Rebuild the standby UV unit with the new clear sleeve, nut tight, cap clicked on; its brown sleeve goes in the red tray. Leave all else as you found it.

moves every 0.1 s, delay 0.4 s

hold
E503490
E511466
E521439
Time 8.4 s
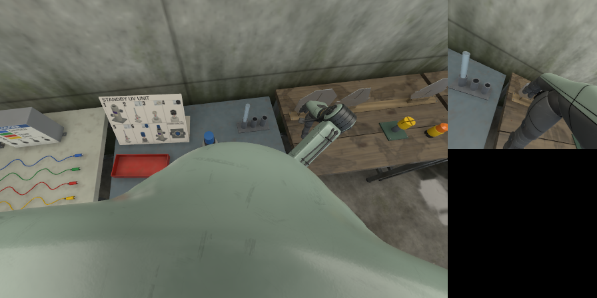C567 R595681358500600500516500599115t519487648i527625649m505626650r484626645e536654274 E509567

E526424
E523432
E515456
hold
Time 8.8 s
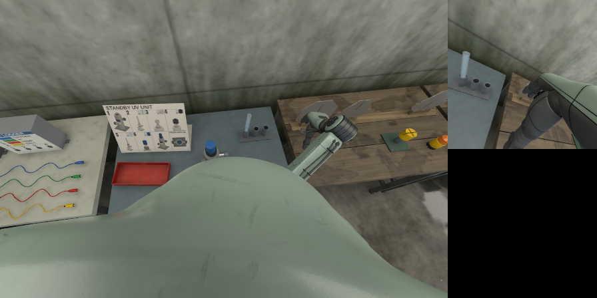C562 R598682355500600500519500598115t519487648i527625649m505626650r484626645e537656272 E511562

hold
hold
hold
hold
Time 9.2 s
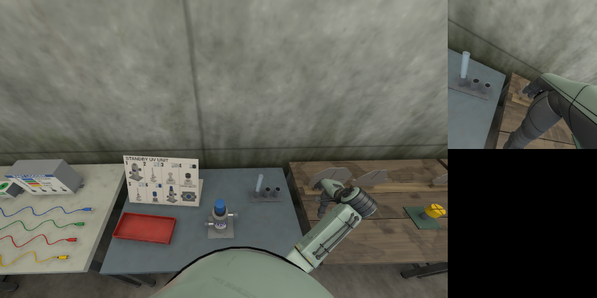C547 R609687342500600500527500596115t519487648i527625649m505626650r484626645e540661265 E516546

hold
B500500501
B498500507
B495500517
B492500528
R498499500 B489500538
B487499546
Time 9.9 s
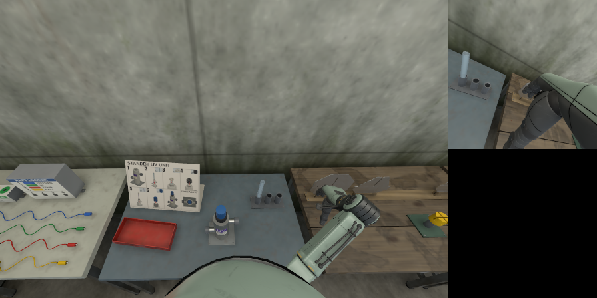C546 R609688342500600500528500596115t519487648i527625649m505626650r484626645e540661265 E516546

B485499552
B484499557
R500500500 B483499560
B482499562
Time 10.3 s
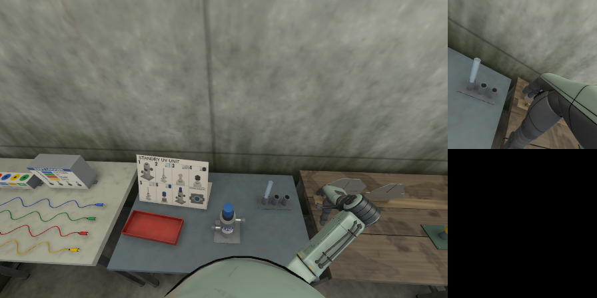C546 R609688342500600500528500596115t519487648i527625649m505626650r484626645e539661265 E516546

B482499561
B483499559
B485499555
B486499549
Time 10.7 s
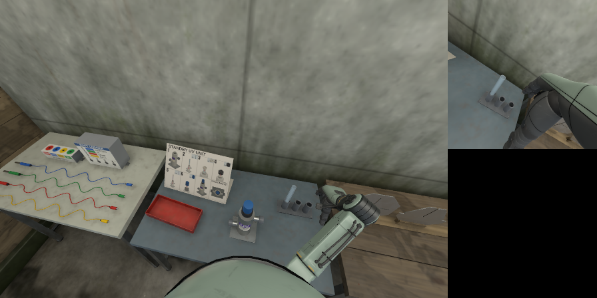C546 R609688342500600500528500596115t519487648i527625649m505626650r484626645e540661264 E516546

B488499542
B490499533
B493500524
B496500513
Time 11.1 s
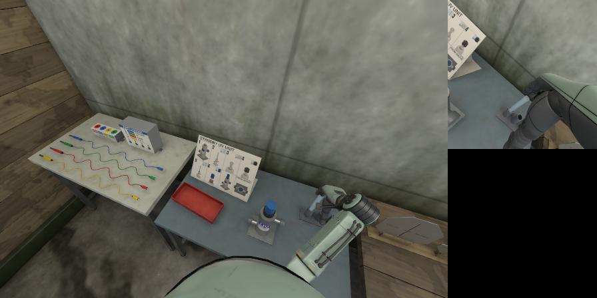C546 R609688342500600500528500596115t519487648i527625649m505626650r484626645e541661265 E516546

R502500499
hold
hold
hold
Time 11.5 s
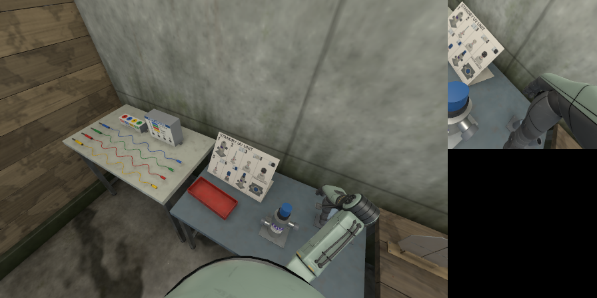C546 R609688342500600500528500596115t519487648i527625649m505626650r484626645e540661265 E516546

R499500500
hold
hold
E499500
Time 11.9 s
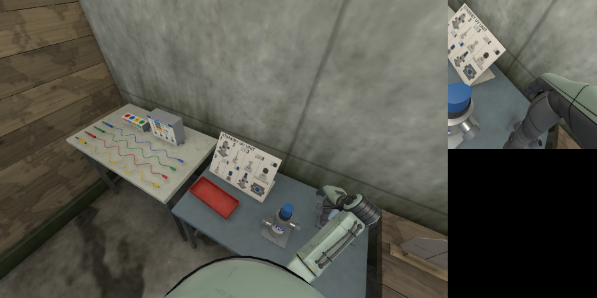C546 R609688342500600500528500596115t519487648i527625649m505626650r484626645e540661264 E516546

E485500
E458500
E426500
E403500
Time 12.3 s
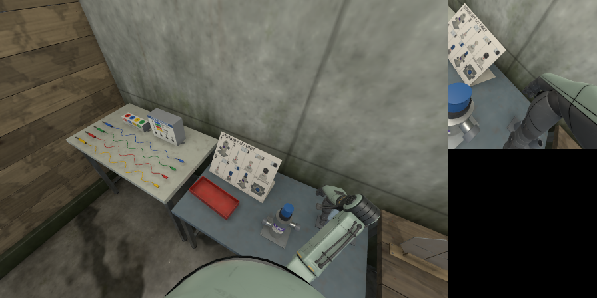C546 R609688342500600500528500596115t519487648i527625649m505626650r484626645e540661264 E516546

E399500
E416500
E448500
hold
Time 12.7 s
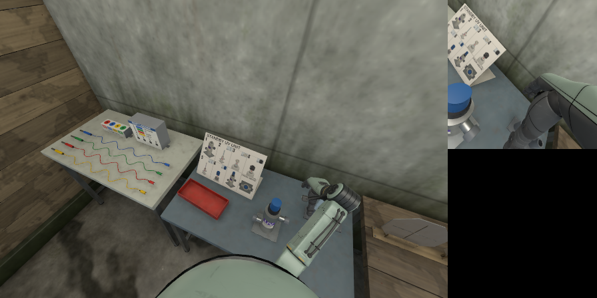C546 R584688361500600500508500600115t519487648i527625649m505626650r484626645e532661271 E504546

hold
hold
hold
hold
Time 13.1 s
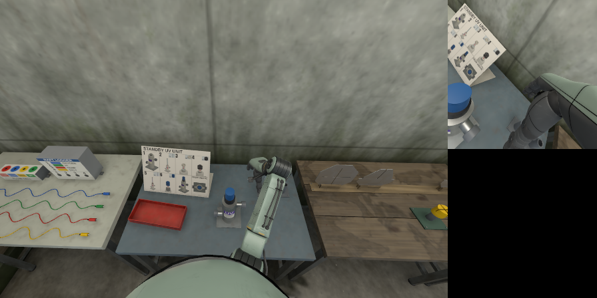C546 R535688380500600500474500597115t519487648i527625649m505626650r484626645e516661278 E485546

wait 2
Ri501500500r500497500
Ri502500500m501500500r500471500
Ri503500500m502500500r501436480
Rm503500500r502430450
Rr503453442
Rr502483457
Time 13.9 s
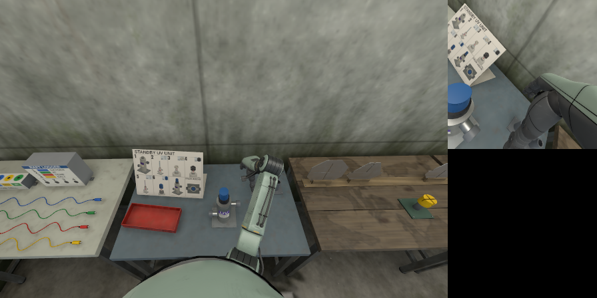C546 R533688381500600500473500596115t519487648i527625649m505626650r484626645e516661279 E484546

Rr501497482
Rr500499492
R500499500500501500500t500502501i500495501m500498500r500501495
R498494499500504500500t500505501i500492501m500494500
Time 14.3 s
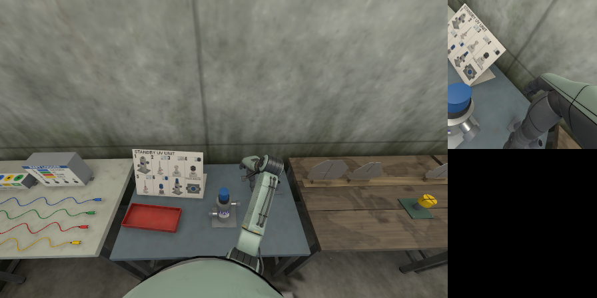C546 R533688381500600500473500596115t519487647i530625649m508626650r486550601e516661279 E484546

R495488497500508500500t500509501i500490500m500491500
R490486493500512500500t500511501i500490500m500490500
R485487490500515500500t500510501i500490500m500489500
R483489489500517500500i501489500m500489500
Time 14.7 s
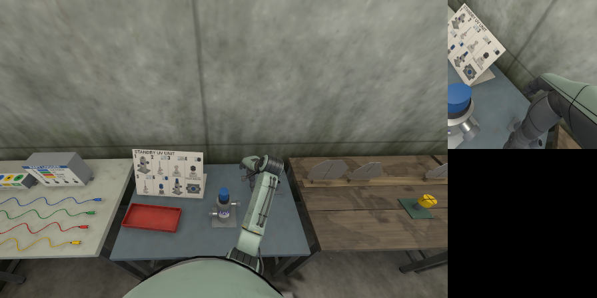C546 R533687380500600500474500597115t519488648i530622650m508625650r486548581e515661278 E484546

R482491489500518500500t500504499i501489500m500489500
R482493490500519500500t500502498i500490500m500489500
R483495489499519500500t500506499i500496500m500495500
R483496489499518500500t500508500i500497500m500495500
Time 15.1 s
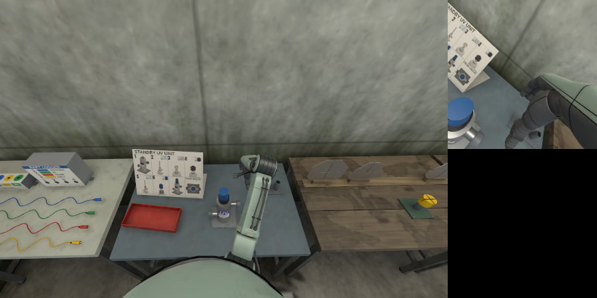C546 R529682378500600500490500600095t520498650i530611650m508614650r487548580e512663275 E484546

R482496490500518500500t500510500i500498500m500496500
R482497489500518500500t500502500m500497500
R482498488499518500500t500511500i499493500m500493499r500500498
R481499488499518500500t500500499i500499500m500499500r500500501
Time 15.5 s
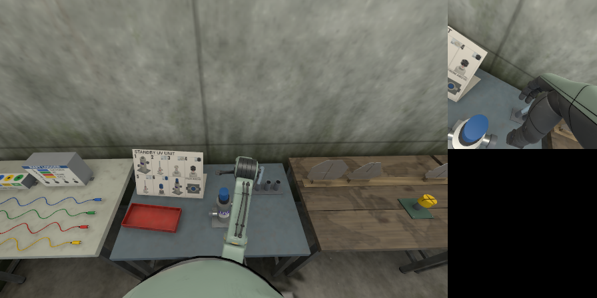C546 R520678372500600500523500597075t520506649i531598650m508601650r487548580e504666269 E484546

R481501489500518500500t500503500i500501500r500500501
R481502489500517500500r500500501
R482503489499515500500t500501500
R486505491499511500500
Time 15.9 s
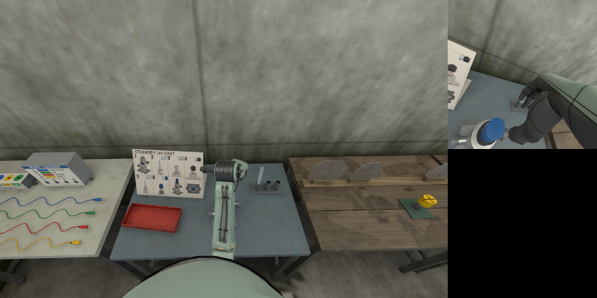C546 R512677367500600500549500587061t520515649i530594650m508595649r487548579e500667266 E484546

R492506495499507500500
R497504498
hold
R500500500500500500500
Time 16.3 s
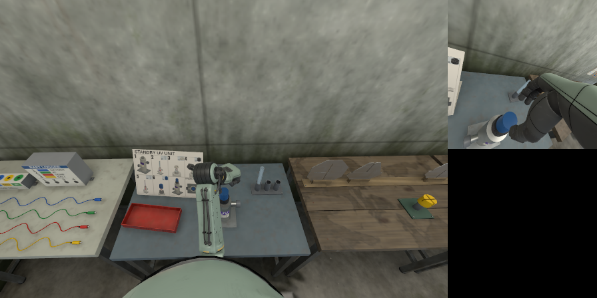C546 R505678363500600501568500574063t520515649i531596650m508597650r487548580e497667265 E484546

hold
hold
R500508501t500502500i500498500m500498500
R501518502t500504500
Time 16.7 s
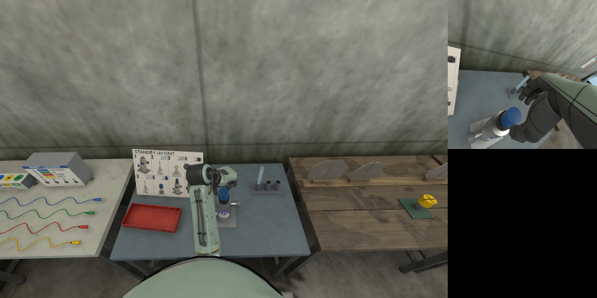C546 R502680361500600500573500569062t520515649i531596650m508597650r487548580e496667265 E484546

R501524501t500502500i500499500m500499500
R501526501t500504500i500498500m500498500
R500521500t500512499i500493499m500494499r500500497
R500514500t500502500i500497500m500497500r500500499
R500507500t500503500i500495500m500495500r500500501
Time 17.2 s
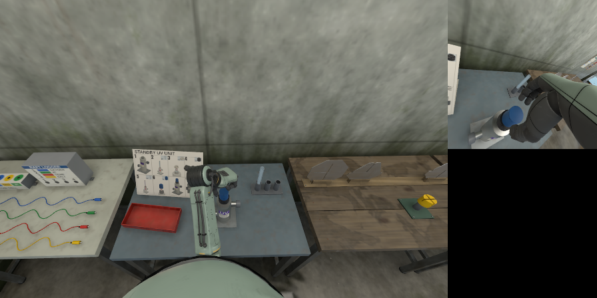C546 R503683362500600500573500569060t520517649i531595650m508595650r487548580e496667263 E484546

Rt500502500i500496500m500496500r500500502
R500500499t500503500i500495500m500495500
Rt500503500i500495500m500495500
R500500500t500503500i500496500m500496500
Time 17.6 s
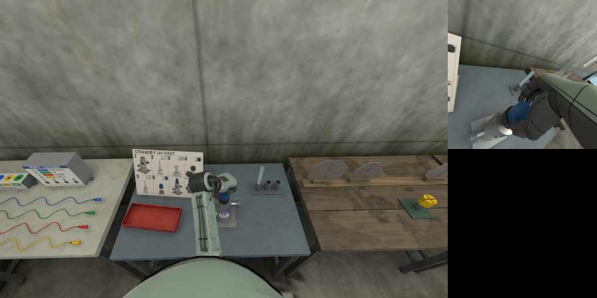C546 R503693362500600500572500569048t520524648i531591650m508591650r487548578e497668259 E484546

Rt500503500i500499500m501500500
Rt500503500i500501500m500501500
Rt500504499i500497499m500497499
Rt501514497i499491498m499491498r500500497
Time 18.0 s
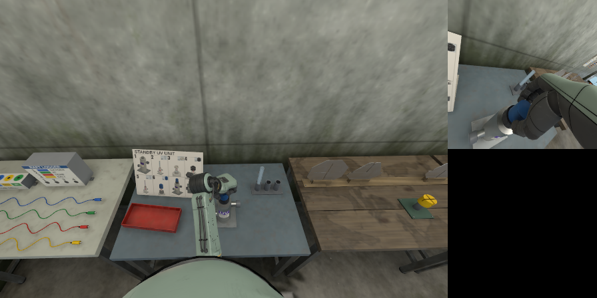C546 R503693362500600500572500569039t520527648i531585650m508585650r487548580e497668259 E484546

Rt502524494i499486497m499486496r500500496
Rt502527492i498485496m499485495
Rt502527492i498486497r500500496
Rt503528492i498486497m500486495
Rt503527492r500500497
Rr500501497
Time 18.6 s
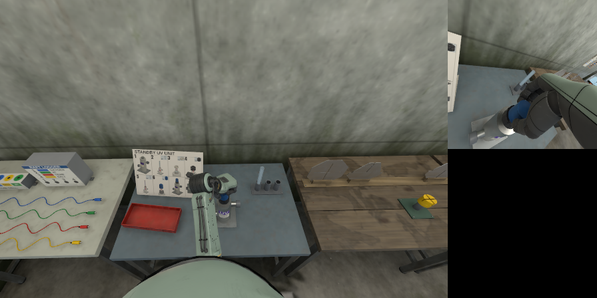C546 R503693362500600500572500569035t520529648i531583649m508584650r487548578e497668259 E484546

hold
R500499500r500501497
R500494500
R500489500r500501497
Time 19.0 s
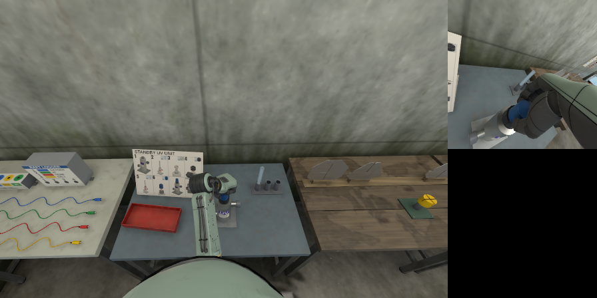C546 R503693362500600500572500569034t520530648i531583650m508584649r487549574e497668259 E484546

R500485499
R500484499
R500480500r500501499
R500476501
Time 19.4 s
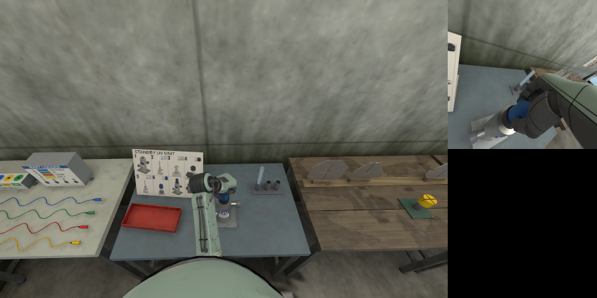C546 R503692362500600500572500569034t520530648i531583650m508584649r487550570e497668260 E484546

R500479501
R500484500
R500491500
R500497500
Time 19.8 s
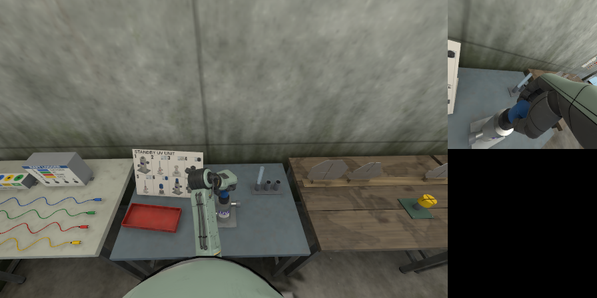C546 R503684362500600500572500569034t520530648i531583650m507583649r486551568e496667264 E484546

hold
hold
R494493498500499500500
R486487496
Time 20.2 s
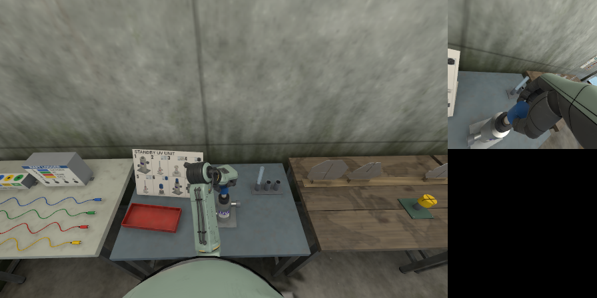C546 R503678362500600500572500569034t520530648i531583650m507583649r486551568e496667266 E484546

R472491493500498500500
R460501491500496500500
R455514489500496500500
R456524489499496500500
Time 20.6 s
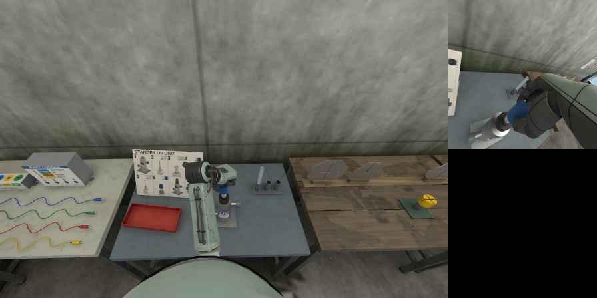C546 R501676361500600500572500570034t520530648i531583650m507583649r486551568e495667266 E484546

R461532490499495501500
R466538491500495501500
R470542492500495501500
R474545493500495501500
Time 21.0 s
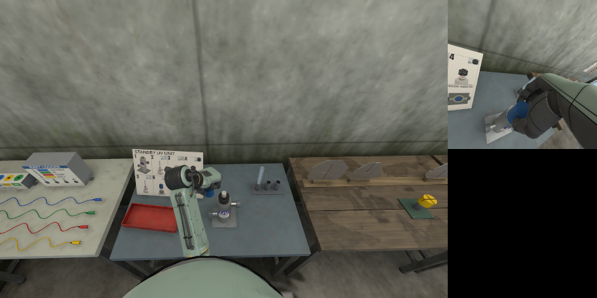C546 R482680357501600500568499574034t520530648i531583650m507583649r486551568e491667263 E484546

R478548494500495501500
R482549496500494501500
R485550496500494501500
R488551497501495501500
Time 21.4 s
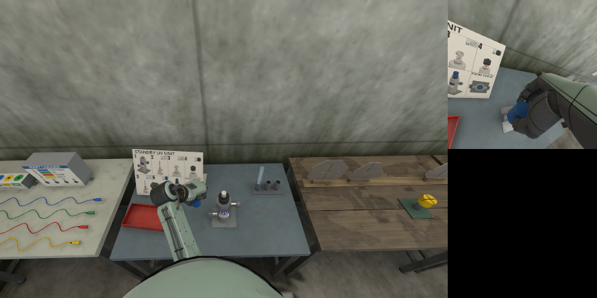C546 R468698353501600500562500579034t520530648i531583650m507583649r486551568e491669255 E484546

R491552498501496501500
R494552498500496501500i497485496m500487496
R496549499500496501500
R498545499501497501500
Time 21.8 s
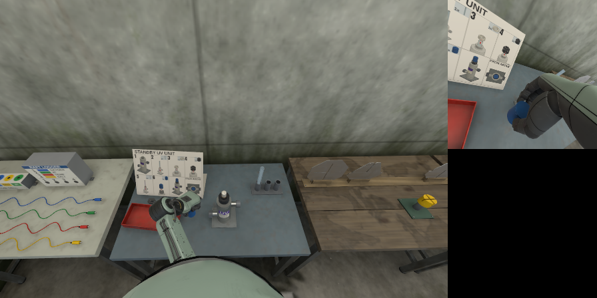C546 R460720351501600500555500583034t520530648i531583650m507583649r486551568e493669251 E484546

R500535500501498501500
R500525500
R500516500500499500500
R501511500t502521495i498489497m501490497
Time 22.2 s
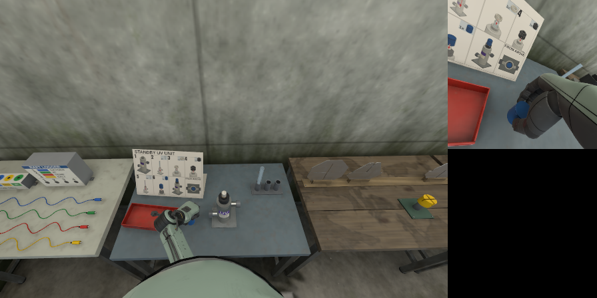C546 R458742350500600499550500586034t520530648i531583650m507583649r486551568e493669251 E484546

R501506501t500507499i499496499m500497499
R500503501t500499500i500501500m500501500
R500502500
Ri500501500m500501500
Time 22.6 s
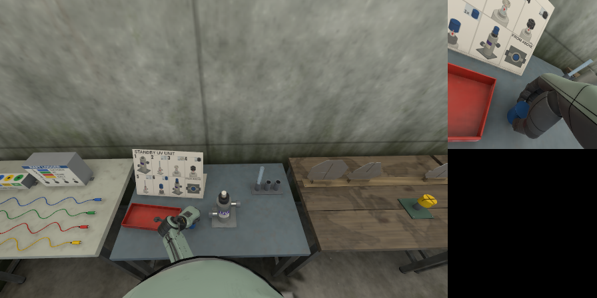C546 R458750350500600499549500587034t520530648i531583650m507583649r486551568e492669253 E484546

Rt501500500i500501500m500501500
Rt500498500i500503500m500503500
Rt500493500i500508500m500508500r500499503
Rt500489500i500511500m501511500r500498507
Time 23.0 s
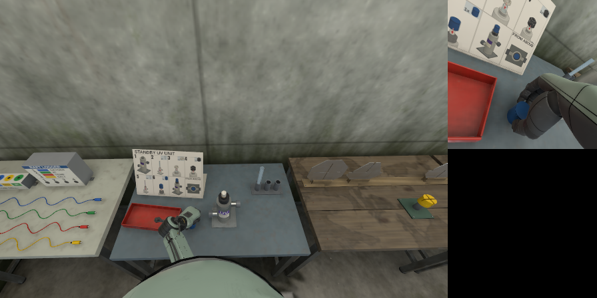C546 R458751351500600500549500587038t520527648i531584650m507584649r486551568e492669253 E484546

R500498500t500498500i500501500m501502500r500497508
R500489500t500499500i499500500m501501500r500498508
R500479500t500498500i500502500m500502500r500499505
R500470500t500492500i500508500m500508500r500500503
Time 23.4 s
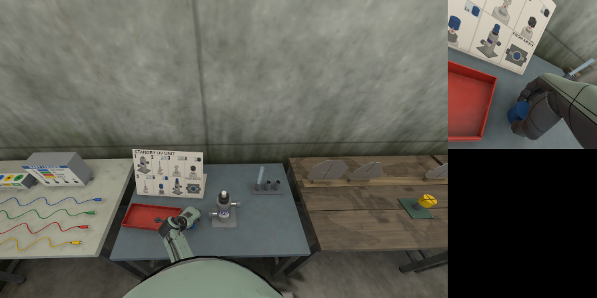C546 R458752351500600500549500587047t520524649i531589650m507590649r487551569e492669253 E484546

R500467500t500492500i500508500r500500502
R500472500500500500500
R500481500
R500491500
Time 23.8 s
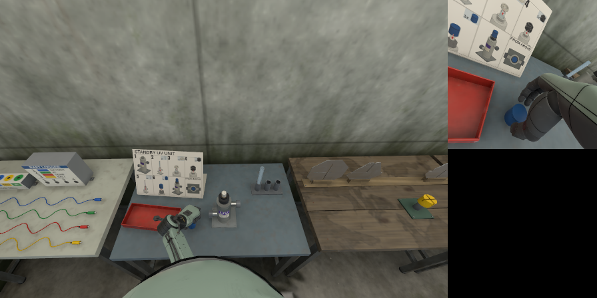C546 R458745350500600500549500587055t520519649i531593650m508594649r487548578e493669252 E484546

hold
hold
hold
Rt500496501i499505501m500493498
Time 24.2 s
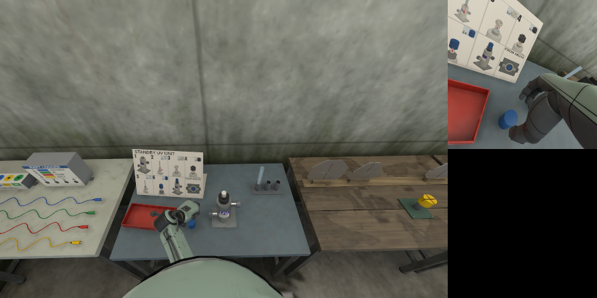C546 R458734350500600500549500587068t520513649i531599650m508599649r487548580e494669250 E484546

Rt500488501i496513501m498475486
Rt500483501i492520500m499460464
Rt500482499i493518498m500462449
Rt500485498i493512497
hold
Rm500498492
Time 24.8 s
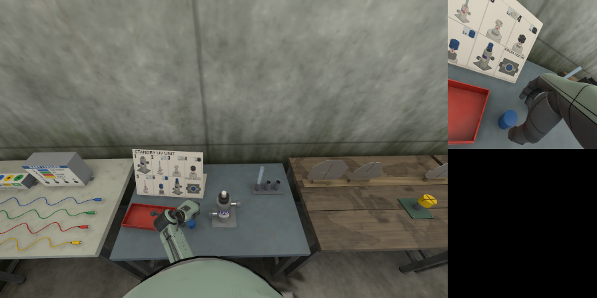C546 R458734350500600500549500587071t520505650i528609651m507583641r487548580e494669250 E484546

Rm500500494
R500497500t500501500i500498500
R501489501499498497500t500505501i500494500
R502480502497496494500t500508501i500492500
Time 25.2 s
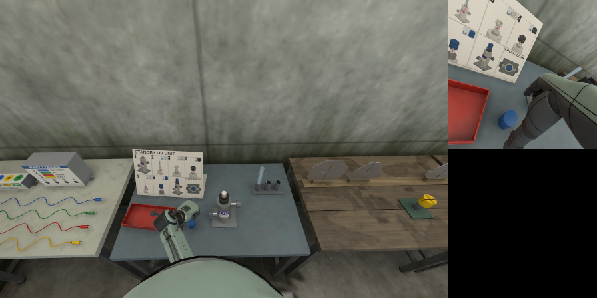C546 R458734350500600500549500587080t520488648i520621650m507552595r487548580e494669250 E484546

R505472503495493491500t500510501i500492499
R509468504494492489500t500511500i500492499
R512468506494491487500t500511500i500491500
R513469507494490486500t500511500i500490500
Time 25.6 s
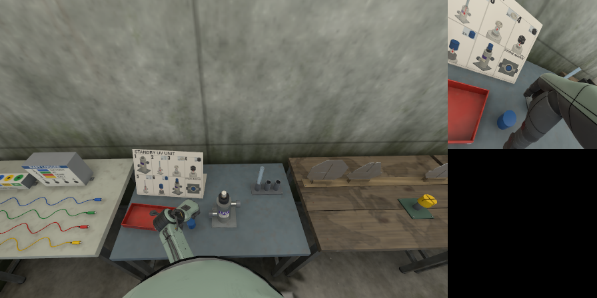C546 R458732351502600499548500588077t520489648i520618651m507553590r487548580e494669250 E484546

R514471506495490486500t500511500i500489500
R515473506496491485500t500512500i500489500
R516475506496491485500t500511500i500489500
R517476507496490485500t500510500i500489500
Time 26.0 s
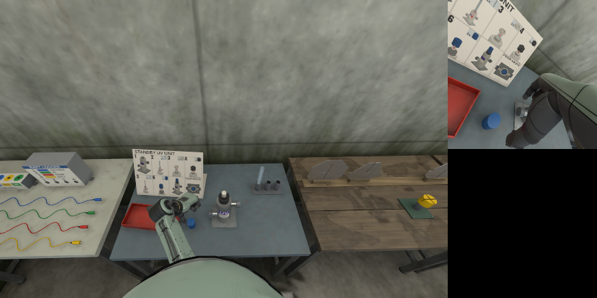C546 R463718352518598493537500593058t520502649i520607650m507553590r487548580e491669254 E484546

R518476507497490485500t500510500i500494500
R520477506498490485500t500510500i500496500
R522477506498491485500t500498500i499500500
R523477507499491485500t500504499i500491499m500500498r500500499
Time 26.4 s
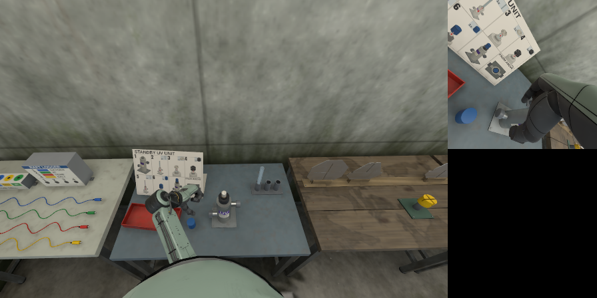C546 R472705355543590491521500598036t520517649i520592650m507553590r487548580e489668259 E484546

R524479508500491486500t499500500i500499500m501500500r500501500
R525483507500492487500t500504500i500497500
R521489505500494490500t500504500i500496500m500500501
R516495503501496494500t501513497i501486497m500500497r500500497
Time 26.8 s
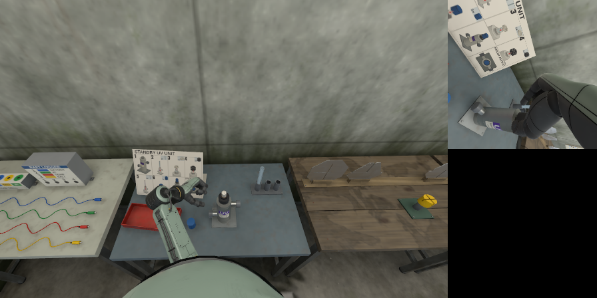C546 R482693358563577496506500600027t520524649i520587650m507552590r487548580e489668259 E484546

R508498501501498497500t500501500i499500500m499500500r500499500
R502499500m500500501
Ri499508502
hold
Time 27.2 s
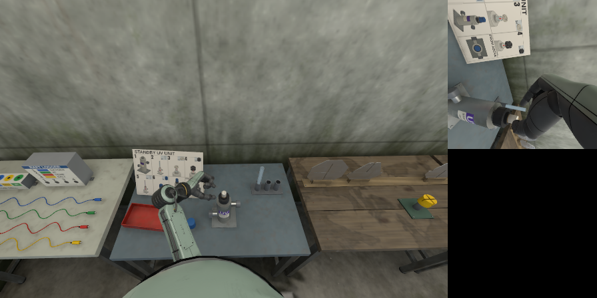C546 R491687361575566503496501600022t519527649i520583650m508552589r487549580e491668257 E484546

R501502500t500500501
R506506500t500501500
R511511500t500501500
R515514500
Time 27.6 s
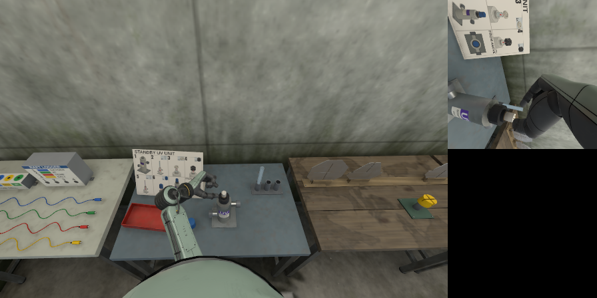C546 R493686362576564505494500600020t519529649i520583650m508552590r487548579e492669255 E484546

R516515501t500503500i500497500
R513512501t500505500i500494500
R509508500t500505500
Rt500505500i501494500
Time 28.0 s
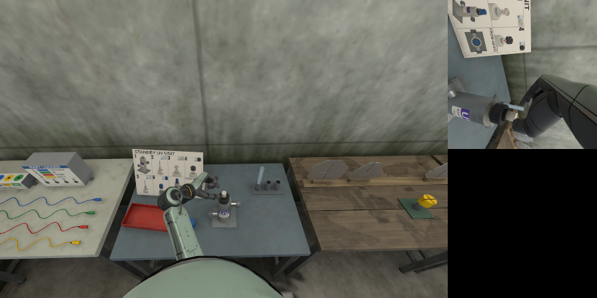C546 R497690362576564504494500600019t519529649i520583650m508552590r487548579e494669253 E484546

R501501500t500504500i501495500
R500500500t500500499i500498500
Rt501506498i501493498m500500499r500501499
Rt501511497i502488496m500499496r500500497
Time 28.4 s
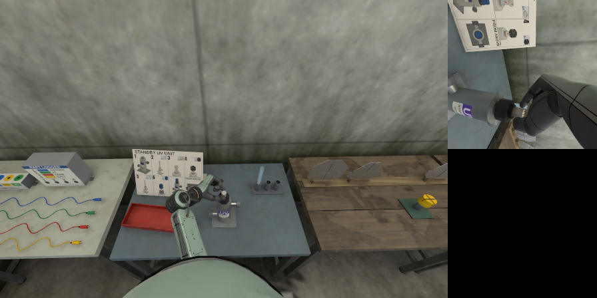C546 R502694362576564504494500600012t519534649i520578650m508552590r487548579e495669251 E484546

Rt501514497i502486496r500500496
R500498500t501516496i502485495m500500496
R500490500m500500496r500500497
R500480500t501514496m500500496r500500497
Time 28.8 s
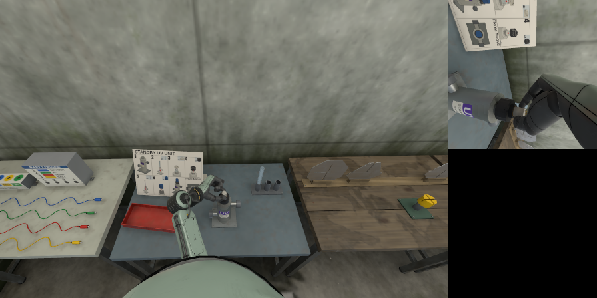C546 R502694362576564505494500600009t520536648i521575650m508552590r487548579e495669251 E484546

R500472500t501512497i502487496m500500496r500500497
R500465500t501511497i502488497m500500496r500501497
R500457500t501510497i502489497m500500496r500501497
R500451501i502490497m500500496r500501497
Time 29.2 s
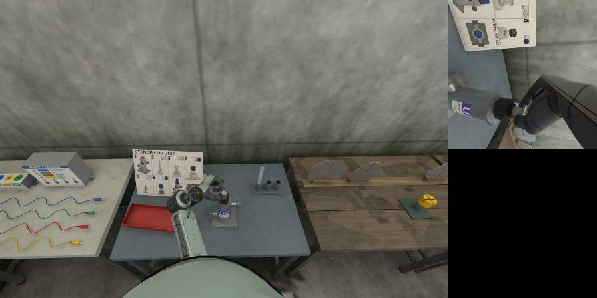C546 R502691362576564505494500600006t520538648i521574650m508552584r487548575e495669252 E484546

R500449501t500509498i501491497m500501497r500501497
R500449500t501508498i501492497
R500449500i501492498m500502498r500501498
R501450501r500502499
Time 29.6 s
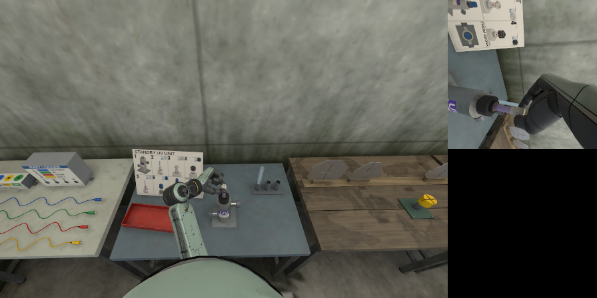C546 R502674362576565505494499600006t520537648i521574650m508552579r487549571e493668258 E484546

R507453504t501510498i501490498
R516461509499500499500i501490497
R529480516499499499500t500509498
R540498522500499500500t500507498i501492497
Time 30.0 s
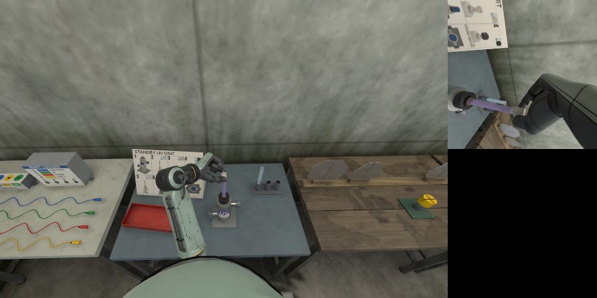C546 R502654362576565505494499600007t520537648i521574650m508553576r487550568e489666266 E484546

R544508524501499500500t500506498i501494498
R543514523501498500500t501505499m500500501
R541518522t501507498i501493498
R541520522500498499500t501509498i501491498
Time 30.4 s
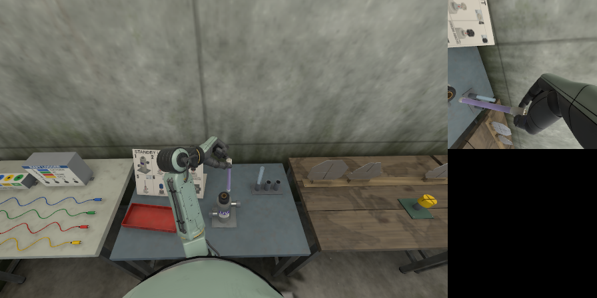C546 R509639366576564505493501600008t520537649i521574650m508554575r487552568e488662279 E484546

R541522522500497499500t501510497
R541523522501497500500i502490497
R540524522
R539524522501498500500t500508498
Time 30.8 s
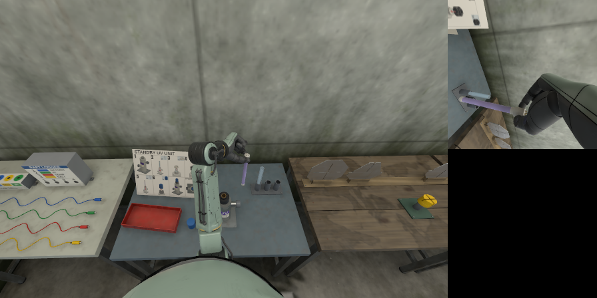C546 R530645378576565506491501600008t520537648i521574650m508554576r487552568e498662281 E484546

R538524522501497500500
R538525521501497500500t501510498i501489497
R539527521t501511497
R538527521501498500500m500500499
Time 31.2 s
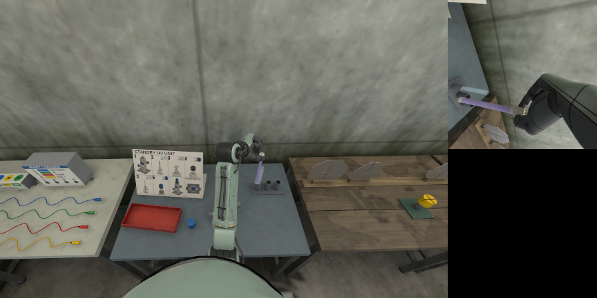C546 R546653386576564508489501599007t520538648i521574650m508554576r487552568e503661282 E484546

R537527521501497500500t501510497
R536528520t501509498i502490497
R534527518501498500500t501508498
R529525516
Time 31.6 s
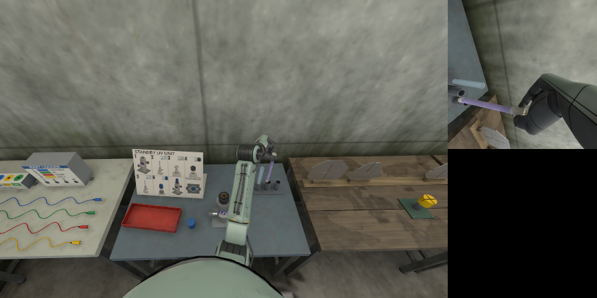C546 R564664396576564510486501599007t520538648i521574650m508554576r487552568e510659285 E484546

R520521511i501491497
R511515507501499500500i501491498
R504509503
R500502500
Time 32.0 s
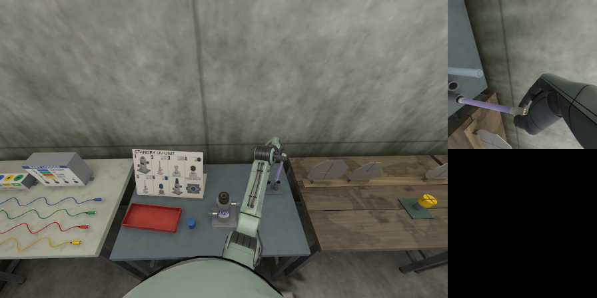C546 R582677406576564512483501599007t520537648i522574650m508554575r487552568e519654291 E484546

hold
Rt500507498i501492497
R499501501t500505499i501493498m500500501
R498505503i500494498m500500502
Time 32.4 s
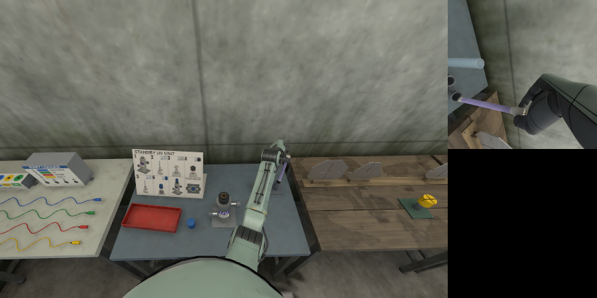C546 R586682409576564513483500598007t520538648i521574650m508554575r487552568e520653293 E484546

R497509505t501507498i501493498r500499501
R497512504i501492498m500500501
R498516501t500508498r499500500
R500520498t500508498m500500499r500501499
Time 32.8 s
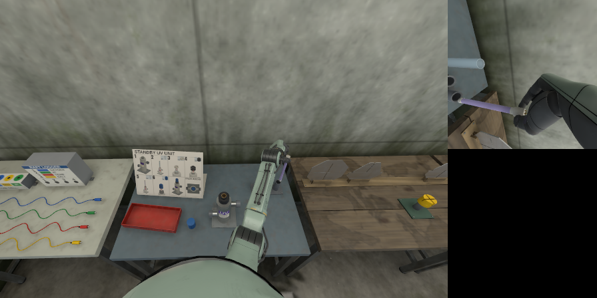C546 R586682409575564513482500598008t520537648i521574650m508554575r487552568e520653293 E484546

R501523496t500509498i501491497
R503525497
R506526498t501508498
R509524500
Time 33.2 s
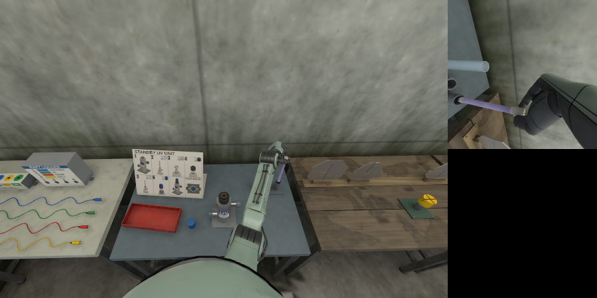C546 R585688410576564513483500598008t520537648i521574650m508554577r486551568e520653293 E484546

R511519501t501509498i502490498
R508513501t501510497i502490497
R505509500t500507498i501493498
R502505500t500502499i500498499
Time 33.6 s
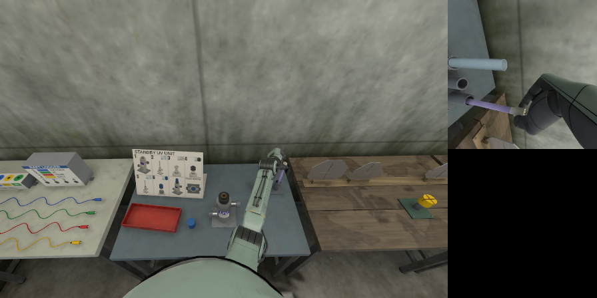C546 R587699409576564513483500598008t520537648i521574650m509554576r487552567e520653292 E484546

R501502500t500499500i499500500
Ri500501500
Rt500499500
Rt500499500i500501500
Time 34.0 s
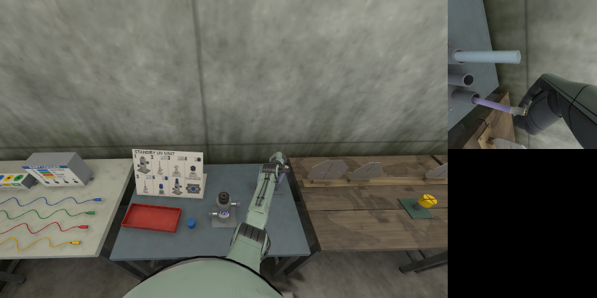C546 R590706409576564513482500598008t520537648i521574650m509554576r487552567e523651294 E484546

Rt500496500i499503499
Rt501493500i499508499m500500502r500498504
Rt500491500i499510500m500501505r500499506
R497497500t500499500i500503500m500500507r500499506
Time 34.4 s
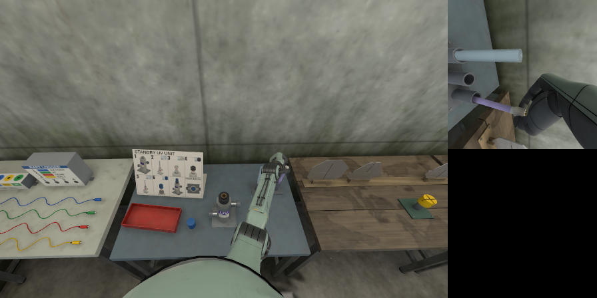C546 R591706410575564513482500598010t519535648i521576650m509554576r487552567e523651294 E484546

R490492499t500498501i500502501m499500507r500499507
R483485497t500496500i500504500m499500506
R476480495t500493500i499507500m500499503r500498505
R474478495i499505500m500500503
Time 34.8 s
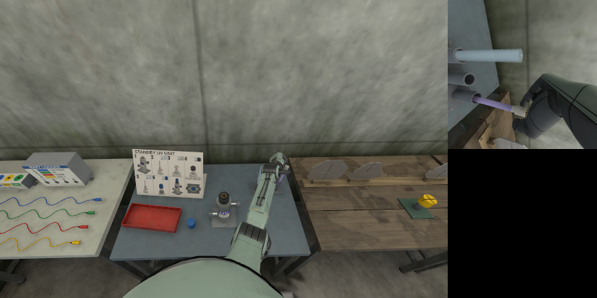C546 R591706409575564513482500598022t520528648i520584650m509554579r487551572e523651294 E484546

R480483496
R487489498m500500502
hold
Rm500499502
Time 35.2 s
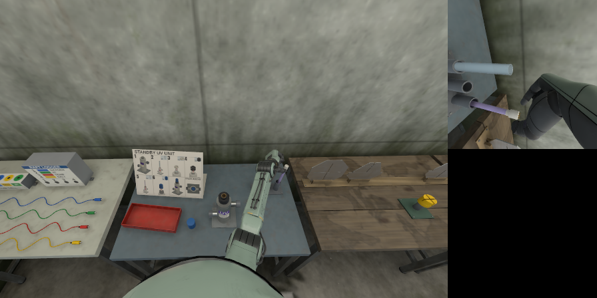C546 R582699408575564514482500598028t519524648i520589650m508554586r487549578e519655291 E484546

hold
R500499500
Rm500500501
hold
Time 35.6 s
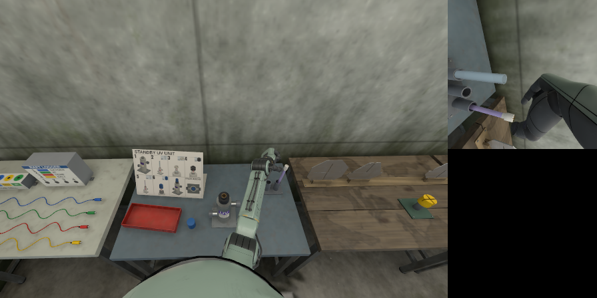C546 R577695407575564513482500598030t520522648i519590650m508553588r487548579e516657289 E484546

Rt500498501i501504501m500500503
Rt500488502i501513502m499503520
Rt500479502i504524501m498526547
Rt501474500i506529498m499552553
Rt500476497i508519498m501563539
Ri508512498m502550515
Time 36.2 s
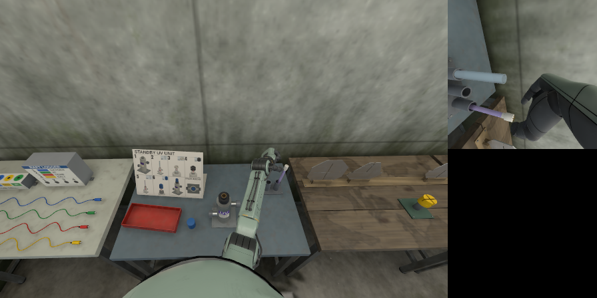C546 R577695407575564513482500598036t519519649i520595651m508552595r487548579e516656289 E484546

Rm502526502
Rt500497499m501511499
hold
Rm500502500
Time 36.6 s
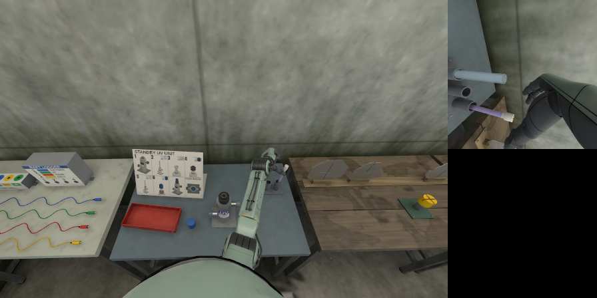C546 R578695407575564513482500598110t520490648i528623650m507614650r487548579e516656289 E484546

R498500499t500506501i500499500m500497500
R492498496500503502500t500510501i500495500m500493500
R485495492499506504500t500512501i500493500m500490500
R477494488499510506500t500512501i500493499m500489501
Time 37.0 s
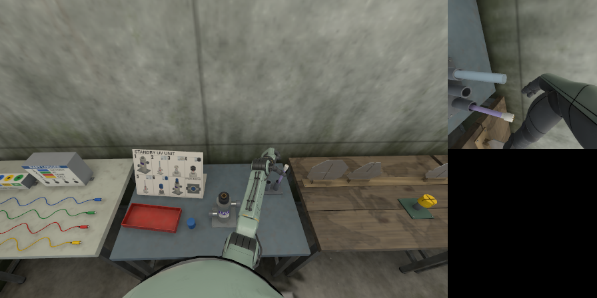C546 R578695407575564513482500598115t520487647i531623650m508625649r487548579e516656289 E484546

R472494485500513508500t500511500m500489500
R471495484500515509500t500511500i500495499m500489500
R471495484500516510500t500510500i500493500m500489500
R472495485500516510500t500504500i500490500m500495500
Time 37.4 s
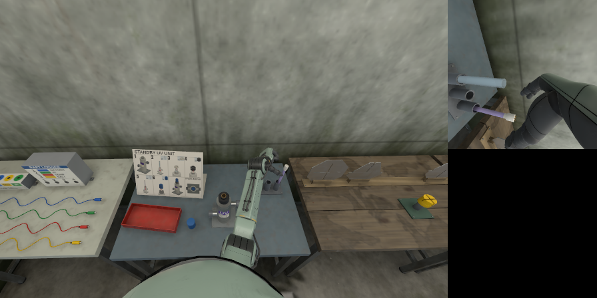C546 R573694404573567508489500599099t520498649i530615652m508617649r487548579e514657288 E484546

R473495485501516510500t500503500i500490500m500495500
R474496485501516510500t500501500i500501500m500499500
R475496485502516510500t500511499i500499500m500493499r500500498
R476496485503516509500t500501500i500498500m500498500r500500501
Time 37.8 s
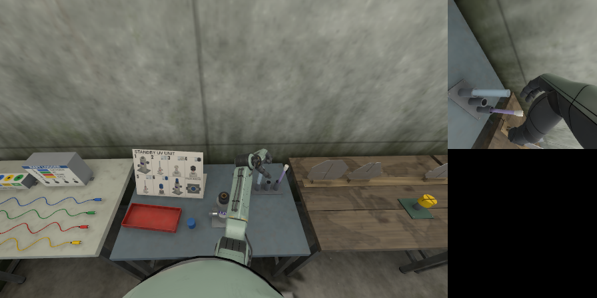C546 R558691396561578492514499599073t520511649i530605650m508603650r487548579e508659287 E484546

R476497485503516509500i500497499m500498500r500500501
R476497485503516509500t500497500i500501499
R476497485504516509500t500498500i500499500
R476497485505516508500
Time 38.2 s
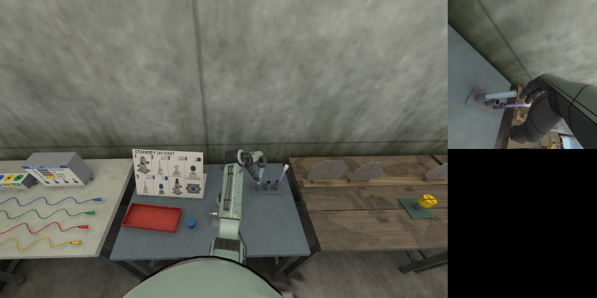C546 R546690389546587482537499593063t520518648i530602650m508598649r487548578e504659286 E484546

R477497484505516508500
R476497483505516508500
R475498483506516508500
R474498483506515507500
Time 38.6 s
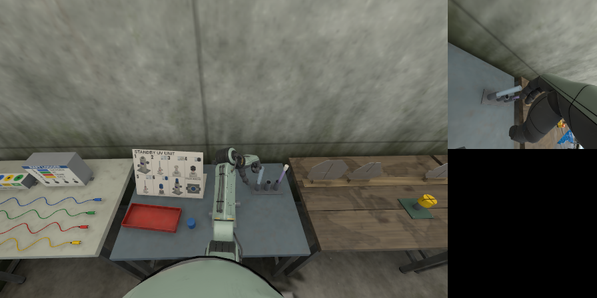C546 R536689383531593480556499583066t520514649i530601650m508598650r487548580e502660285 E484546

R473498483507515506500
R472499481507516506500
R471499480507516506500
R471500480507515505500
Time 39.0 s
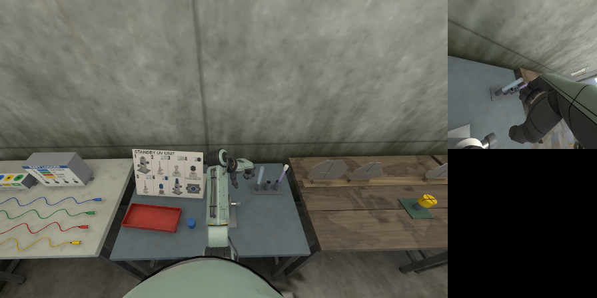C546 R523688375514598484576499565066t520514649i530599650m508598650r487548580e498662281 E484546

R472501482507513504500
R478504485505510503500
R485505490503507502500
R493504495
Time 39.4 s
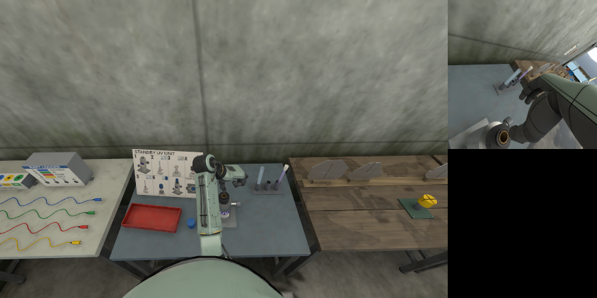C546 R512687368504600493588499547066t520514649i530599650m508598650r487548580e496664276 E484546

R498501499
hold
hold
R500503500500504500500t500501500i501499500m500499500
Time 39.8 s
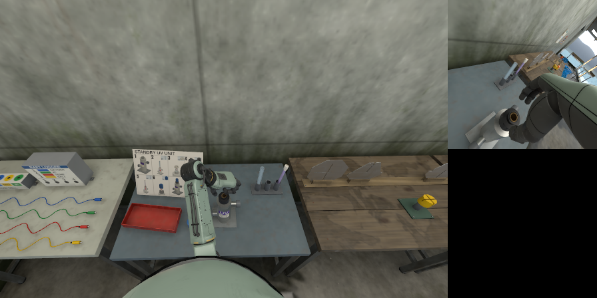C546 R503689362501600500594499535066t520514649i530599650m508598650r487548580e493665270 E484546

R500506500500507500500t500504500i500499500r500500499
R500508500500510500500t500501500i500499500r500501500
R500509500500512500500r500501500
R500509500500512500500r500500501
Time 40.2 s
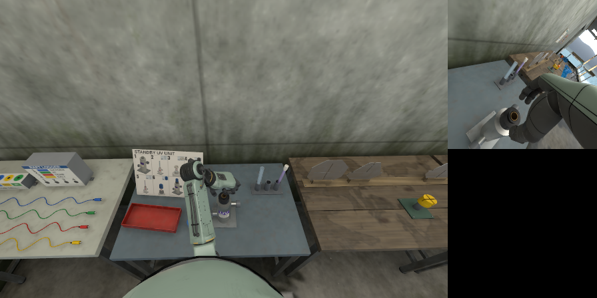C546 R503689362500600500595500532066t520514649i530599650m508598650r487548580e493665271 E484546

R500510501500511500500r500499500
R500516500500510500500
R500521500500508500500t500502500i500499500m500498500
R500520500500504500500t500505500i500495500m500495500
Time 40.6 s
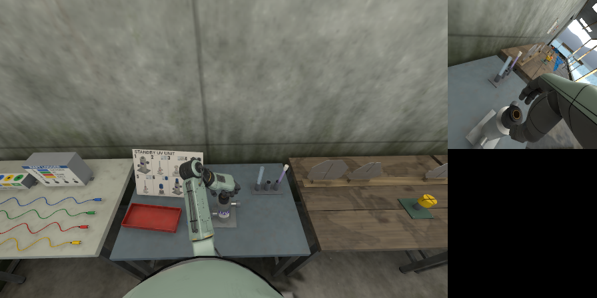C546 R503693362500600500599500516064t520515649i530598650m508598650r487549580e492664274 E484546

R500515500
R500508500t500504500i500495500m500495500
Rt500504500i500495500m500495500
Ri500495500m500495500
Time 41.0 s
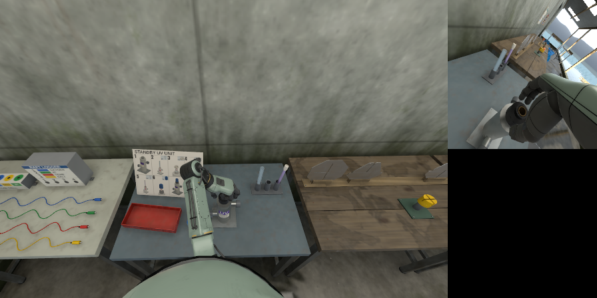C546 R503701362500600500600500504061t520516649i530597650m508596650r487548580e492664275 E484546

Rt500504500i500494500m500499500
Rt500504500i500499500m500501500
Rt500505499i500497499m500497499
Rt501516497i499492498m500491498r500501497
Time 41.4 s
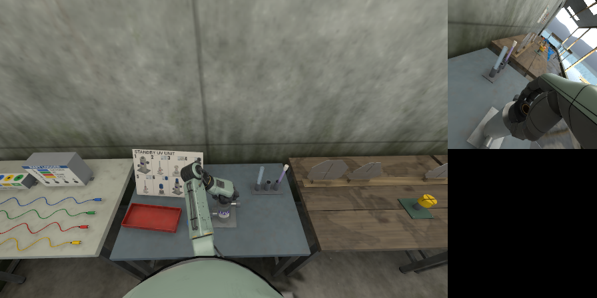C546 R503703362500600500600500505050t520521649i530590650m508590650r487548580e492664275 E484546

Rt502526494i499486497m499486496r500500496
R500500500t502528493i499484497m499486496
Rt502528493i499484497m499485496r500500497
R500500499500499500500t502528493r500500497
R500500499500490500500r500500497
R499500500500479500500m500486496r500501497
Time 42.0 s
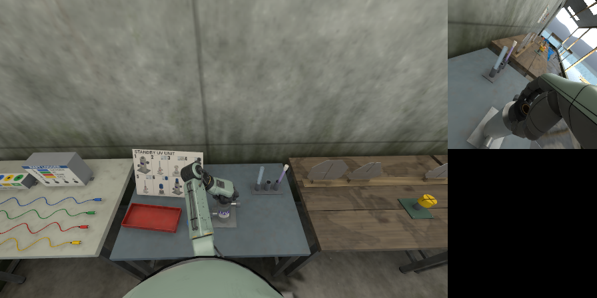C546 R503703362500600500600500505046t520524648i531589650m508589649r487548577e492664274 E484546

R499500499500468500500r500501497
R500500499500461500500
R500500499500460500500r500501497
R500500499501462500500
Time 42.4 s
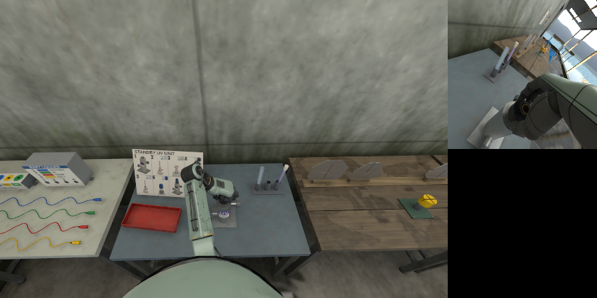C546 R503703362500600500599500511045t520524648i531588650m508588649r487548574e492664272 E484546

R500500499501464501500
R500500500501468501500r500501498
R500500500501473500500t501524495i498487498m500488497
R500500500501483500500t500510498i499495499m500495499r500501500
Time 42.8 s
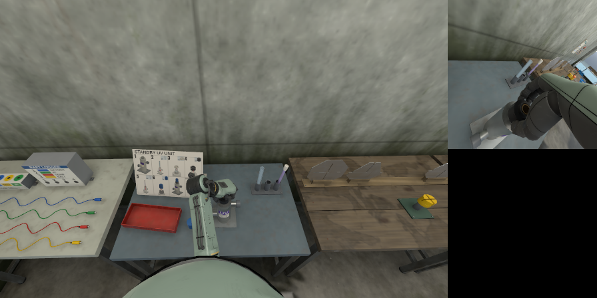C546 R503703362500600499575500566045t520524648i531588650m508589650r487550570e497669256 E484546

R500500500t501500500i500501500m500501500r500499501
R500500500500499500500t500499500
Ri500501500m500501500
Rt500499500i500501500m500501500
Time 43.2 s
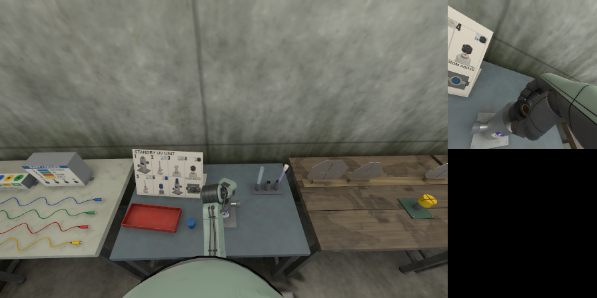C546 R503703362500600500542500591045t520524649i531588650m508589650r487551568e499670250 E484546

Rt500499500i500502500m500502500
Rt500494500i500506500m500506500r500500502
Ri500505500r500499506
Rt499497500i500503500m500503500r500499507
Rr500499507
R502499505m500499500r500499505
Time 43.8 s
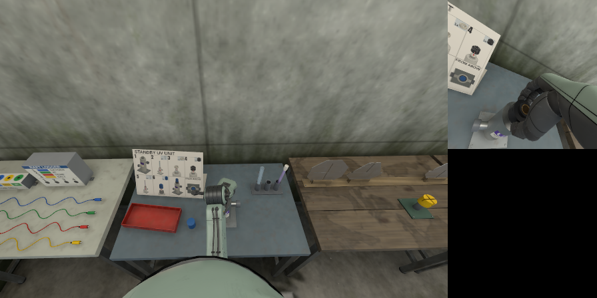C546 R503703362500600500537500593051t520521649i531591650m508591650r487550569e500670249 E484546

R505498510r500500504
R511499509r500500502
R518499505500500500500
R521499507t499508500
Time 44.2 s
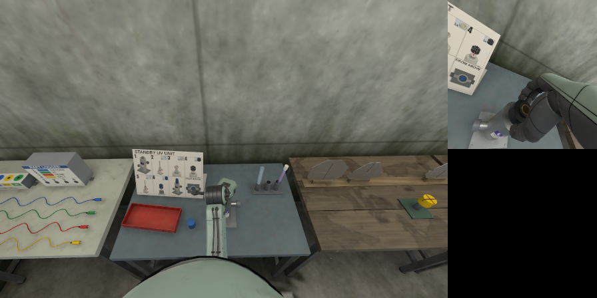C546 R503703362500600500537500593060t520517649i531595650m508596650r487549577e500670250 E484546

R521499511t499511500
R516499517t501512500
R510499521t503512500
R502500526t505511499
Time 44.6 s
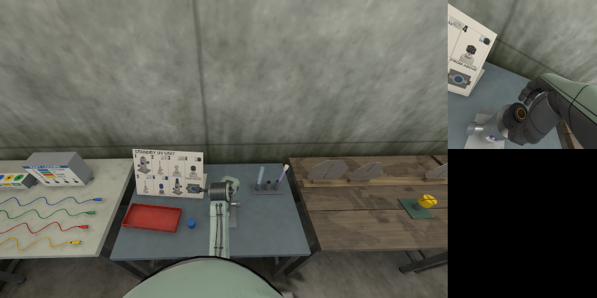C546 R508703365500600500537500593067t520509649i531595650m508595650r487548579e500669253 E484546

R496499531t506507500
R486499526t506504500
R476500517t503498500
R472500501t500494500
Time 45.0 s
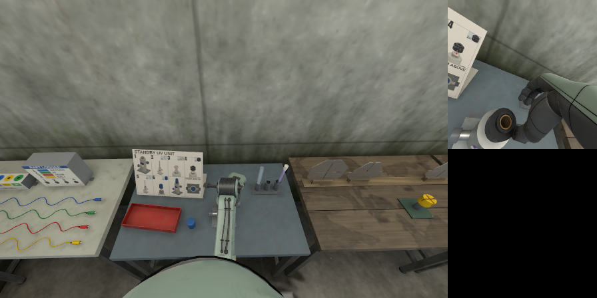C546 R515703372500600500536500593058t515519649i531595650m508595650r487548579e501668261 E484546

R473498486t498494500
R480499479
R488501478t498495501
R498502478t496493501
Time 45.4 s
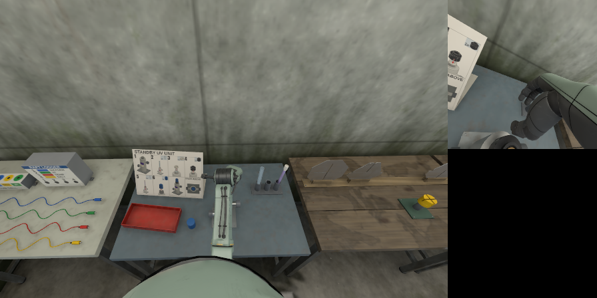C546 R507703381500600500537500593053t521523648i531595650m508595650r487548579e500666267 E484546

R505501478t496493500
R511501480t494494500
R517501484t491496500
R521500490t491501500
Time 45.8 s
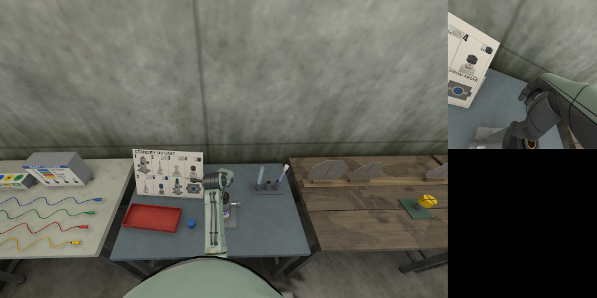C546 R500702374500600500537500593055t522521648i531595650m508595650r487548579e499668262 E484546

R522500497t492505499
R522500504t494508499
R521500510t497510499
R517499516t500511500
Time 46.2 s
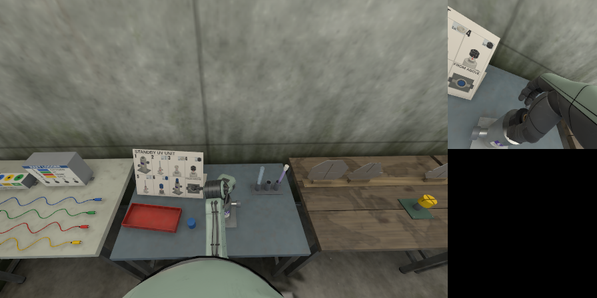C546 R503702366500600500537500593066t523510649i531595650m508595650r487548579e500669254 E484546

R511499520t503510500
R504499525t505509500
R498499530t506506500
R487500526t507503500
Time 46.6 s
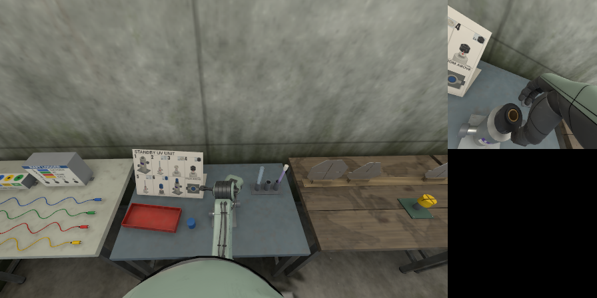C546 R513703368500600500537500593063t513513648i531595650m508595650r487548579e501669256 E484546

R476500517t504498500
R472500500t501496501
R473499486t500495501
R481499479
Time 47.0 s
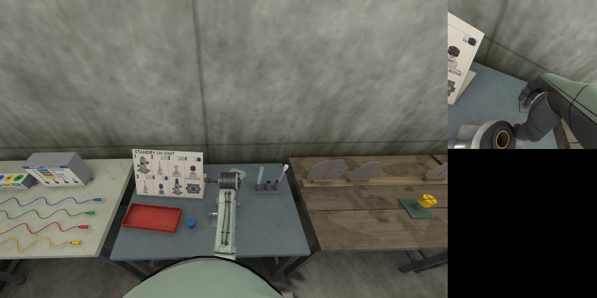C546 R513702379500600500537500593054t517522648i531595650m508595650r487548579e501666267 E484546

R489500478t499495500
R498501478t496494500
R505501478t496494500
R511501480t494495499
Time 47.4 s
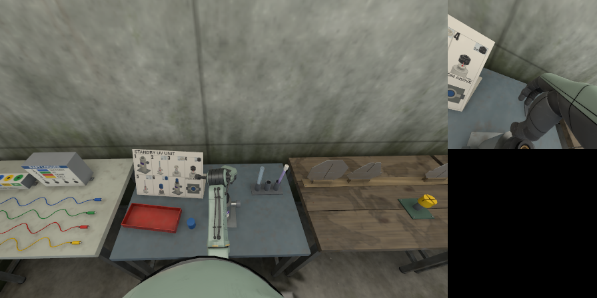C546 R503702379500600500537500593055t521521649i531595650m508595650r487548579e499667266 E484546

R517501484t491496499
R521500490t491501499
R523500497t492505499
R523500504t494508500
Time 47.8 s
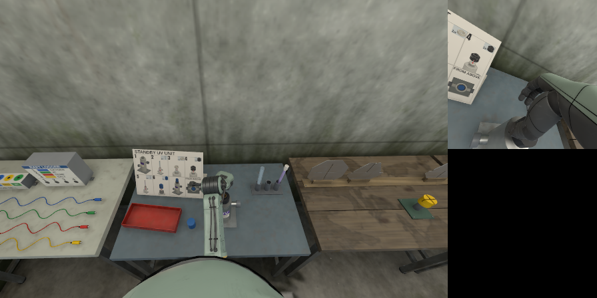C546 R501702369500600500537500593061t525516649i531595650m508595650r487548579e499669255 E484546

R521499510t497510500
R516499516t500510500
R511499520t503509500
R504499525t505508500
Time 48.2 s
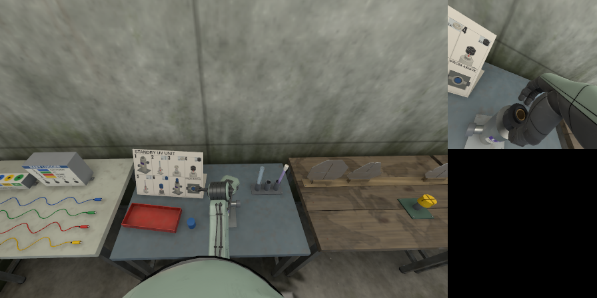C546 R508702365500600500537500593067t516509648i531595650m508595650r487548579e500669254 E484546

R498499530t506506500
R487500526t507504501
R476500517t505500501
R472500501t502496501
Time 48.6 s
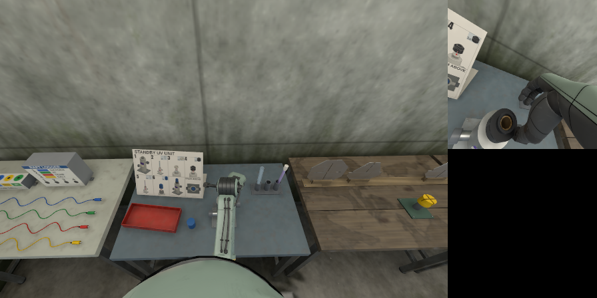C546 R514702372500600500537500593059t513517648i531595650m508595650r487548579e501668261 E484546

R474499486
R481499479
R489500478t498495500
R497501478t496494500
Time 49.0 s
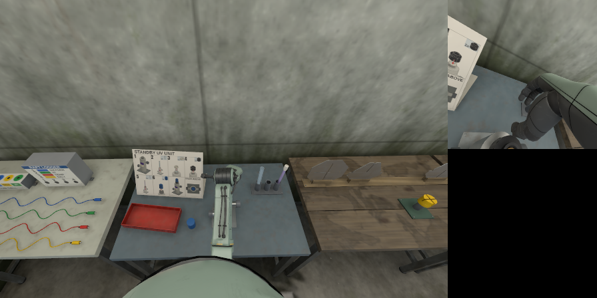C546 R509702381500600500537500593054t519522649i531595650m508595650r487548579e500666268 E484546

R504501478t495493499
R511501480t494494499
R517501483t491496499
R514500490t491500499
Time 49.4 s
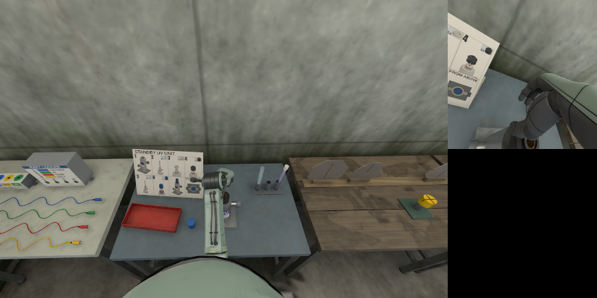C546 R500702373500600500537499593055t523521649i531595650m508595650r487548579e499668259 E484546

Rt492504500
R503500501t495506500
Rt497508500
Rt498509500
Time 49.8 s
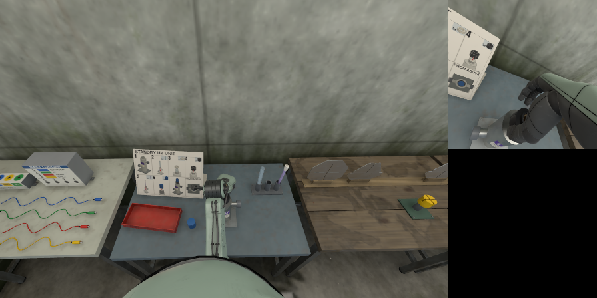C546 R504702366500600500537500593065t521511648i531595650m508595650r487548579e500669253 E484546

R503500501t499511500
R510500501t500511500
R518499501t501512500
R521499505t501514500
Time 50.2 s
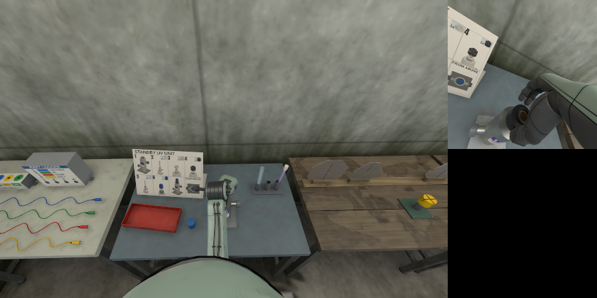C546 R504702365500600500537500593066t516510648i531595650m508595650r487548579e500669253 E484546

R521500511t502515500
R517499517t505515499
R511499521t507512499
R503499527t507507499
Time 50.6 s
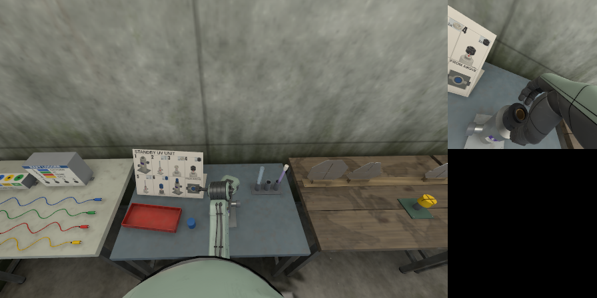C546 R509702365500600500537500593065t515511649i531595650m508595650r487548579e500669254 E484546

R497499531t507503500
R487500526t506499501
R477500517t501494501
R473499501t498492501
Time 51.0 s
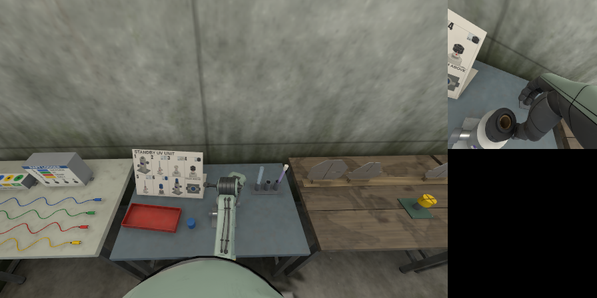C546 R514702372500600500536500593051t516525648i531595650m508595650r487548579e501668261 E484546

R474499486t497493500
R481500479t498495500
R489500479
R497501478t496493500
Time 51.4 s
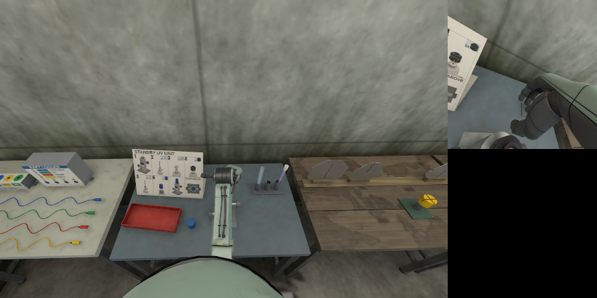C546 R507702381500600500537500593053t522523649i531595650m508595650r487548579e500666267 E484546

R504501478t495493500
R511501481
R517501484i500499500m500499500
R511501486t497502500i500495500m500495500
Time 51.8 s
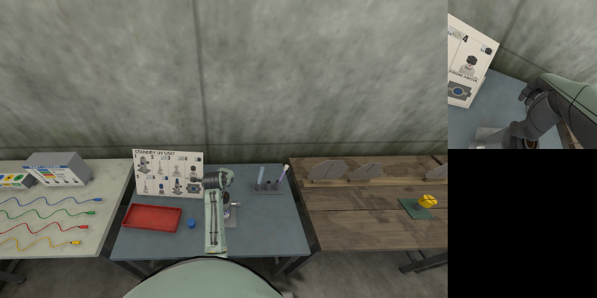C546 R500701374500600500537499593055t523521649i531595650m508595650r487548579e499668262 E484546

R502502487
R498502490t501501500i500495500m500495500
Ri500495500m500495500
Ri500495500m500495500
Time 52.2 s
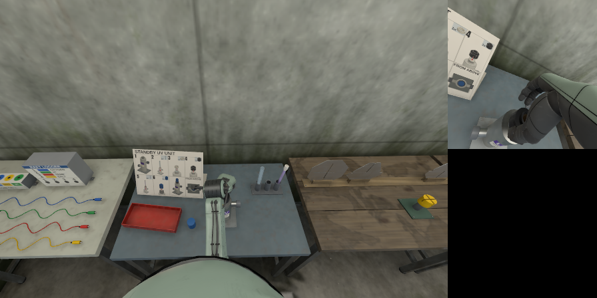C546 R503701366500600500537500593065t520511649i531595650m508595650r487548579e500669254 E484546

Rt500503500i500499500m500499500
Rt501511499i499496499m500496498r500500499
Rt501521498i499491498m500491497r500500496
Rt502529495i498486497m500487496
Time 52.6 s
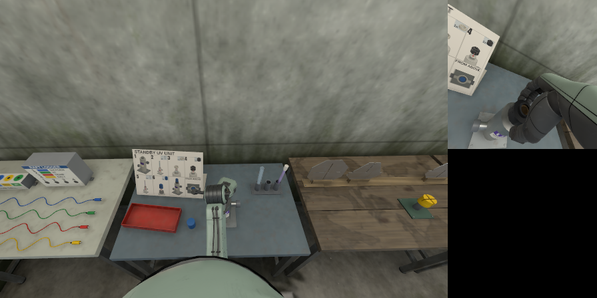C546 R503702362500600500537500593057t519513649i531589650m508590650r487548579e500670250 E484546

Rm500487496r500500496
Rt502526494i498483496m500483495r500500497
R500500499500494500500r500500497
R499499499500486500500t502526494r500501497
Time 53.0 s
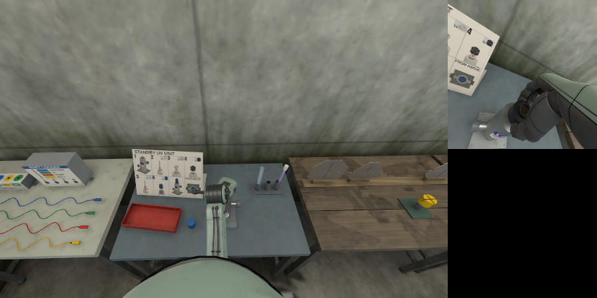C546 R503702362500600500537500593047t520521648i531587650m508588649r487549578e499670250 E484546

R499499499500482500500i498484497r500501497
R500498499500481500500
R500498499500481500500m499484496r500501497
R500498499500481500500
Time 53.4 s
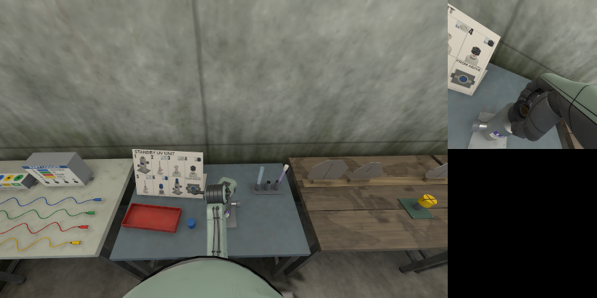C546 R503702362500600500530500595045t520523648i531586650m508587649r487549573e500670249 E484546

R500498499500482500500
R500498499499482501500r500501498
R500499499499482501500
R501498500500481500500
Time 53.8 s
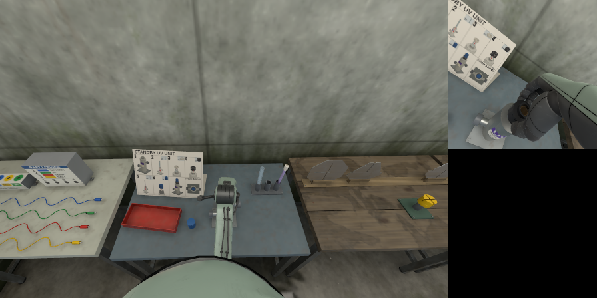C546 R503701362501600500502500600044t520522648i531585650m508587650r487550570e501670250 E484546

R501498500500481500500
R500498500500483500500
R500499500500489500500
hold
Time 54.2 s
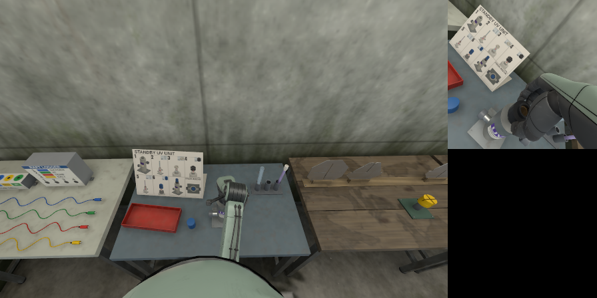C546 R503701362500600500478500597044t520522648i531585650m507586650r487551567e502669252 E484546

hold
hold
R500493500500502500500
R500487500500505500500
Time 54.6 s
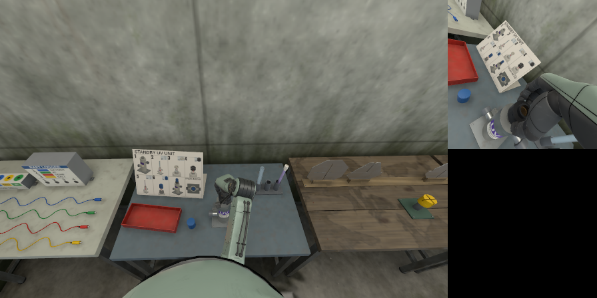C546 R503700362500600500454500589044t520522648i531585650m507586650r487551567e503669257 E484546

R500485500500509500500
R500486499500511500500
R500484499500510500500
R503482498500509500500
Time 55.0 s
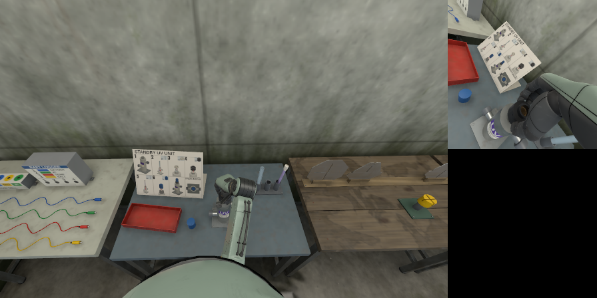C546 R503699362500600500455500589044t520522648i531585650m507586650r487551567e504669257 E484546

R517481491
R532483484
R541495479
R544508477499499500500
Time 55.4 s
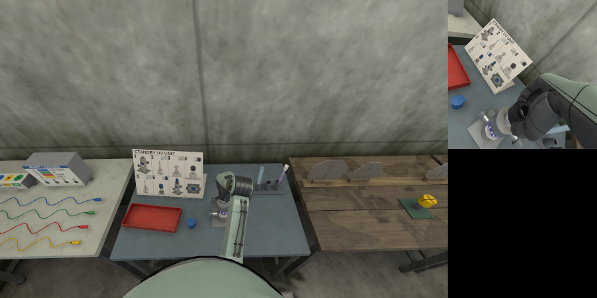C546 R504691362500600500470500596044t520522648i531585650m507586650r487551567e503669257 E484546

R541520478
R537529480499499500500
R531537483
R527542485500499499500
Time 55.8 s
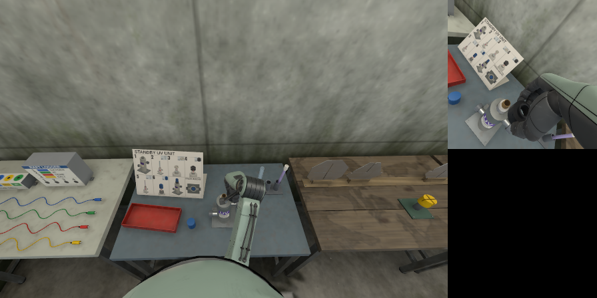C546 R515686355500600501473499596044t520522648i531585650m507586650r487551567e505669255 E484546

R523545487500499499500
R519547490500499499500
R515548492500499499500
R511549494500499499500
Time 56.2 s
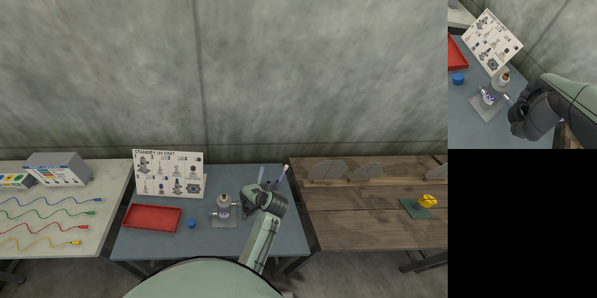C546 R533701346499600500471500596044t520522648i531585650m507586650r487551567e505670248 E484546

R508551495
R507551496500499499500
R505548497
R502542499
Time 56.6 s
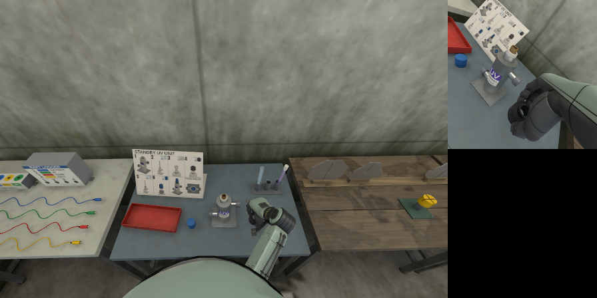C546 R541719342499600500470500595044t520522648i531585650m507586650r487551567e504670246 E484546

R501533500
R500523500
R500515500
R500511500t501521496i498488498m501489497
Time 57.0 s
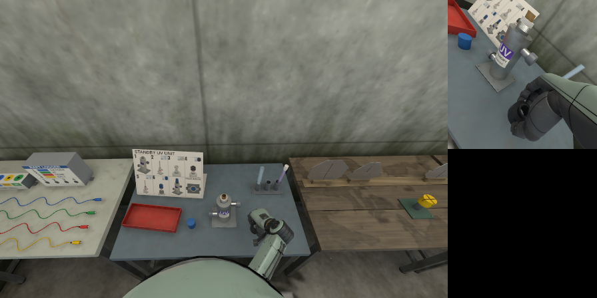C546 R544742340500600499468501595044t520522648i531585650m507586650r487551567e505670247 E484546

R500506500t500507499i499496499m500496499
R500503500t500499500i500501500m499500500
Rm499501500
Ri500501500m500501500
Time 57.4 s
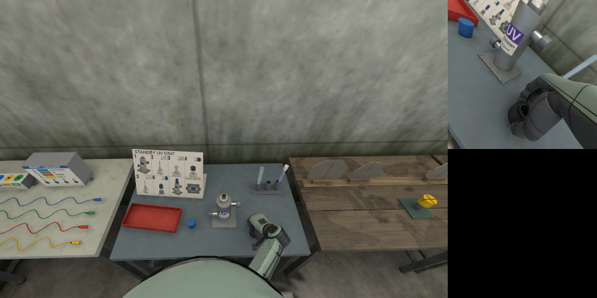C546 R544754340500600500468500595044t520522648i531585650m507586650r487551567e507669250 E484546

Rt501500500i500501500
Rt500498500i500503500m500503500
Rt500494500i500509500m501508500r500499504
Rt500491500i500512500m501512499r500497507
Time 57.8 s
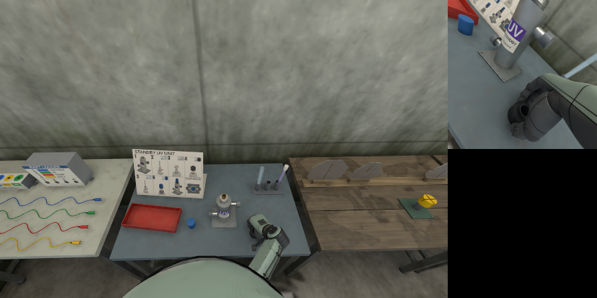C546 R544755340500600500468500595049t520519649i531587650m507588650r487551567e508669250 E484546

Rt500491500i500512500m501511500r500497508
Rt500495500i500507500r500499507
R500496500t500501500i500500499m501500500r500500506
R500487500t500499500i500501500m500501500
R500475500t500505500i500499500m500497500
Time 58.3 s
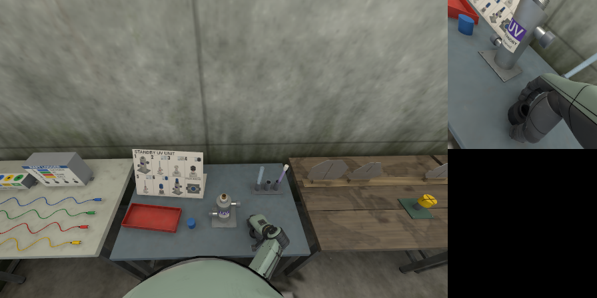C546 R544756340500600500468500595065t520513649i531597650m508597650r487549572e508669250 E484546

R499463500t500508500i500496500m500494500r500500501
R498455501t500511500i500492500m500490500
R497452502t500504500i500490500m500495500
R495450503t500503500i500495500m500495500
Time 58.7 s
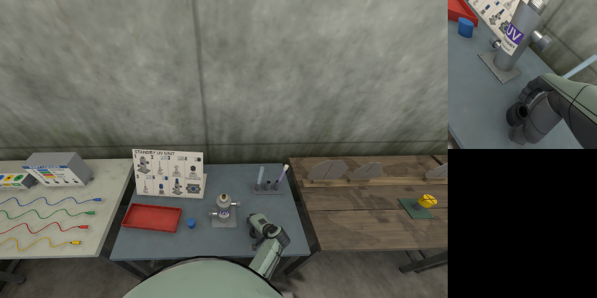C546 R544750340501600500468500595071t520511649i531601650m508600650r487548579e506669248 E484546

R492449504t500503500i500496500
R489450506
R486451508t500502500i500497500m500498500
R482453510t500499500i500499500m500499500
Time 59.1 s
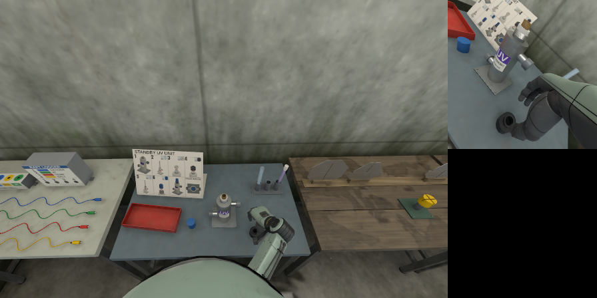C546 R543728341501600500469500595054t520519649i531591650m508592650r487548580e504670246 E484546

R478455512t500501500
R474458514i500501500
R470463517
R465469519
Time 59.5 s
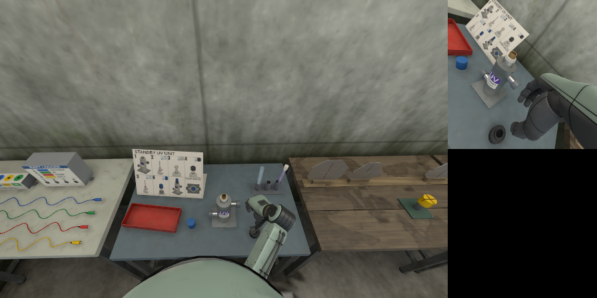C546 R538709343501600500469500595048t520522649i531589650m508589650r487548580e504670246 E484546

R461476521
R459484522
R460494521
R466502518
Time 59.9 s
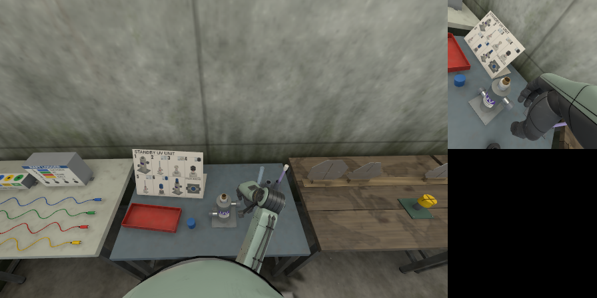C546 R526691350501600500469501595048t520523649i531590650m508589650r487548580e505669251 E484546

R477509512501500501500
R488510506
R496506501
hold
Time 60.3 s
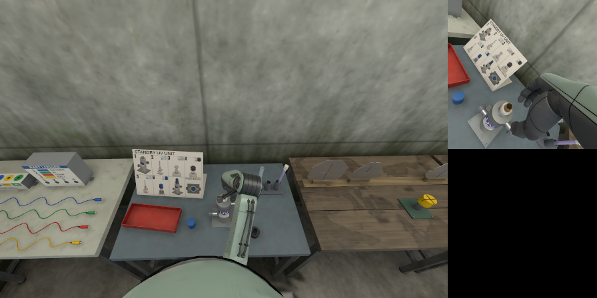C546 R508686359501600499469501595048t520523649i531590650m508589650r487548580e505668258 E484546

hold
hold
R500509501i500499500
R501517501
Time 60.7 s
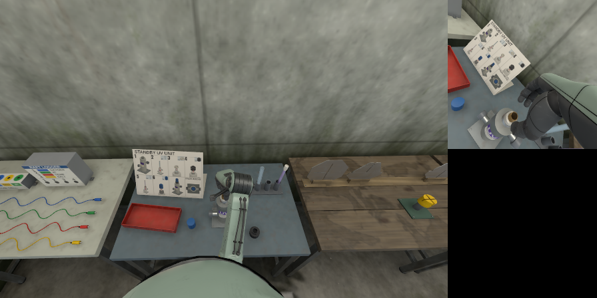C546 R503689362500600500469500595048t520523649i531590650m508589650r487548580e503668258 E484546

R501523500
R500524499t500502500i500498500m500498500
R500521499t500505500i500495500m500494500
R500514500i500495500
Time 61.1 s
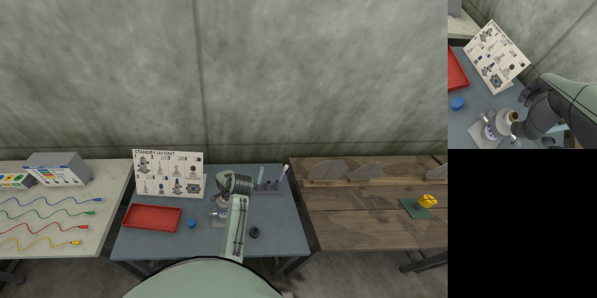C546 R503693362500600500469500595047t520523649i531589650m508589650r487548580e503669257 E484546

R500507500t499504500i500495500m500494500
Rt499504500i500495500m500494500
Rt500504500i500495500m500494500
Rt500504500i500494500m500494500
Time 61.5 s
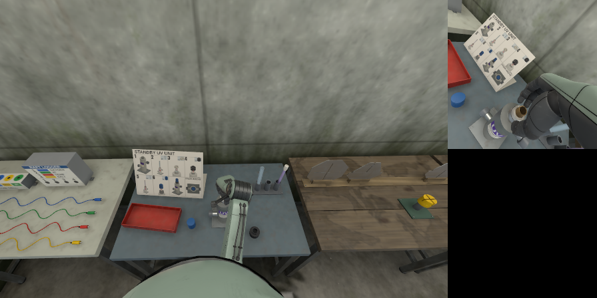C546 R503701362500600500469500595041t520525649i531586650m508586650r487548580e502669254 E484546

Rt500505500i500494500m500499499
Rt500501500i500499500m500497499
Rt501507499i499497499m500495498r500500499
Rt502514497i499494498m500491497r500500496
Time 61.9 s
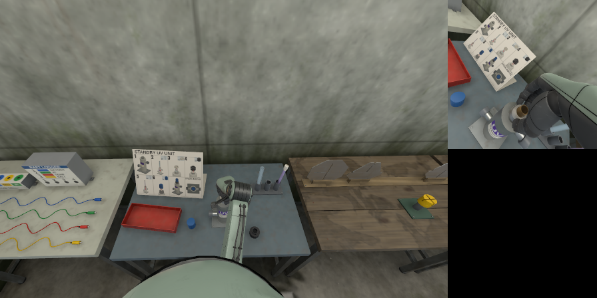C546 R503702362500600500469500595031t519530649i531580650m508580651r487548580e502669253 E484546

R500499500
R500490499t502514496i499492497m499490496r500500496
R501480499t502515496i498491497m499490496r500500497
R504473501t502517495r500500497
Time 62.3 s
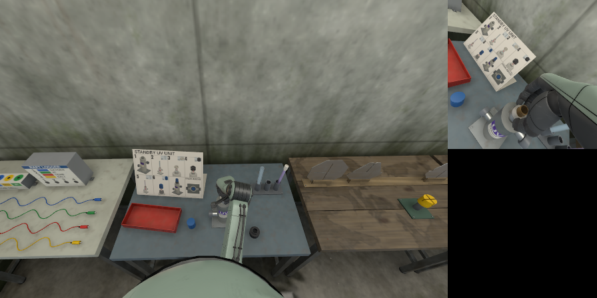C546 R503702362500600500469500595029t519531649i531578650m508580651r487548579e502669253 E484546

R510473503500501500500r500500497
R525486507499502500500r500501497
R540502511499502500500
R546516513500503500500r500501497
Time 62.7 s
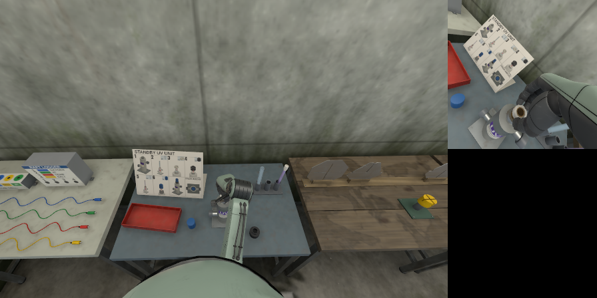C546 R504695362500600500469500595027t520532649i531578650m508578650r487548574e503669256 E484546

R544525512500504500500
R540532510500504500500
R537536510501504499500t501517496r500501498
R532541509501504499500
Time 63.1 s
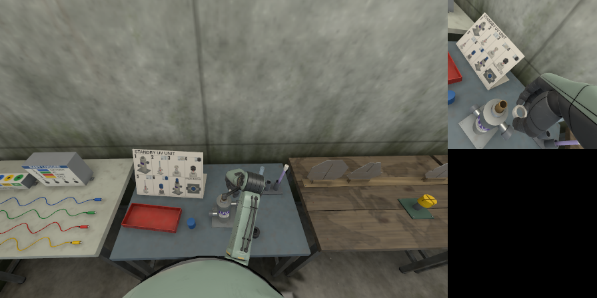C546 R519694366500600500472500596027t520532648i531578650m508578650r487549571e507667262 E484546

R528544508501504499500
R524546506501504499500
R520548505500504499500
R516550504500504499500
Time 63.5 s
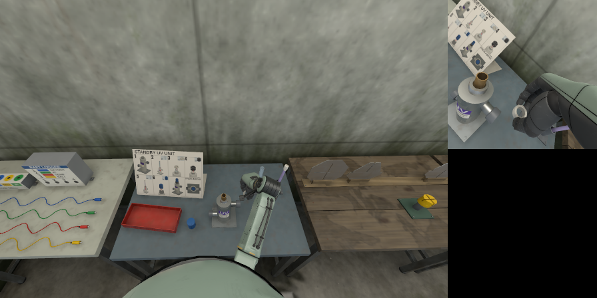C546 R534707370499600500477500597027t520532648i531578650m508578650r487550568e511666265 E484546

R512551503501504499500
R508550502501504499500
R505545502501503499500
R502536500501502499500
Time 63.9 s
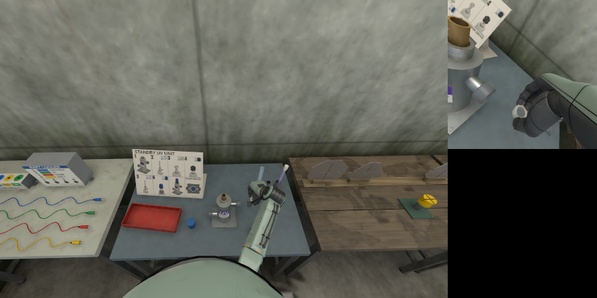C546 R545731373499600499483501599027t519532648i531578650m508578650r487551568e515665269 E484546

R500526500
R499518500
R499511500t501513497i499494498m500494498r500501500
R499506500t500504499i500498499m500498499
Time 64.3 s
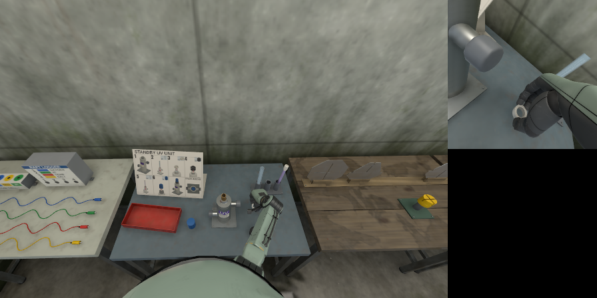C546 R548750373499600499488501599027t519532648i531578650m508578650r487551567e518663274 E484546

R499503500t500499500i500501500m500501500r500499500
R500501500r500499500
Rt500499500i500501500m500501500
Ri500501500m500501500
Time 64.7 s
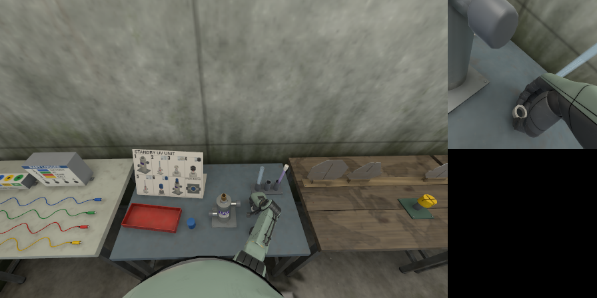C546 R548756373500600500488500599027t519532648i531578649m508578650r487551567e520661276 E484546

Rt500497500i500503500m500503500
Rt500493500i500508500m500508500r500499503
Rt500490500i500510500m500511500r500499506
R500498500t501500500i500502500m500502500r500497508
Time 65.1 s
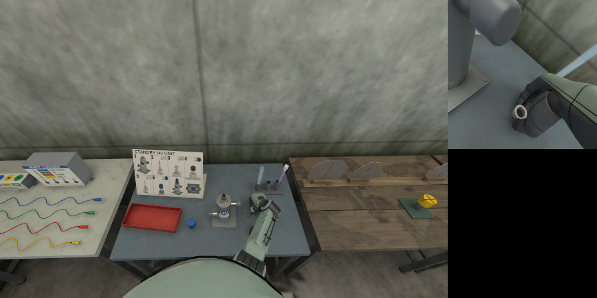C546 R548757374500600500488500599031t519530649i531580650m508580650r487550567e520661276 E484546

R500490500t501500500i500501500m500501500r500499507
R500481500t500498500i500503500m500502500r500500506
R500472500t500492500i500508500m500508500
R500466500i500508500m500508500r500500503
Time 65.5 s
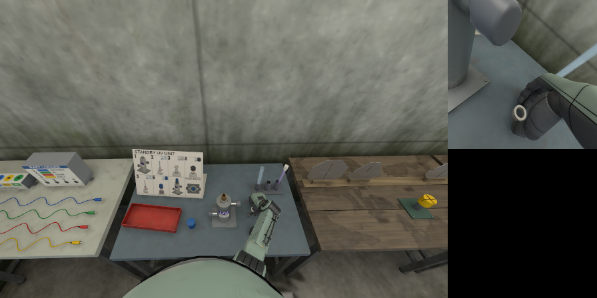C546 R548756373500600500488500599047t519522649i531588650m508589650r487549572e520661276 E484546

R500471499
R500480500
R500490500
hold
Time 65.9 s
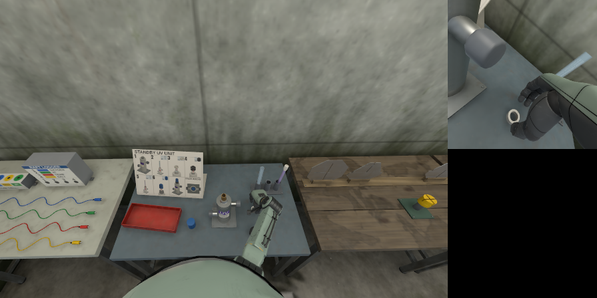C546 R548745374500600500488500599056t519518649i531593650m508594650r487548579e517664271 E484546

hold
hold
hold
Rt500496501i499505502m500495498
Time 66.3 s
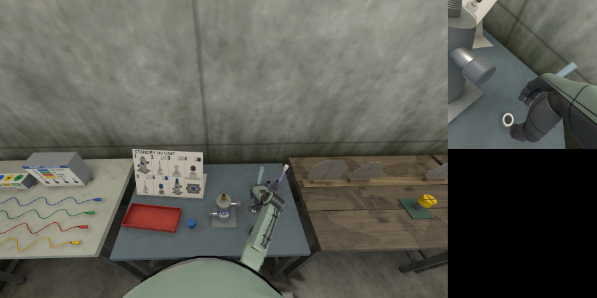C546 R548739373500600500488500599060t520517649i531595650m508596650r487548580e516664270 E484546

Rt500488502i496513502m499475485
Rt500479500i494523500m499460463
Rt500476498i493522498m500464452
Rt500481497i493514497m501481460
Ri494507498m501495476
Ri497503499m500499489
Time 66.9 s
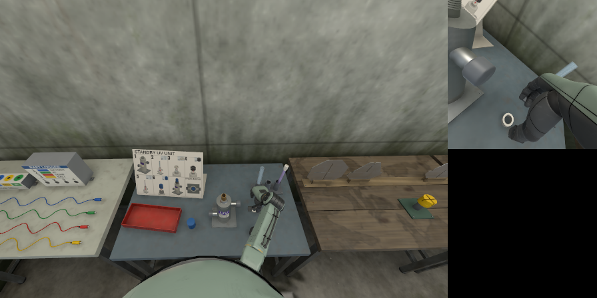C546 R548739373500600500488500599064t519509650i529605652m507580642r487548580e516664270 E484546

Rm500500494
hold
R499498500t500507501i500499500
R498490500500501498500t500510501i500496501
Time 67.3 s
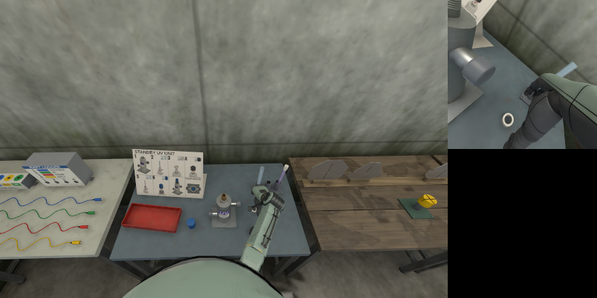C546 R548739373500600500488500599082t519487647i520625648m508552592r487548580e516664270 E484546

R497480500500501495500t500513501i500494501
R494469499501500492500t500512500i500493500
R489460497501500489500t500511500i500493499
R482456496501501487500t500511500
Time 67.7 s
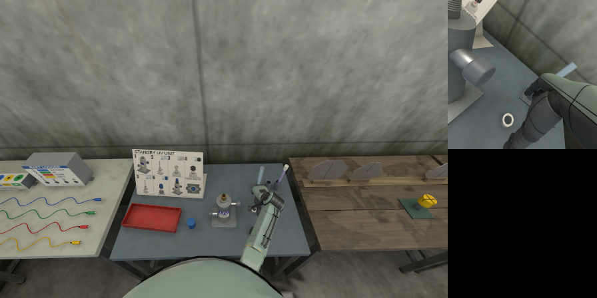C546 R548737373501600500489500599074t520493648i520620650m508552589r487548580e515665269 E484546

R476456496501501486500t500511500i500495499
R470459495501501484500t500511500i499493499
R465463494501501483500t500511500i499491500
R461468493501501483500t500510500i500489500
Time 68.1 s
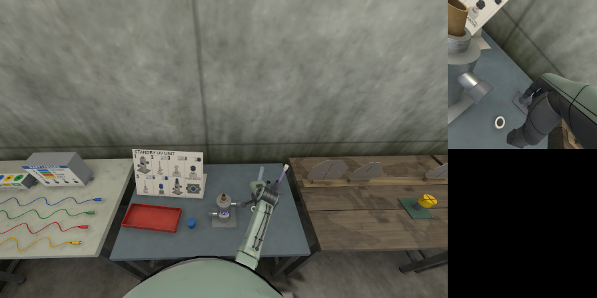C546 R545723373514599502489500599057t520505648i520610651m508552589r487548580e511666265 E484546

R459472492501501484500t500509500i500489500
R457476492501501485500t500508500i500489500
R457480492501501485500t500502500i500489500
R456485491501501485500t500501500i500495500
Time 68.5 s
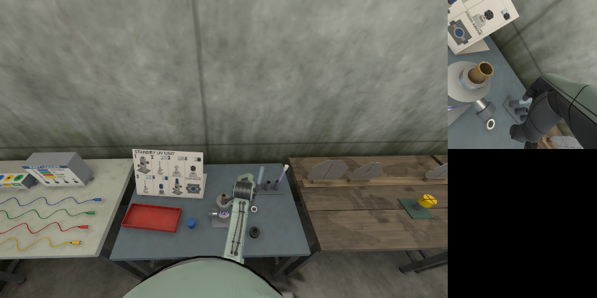C546 R530704370541591504491500600037t520520648i519600650m508552589r487548580e502669255 E484546

R455488491500500486500t500502500i500495500
R455492491500500487500i500496500
R457497491500501488500t501500500i500498500
R467503492500501491500t501506499i501492499m500501499r500500498
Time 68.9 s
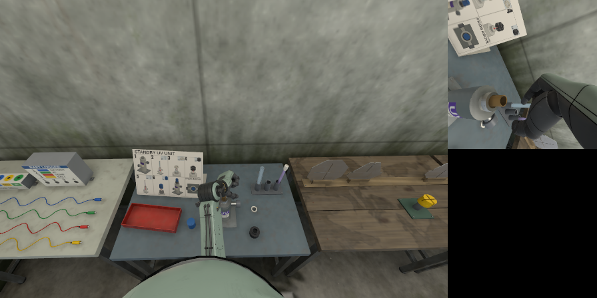C546 R514695367559581505493499600025t519526649i520589650m508552589r487548580e499669252 E484546

R483508495500501494500t500499500i500499500m500501501r500501500
R495509498500500497500t500505499i500494499m500500499r500500499
Rt499499501i499502501m500500501r500500501
hold
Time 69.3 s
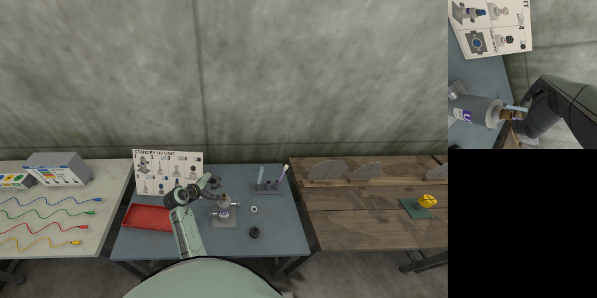C546 R496691362574567505494499600022t520527649i520585650m508552589r487548580e494669253 E484546

R500500500
Rt500499500
R503503500t500501500i500499500
R508507501
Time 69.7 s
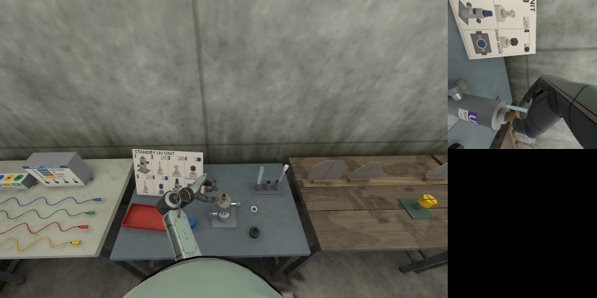C546 R493694362576564505494499600018t520530648i520583650m508552589r487548579e493669253 E484546

R513511502
R515514501
R515513501t500504500i501494500
R511509500t500506500i501493500
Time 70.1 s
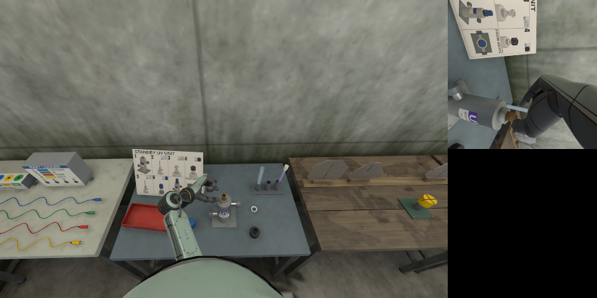C546 R494695362576564505494500600020t520529649i520584651m508552589r487548580e493669253 E484546

R507505500i501493500
Rt500505500i501494500
Rt500502499i500496499
Rt500507498i501491498m500500498r500500498
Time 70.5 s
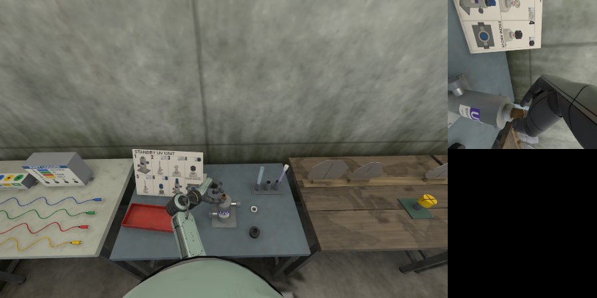C546 R501700362576565505494500600014t520533649i521579651m508552589r487548580e495669251 E484546

R500500500t501511497i502488496m500500496r500500496
hold
R500500500i501490497m500500496r500500496
R500495500m500500496r500500497
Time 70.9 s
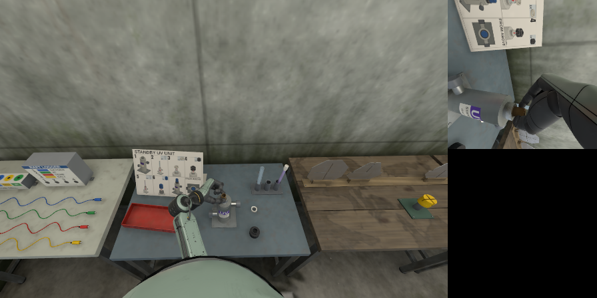C546 R502701362576565505494500600009t520536649i521575650m508552589r487548579e496669250 E484546

R500486500m500500496r500500497
R500475500t500510498i501491498m500500496r500501497
R500465500t500509498i501492498m500500496r500501497
R499457500t500508498r500501497
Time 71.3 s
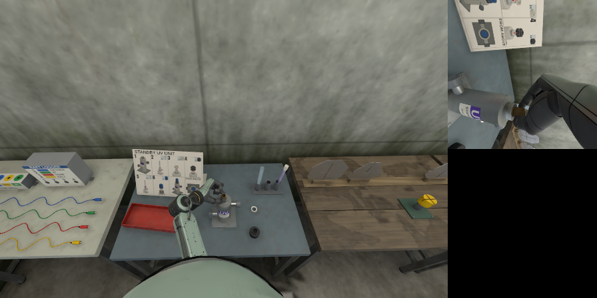C546 R502700362576564505494500600007t520536649i521573650m508553584r487548574e496669250 E484546

R500451500t500506498i501493498m500500497r500501497
R500448500499501499500t500505498i501494498m500501498
R500446501t500504499i501495499m500501499r500501499
R500446501m500500501r500500501
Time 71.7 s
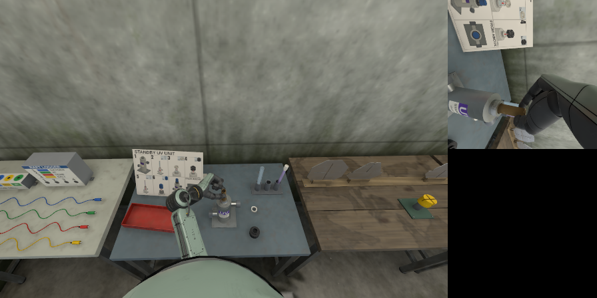C546 R501686362576565505493499600007t520537649i521574650m508553579r487549571e495669253 E484546

R500446500t501508498i501493498
R489457500500501501500i501492497m500500499r500501500
R469475500500501502500i501492498r500501499
R454492500499502503500
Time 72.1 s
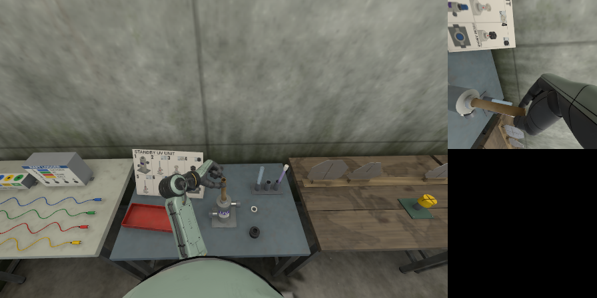C546 R502665362576564505494500600009t520536648i521574650m508554577r487550569e492668259 E484546

R448504500499503504500t500510498i501490498r500500499
R448511500500502504500
R450514500500502505500t500508498m500501499r500501499
R451515500500503506500t500506499i501492498
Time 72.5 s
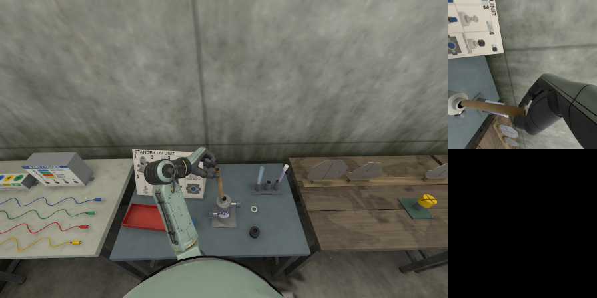C546 R492650362575566504495500600008t520537648i521574650m508554577r487551569e485664271 E484546

R451516500500502506500t500504499i501494498m500500501
R450517500500502506500t500503499i501495498m500499503r500499502
R450517500500502506500i501496499m500499504r500498504
R451518500500502506500t500503499i500497499m500499505r500498505
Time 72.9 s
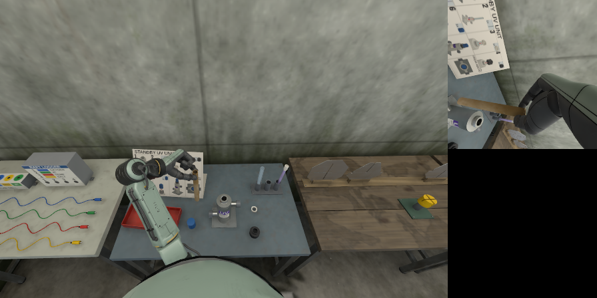C546 R467656362570572501499500600008t520537648i521574651m508554576r487552568e473660275 E484546

R452519500500502506500t500506499i500494499
R452520500500502507500t500507499i501492498m500500501r499500500
R452521500500502507500m500501498r500501498
R452522500500502506500i501493498m500501497r500501497
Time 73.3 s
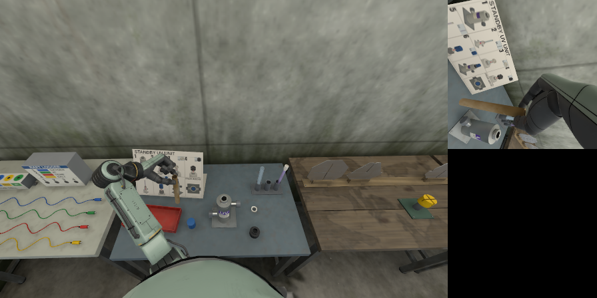C546 R444664362564577498503500600008t520536648i521574651m508553580r487550571e464656278 E484546

R453522500501502506500t501505499i501494498m500500498r500500499
R454524500501502506500t500504499i500496499m500499501r500499501
R455525499500502506500t500503499i500497499m500499503r500499502
R457526500500502506500m500500504r500499503
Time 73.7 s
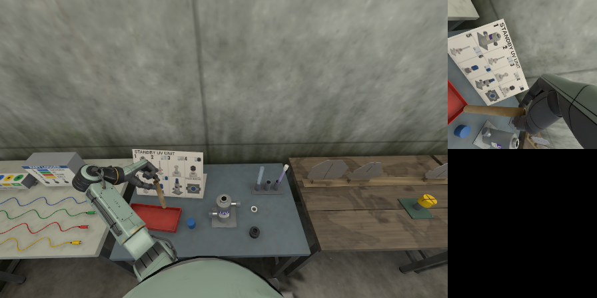C546 R422673362557582496507500600008t519536649i521574651m508553580r486551571e453650280 E484546

R462527500501501506500m500500503r500499503
R471526500501501505500t500504499i501496499m500500502
R482521500t500506499i501494499r500500501
R492514501m500500499r500501499
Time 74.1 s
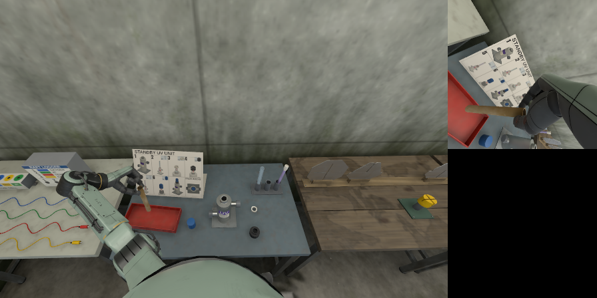C546 R404683361552585494510500599008t520536649i521574650m508552581r486550572e445643282 E484546

R498507501500500502500t500506499i501493498m500500498r500501498
Rt500505499i501494498m500500497r500501498
Rt500504499i500495498m500500499r500500499
Rt500503499i500497499m500500501r500500501
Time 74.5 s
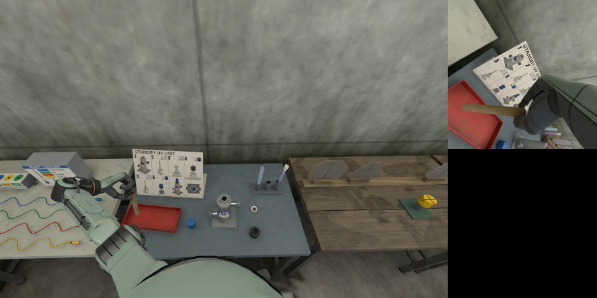C546 R393694361548588494512500599008t520537649i521574651m508552583r486549574e437635285 E484546

R501503500500499501500m500500502r500499502
R504512499501499502500t501505499i501495499
R506518499501499503500t501507499i501494499r500500499
R506518499500500503500i501493498m500500498r500501498
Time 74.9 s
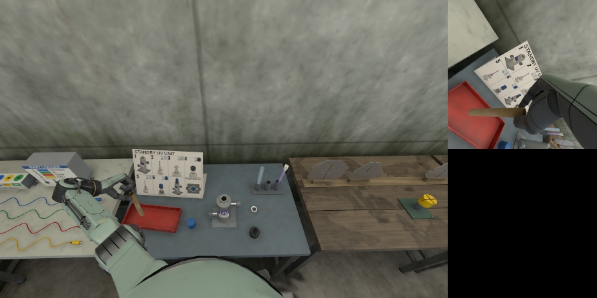C546 R393695361547588494512500599008t519536649i521574650m508553581r486550572e436634285 E484546

R507515499500500503500m500501497r500501497
R511514499t500505499i501494499
R517511498501500502500t500504499i501496499m499500500r500499500
R527509497501500504500t500503499m500499502r500499502
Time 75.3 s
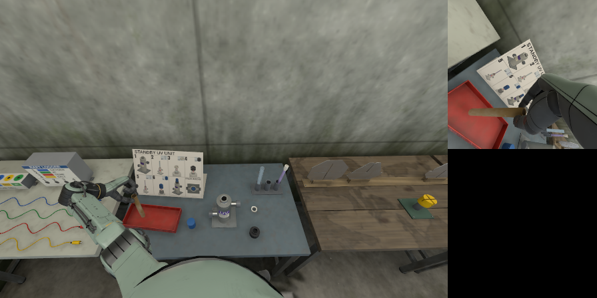C546 R394701361543590495511500599007t520537649i521574651m508553583r486550573e440638283 E484546

R535511496500500504500i500497499m500499503r500499503
R539514496500500504500t500502499m500500503r500500503
R538518495500500504500t501503499m500500503r500500503
R536523495500500504500t501505499i500496499r500500501
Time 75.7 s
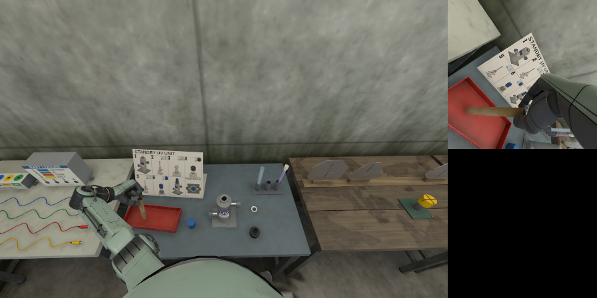C546 R401706360540591496511500599008t520536649i521574651m508553581r486550571e445643281 E484546

R533526497501500504500t501507499i501494499m500500499r500500499
R532528497501500503500t501508498i501493498m500500497r500501497
R528531497500500504500m500500496r500501497
R522534497500500504500t501505499i501494498r500501497
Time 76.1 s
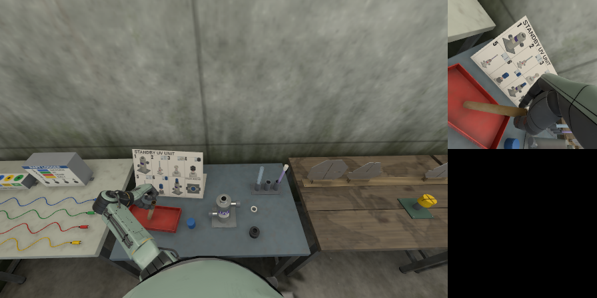C546 R418714358533594496511500599008t519536649i521574650m508552585r486549575e464658272 E484546

R513537498501500504500t501504499i501495499r500500499
R501539500501500505500t501505499
R493536501501500504500i501494499
R491530501501500503500
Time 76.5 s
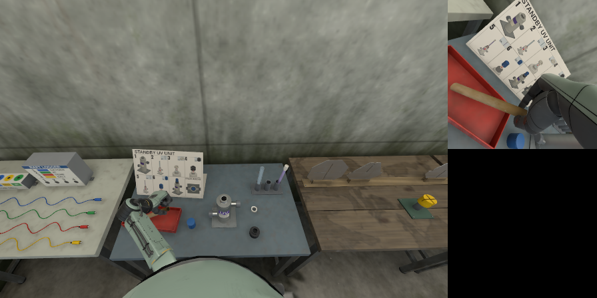C546 R430728357527596497511501599007t520537648i521574650m508552581r486550572e475663267 E484546

R491523501501500503500t500505499i500495499
R494517500t500504499i500496499m500500501
R496514500500500502500t500503500i500497499m500500502r500500502
R497513501500500502500m500500503r500499503
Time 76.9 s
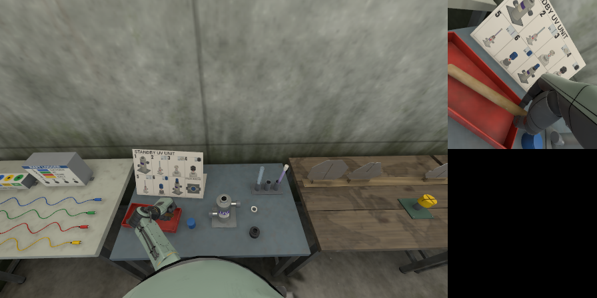C546 R430743357522597497511500599007t520536649i521574651m508552581r486550572e475663267 E484546

R498513500500500502500t500502500i500498499m500500503r500499503
R499512500t501502499m500500503r500499503
R500509500501500501500t500501500i500499500m500500501r500500501
R500504500t500501500i500499500m500500499r500501499
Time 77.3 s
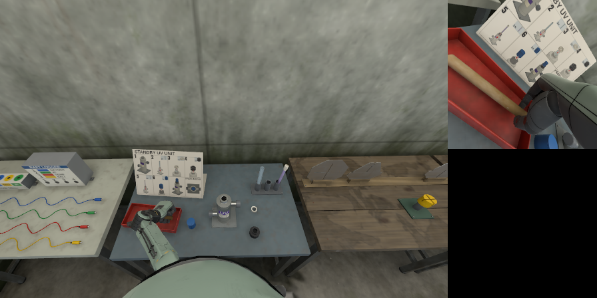C546 R427751358519598498511500599008t519536649i521574651m508552582r486550573e471661271 E484546

R500502500t500499500i500501500m500500498r500501498
R500501500
Rt500499500
Rt500499500i500502500
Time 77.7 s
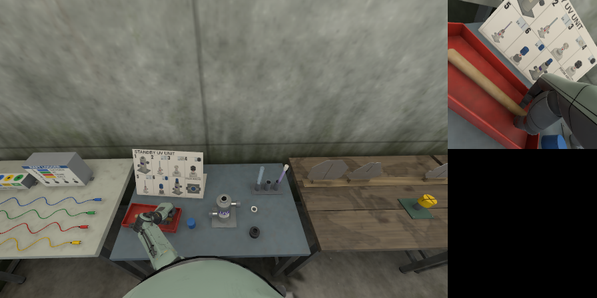C546 R426755358518598498511500599009t519535649i521575651m508552584r486549575e471661271 E484546

Rt500495500i499506500
Rt500492500i498511500m500500503r500499503
Rt500489499i498514499m500499504r500499504
Rt501491499i499512499m499500505r500499505
Rt501493499i500506499
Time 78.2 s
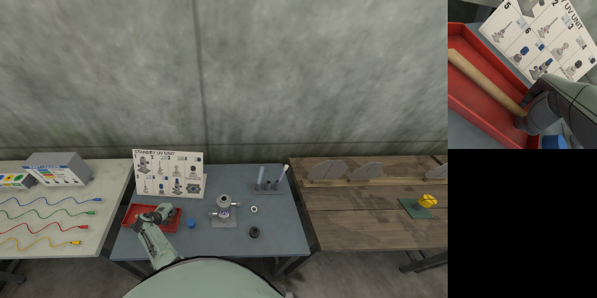C546 R426755358517598498511500599010t519534649i521575650m509552583r486550574e470661272 E484546

R500494500t500498500i500499500m500501502
R500484500t500501501m500501502r500500501
R500473500t500503501
R500462500
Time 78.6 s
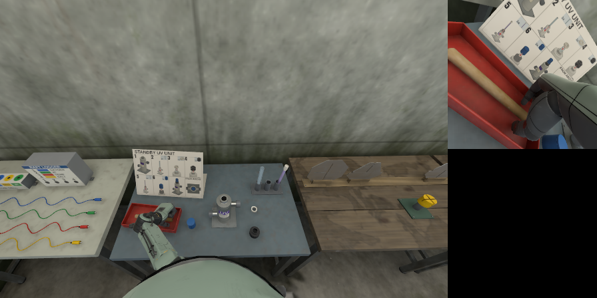C546 R426756357518598498511500599030t520522648i519590649m508552588r486549579e470661272 E484546

R502455501499499498500t500503500i500498501
R503451502499498496500t500504500i500497501
R505449503499498494500i500496500
R509449504499498494500t500506499i501494499m500500499
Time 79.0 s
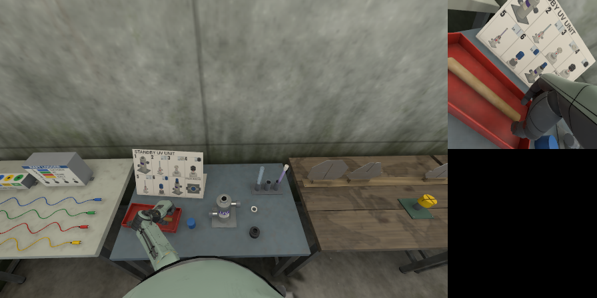C546 R426747358517598499511500599028t520524649i519588649m508553589r486549579e473662269 E484546

R514451506499498494500t499501500i500498500m500500501
R518454508499498493500
R523456510499498493500t500499500m500500501
R528459512499498493500
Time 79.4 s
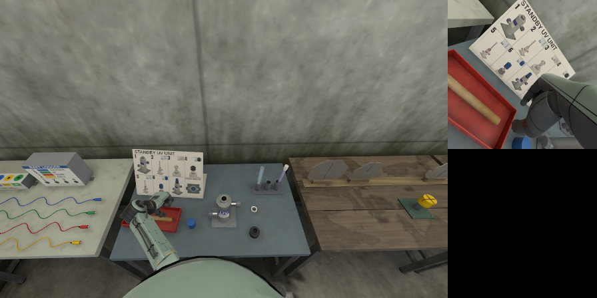C546 R429722359524597499507500600021t520528649i520584650m508553589r486549580e476664266 E484546

R532464514500497493500
R536468516500497492500
R540474517499498492500
R542479518500497492500
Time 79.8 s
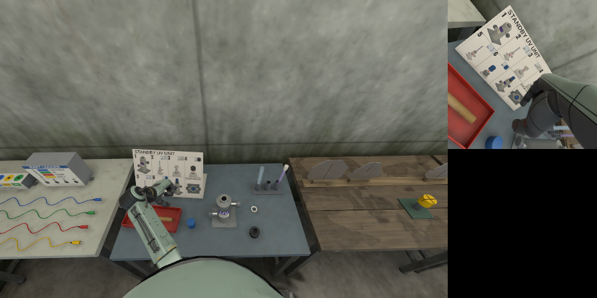C546 R438704362532595499505500600021t519528649i520584650m508552590r486549580e477664267 E484546

R544484518500497492500
R545487518500497493500
R545491519501497493500
R546495519501497492500
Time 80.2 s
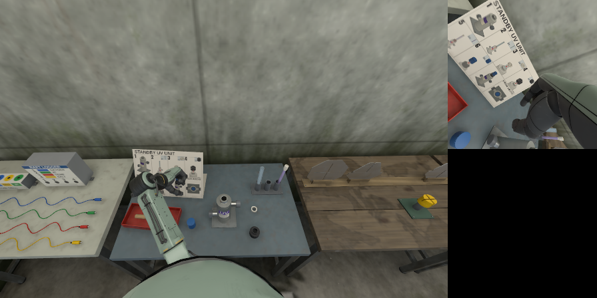C546 R457690370543590500499500600021t520529649i520584650m508552590r486549580e480663271 E484546

R547497519501497492500
R547500519501497492500
R546502518501498493500
R546504518501497493500
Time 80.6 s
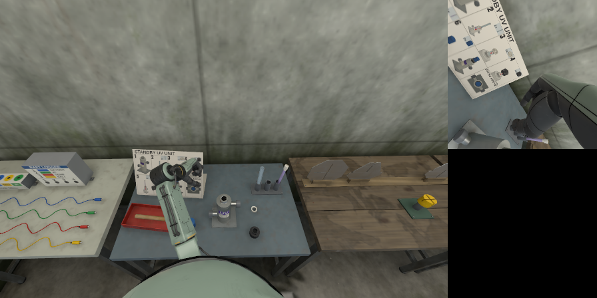C546 R478685379552585503495500600021t520529649i520584650m508552590r486549580e486663273 E484546

R546506519501497493500
R546508519501497493500
R546510519502497493500
R546511518502497494500
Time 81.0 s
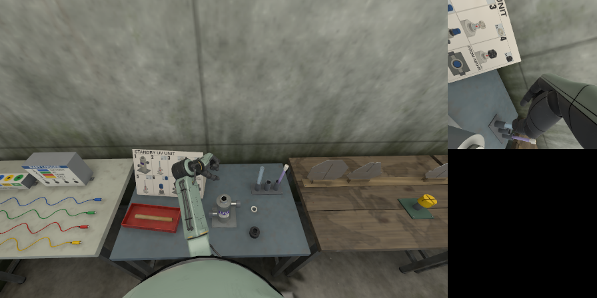C546 R499686387561579505490501600021t520529649i520584650m508552590r486549580e491664275 E484546

R545512518502497494500
R545514518502497494500
R543515517501498495500
R540515516501498495500
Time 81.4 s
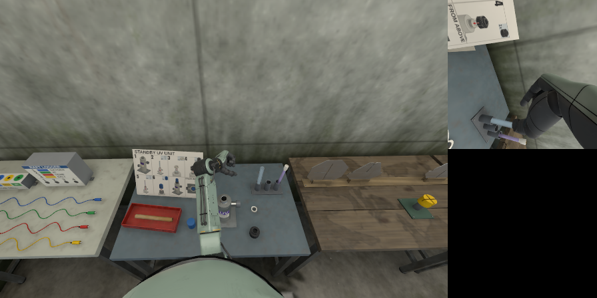C546 R520689396568572509487501599021t520529649i520584650m508552590r486549580e496663278 E484546

R532513513502498496500
R522511508
R513507504501499499500
hold
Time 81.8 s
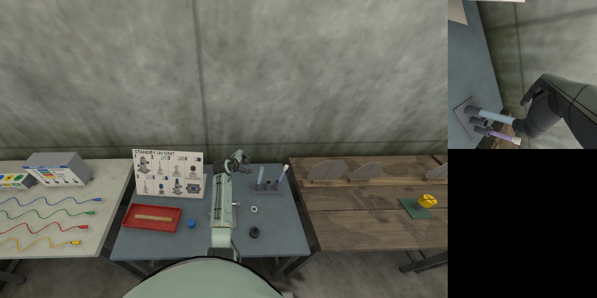C546 R540695404574566512484501599021t520529649i520584650m508552590r486549580e502661282 E484546

hold
hold
hold
R505506502i500499499
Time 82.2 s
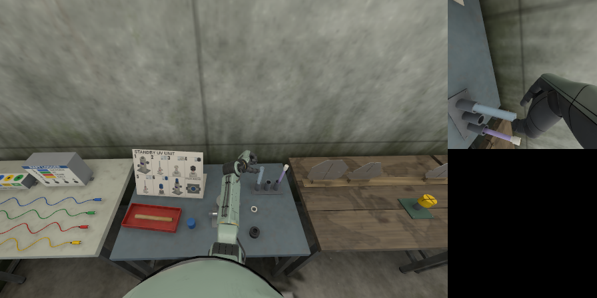C546 R547698406575564514482500598021t520529649i520584650m508552590r486549580e504660284 E484546

R510512503
R513514503i500499500
R515514503500500499500t500501500i500499500
R513511503t500505500i500497500
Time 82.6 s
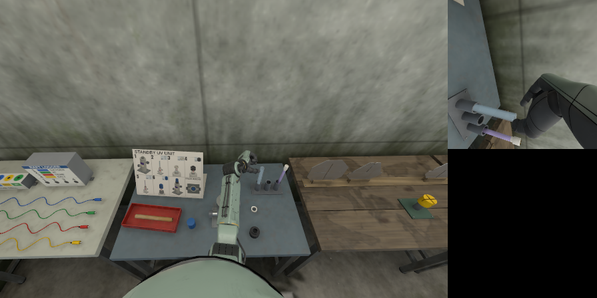C546 R547699406575564514482500598021t520529649i520584650m508552590r486549580e504660283 E484546

R509507502i500495500
R505504500
Rt500504500i501496500
Ri501495500
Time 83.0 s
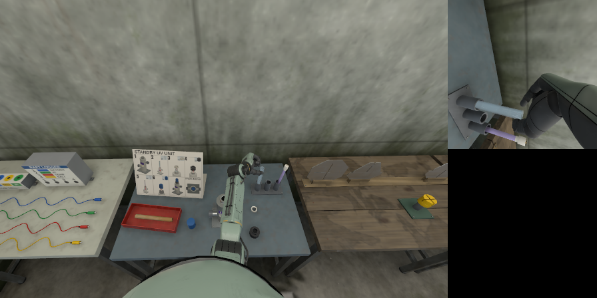C546 R554705408576564513482500598019t520530649i520583650m508552590r486549580e506659286 E484546

Rt500503500
Rt500503500i500496500
Rt500504500i500495500
Rt500503499i500496499m500500499
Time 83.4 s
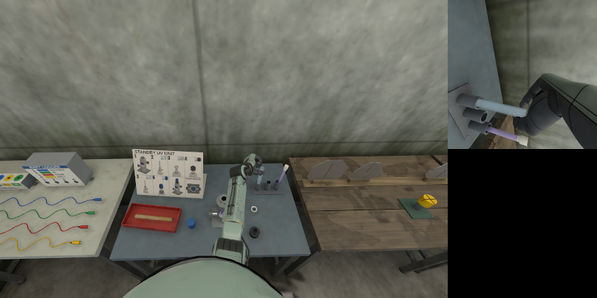C546 R555706408576564514482500598011t520535649i521577650m508552590r486549580e507659286 E484546

Rt501510497i502489497m500500497r500500497
R500498500t502518494i503483493m500499496r500500496
R500490501t502520493i503482493m500500496
R500480501t502520494i503481494m500500496r500500497
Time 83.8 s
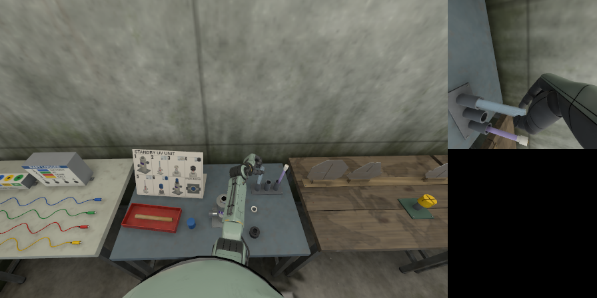C546 R555706408576564514482500598008t520537649i521575651m508552590r486549580e507659286 E484546

R500472500i503482494m500500496r500500497
R500467500500500501500m500500496r500500497
R501462500m500500496r500501497
R499459499m500500496r500501497
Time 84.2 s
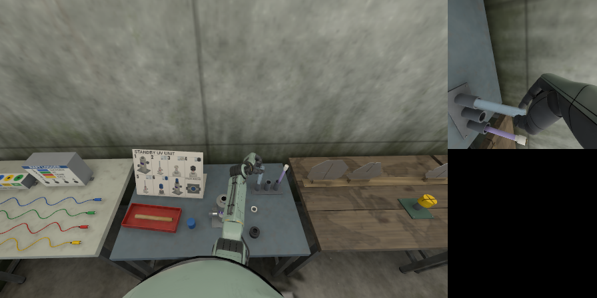C546 R555704408576564514482500598005t520538648i521573649m508552586r486549576e507659286 E484546

R488461490
R477464481499502500500m500500497r500501497
R470468475499503499500
R467470474500503499500m500501498r500501498
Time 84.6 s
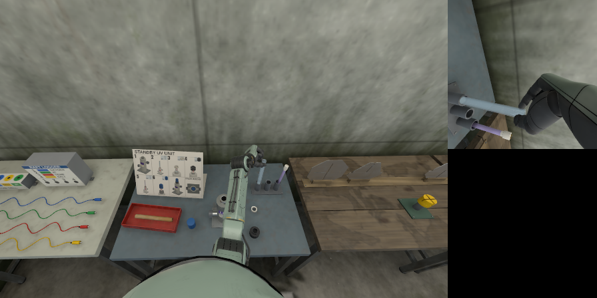C546 R555686408575565514482500598005t520538648i522573650m508553580r486550572e507659287 E484546

R467473473500503500500
R467473473499503500500m500501498r500501499
R467475473499503500500
R466475473500503500500
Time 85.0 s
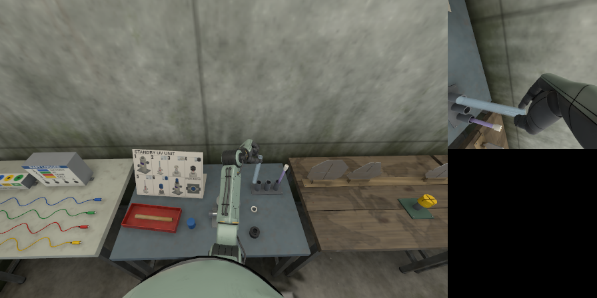C546 R543671398576564512484500599005t519538648i522573650m508553577r486551569e503661281 E484546

R465476472499503500500
R465477471499503500500
R466479472499504500500
R468482474
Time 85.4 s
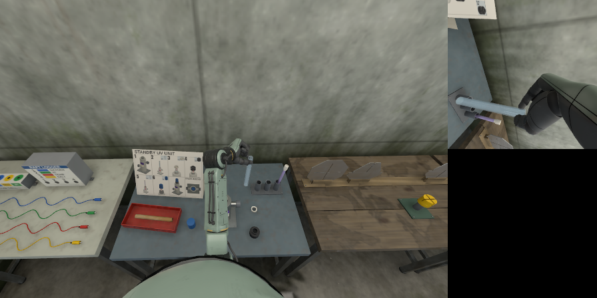C546 R530661387576565510487499599006t519538648i522573650m508554575r486551568e498663278 E484546

R470485476499503500500
R474489479
R478495482500502499500
R482500485
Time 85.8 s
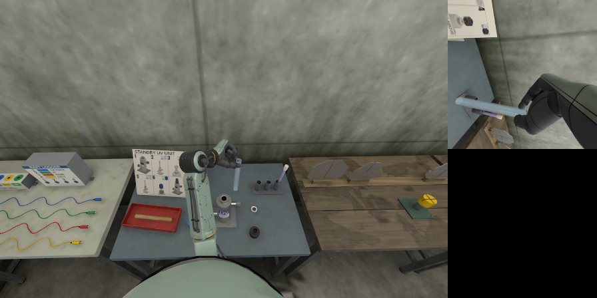C546 R513650373576565507491500600006t519538648i522573650m508554575r486552568e492664275 E484546

R488504490
R493507495
R497506499
hold
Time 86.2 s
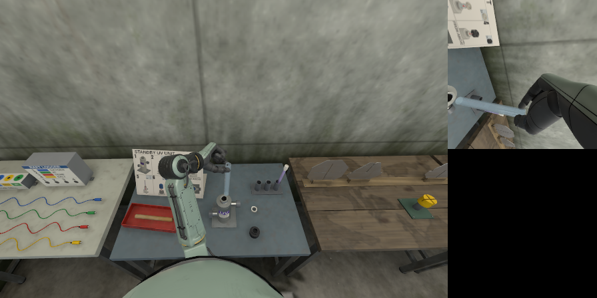C546 R504647365577564506493499600006t519538648i522573650m508554575r486552568e488664272 E484546

hold
hold
R500504501
R500508502t504519494
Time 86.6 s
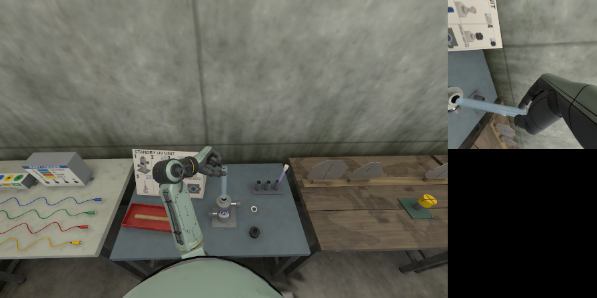C546 R502650363577564505494500600006t519538648i522573650m508554575r486552568e488665270 E484546

R500509501
R500509501
R500509501
R500508500
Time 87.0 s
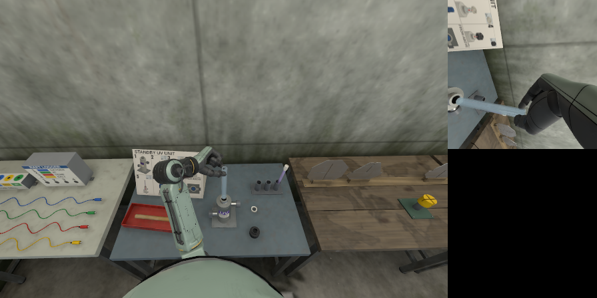C546 R502651364577564505494500600006t519538648i522573650m508554575r486552568e488665269 E484546

R500505499
R500502500
hold
hold
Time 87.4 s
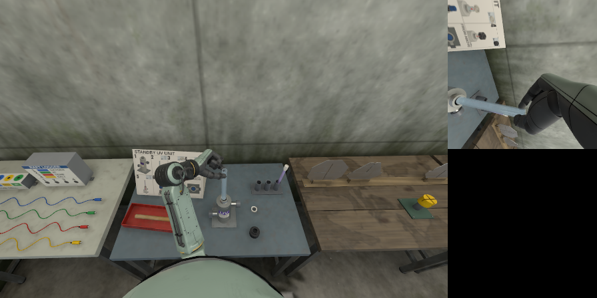C546 R502655364577564505494500600006t520538648i522572650m508554575r486552568e489666267 E484546

R500509498
R500518496
R500523495
R501525496
R501530497
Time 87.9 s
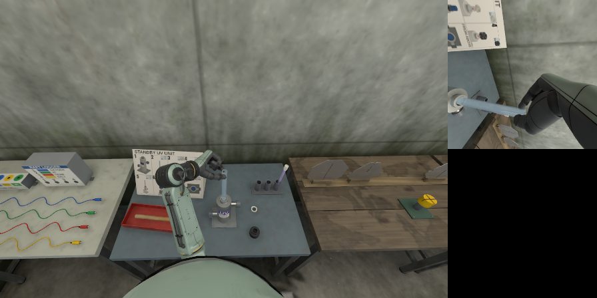C546 R502656364577564505494500600006t520538648i522572650m508554575r486552568e489666266 E484546

R500535498
R500540499
R500543499
R500543499500500501500
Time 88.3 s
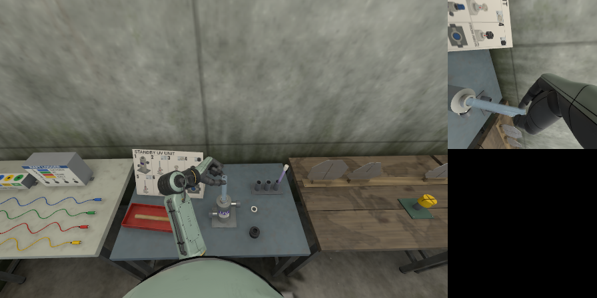C546 R502667362577564505494500600006t520538648i522572650m508554575r486552568e492668259 E484546

R500541500
R501533500
R501524499
R501516499
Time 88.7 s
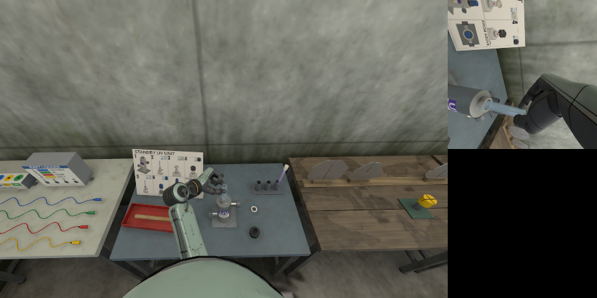C546 R502683362577564505494500600006t521538648i522573650m508554575r486552568e494669254 E484546

R501511500500500500500t502515496i502486496
R501506500t500505499i500495499
R501502500t500499500i500501500
hold
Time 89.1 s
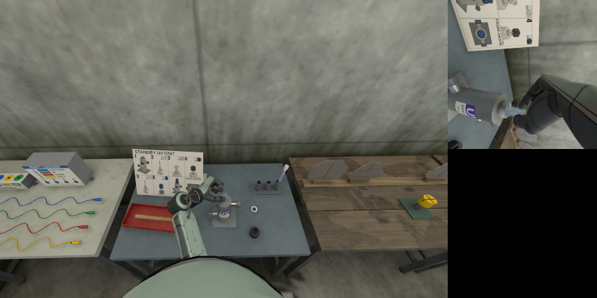C546 R502699362576564505494500600006t521538648i522573650m508554575r486552568e496669250 E484546

Rt500499500
Ri500500499
R501500500t501497500i500502500
Rt500493500i499508500m500499504r500499503
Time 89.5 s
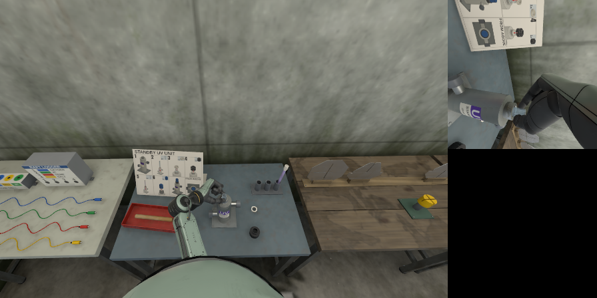C546 R502701362577564505494500600008t520537649i521574650m508554575r486552568e496669250 E484546

Rt500489500i498512500m500499507r500498507
R498498500t499498500i499503500m500500508r500497508
R491492500t499498500i499502500m500500507r500498508
R483486499t499497500i499502500m500500507
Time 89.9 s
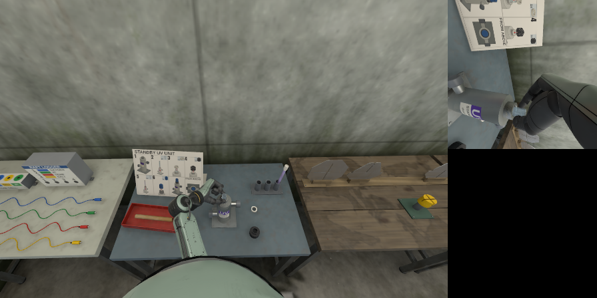C546 R502701362576564504494500600011t521535649i522576650m508554575r486551568e496669250 E484546

R476480499t499494500i499506500m500499505r500500503
R474478499m500500503r500500502
R479483499m500500502
R487489499
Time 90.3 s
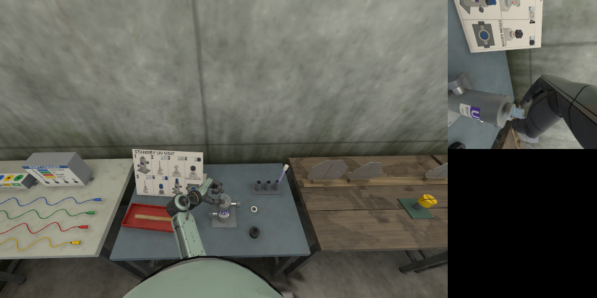C546 R498698362576564505494500600021t520528649i520584650m508553586r486548578e495669252 E484546

R494494499
hold
hold
hold
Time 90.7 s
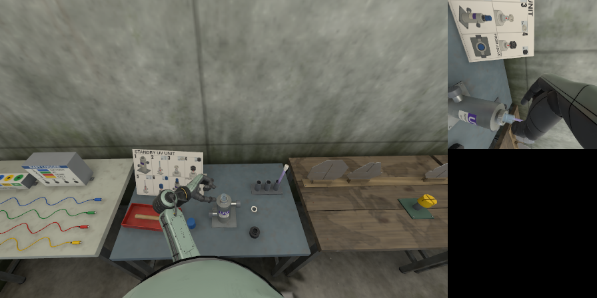C546 R489690361577564505494500600028t519523649i519589650m508552589r486548580e492669255 E484546

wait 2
Rt500498501i501503501m499500502
Rt500489502i502513502m499501516
Rt500478501i505524501m498520543
Rt501474500i508530499m497556556
Rt501474497i507523497m501569542
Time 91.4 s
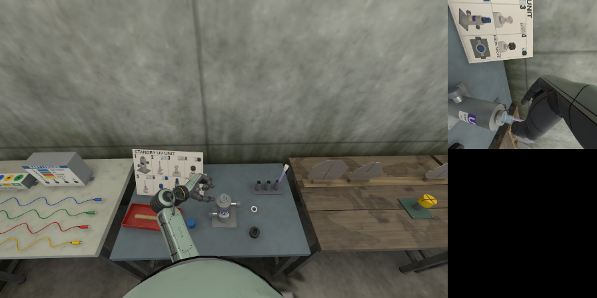C546 R489690361576564505494500600029t519523649i519589650m508552590r486548580e491668256 E484546

Ri507513497m502547517
Ri504504499m503525501
Rm501510500
hold
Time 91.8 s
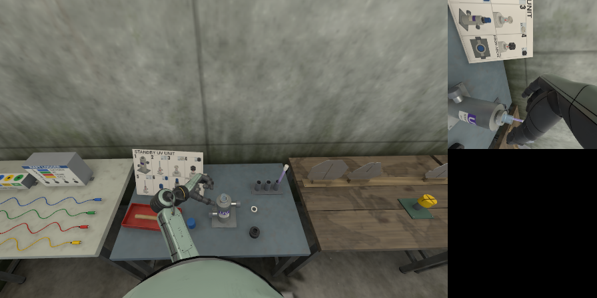C546 R489690361576564505494500600083t519499650i526618651m505585643r486548580e491668256 E484546

hold
R509499502500500502500t500506501i500498501m500498500
R519500504500500504500t500510501i500494501m500494500
R530503507499499507500t499512501i500491501m500491500
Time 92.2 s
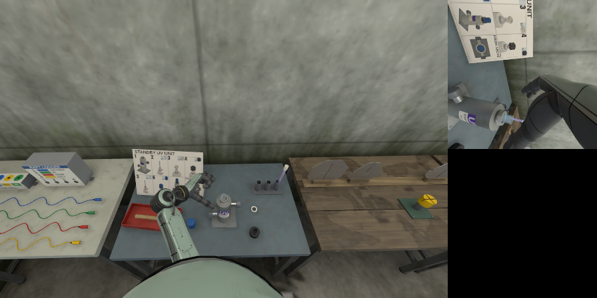C546 R489690361576564505494500600115t520488648i531625649m508625650r486548580e491668256 E484546

R539507508499499509500t499511500i500490500m500489500
R545511508500499511500t499511500i500490500m500489500
R546514508500499513500t500511500i500490500m500489500
R545517508499499514500t500511500i500490500m500489500
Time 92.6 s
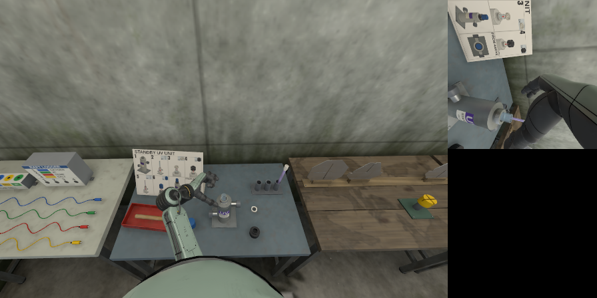C546 R494690362574568504494500600107t520495649i531620650m508621650r486548580e493669255 E484546

R543519508499499514500t500511500i500490500m500489500
R541523508500499514500t500511500i500490500m500489500
R540526508500499514500i500490500m500489500
R539530507499499514500t500502500i500496500m500495500
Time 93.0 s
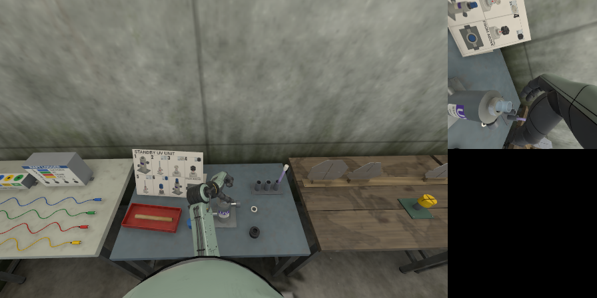C546 R513696366560580504492501600080t519508649i531608650m508608650r486548580e497669252 E484546

R536534507499499515500t500501500i500496500m500495500
R532537506499500515500m500498500
R528540505499500514500t501506499i500495499m500496499r500500498
R523543504499499513500t500501500i500498500m500499500r501500500
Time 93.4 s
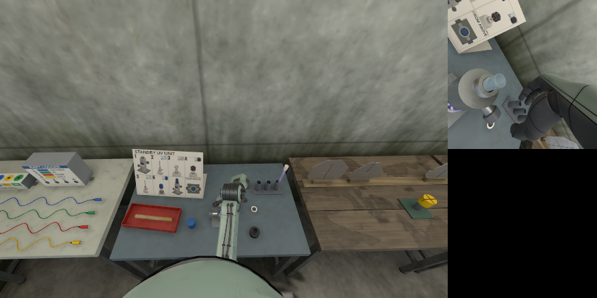C546 R532709370538592503491501600055t519520649i531595650m508593650r486548580e503669255 E484546

R518544503499499513500i500499500r500500501
R513543502499499511500m500501500r500500501
R508539501499499509500
R504531500500500507500
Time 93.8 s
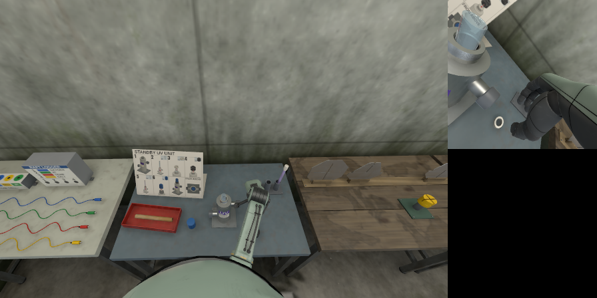C546 R543725372519598501490501599049t520522648i531591650m508590650r486548579e507668261 E484546

R501521500500500504500
R500510500
hold
R500500500
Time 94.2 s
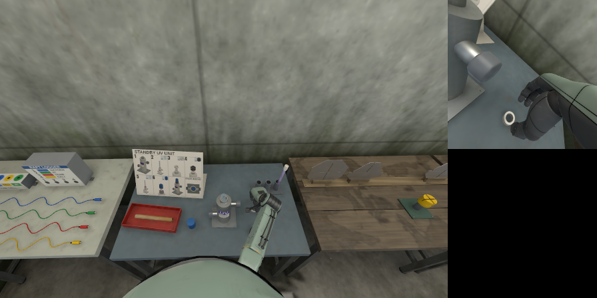C546 R548744373501600500489500599051t519521649i531591650m508591650r487548580e516664270 E484546

hold
R500501500t500501500i500499500m500499500
R500506500
R499512501
R499516501
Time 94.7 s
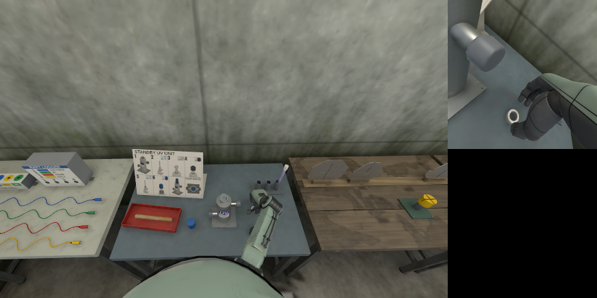C546 R548747373500600500489500599051t519521649i531591650m508591650r487548580e517664272 E484546

R500518500t500501500i500498500m500499500
R500516500t500505500i500494500m500496500
R500511500m500495500
R500506500t500505500i500494500m500495500
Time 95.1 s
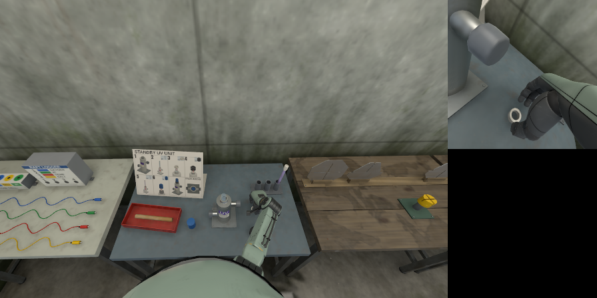C546 R548752373500600500489500599049t519522649i531591650m508590650r487548580e518663274 E484546

R500502499t500504500i500494500m500495500
Rt500505500i500494500m500495500
Rt500505500i500494500m500495500
Rt500505500i500494500m500495500
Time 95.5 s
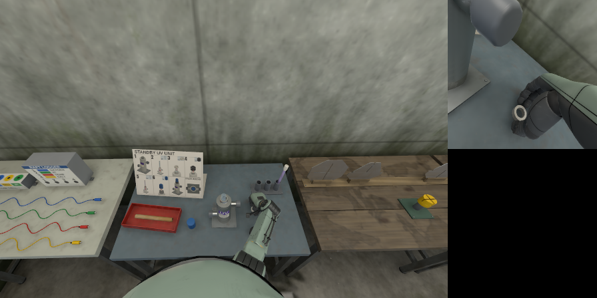C546 R548757374500600500489500599041t520525649i531585650m508586650r487548580e519662276 E484546

Rt500506499i500493499m500495500
Rt500501499i500496499m500495500
Rt500505499m500499500
R499501499t501512498i499495499m500497499r500500498
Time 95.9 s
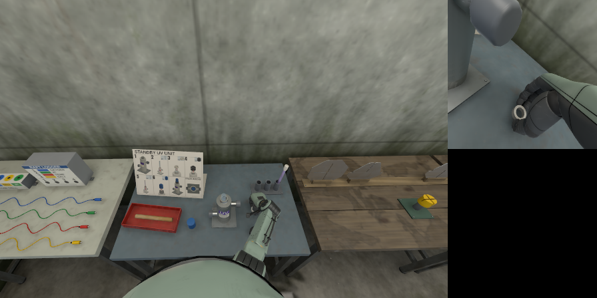C546 R548757374501600500489500599031t520529649i531579651m508580650r487548580e519662276 E484546

R499494499500498501500t501519496i498492498m500495497r500500496
R499483499500496501500t502520495i498490497m500493497
R499469500500494500500t502519495i498488497m500491497r500500496
R497460499500492500500r500500497
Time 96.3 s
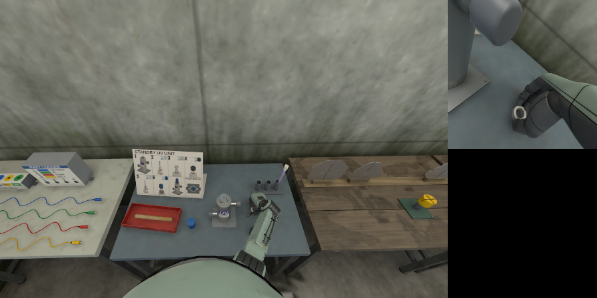C546 R548757374501600500489500599029t519529649i531577650m508578650r487548580e519662276 E484546

R495454499500490500500r500500497
R493451498499488500500r500501497
R492450498499487500500
R489451498499486501500r500501497
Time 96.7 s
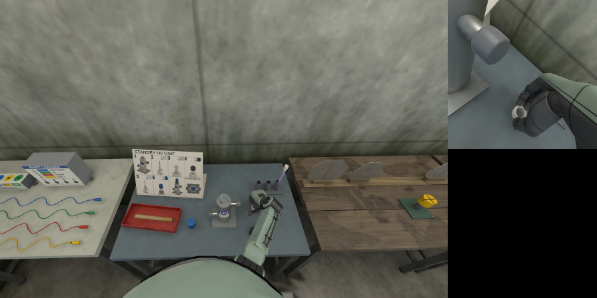C546 R547744373500600501480500598026t519532649i531577651m508578650r487548574e518663272 E484546

R485452497499486501500
R482453496500485501500m499491496r500501497
R478455495500485501500
R474457494499486501500
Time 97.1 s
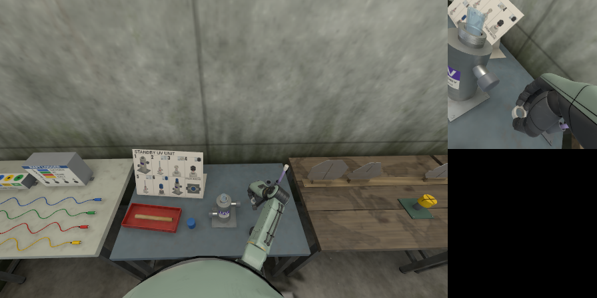C546 R544723372501600500461500592026t519532649i531577651m508578650r487549571e517664271 E484546

R469461493499486500500m500492497r500502499
R464466492499486500500
R459472490499487501500
R456479490499487501500
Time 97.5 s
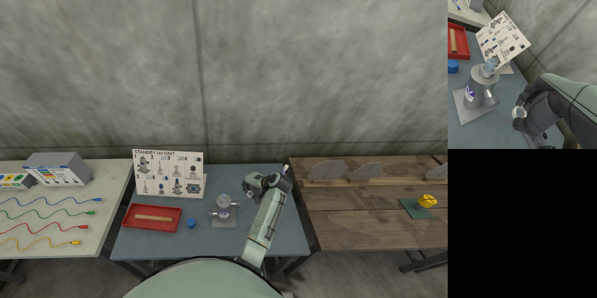C546 R536705370501600501444499583026t519532649i531577651m508577649r487550569e517663272 E484546

R456488490499488501500
R459497490499491501500
R470504493499493501500
R482508496500495501500
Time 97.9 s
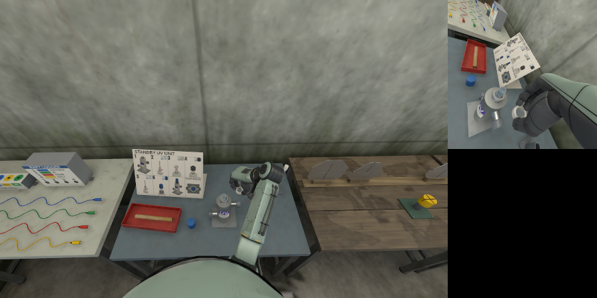C546 R519691366501600501429500570026t519532649i531577651m508577650r487552568e514663274 E484546

R491506498
hold
hold
R498502497505500496500
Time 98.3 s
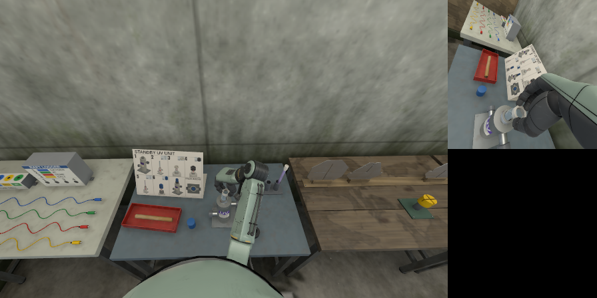C546 R505691363501600500420501560026t519532649i531577651m508577650r487552568e510665272 E484546

R496505494510500492500
R495505492513500491500
R495504493513500491500
R497504497
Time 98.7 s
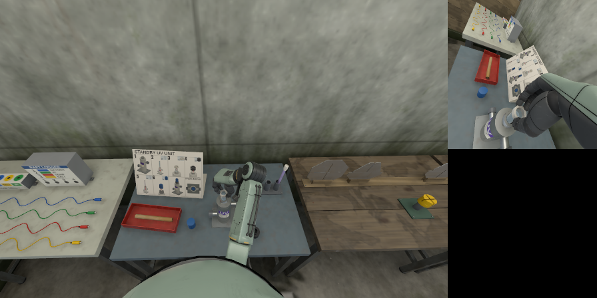C546 R503692362501600501420500560026t519532649i531577651m508577650r487552568e508665271 E484546

R500504500502500498500
R502503503
R502502503
R502500502
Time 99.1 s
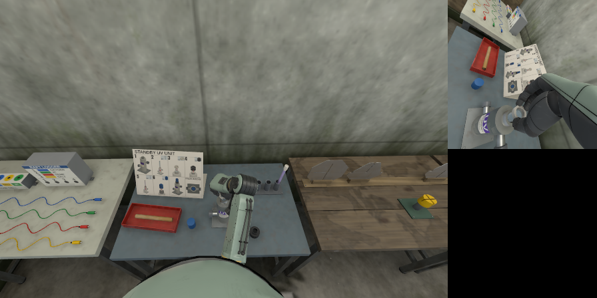C546 R501694361514597519420500560026t519532649i531577651m508577650r487552568e504669258 E484546

R502500502500500501500
R502501502497500503500
R502501503494500504500
R502500503492500506500
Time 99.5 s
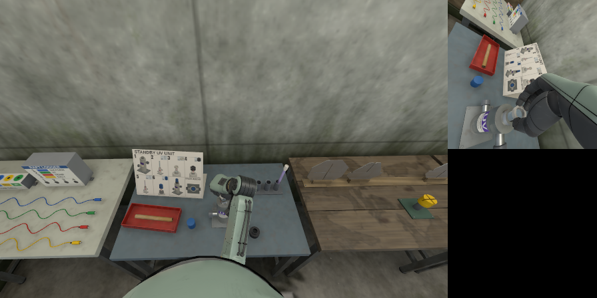C546 R502695361515597519420500560026t519532649i531577651m508577650r487552568e504668257 E484546

R502501503491500507500
R502501503491500507500
R501501502492500506500
R501502501495500503500
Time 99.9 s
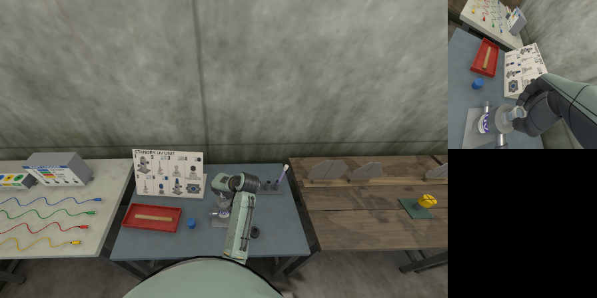C546 R503695362509599512420500560026t519532649i531577651m508577650r487552568e506667263 E484546

R500502499498500501500
hold
R499500499
hold
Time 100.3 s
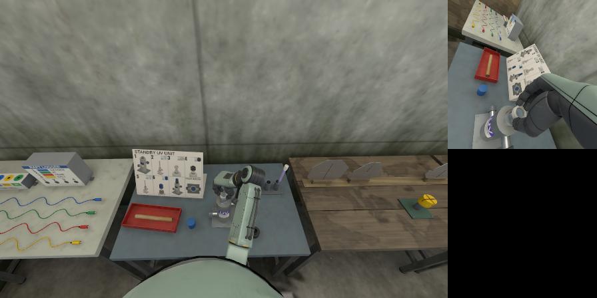C546 R503696362500600500420500560026t519532649i531577651m508577650r487552568e508665269 E484546

hold
R500506500
R500512500
R500512500
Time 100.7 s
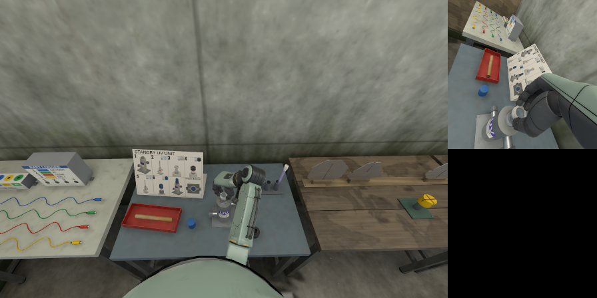C546 R503696362500600500420500560026t519532649i531577651m508577650r487552568e508666269 E484546

R500509499t502514497i499491498m500494498
R500505500t501505499i500497499m500498499
R500502500t500499500i500501500m500501500
hold
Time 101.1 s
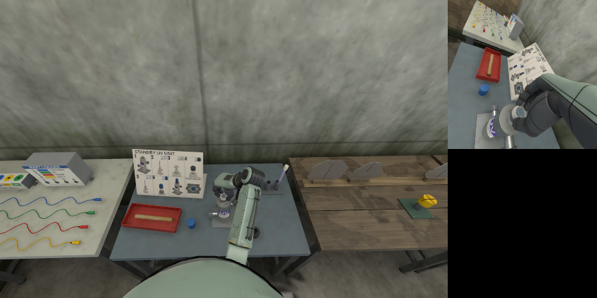C546 R503700362500600500420500560026t519532649i531577651m508577650r487552568e508666268 E484546

Ri499501500m500501500
R500501500t500499500i500501500m500501500
Rt500497500i500503500m500503500
Rt500494500i500509500m500507500r500498503
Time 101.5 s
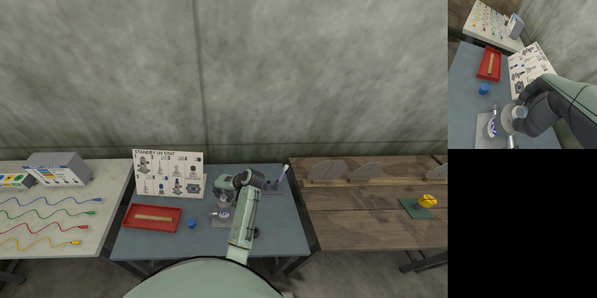C546 R503702362500600500420500560030t520529649i531579651m508579650r487552568e508666268 E484546

Rt500491500i499512499m500510500r500497507
Rt500490500i500512499m500511500r500497508
Rt500494500i500507499r500498508
Rt500499500i500503500
Rt500502500i500499500m500499500r500500503
R500493500t500499500i500502500m500502500r500500502
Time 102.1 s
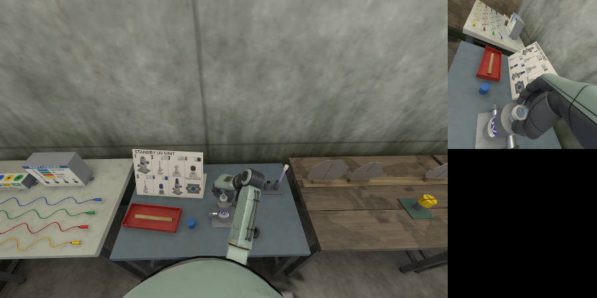C546 R503702362500600500420500560046t519522649i531588650m508587650r487550572e508666268 E484546

R500483500t500501500i500499500m501500500
R504473498500501500500t500497500i500503500m500504500
R511465494500503500500t500494500i500506500m500506500
R523466488500506500500t500493500i500507500m500507500
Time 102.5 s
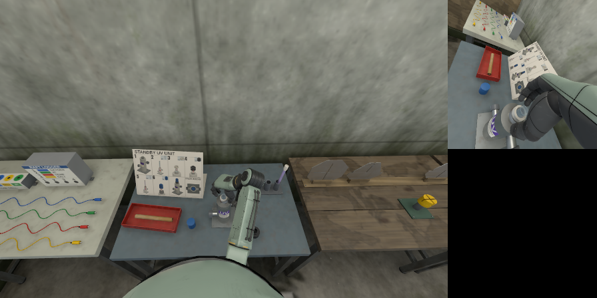C546 R503702362500600500420500560054t519519649i531593650m508592650r487548578e508666268 E484546

R535476481499508500500
R542490477499509500500m500502500
R545503476499510500500
R543516477499511500500
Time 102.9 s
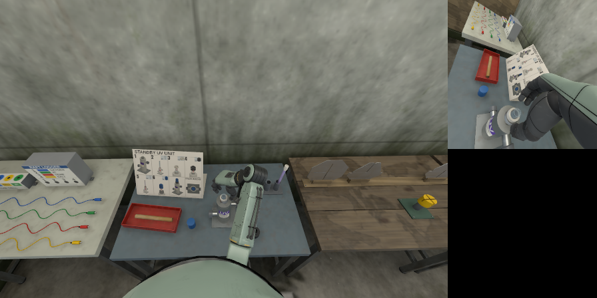C546 R506689360500600501422500562062t519516649i531597650m508597650r487548580e510665269 E484546

R539526479499511500500
R534535482500511499500
R528542485500511499500
R522547487499512499500
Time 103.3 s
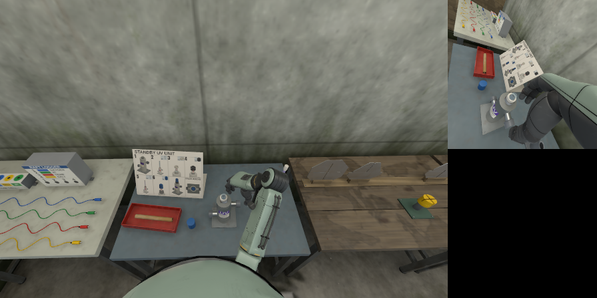C546 R522685352500600500430500572069t519512649i531600650m508600650r487548580e512666265 E484546

R517550490499512499500
R513551493500511499500
R509552495501510499500
R506551496500509499500
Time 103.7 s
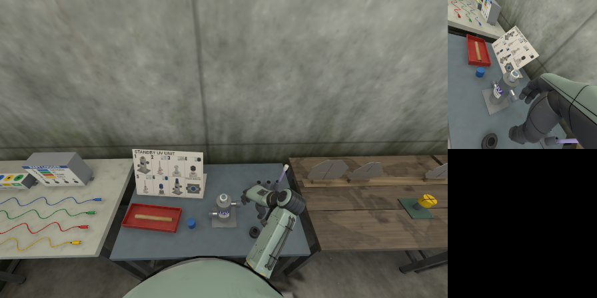C546 R539702343499600500445499584069t519512649i531600650m508600650r487548580e510669253 E484546

R504548497500508499500
R502540498500507499500
R501528499501505499500
R500516499
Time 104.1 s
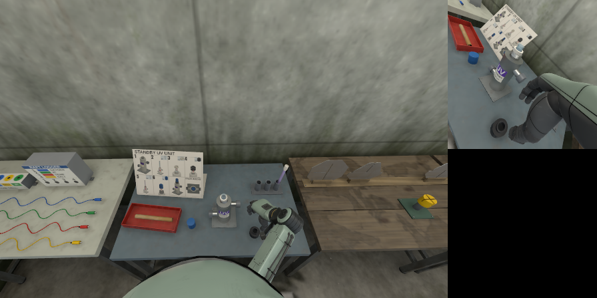C546 R544724340499600500460500591069t519512649i531600650m508600650r487548580e506670248 E484546

hold
R500501500
hold
Ri500499500
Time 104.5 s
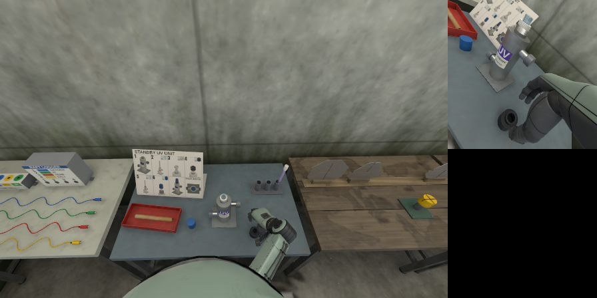C546 R545739340499600500468500595069t519512649i531600650m508600650r487548580e505670247 E484546

R500506500t500501500m500499500
R499516500
R499524500
R500529500t500499500
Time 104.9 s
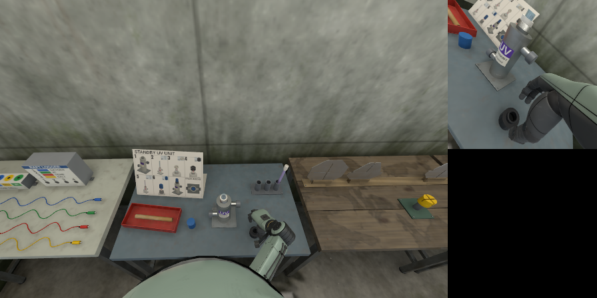C546 R545740339500600500468500595069t519512649i531600650m508600650r487548580e505670247 E484546

R500526499t500503500i500496500m500496500
R500519499t500504500i500495500m500495500
R500511500i500495500m500495500
Rt500504500i500495500m500495500
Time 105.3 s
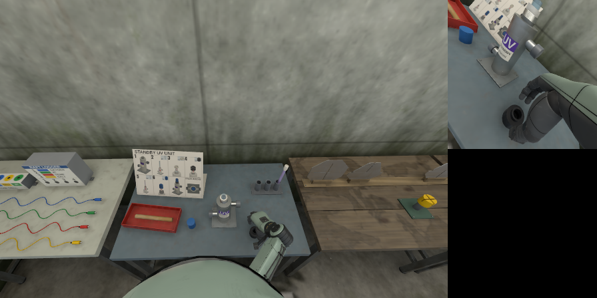C546 R545750340500600500468500595067t519513649i531599650m508599650r487548580e507669249 E484546

Rt500504500i500495500m500495500
Rt500504500i500495500m500495500
Rt500504500i500495500m500495500
Rt500504500i500495500m500495500
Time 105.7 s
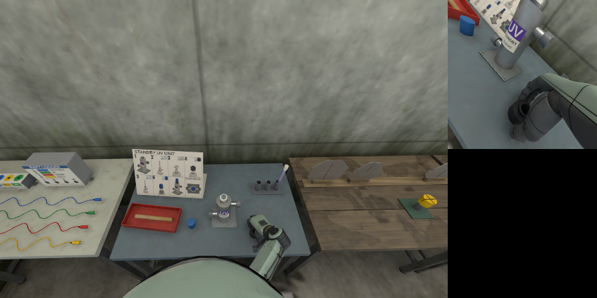C546 R545755339500600500468500595059t519516649i531594650m508594650r487548580e508669250 E484546

Rt500500499i500495500m500495500
Rt500506499i500498500m500498499
Rt501518497i499494499m500493498r500500497
R500494500t502530494i499489497m500489496r500500496
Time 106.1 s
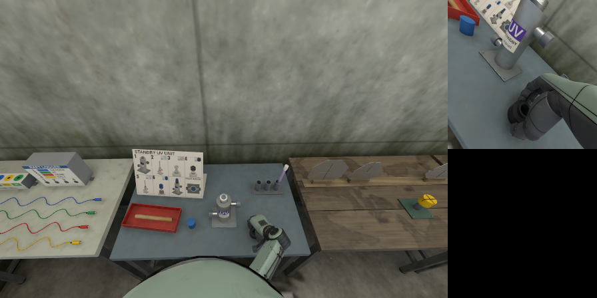C546 R545755339500600500468500595049t520520649i531588650m508588650r487548580e508669250 E484546

R500484500499498500500t503530493i498487497m499487496
R499472501500496499500t503530493i498484496m499485495r500500496
R499461501500494500500
R498454501499492500500r500500497
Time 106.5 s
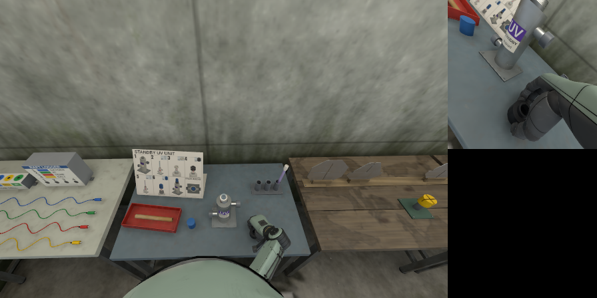C546 R545754339500600500468500595045t519522648i531587650m508587650r487548577e507669249 E484546

R497450502499491500500r500501497
R495449503500491500500
R495448504500490500500r500501497
R493449505499490500500
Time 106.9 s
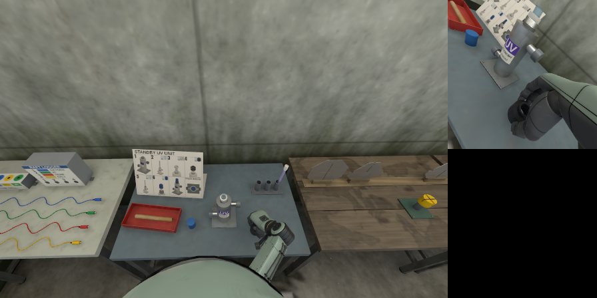C546 R544738340501600500459500591045t520523649i531586650m507586650r487548573e506669248 E484546

R491449506499490501500t502530493r500501497
R488450507499489501500
R486451508499488500500
R482453510499489500500r500502499
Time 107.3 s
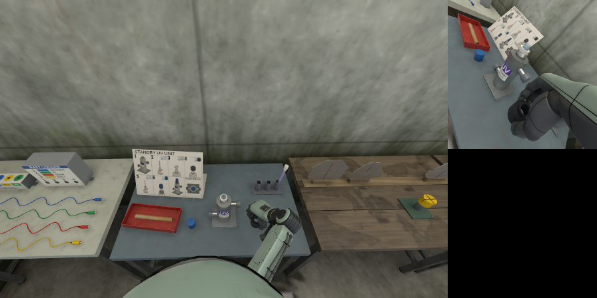C546 R542718341502600500448500586045t520523649i531586650m507586650r487549570e507669250 E484546

R478454513500489501500
R473458515500489501500
R469464518499490500500
R463473521499490500500
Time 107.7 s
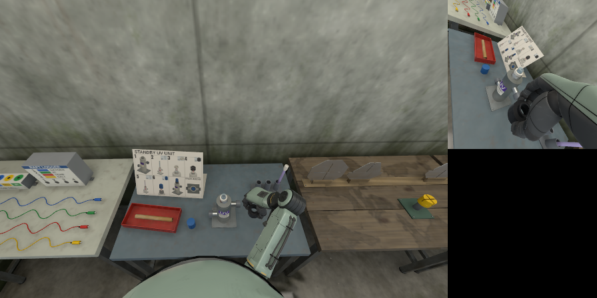C546 R535694344502600500433502575044t519523649i531586650m507586650r487551568e513667259 E484546

R458482523500490501500
R458494523500492501500
R462505521500493500500
R471512516501494500500
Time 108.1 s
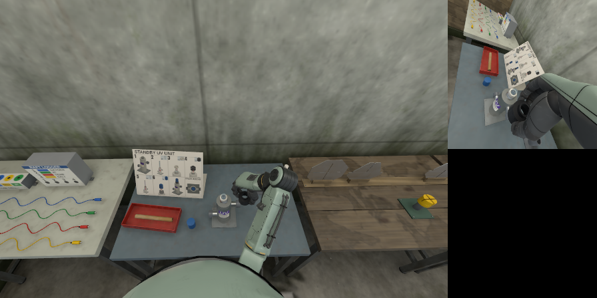C546 R524679351503600500424502565044t519523649i531586650m507586650r487552567e515665268 E484546

R482514510501496501500
R491511505
hold
hold
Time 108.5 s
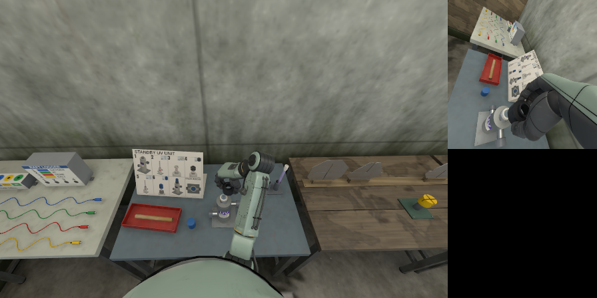C546 R505679361504600500416503554044t519523649i531586650m507586650r487552567e511663277 E484546

R500502499
R500510499500500501500
R500519499500500502500
R500527500
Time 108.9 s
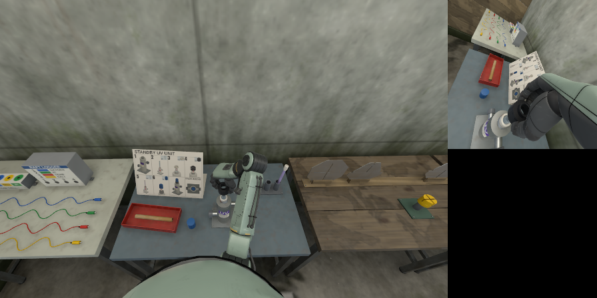C546 R503682362503600500415502552044t519523649i531586650m507586650r487552567e510663277 E484546

R501529500
R501524499501500500500
R500516499
R500511500
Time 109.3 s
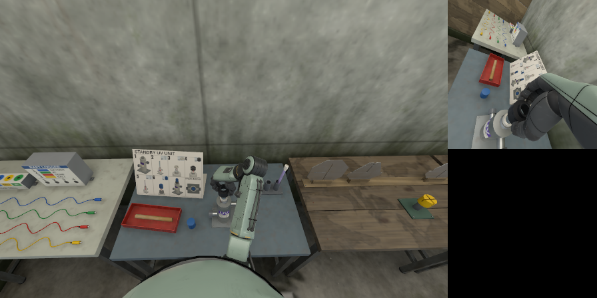C546 R503690362501600500415500553044t519523649i531586650m507586650r487552567e509664274 E484546

R500509500
R500509500
R499508500
R500506499
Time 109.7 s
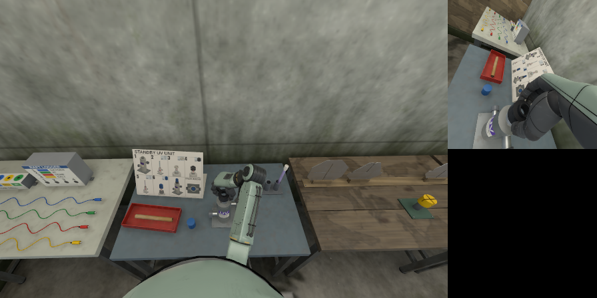C546 R503698362501600501415500553044t519523649i531586650m507586650r487552567e509665271 E484546

R500505499
hold
hold
R500498499
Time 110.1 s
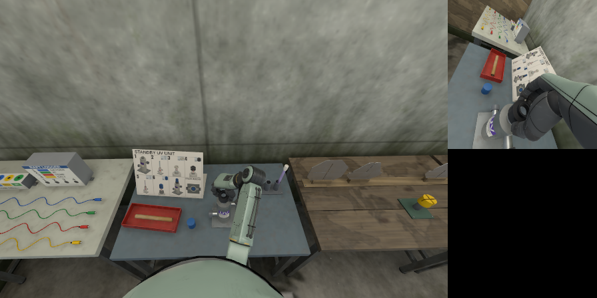C546 R503700362500600502415499552044t519522649i531586650m507586649r487552567e508665271 E484546

R500491499
R500484500
R500480500
R500480500
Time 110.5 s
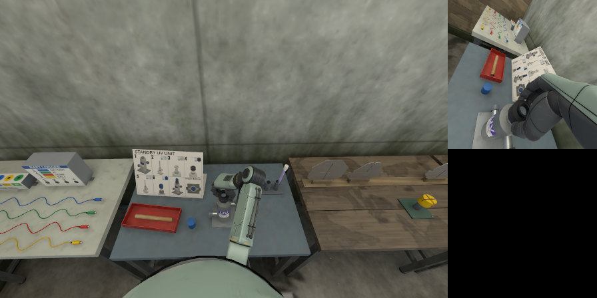C546 R503700362500600501415500552044t519522649i531586650m507586649r487552567e508665270 E484546

R500481500
R500481500
R500481501
R500483500
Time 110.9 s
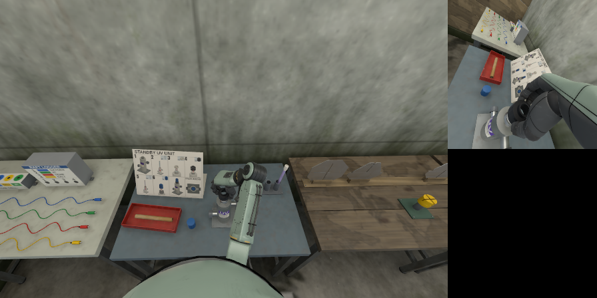C546 R503693362501600501415500553044t519522649i531586650m507586649r487552567e509665271 E484546

R500486500
R500492500
hold
R500500500
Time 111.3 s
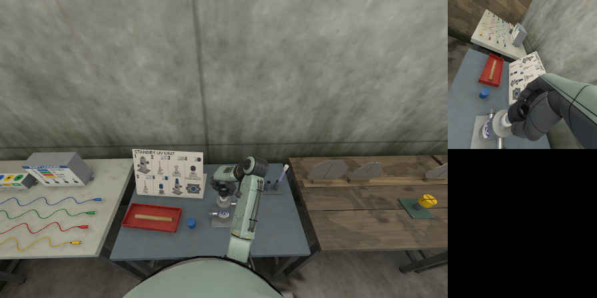C546 R503684362501600501415500553044t519522649i531586650m507586649r487552567e510663275 E484546

hold
R500501500
R500510500499500500500
R500520500498500500500
R500527500
R500529500499500499500
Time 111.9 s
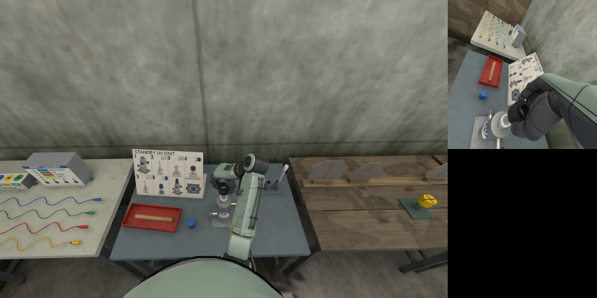C546 R503682362501600501415500553044t519522649i531586650m507586649r487552567e510663276 E484546

R500523500
R500516499
R500511499
R500509500
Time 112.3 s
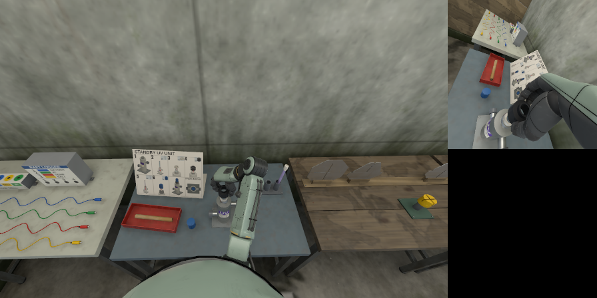C546 R503691362501600499415501553044t519522649i531586650m507586649r487552567e509664273 E484546

R500508500
R500507500
R500505500m501487497
R500504500500500500500
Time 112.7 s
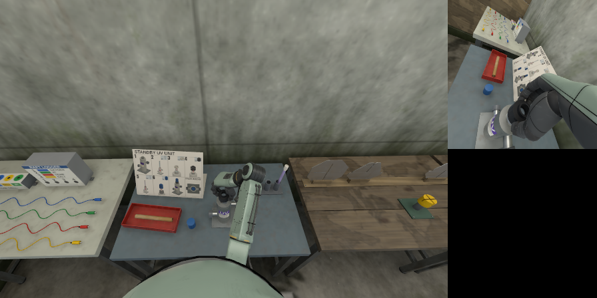C546 R503698362501600498415502552044t519522649i531586650m507586649r487552567e509665272 E484546

hold
hold
R500497499
R500490499
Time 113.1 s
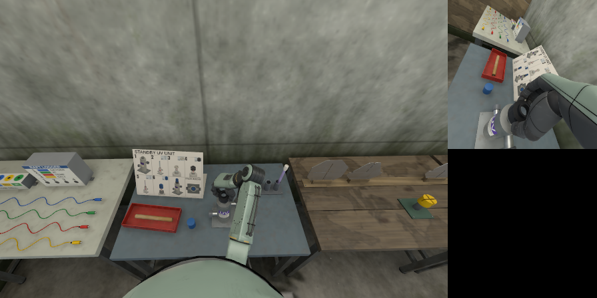C546 R503700362501600499415501553044t519522649i531586650m508586649r487552567e509665272 E484546

R500484500
R500481500
R500480500
R500480500
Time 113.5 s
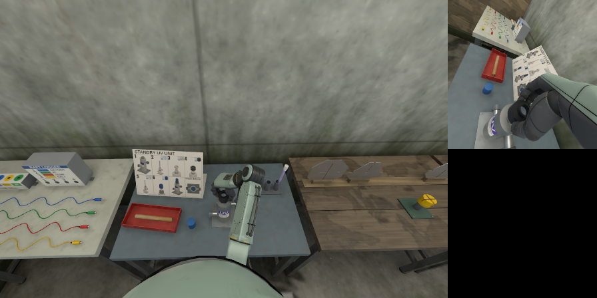C546 R503699362501600499415502552045t519523649i531586650m509586650r487552567e509665272 E484546

R499481500
R499482500
R500483500
R500485500
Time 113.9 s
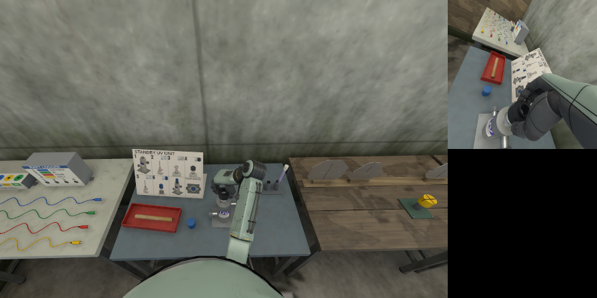C546 R503692362501600499415502553045t519523649i531586650m509586650r487552567e509664274 E484546

R500492500t504530493m499486496
R500498500
hold
hold
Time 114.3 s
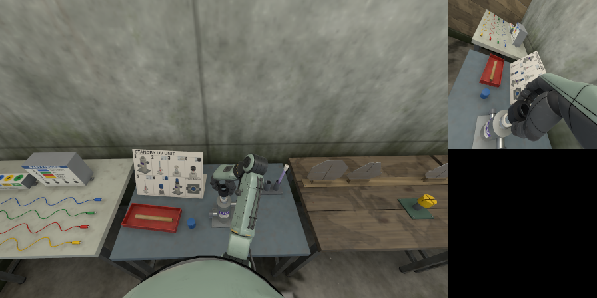C546 R503683362501600499415502552045t519523649i531586650m509586650r487552567e510663276 E484546

R501510500501500500500
R501521500502500500500
R500528500502500499500
R500529500
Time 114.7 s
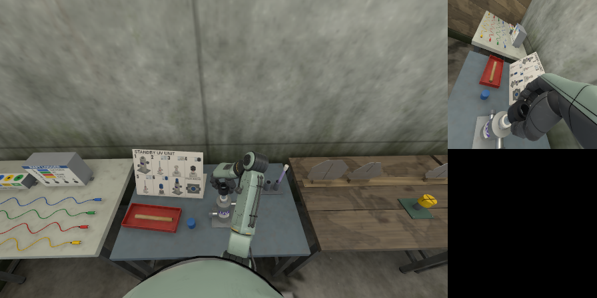C546 R503681362501600499415502552044t520522649i531586650m508586650r487552567e510663277 E484546

R500524499501500500500
R500517500
R500512500
R500510499
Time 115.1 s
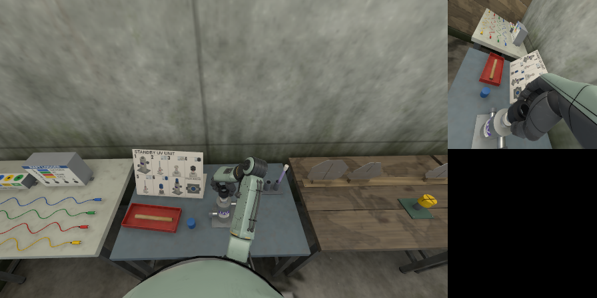C546 R503691362502600501415501552044t520522649i531586650m508586650r487552567e509664272 E484546

R500508500
R500507500
R500505500
R500505499
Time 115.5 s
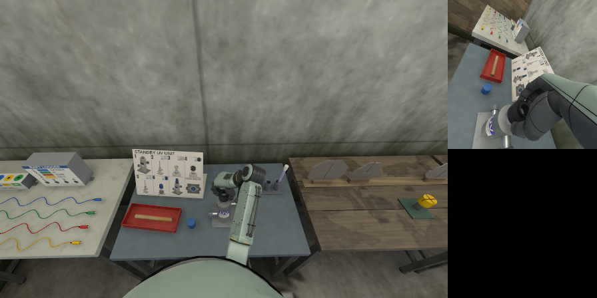C546 R503698362502600501415501553044t520522649i531586650m508586650r487552567e508665270 E484546

hold
hold
R500498500
R500490500
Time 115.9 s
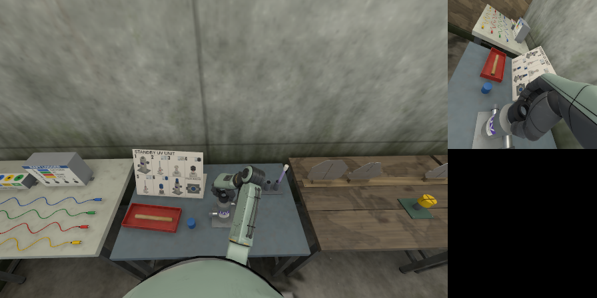C546 R503700363501600502415500552044t520522649i531586650m508586650r487552567e508665270 E484546

R500484500
R500481500
R500480500
R500480500
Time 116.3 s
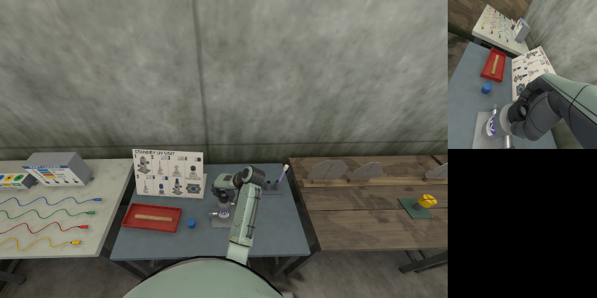C546 R503699362502600502415500553044t520522649i531586650m508586650r487552567e508665270 E484546

R500481500
R500481500
R500483500
R500486500t502530493
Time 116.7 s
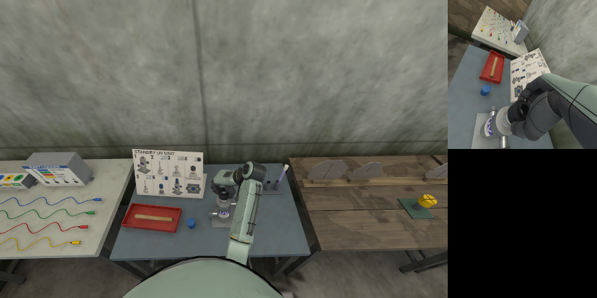C546 R503691362502600502415501553044t520522649i531586650m508586650r487552567e509664273 E484546

R500492500
hold
hold
hold
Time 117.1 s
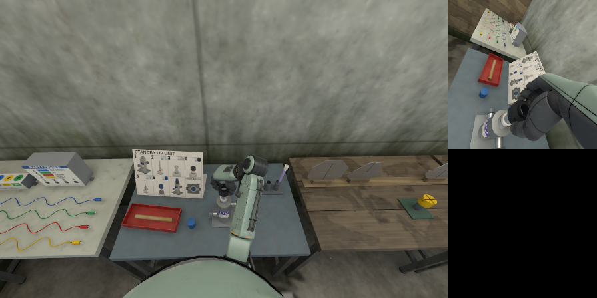C546 R503683362502600502415501553044t520522649i531586650m508586650r487552567e510663276 E484546

R500510500
R499520500
R499527500
R500529500
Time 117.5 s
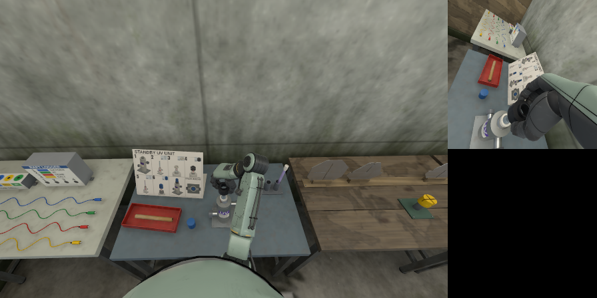C546 R503682362502600502415501553044t520522649i531586650m508586650r487552567e510663276 E484546

R500525499
R500517499
R500511500
R500509500
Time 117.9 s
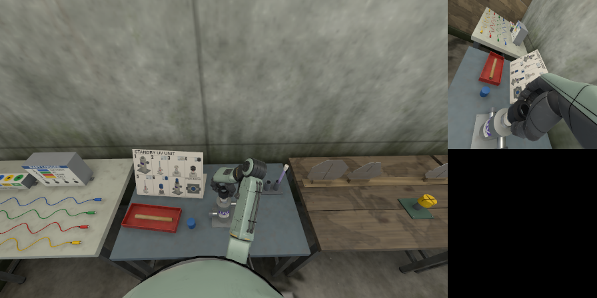C546 R503691362502600501415501552044t520522649i531586650m508586650r487552567e509664273 E484546

R500508500
R500508500
R500505500
R500504499
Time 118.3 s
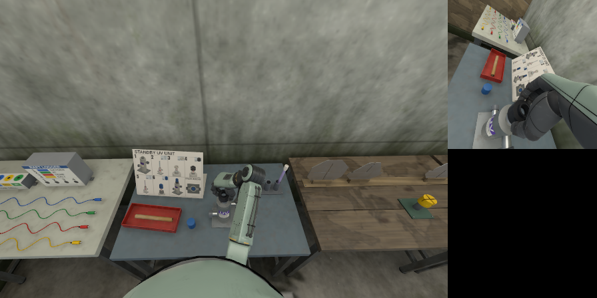C546 R503698362502600501415501553044t520522649i531586650m508586650r487552567e508665271 E484546

hold
hold
R500497500
R500489499
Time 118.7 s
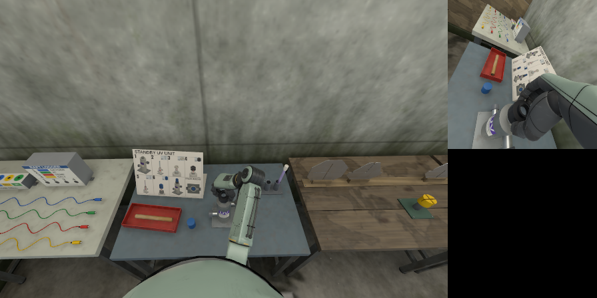C546 R503700362502600502415500552044t520522649i531586650m508586650r487552567e508665270 E484546

R500483500
R500481500
R500481500
R500480500
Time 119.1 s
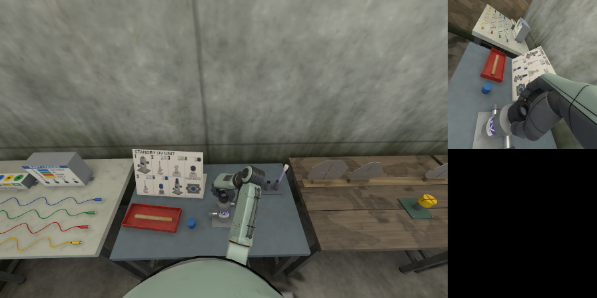C546 R503698362502600502415501553044t520522649i531586650m508586650r487552567e508665270 E484546

R500480500
R500481501
R500484500
R500486500
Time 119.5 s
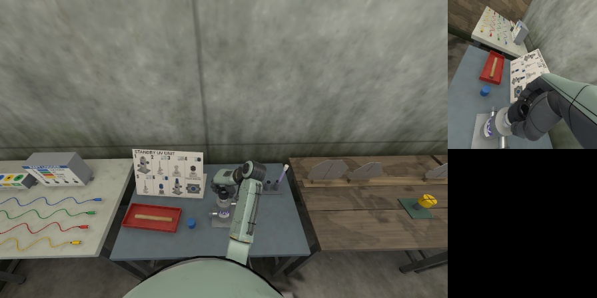C546 R503690362502600502415501553044t520522649i531586650m508586650r487552567e509665272 E484546

R500492500
R500497500
hold
hold
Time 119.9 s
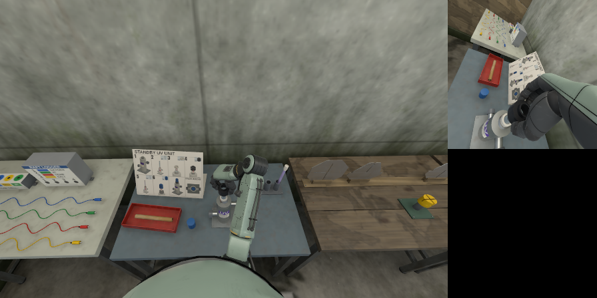C546 R503682362502600502415501553044t520522649i531586650m508586650r487552567e510663276 E484546

R500510500
R500521500
R500528500
R500530499501500499500
R500525499
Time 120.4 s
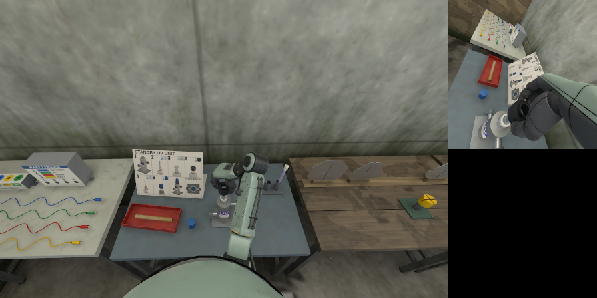C546 R503683362502600501415501553044t520522649i531586650m508586650r487552567e510663275 E484546

R500516500
R500511500
R500510500
R500509500
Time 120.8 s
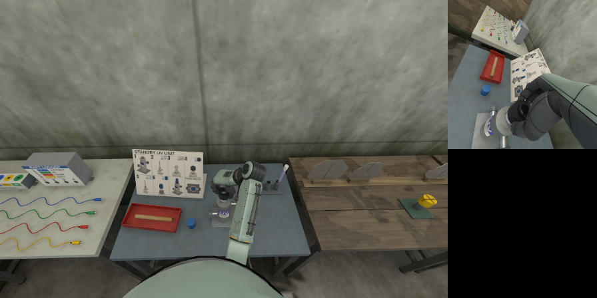C546 R503694362502600502415501553044t520522649i531586650m508586650r487552567e509665272 E484546

R500507499
R500505499
hold
hold
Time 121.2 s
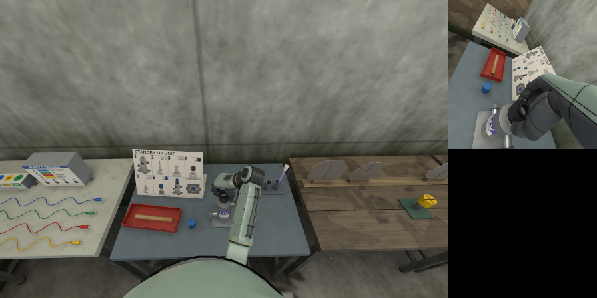C546 R503700362502600502415501552044t520522649i531586650m508586650r487552567e508665270 E484546

R500497500
R500490500
R500483501t501530492m501486495
R500480500
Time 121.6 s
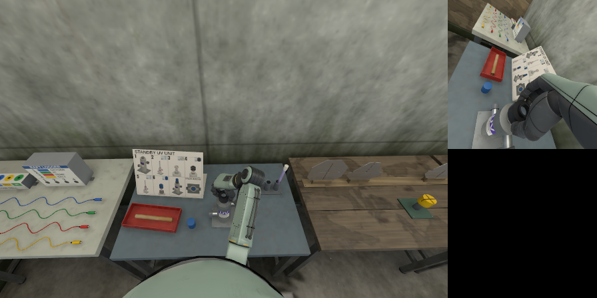C546 R503700362502600503415500552044t519522649i531586650m508586650r487552567e508666270 E484546

R500480499
R500481500
R500481500
R500481500t503530493
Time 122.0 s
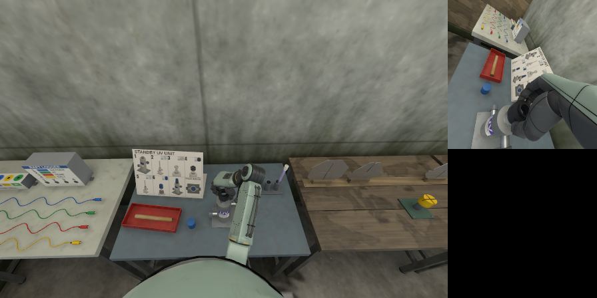C546 R503694362503600502415501553045t519522648i531586650m509586650r487552567e508665271 E484546

R500483500
R500486500
R500492500
hold
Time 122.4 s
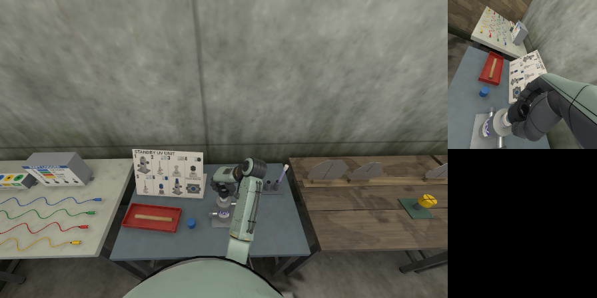C546 R503685362503600502415501553045t518523648i531586650m509586650r487552567e509664274 E484546

Rt504530493
hold
R500501500
R500510500499500501500
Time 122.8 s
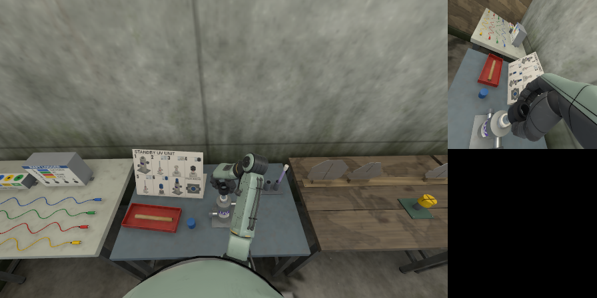C546 R503681362503600502415501553045t518522648i531586650m509586650r487552567e510663276 E484546

R499520501
R499528501
R500530500
R500525500500500500500
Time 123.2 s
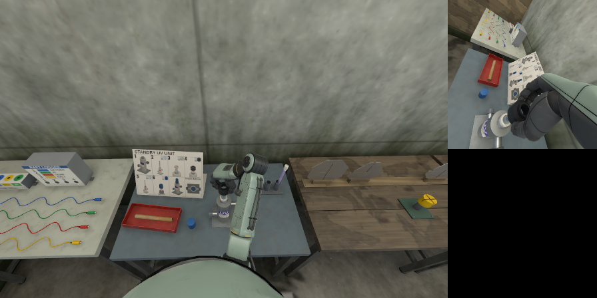C546 R503683362502600501415501553045t519522649i531586650m509586650r487552567e510663275 E484546

R500518500t504530493i497484497
R500512500500500500500
R500509499
R500509500
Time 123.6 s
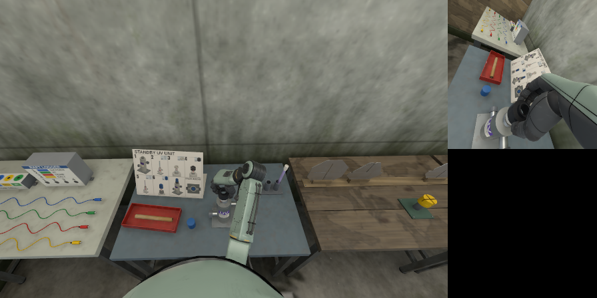C546 R503695362501600501415501553045t519522649i531586650m509586650r487552567e509665272 E484546

R500508500
R500505499
R500505499
hold
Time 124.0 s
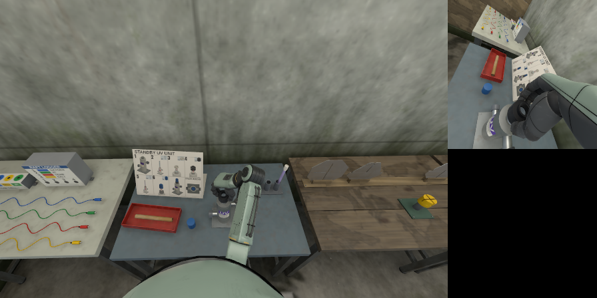C546 R503700362501600501415501553045t520522649i531586650m509586649r487552567e508665271 E484546

hold
R500501500
R500497500
R500499501
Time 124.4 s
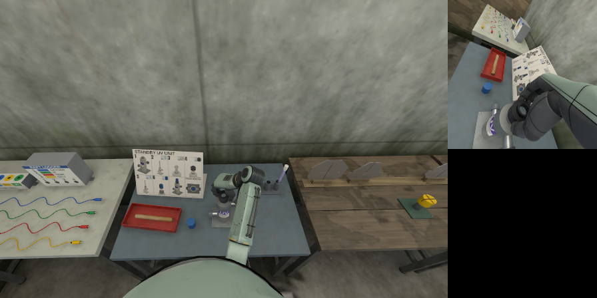C546 R503700363502600501415501552045t520522649i531586650m509586649r487552567e508665271 E484546

R500501501
hold
hold
R500500500499500501500
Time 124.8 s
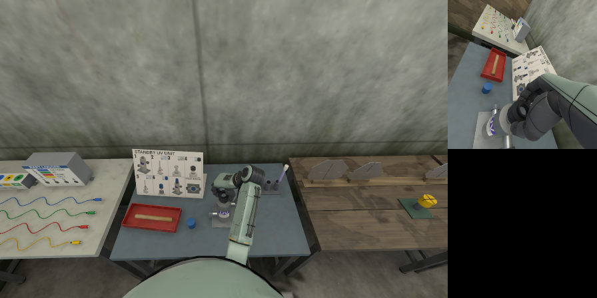C546 R503699362502600501415501553045t520522649i531586650m509586649r487552567e508665270 E484546

R500500500498500501500
R501500501497500501500
R501501501497500501500
R500503500499500501500
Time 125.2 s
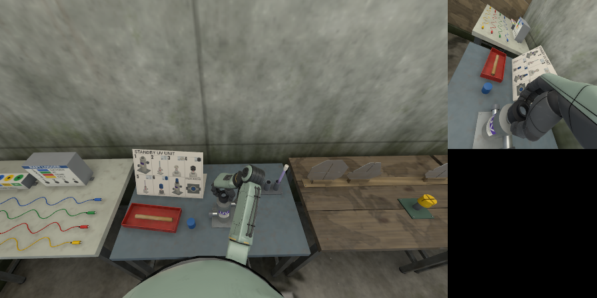C546 R503700362501600500415501553045t520522649i531586650m509586649r487552567e509665271 E484546

R500504500
R500503500
hold
hold
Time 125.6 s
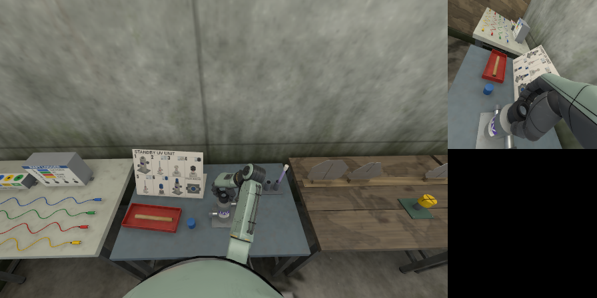C546 R503701362500600497415501552045t520522649i531586650m509586649r487552567e509664273 E484546

R500502498502500500500
R501503496503501499500
R501502497502509499500
R501501497500518500500
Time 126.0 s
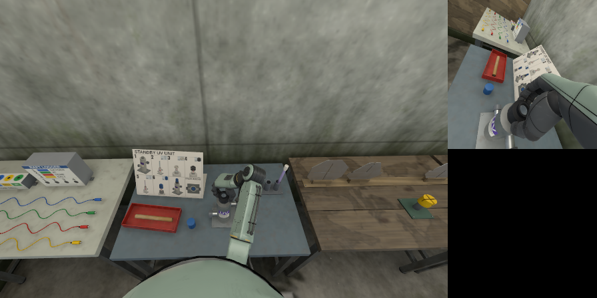C546 R503702363499600497415501552045t520522649i531586650m509586649r487552567e509664272 E484546

R501501497500528500500
R500501498500536499500
R500500497500537499500
R500500497500535499500
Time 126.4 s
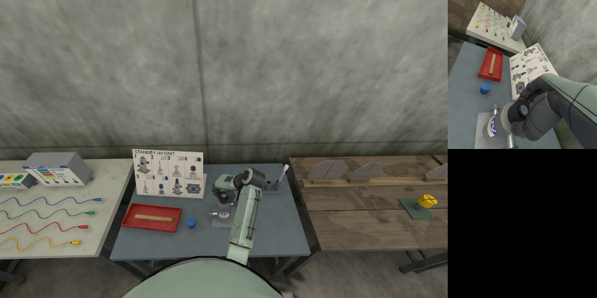C546 R503702362499600500423500564045t519523648i531586650m509587650r487552567e508666267 E484546

R500500498500532500500
R500499498500527500500
R499499497500518499500t503517497i499491498m499491498
R499499498500508499500t500501500i500499500m500499500
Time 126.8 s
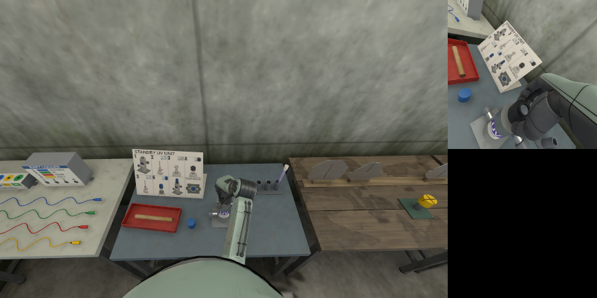C546 R503702362500600500460500592045t519523648i531586650m509587650r487552567e504669257 E484546

Rt500499500i500501500m500501500
R500499498499501500500
Rt500499500i499500500
Ri499500500m500500499
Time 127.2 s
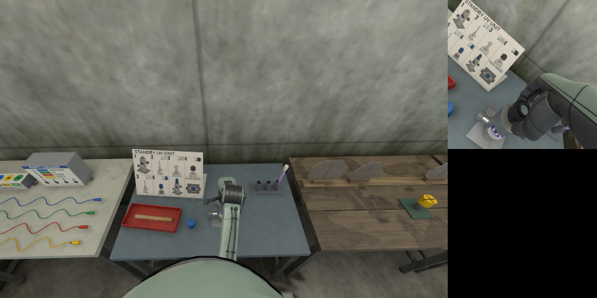C546 R503702362500600501493499600046t519523649i531587650m508588650r487552567e501670249 E484546

Rt500495500i499503500m501503499
Rt500494500i499508499m500507499r500498505
Rt501496500r500497508
Ri500504499m499503500r500497508
R499500503i501500500m499500500r500499506
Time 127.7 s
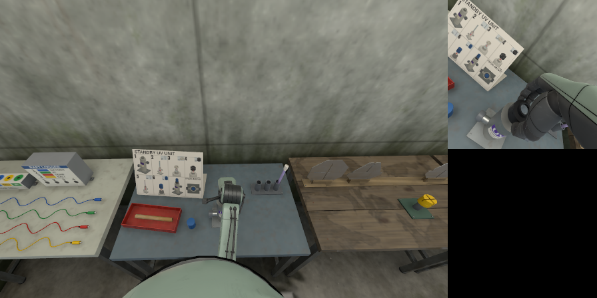C546 R503702362500600500494500600050t519521649i531590651m509591650r487552567e501670250 E484546

R499499509t500501500i501498500m500499500r500499505
R496499513m500499500
R488499511i500499500
R482499511
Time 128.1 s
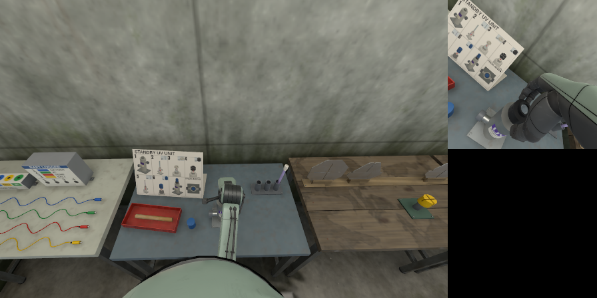C546 R503702362500600500494500600061t519516649i530597650m508597649r487549575e501670250 E484546

R483500515t502509500
R487500519t501511500
R494500522t499512499
R502500525t498511499
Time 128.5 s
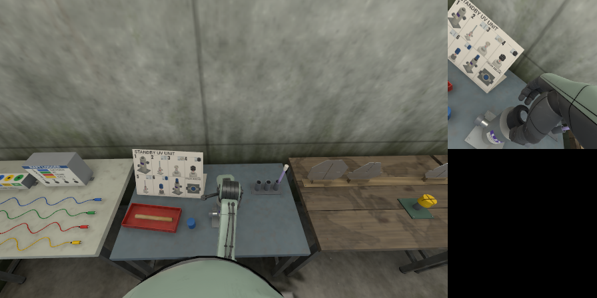C546 R500702366500600499494501600066t518510649i531595650m508596649r487548579e500669255 E484546

R510499528t496508499
R519499525
R527500514t497499500
R528500498t500495500
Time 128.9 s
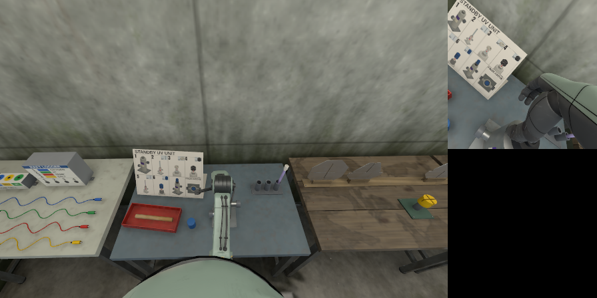C546 R495702374500600499494501600059t523517649i531595650m508596649r487548579e501668263 E484546

R523500482
R515500475
R507501475t501494501
R499501477t503492501
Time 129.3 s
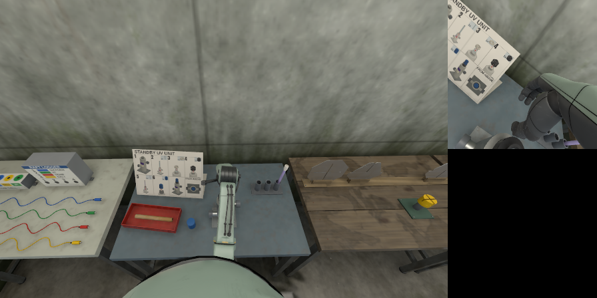C546 R502702382500600499494501600053t519523648i531595650m508596649r487548579e502666269 E484546

R491501479t504492501
R485501482t506493501
R480500487t508496501
R478501494t508500501
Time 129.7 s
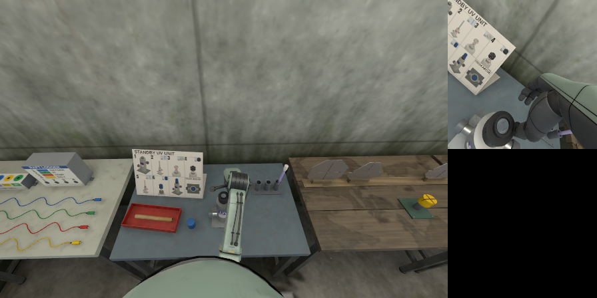C546 R510702374500600500494500600054t517522648i531595650m508596649r487548579e503668262 E484546

R477501502t508503501
R479500508t506506500
R482500514t504509500
R487500518t501510500
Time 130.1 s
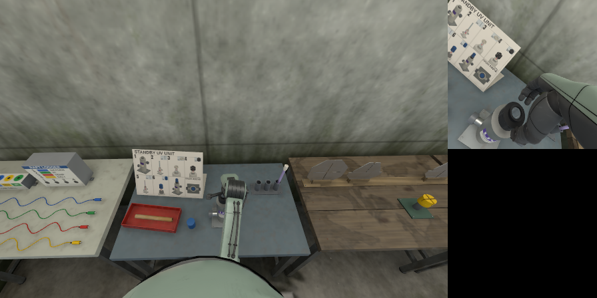C546 R506702366500600500494500600065t516511649i531595650m508596649r487548579e501669255 E484546

R493499521t498510500
R501499523t497508499
R509500527t496505499
R517500524t495502499
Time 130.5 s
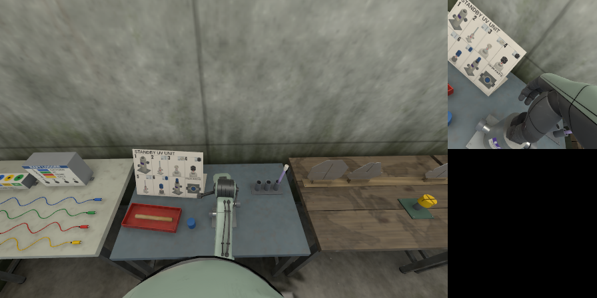C546 R496702369500600500494500600064t525512649i531595650m508596649r487548579e500668258 E484546

R525500513t496498500
R528500498t498496500
R524500482
R515500474
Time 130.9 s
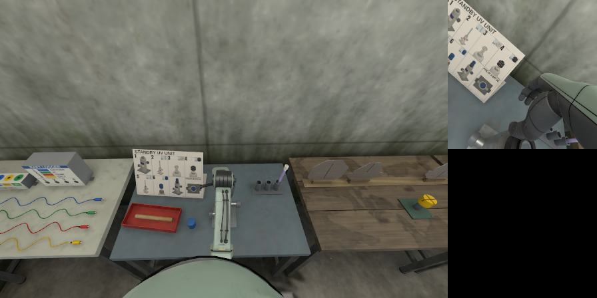C546 R498702380500600500494500600055t522521648i531595650m508596649r487548579e502666268 E484546

R506501475t501495501
R498501477t503493501
R491501479t504493501
R485501482t507494501
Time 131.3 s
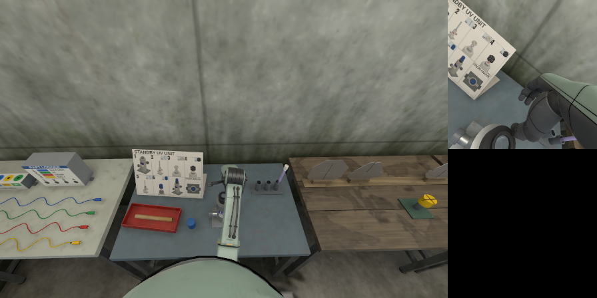C546 R508702379500600500494500600055t519522648i531595650m508596649r487548579e503667266 E484546

R480501487t508497501
R478501494t509501500
R477501501t508504500
R479501508t507507500
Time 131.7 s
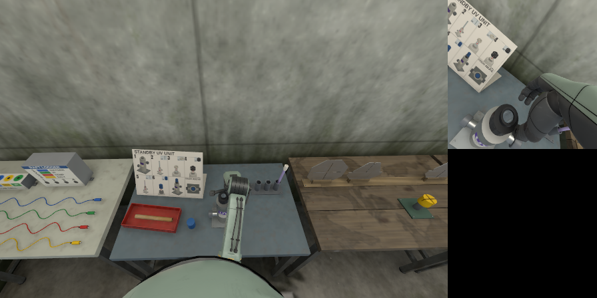C546 R508702368500600500494500600061t514515648i531595650m508596649r487548579e502669256 E484546

R482500514t504508500
R487499518t501509500
R493499521t498509500
R501500523t497508499
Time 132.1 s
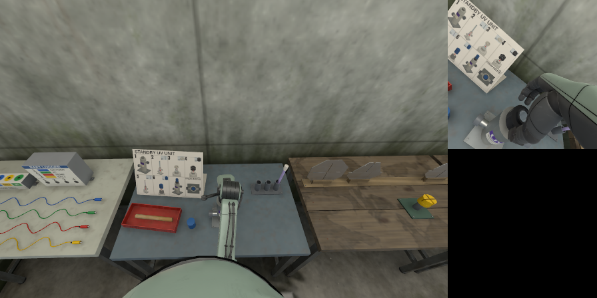C546 R501702366500600500494500600067t521509649i531595650m508596649r487548579e501669254 E484546

R509501526t496505499
R517500524t495503500
R525500513t495500500
R528500498t498497500
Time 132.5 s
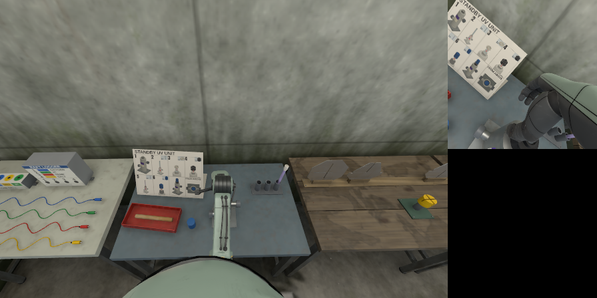C546 R495702373500600500494500600060t525517649i531595650m508596649r487548579e500668260 E484546

R524500483t499496500
R515499475
R506500475t501495500
R498502477t503493501
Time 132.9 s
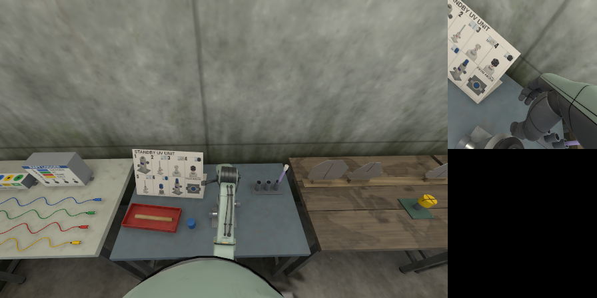C546 R504702381500600499494501600055t520521648i531595650m508596649r487548579e503666268 E484546

R491501479t504493501
R485501482t506493501
R480501487t508496501
R482501493t509500501
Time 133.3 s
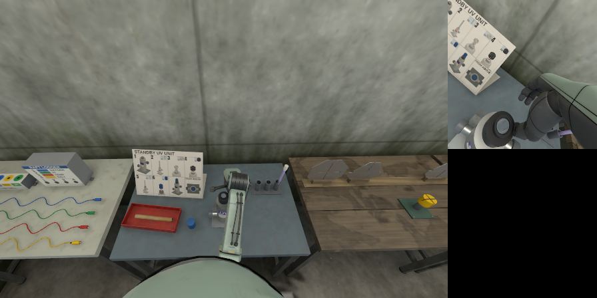C546 R510702374500600500494500600054t516522648i531595650m508596649r487548579e503668262 E484546

R489500498t509504501
Rt506507500
Rt504508500
Rt502509499
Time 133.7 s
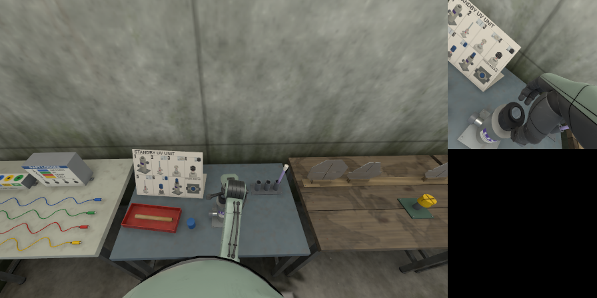C546 R505702366500600500494500600065t516511648i531595650m508596649r487548579e501669255 E484546

Rt501510499
Rt500511499
R495500503t500511499
R487500505t500512500
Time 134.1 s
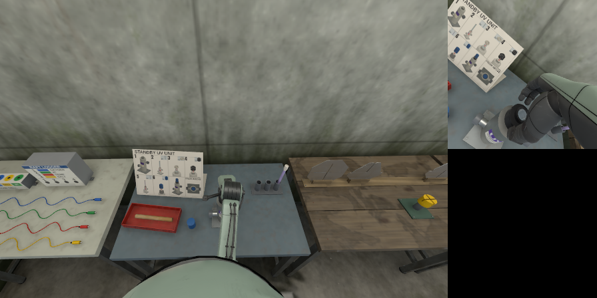C546 R503702365500600500494500600066t523510649i531595650m508596649r487548579e501669253 E484546

R481499510t500513500
R482499516t500514499
R487500520t498514499
R494500523t496513499
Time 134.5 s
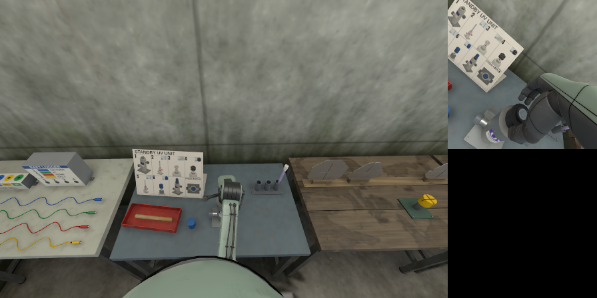C546 R503703365500600500494500600064t522512649i531595650m508596649r487548579e501669253 E484546

R502499525t494508499
R509499528
R517499524t494500500
R525499514t498493501
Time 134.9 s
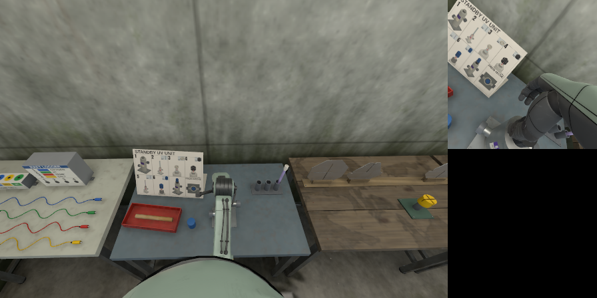C546 R496703371500600499494501600055t524522648i531595650m508596649r487548579e501668260 E484546

R527500499t500491501
R523500483t501492500
R515500475
R507500475t501494500
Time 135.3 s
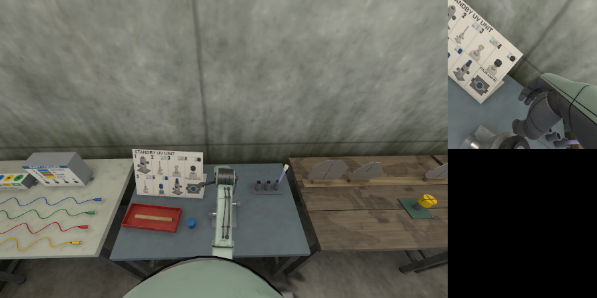C546 R501703381500600499494501600049t518527648i531595650m508596649r487548579e502666269 E484546

R499501477t503492501
R491501479t504492501
R485501482t506494501
R480501487t508497501
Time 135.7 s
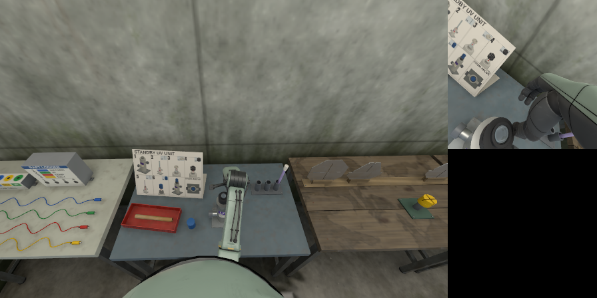C546 R510702375500600500494500600054t517523648i531595650m508596649r487548579e503668262 E484546

R482501490t509501500
R489501488
R497501488500497500500t505505500
R500500494500489500500t499504500
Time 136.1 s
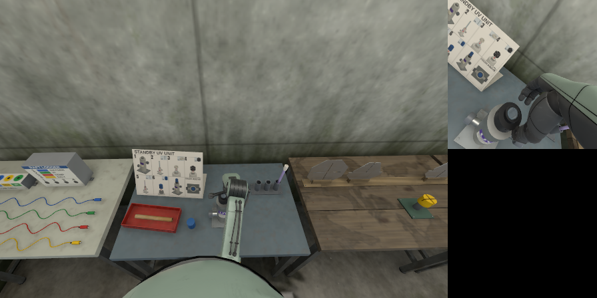C546 R507703367500600500494500600064t515512649i531595650m508596649r487548579e501669254 E484546

R501500498500481500500t497503500
R500501500499473500500t496502500
R500501501499468500500
R501500501500466501500
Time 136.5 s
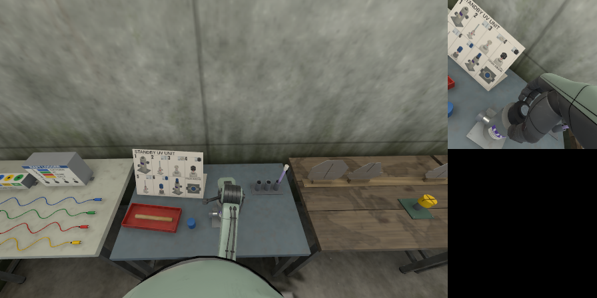C546 R503703362500600500492500600062t523514649i531595650m508596649r487548579e501670250 E484546

R501499501500467501500t499502500i500498500m500498500
R501499501500473500500t500505500i500495500m500495500
R500499500499481500500
R500500500499491500500t500504500i500495500m500496500
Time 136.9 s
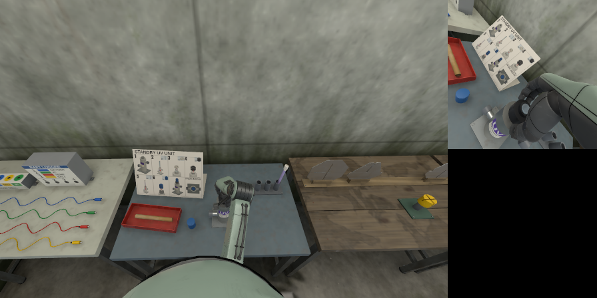C546 R503703361501600500449500586059t520517649i531595650m508596649r487548579e505668259 E484546

R500500500t500504500i500495500m500501500
Ri499500500m500501500
Rt500501500i500499500m500499500
Rt501511498i499494499m500493499r500501498
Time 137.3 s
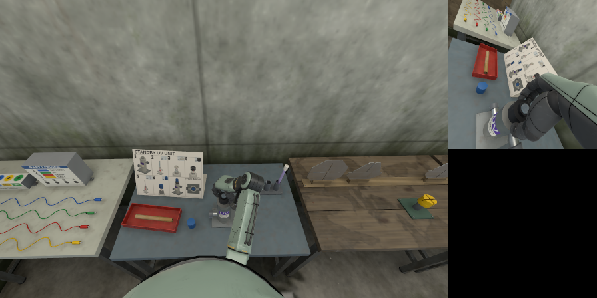C546 R503703362500600500423500564051t520521649i531591650m508592650r487548579e507667266 E484546

Rt502522495i499487498m500488497r500500496
Rt502528493i498484497m499486496
Rr500500496
R500500500500502500500t502528493i498484497m500485497r500500497
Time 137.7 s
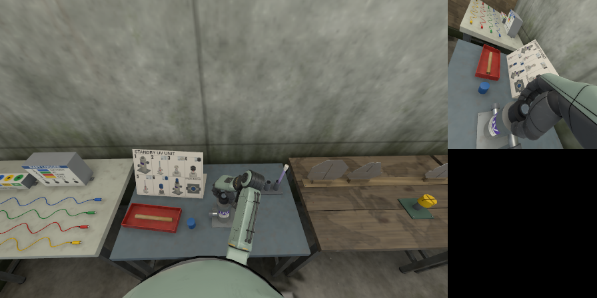C546 R503703362500600500422500562048t520524649i531590650m508591650r487548579e507666267 E484546

R500500500500508500500r500500497
R500500500500517500500r500501497
R500500500500526500500t503529493m500486496r500501497
R500500499500529500500
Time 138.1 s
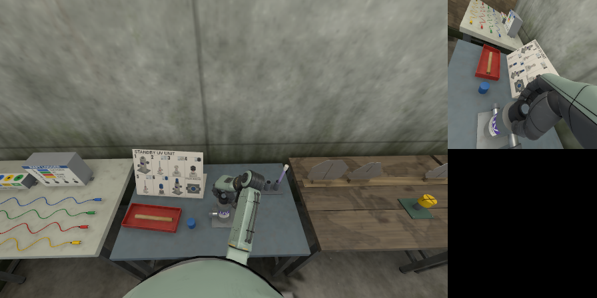C546 R503703362500600500422500563045t519525648i531588650m507589649r487548575e507666267 E484546

R500500499500525500500r500501497
R500500500501518500500
R501500500501509499500t507529493
Rt509529493i498486497r500502499
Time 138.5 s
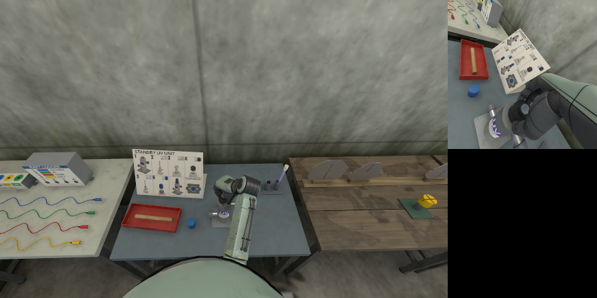C546 R503703362500600500448500586044t517525648i531587650m508589650r487549571e504668258 E484546

hold
hold
R501500500499506500500t510529493
R501500500499513500500
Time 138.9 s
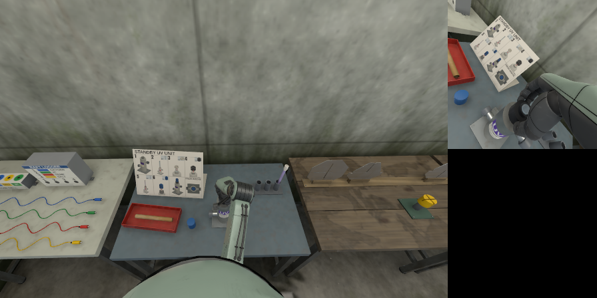C546 R503703362500600501463500593044t515525648i532587650m509590650r487551568e503669254 E484546

R501500500500520500500
R500500500500525500500
R500500500500523500500t512529492m498485495
R501500500500517499500
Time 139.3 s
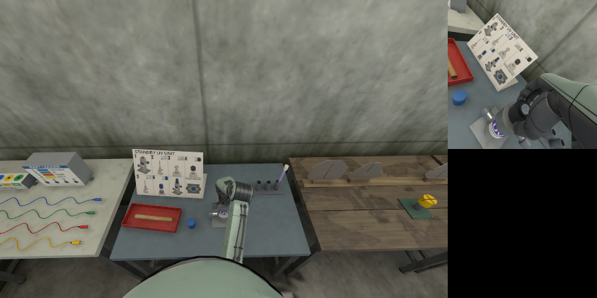C546 R503703362500600500468500595044t516525648i532587650m509590650r487552568e503669254 E484546

R502500500500510499500t517529492i495486496
Rt518529492
Rt520529492
hold
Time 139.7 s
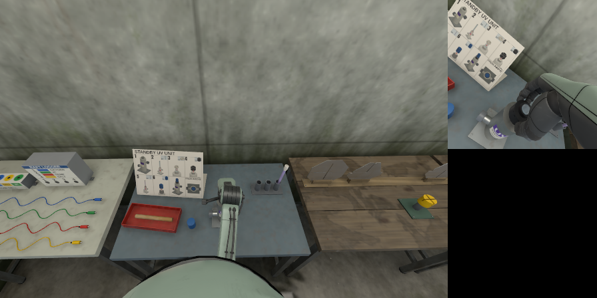C546 R503703362500600500500500600043t512526648i534586650m508590650r487552568e501670249 E484546

R502500500500504500500
R502500500500508500500t521529492i495485496
R502500500499513500500
R502500500499515500500
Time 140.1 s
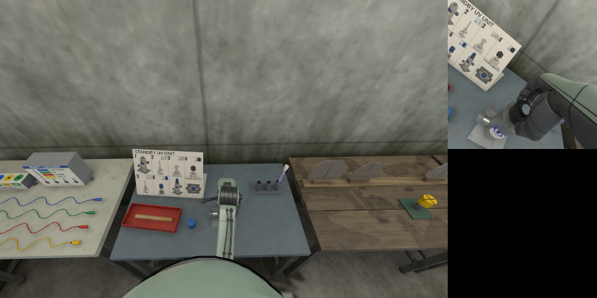C546 R503703362500600500502500600043t513526648i533587650m508590650r487552568e501670249 E484546

R502500500500515499500
R500500500500511500500
hold
R498500500
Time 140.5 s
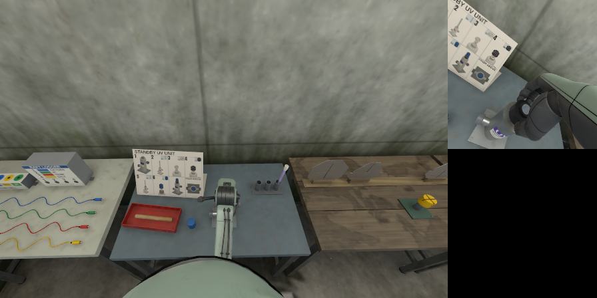C546 R503703362500600500511500599044t513526648i533587650m508590650r487552568e501670248 E484546

hold
hold
R498500500500501500500
R498500500500500500500t513523495i497487497m500490497
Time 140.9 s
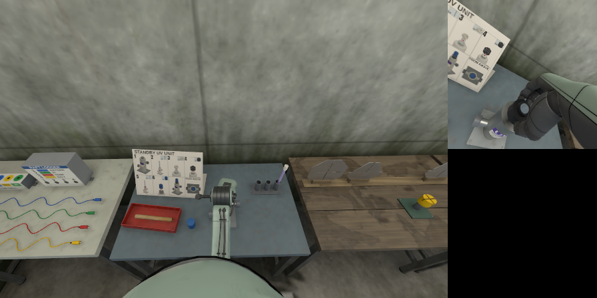C546 R503703362500600500521500598044t515525648i532588650m507588649r487552568e500670248 E484546

R498500500500499500500t505508499i499495499m500497499
R498500500500499500500t500499500i500501500m500501500
hold
Rt501499500i500501500m500501500
R498500500499500500500
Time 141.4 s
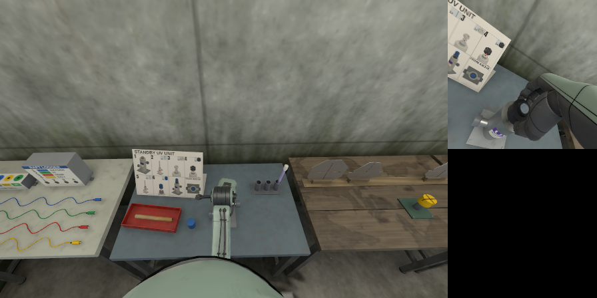C546 R503703362500600500519500598044t515525648i532588650m507588649r487552568e500670248 E484546

R499498500t501498500i500502500m500502500
R499490500500498500500t502492500i500506500m500506500r500499503
R500480500500495500500t504488500i499510500m501511500r500497507
R501470500500492500500t504488500i499511500m501512500r500497508
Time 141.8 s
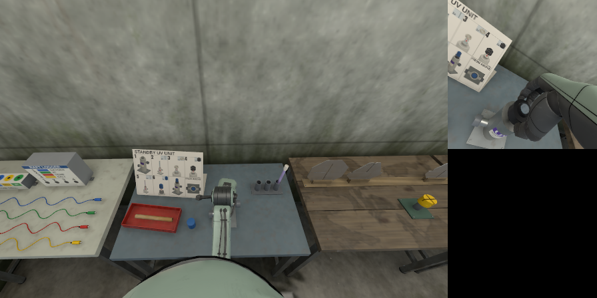C546 R503703362500600500518500598048t514523648i532590650m507591649r487552568e500670248 E484546

R500465500500491500500t503490500i499511500m501511500r500498508
R500471500500493500500t502491500i500511500m500510500
R500480500499495500500t501492500i500509500m500509500r500500503
R500489500499497500500i500505500m500505500
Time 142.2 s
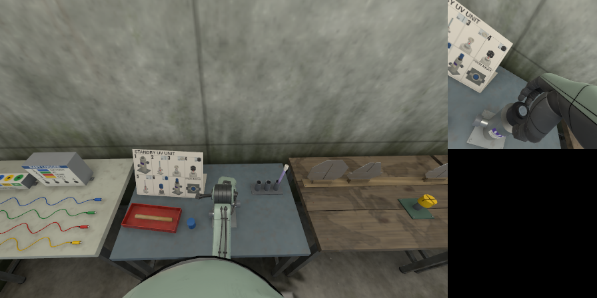C546 R503697362500600500513500599065t517514648i532598650m508599649r487550572e501669251 E484546

Ri500501500m500501500r500500501
hold
hold
Ri499500500m500498500
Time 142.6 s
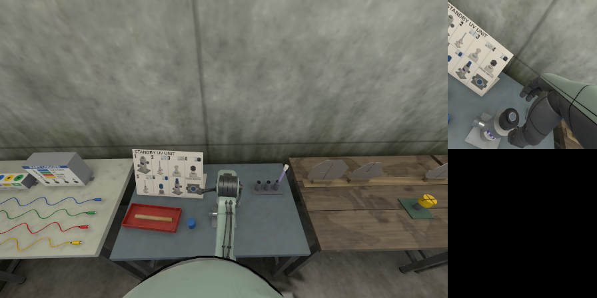C546 R503686361500600500503500600086t519505648i531610650m508610650r487549579e501669255 E484546

Rt500496501i496504501m499486498
Rt500491501i493508501m498455478
Rt501488500i493509500m499447456
Rt501490499i493509498m501459449
Ri495506498
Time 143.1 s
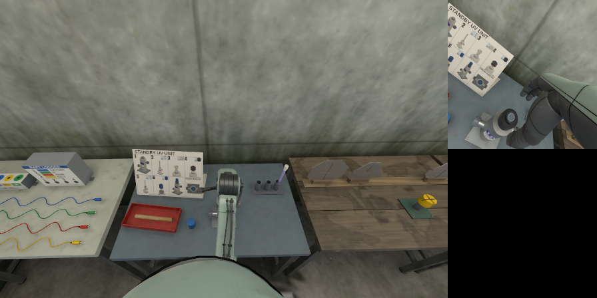C546 R503685362500600500503500600090t519501648i530612650m508608649r487549579e501669256 E484546

Rt500497499
Rm500499493
Rm500500495
hold
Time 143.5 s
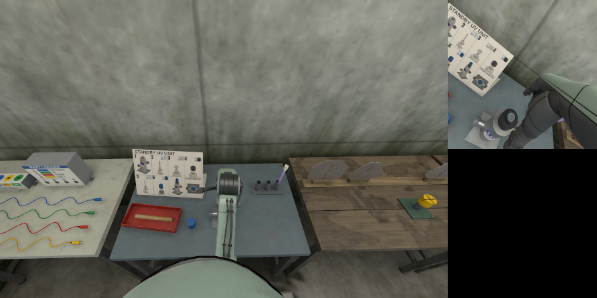C546 R503685362500600500503500600081t520489648i522622650m507554602r487549579e501669256 E484546

Rt500506501i500494501
R506499504500499499500t500509501i500490501m500500499
R514499509500499497500t500512501i500488501
R524500516500499495500t499511500i499489500
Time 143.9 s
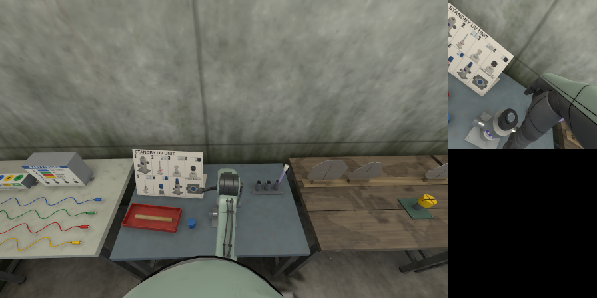C546 R503685362500600500503500600083t520487647i520625648m508552591r487549579e501669256 E484546

R532502522500498492500t499511500i499490500
R537503524499497490500t500511500i500490500
R539504525499497489500t500511500i500489500
R540504526500497488500t500511500i500489500
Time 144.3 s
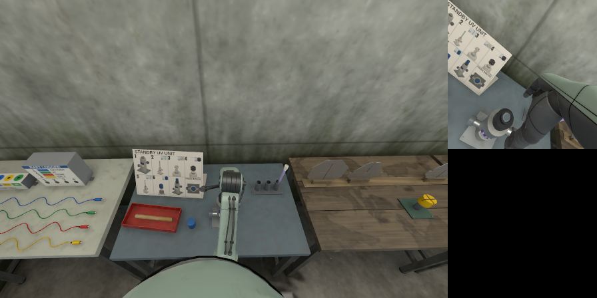C546 R508685364503600500501500600067t520497649i520614650m508552590r487549579e502668258 E484546

R539505526500497487500t500511500i500489500
R539506526501496486500t500510500i500489500
R539506526501496486500t500510500i500489500
R539506526501496486500t500509500i500496500
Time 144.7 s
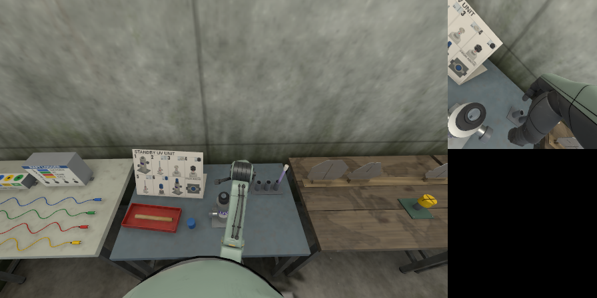C546 R525687375518598499497502600047t519511649i519600650m508552590r487549579e505666268 E484546

R540507526501496486500t500502500i500496500
R540508525502496487500t500502500i500497500
R540508525502496487500t500499500i500499500
R540508525502496487500t501508499i501493499m500500499r500500499
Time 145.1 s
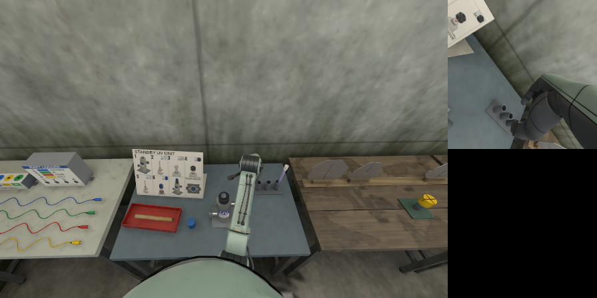C546 R543689387537593500492503600028t519523649i519587650m508552589r487549579e509663278 E484546

R539508525502496488500t500502500i500499500m500501500r500500501
R537509523502496489500t500503500i500497500r500499500
R534509521502497490500t501509498i501491498m500500498r500500498
R527508515502498493500t500499500i500501500m500500501r499500500
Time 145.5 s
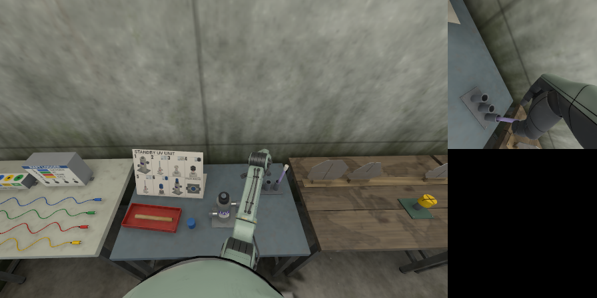C546 R562692399554584503487504599024t519525649i520585650m508552589r487549579e514658286 E484546

R518506510501498496500r500500501
R509504505t499495501
R502501501501499499500i499502501
hold
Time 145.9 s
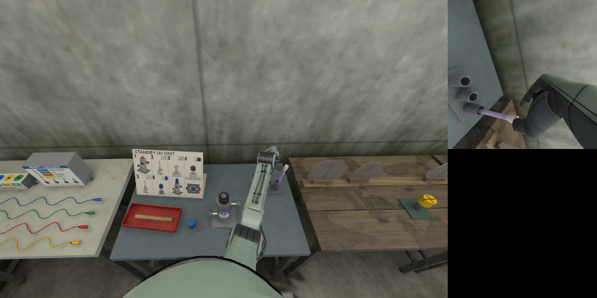C546 R579696408566574507483505598014t520533648i521578649m508553588r487548578e519653294 E484546

hold
R505504501i500499500
R511510501
R514514501
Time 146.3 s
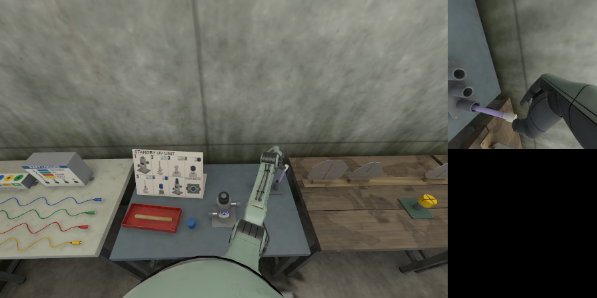C546 R582697410568573509481505598021t519529648i520584650m508553590r487548580e521651296 E484546

R514515501t500501500i500497500
R512512501t500504500i500494500
R508508501
R504504500t500504500i501494500
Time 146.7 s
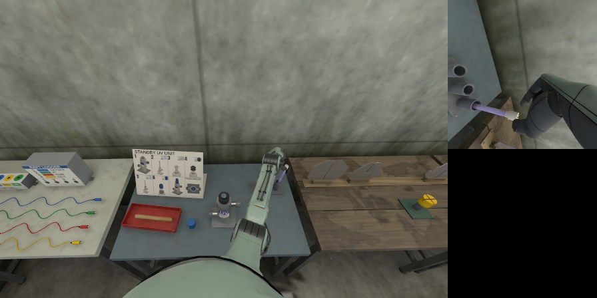C546 R586701411568573509482505598021t519529648i520584650m508553590r487548580e523649297 E484546

Rt500504500i501494500
Ri501494500
R499500500t500503500i501494500
Rt500504500i501494500
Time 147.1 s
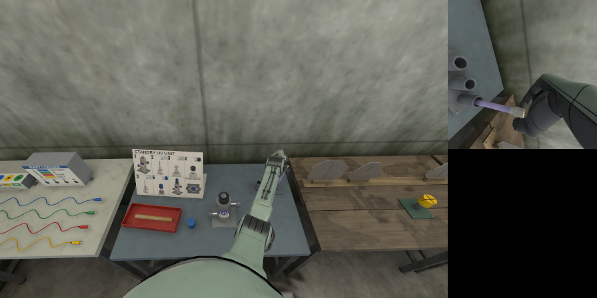C546 R590705411568573509482505598014t520532648i520578650m508553590r487548580e526647299 E484546

Rt500501500i500498500
Rt501506498i501493497m500500499r500500499
Rt501513496i502487495m500499496r500500496
R500498500501500499500t502518494i503482493
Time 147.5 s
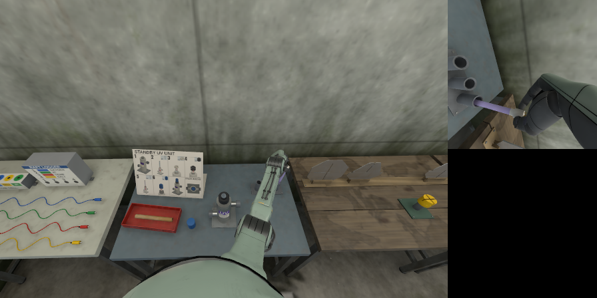C546 R590705411568573509481505598008t520535649i521572651m508553590r487548580e526648299 E484546

R497490498502500498500t502518495m500500496r500500496
R493481496502500496500t502518495i503483494m500500496r500500496
R490474494503500494500i503482494m500500496
R490468494504500494500t502519494i503482493m500500496r500500497
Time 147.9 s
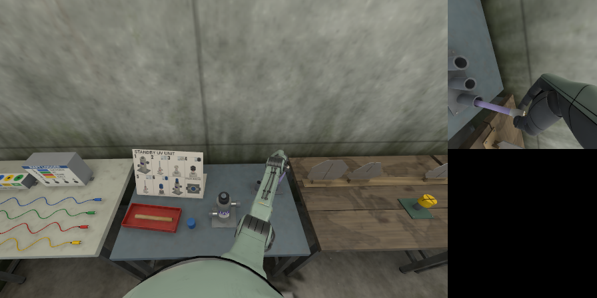C546 R590705411568572509481505598006t520536648i522570650m508552588r487548578e526648299 E484546

R492463496503500496500m500500496r500501497
R494460497501501497500m500500496r500501497
R487459493m500500496r500501497
R477460487
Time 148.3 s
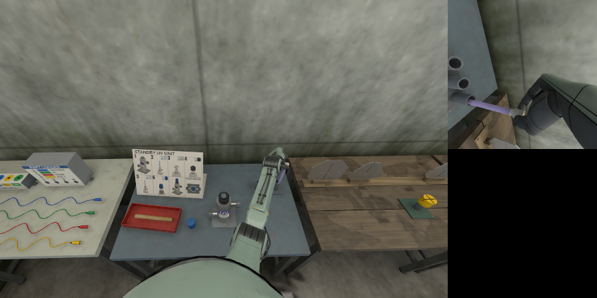C546 R587696409573567513481502598005t520537648i522570650m508552583r487548573e522652294 E484546

R468464482500502500500m500501498r500501498
R462468480
R460472479499502500500
R460475479499503500500t504519494m500501499r500502499
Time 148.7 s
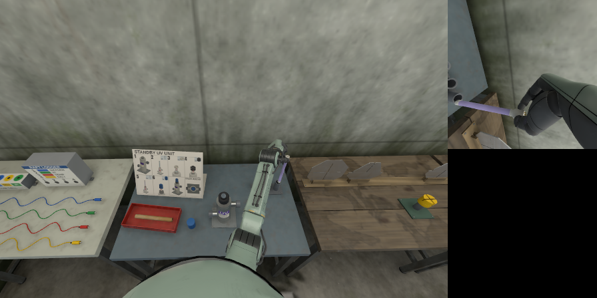C546 R580676405575564514482500598005t519537648i523569650m508552577r487549569e517656289 E484546

R459476479
R458477479499503500500
R458477478499503500500
R457478478500503500500
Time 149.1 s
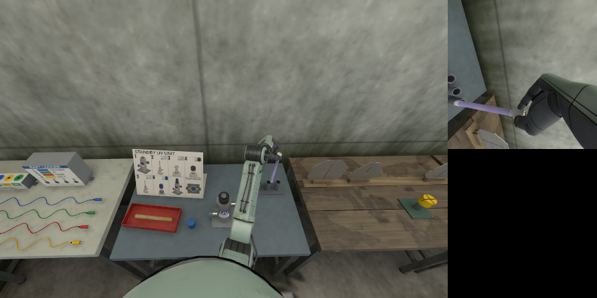C546 R566664397576564513484500599005t519537648i523569650m508553577r487550568e512659286 E484546

R457479478
R457480477499502500500
R457481477499503500500
R456482478499503500500
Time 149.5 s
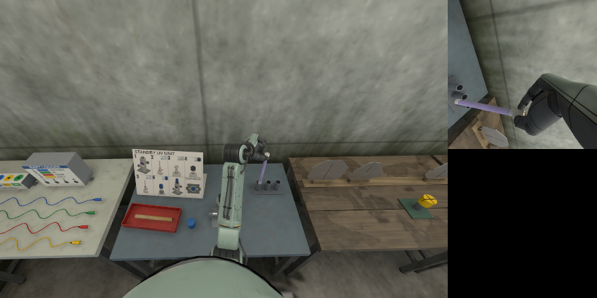C546 R547654388576564510487499599006t519537648i523569650m508554576r487552567e505661282 E484546

R457483479499502500500
R459485479499502501500
R462489481499502501500t505519494
R466493483499502500500
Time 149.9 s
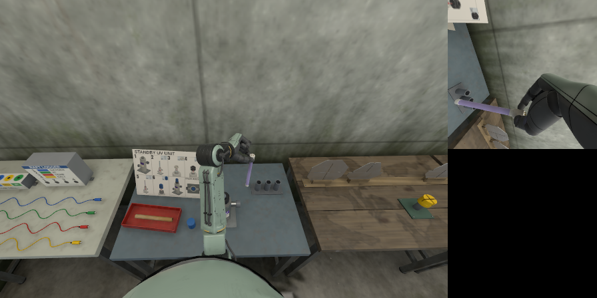C546 R528645377576564508490499600006t519537648i523569650m508554576r487552567e497662279 E484546

R472497486
R477501489
R485505492499501500500
R491507495
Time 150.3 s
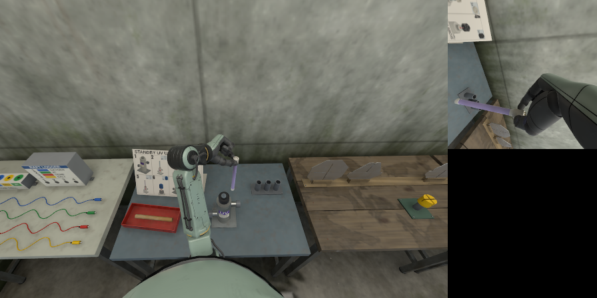C546 R511639368576564506492499600006t520537648i523569650m508554576r487552567e490662279 E484546

R496505499
hold
hold
R500500500
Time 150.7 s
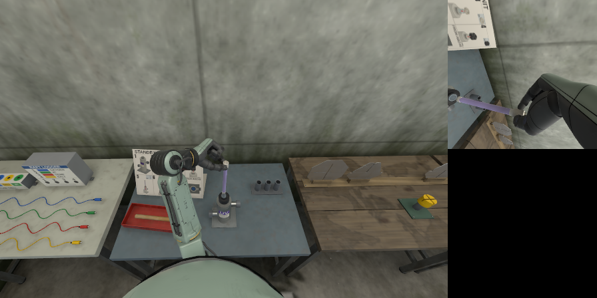C546 R502640363577564505494500600006t520537648i523569650m508554576r487552567e485662277 E484546

hold
R501504500
R502508501
R502509501
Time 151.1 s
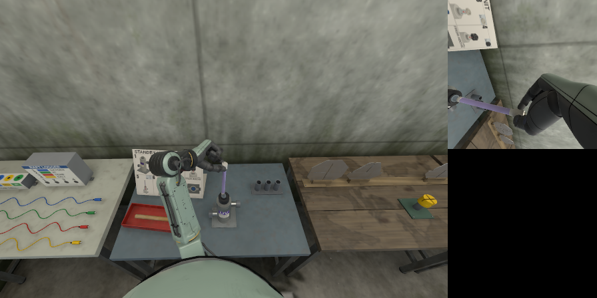C546 R501641363577564505494500600006t520537648i523569650m508554576r487552567e485663276 E484546

R501509500
R501509500
R500508500
R500505500
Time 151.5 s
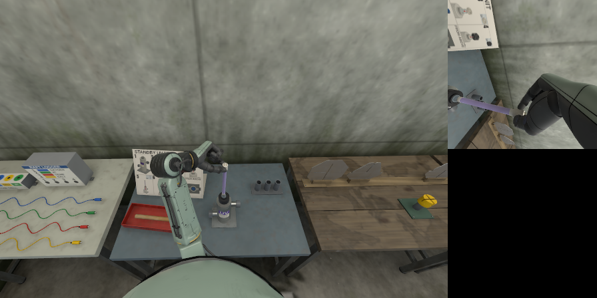C546 R502644363576564505494500600006t520537648i523569650m508554576r487552567e486663274 E484546

hold
hold
hold
R499509499
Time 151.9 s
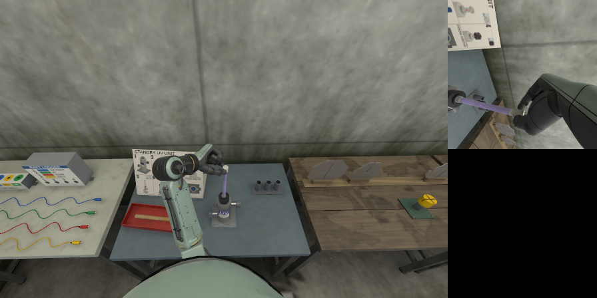C546 R502647363577564505494500600006t520537648i523569650m508554576r487552567e487664272 E484546

R497519498
R497524498
R497527498
R498531499
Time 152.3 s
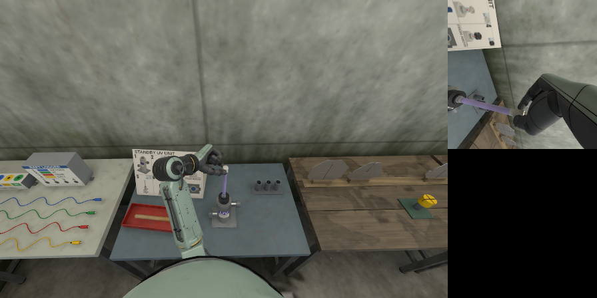C546 R502648363576564505494500600006t520537648i523569650m508554576r487552567e487664272 E484546

R499535499
R499540500
R499545500
R500546499
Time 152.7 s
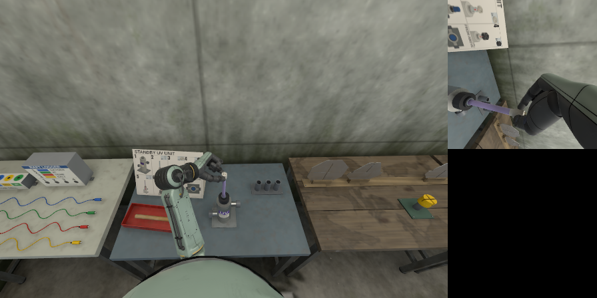C546 R501659363577564504494500600006t521537648i523569650m508554576r487552567e489666266 E484546

R500542499
R500534500
R500525500t505520494i502483494
R500517500
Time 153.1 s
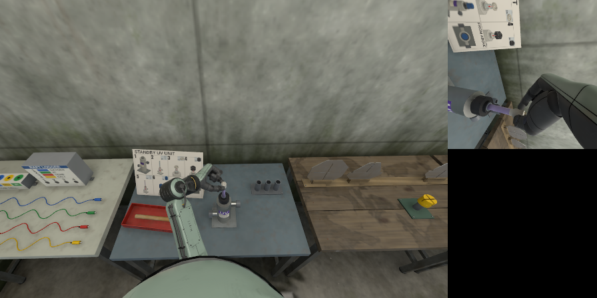C546 R501678363577564504494501600006t521537648i523569650m508554576r487552567e492668258 E484546

R500512500t503515496i501487496
R500506500t500505499i500495499
R500503500t499499500i500499500
Rt500499500i501500499
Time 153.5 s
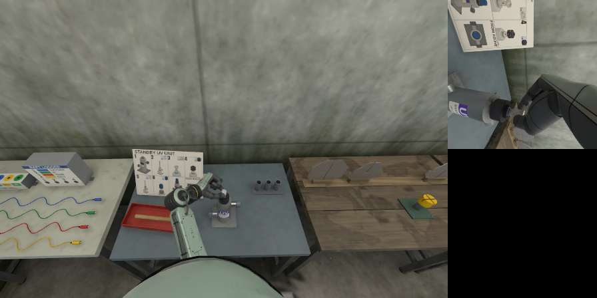C546 R501692363577564504494500600006t521537648i523570650m508554576r487552567e495669253 E484546

Rt501499500
Rt500499500i500500499
Rt501497500i500502500
Rt500493500i499509500m500499504r500498503
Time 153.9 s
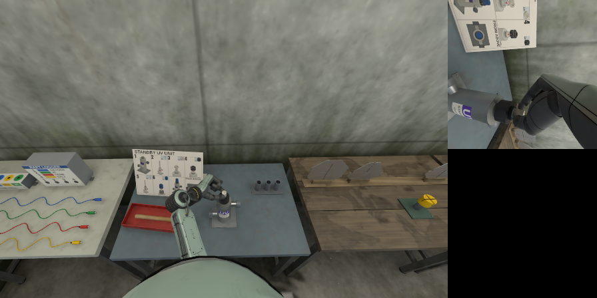C546 R501694363577564505494500600008t520536648i522571651m508554576r487552567e495669252 E484546

Rt500490500i498514500m500497505r500497507
R497497499t499498500i498505500m500498509r500497508
R490492499t499498500i498503500m500499509r500498508
R483485499t499497500i499503500m500501507r500500506
R476480499t499492500i499508500r500500504
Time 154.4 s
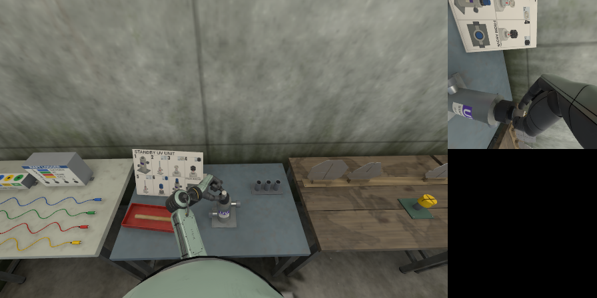C546 R501694363577564505494500600015t521531648i522577650m508553578r487551569e495669252 E484546

R474478499i499508500m500501502
R479482499m500500502
R487489500t500499500
R495495500
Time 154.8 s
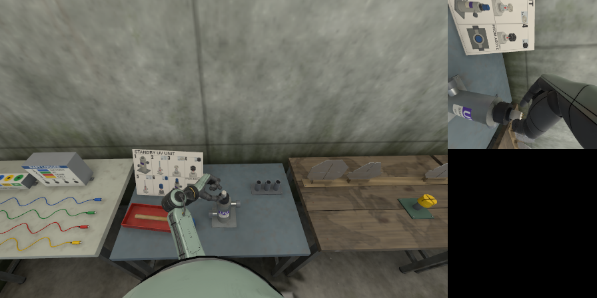C546 R497691362576564505494500600021t520527648i520583650m508552587r487548578e493669254 E484546

hold
hold
hold
Rt500498501i501504501m500500503
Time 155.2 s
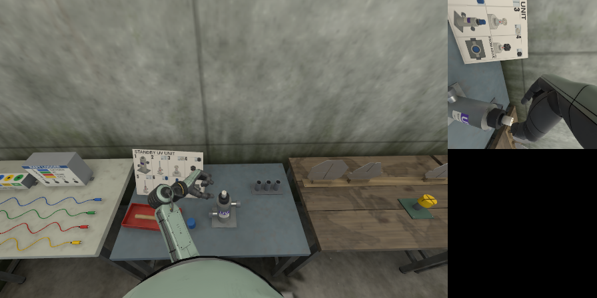C546 R487683362577564505494500600032t519521648i519591650m508552589r487548580e490668258 E484546

Rt500489502i501514502m499503520
Rt500477501i505521501m497525546
Rt501473499i509527498m499552554
Rt501478498i508517499m500563540
Rt500486497i506509499m503551515
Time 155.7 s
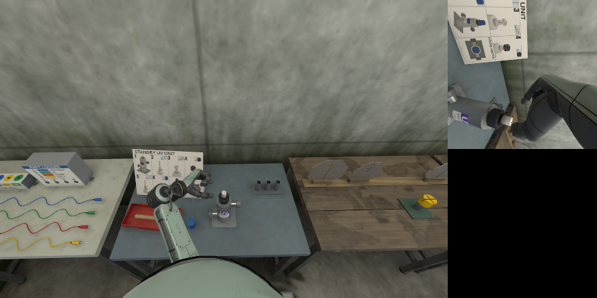C546 R487683362577564505494500600034t519520649i520593651m508552591r487548580e490668258 E484546

Ri503505499m502528501
Ri502504499m501512499
R499500500t500501501i501500500m500499500
R494503498500502502500t500505501i500494500m500493500
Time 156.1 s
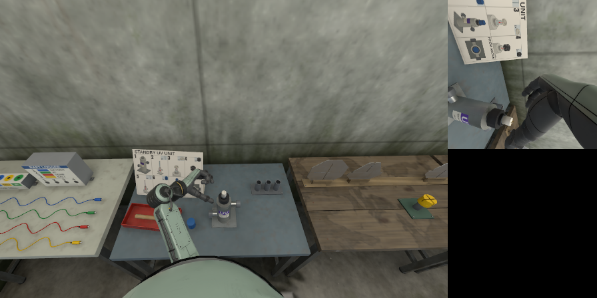C546 R487683362577564505494500600097t520493649i527620650m506597648r487548580e489668258 E484546

R487508496500504505500t500509502i500490501m500489500
R481515495500506509500t500511501i500490500m500489500
R478522493500508512500t500510501i500490500m500489500
R478526492500509514500t500508500i500489500m500489500
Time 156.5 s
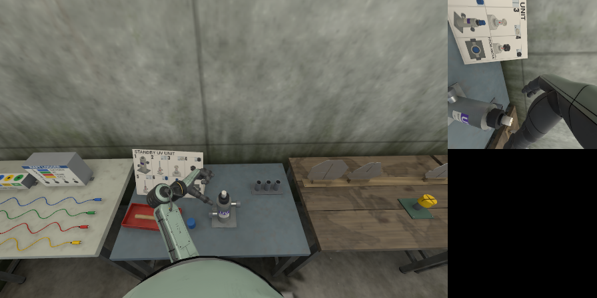C546 R487683362576565504494500600115t519487648i531623650m508623650r487548580e489668259 E484546

R480527492501509515500i500489500m500489500
R482527493502510515500t500502498i500489500m500489500
R484527493502510515500t500505499i500491500m500495500
R485527494502509516500t500508500i500496500m500495500
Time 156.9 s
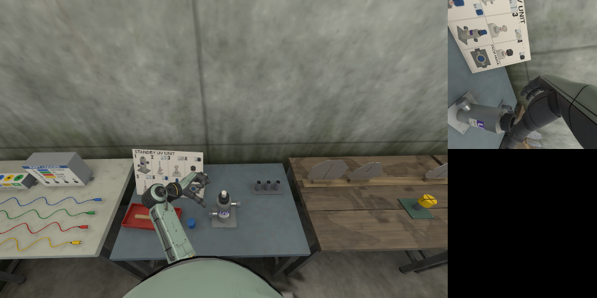C546 R479690359568573498503500600094t519498650i530611650m508611650r487548580e487667260 E484546

R486528494503509515500t500510500i500497500m500497500
R488529493504510515500t500501500i500499500m500499500
R489530493505510515500t501505500i500495499m500496499r500500499
R490532494505509514500t500501500i500499500m500499500r500500501
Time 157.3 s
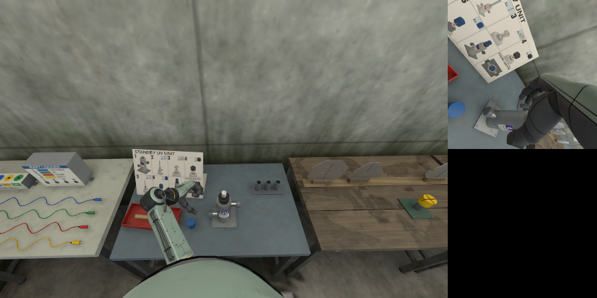C546 R469704355546588491519500598073t519506649i530597650m508598650r487548580e487667259 E484546

R490534494505509514500t500505500r500500501
R492535495506509514500t500501500r500500501
R495534496506509512500t500508499i500497499m500497499r500500498
R498529497505507509500t500501500i500501500m501500500r500500499
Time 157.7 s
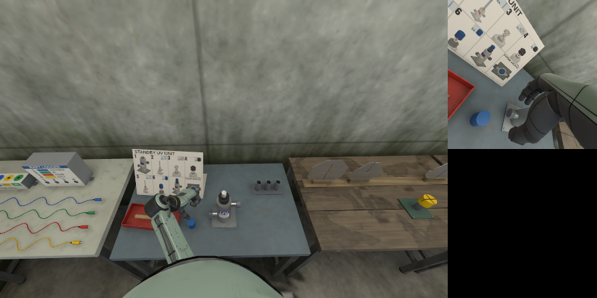C546 R463716353527596491532500595066t519511649i530595650m508596650r487548579e489668256 E484546

R499522498504504507500t500502500i500501500m500501500
R500512499502502504500r500500501
R500504500
hold
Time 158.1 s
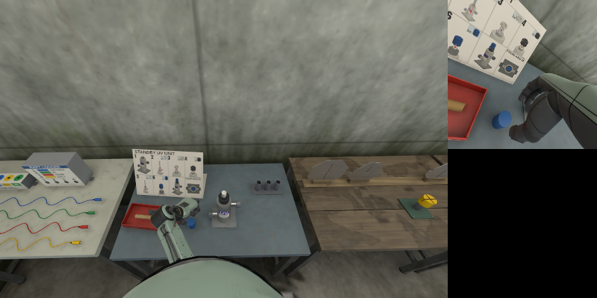C546 R459733351505600497547500588057t520517648i530593650m508594649r487548579e493669251 E484546

hold
R500509500t500501500i500499500m500499500
R499520500
R499527500
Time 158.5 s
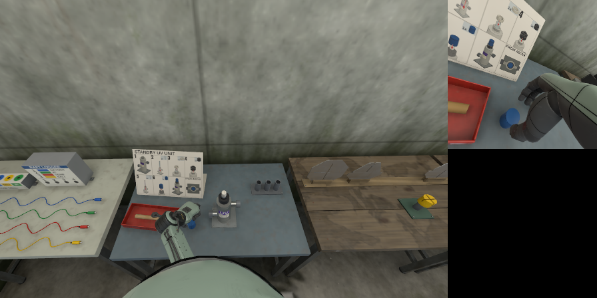C546 R458738351500600500549500587059t519517649i530595650m508595650r487548580e494669250 E484546

R499529500t500502500i500498500m500499500
R500524499t500505500i500495500m500495500
R500516500
R500508500t500505500i500495500m500495500
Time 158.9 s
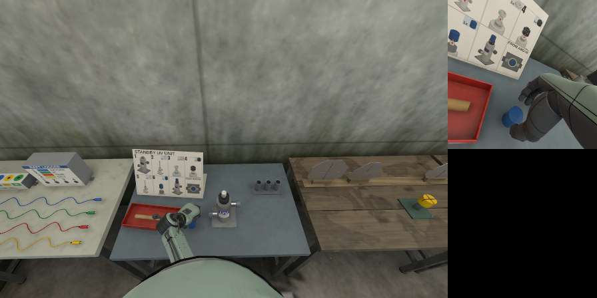C546 R458744351500600500549500587058t520517649i530594650m508595650r487548580e493669251 E484546

Rt500504500i500495500m500495500
Rt500504500i500495500m500495500
Rt500504500i500495500m500495500
Rt500504500i500495500m500495500
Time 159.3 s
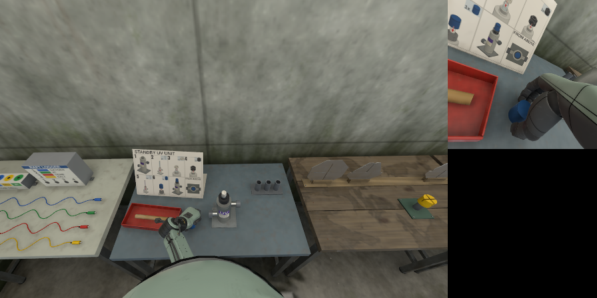C546 R458753351500600500549500587048t520522649i530589650m508590650r487548580e491669254 E484546

Rt500504500i500495500m500495500
Rt500501500i500499500m501500500
Rt500512497i500495498m500496498r500500498
R500499500t502523494i499491497m500491496r500500496
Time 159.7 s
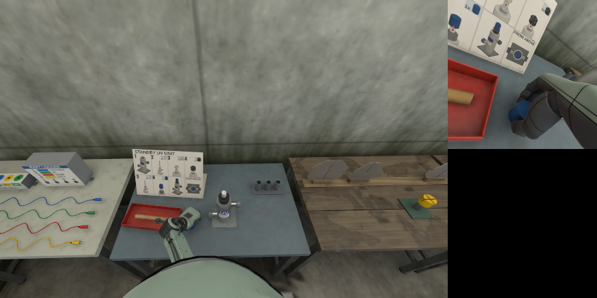C546 R458753351500600500549500587039t520526649i530584650m508585650r487548580e491669253 E484546

R501490500t502530491i498486496m499486495
R501478500500501500500r500500496
R501464501500502500500i498485496m499486495r500500497
R503455501500502500500t503527492r500500497
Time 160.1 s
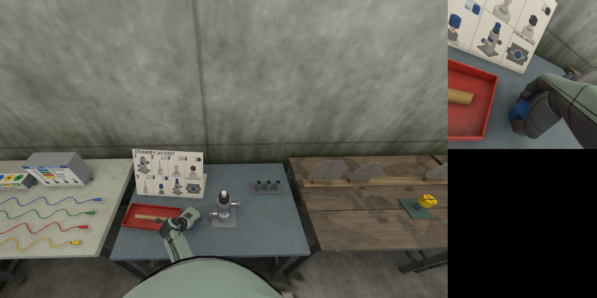C546 R458753350500600500549500587035t520528648i531582650m508583649r487549578e492669253 E484546

R505450501500503500500r500500497
R507448502500503500500
R510447503499503499500r500501497
R513447504499504499500
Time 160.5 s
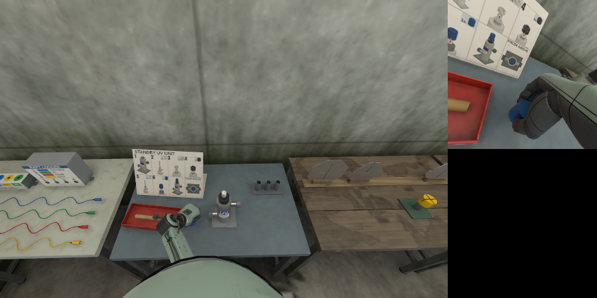C546 R458741351500600500551500586034t519529648i531582650m507583649r487549574e493669251 E484546

R515448505500504500500r500501497
R519450506500504500500
R523452506499504499500r500501498
R526453507499504499500
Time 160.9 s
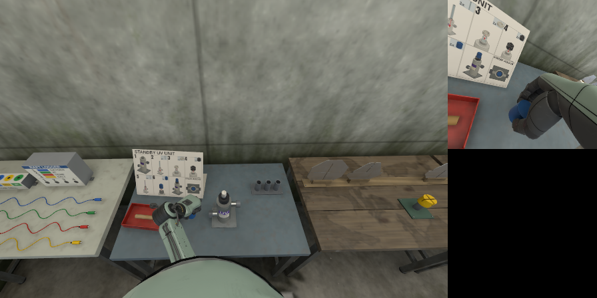C546 R462718351500600500555500584034t520529648i531582650m507583649r487549571e494669250 E484546

R530456509500503499500
R535460510500503499500r499501499
R540466511499504500500
R543473511499504500500
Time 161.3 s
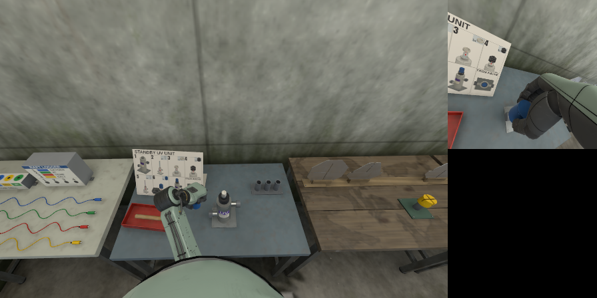C546 R471696354499600500560500580034t520529648i531582650m507583649r487550568e493669254 E484546

R544484512500503499500
R541497511500502499500
R529508508500502499500
R514514503
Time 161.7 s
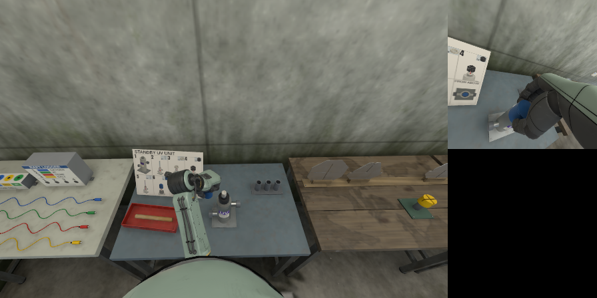C546 R487680358499600500564501577034t520529648i531582650m507583649r486551567e493668261 E484546

R504510501
R500503500
R500500500
hold
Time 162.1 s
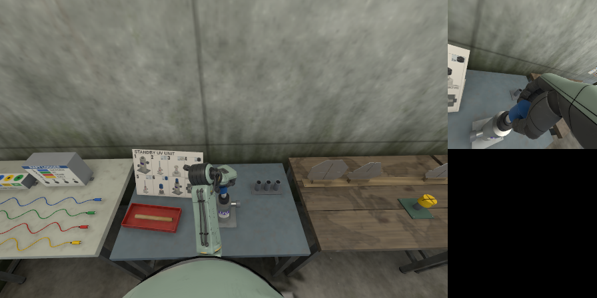C546 R502680362499600499566501575034t520529648i531582650m507583649r486551567e496667265 E484546

R500501500
R500505500
R500509500
R500512500
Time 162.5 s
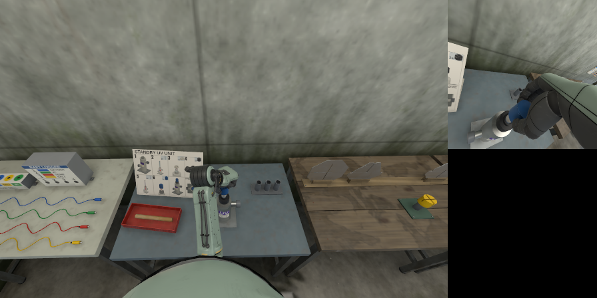C546 R503681362500600500566500575034t520529648i531582650m507583649r486551567e497667263 E484546

R501513500
R501515500
R500516500
R499515500
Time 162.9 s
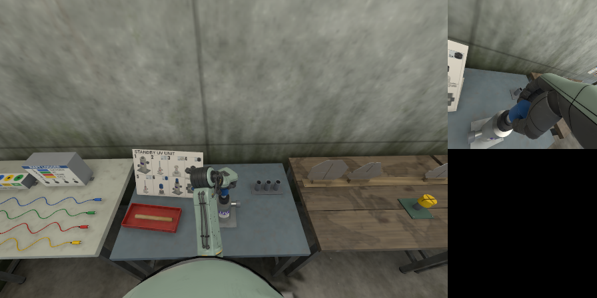C546 R503684362500600500566500575034t520529648i531582650m507583649r486551567e497668262 E484546

R499512500
R500511500
R500511500
R500512500
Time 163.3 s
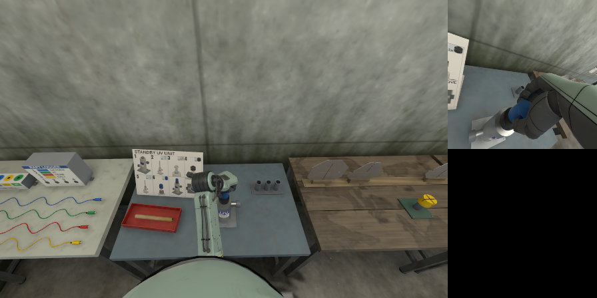C546 R503692362500600499566500575034t520529648i531582650m507583649r486551567e497668259 E484546

R500516500500500500500
hold
R500515500
hold
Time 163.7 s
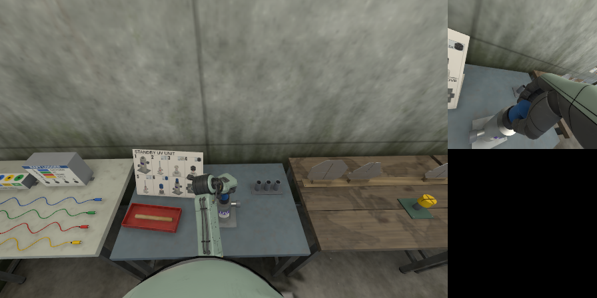C546 R503694363500600501566499575034t520529648i531581649m507582649r486551567e497669259 E484546

hold
R500509500
R500505500
R500501500
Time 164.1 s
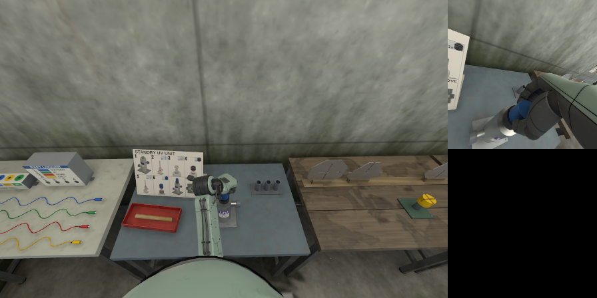C546 R503695364500600501566499575034t519528648i530581649m507582648r486551567e498669258 E484546

R500498500
R500498500
hold
hold
R500500500t501515497i499493498m500493498
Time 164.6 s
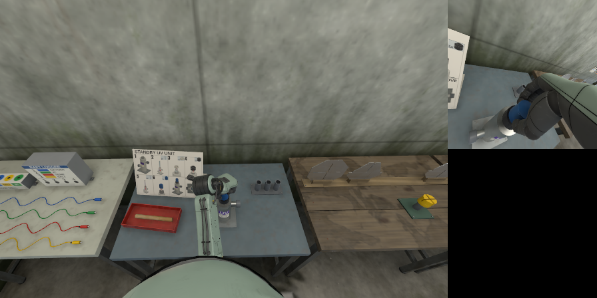C546 R503694362500600500566500575034t519528648i531581649m507582649r486551567e498669257 E484546

Rt500499500i500499500m500499500
Ri500501500m500501500
R500501500
Rt500500499i500501500m500501500
R500499500i500501500m500501500
R500492500t500496500i500506500m500505500r500500501
R499482500t500491501i500511500m500510500r500498506
R495472500t500489501i500513500m501513500r501497508
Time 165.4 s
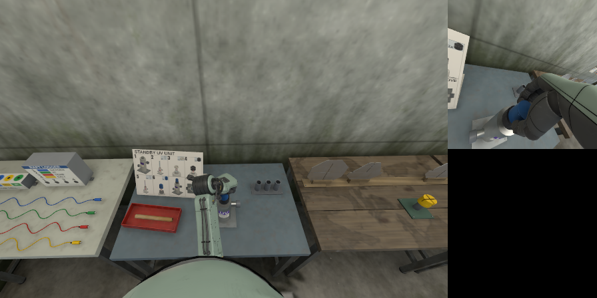C546 R503694362500600500566500575038t519526648i531582650m507583649r486551567e497669257 E484546

R489467500t500489500i500512500m501512500r501497508
R474475500t500490500i500511500m501511500r501499507
R460486501t500490500i500511500m500511500
R454493502t500489500i500511500m500511500
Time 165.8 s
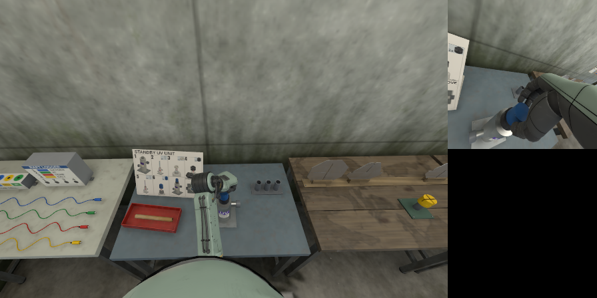C546 R502687362500600500566500575055t519518649i531593650m507593649r486549572e497668260 E484546

R453497501r500500501
R457498501r500500501
R463498501
R473498501
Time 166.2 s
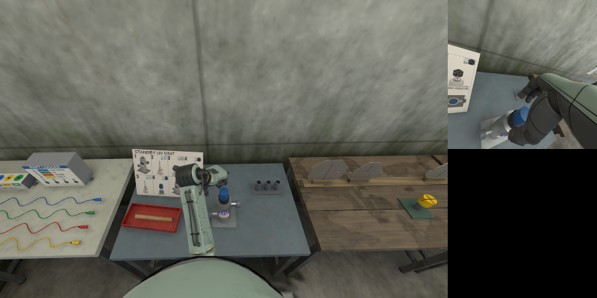C546 R489679363500600501566499575078t519508649i531605650m508605649r487548579e493667265 E484546

R482499500
R491499500
R497500500
hold
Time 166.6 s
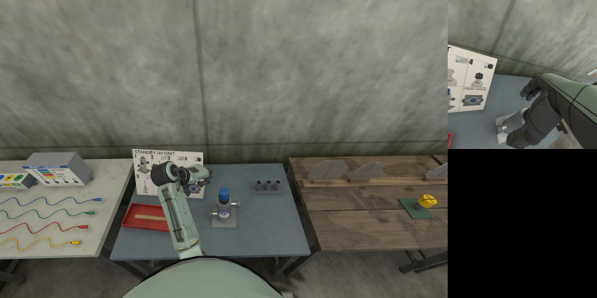C546 R471678363501600500566499575090t519501648i531610650m508611649r487548580e486664270 E484546

hold
hold
hold
hold
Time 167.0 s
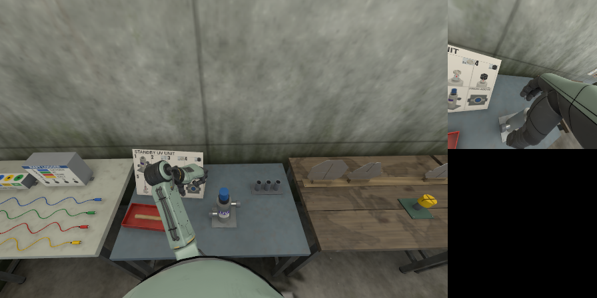C546 R468678363500600500566500575090t519501648i531610650m508611649r487548580e484664271 E484546

hold
hold
hold
hold
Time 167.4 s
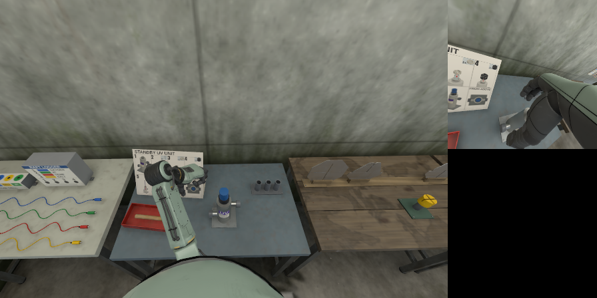C546 R468678363500600500566500575090t519501648i531610650m508611649r487548580e485664271 E484546

hold
hold
hold
hold
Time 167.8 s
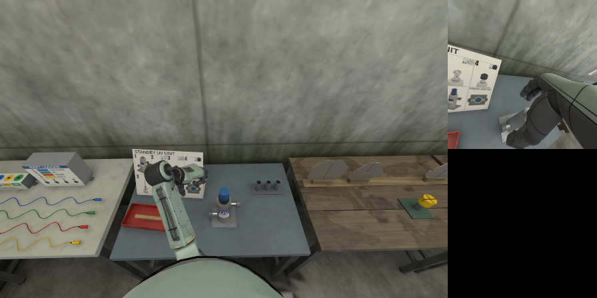C546 R468678363500600500566500575090t519501648i531610650m508611649r487548580e484664271 E484546

done
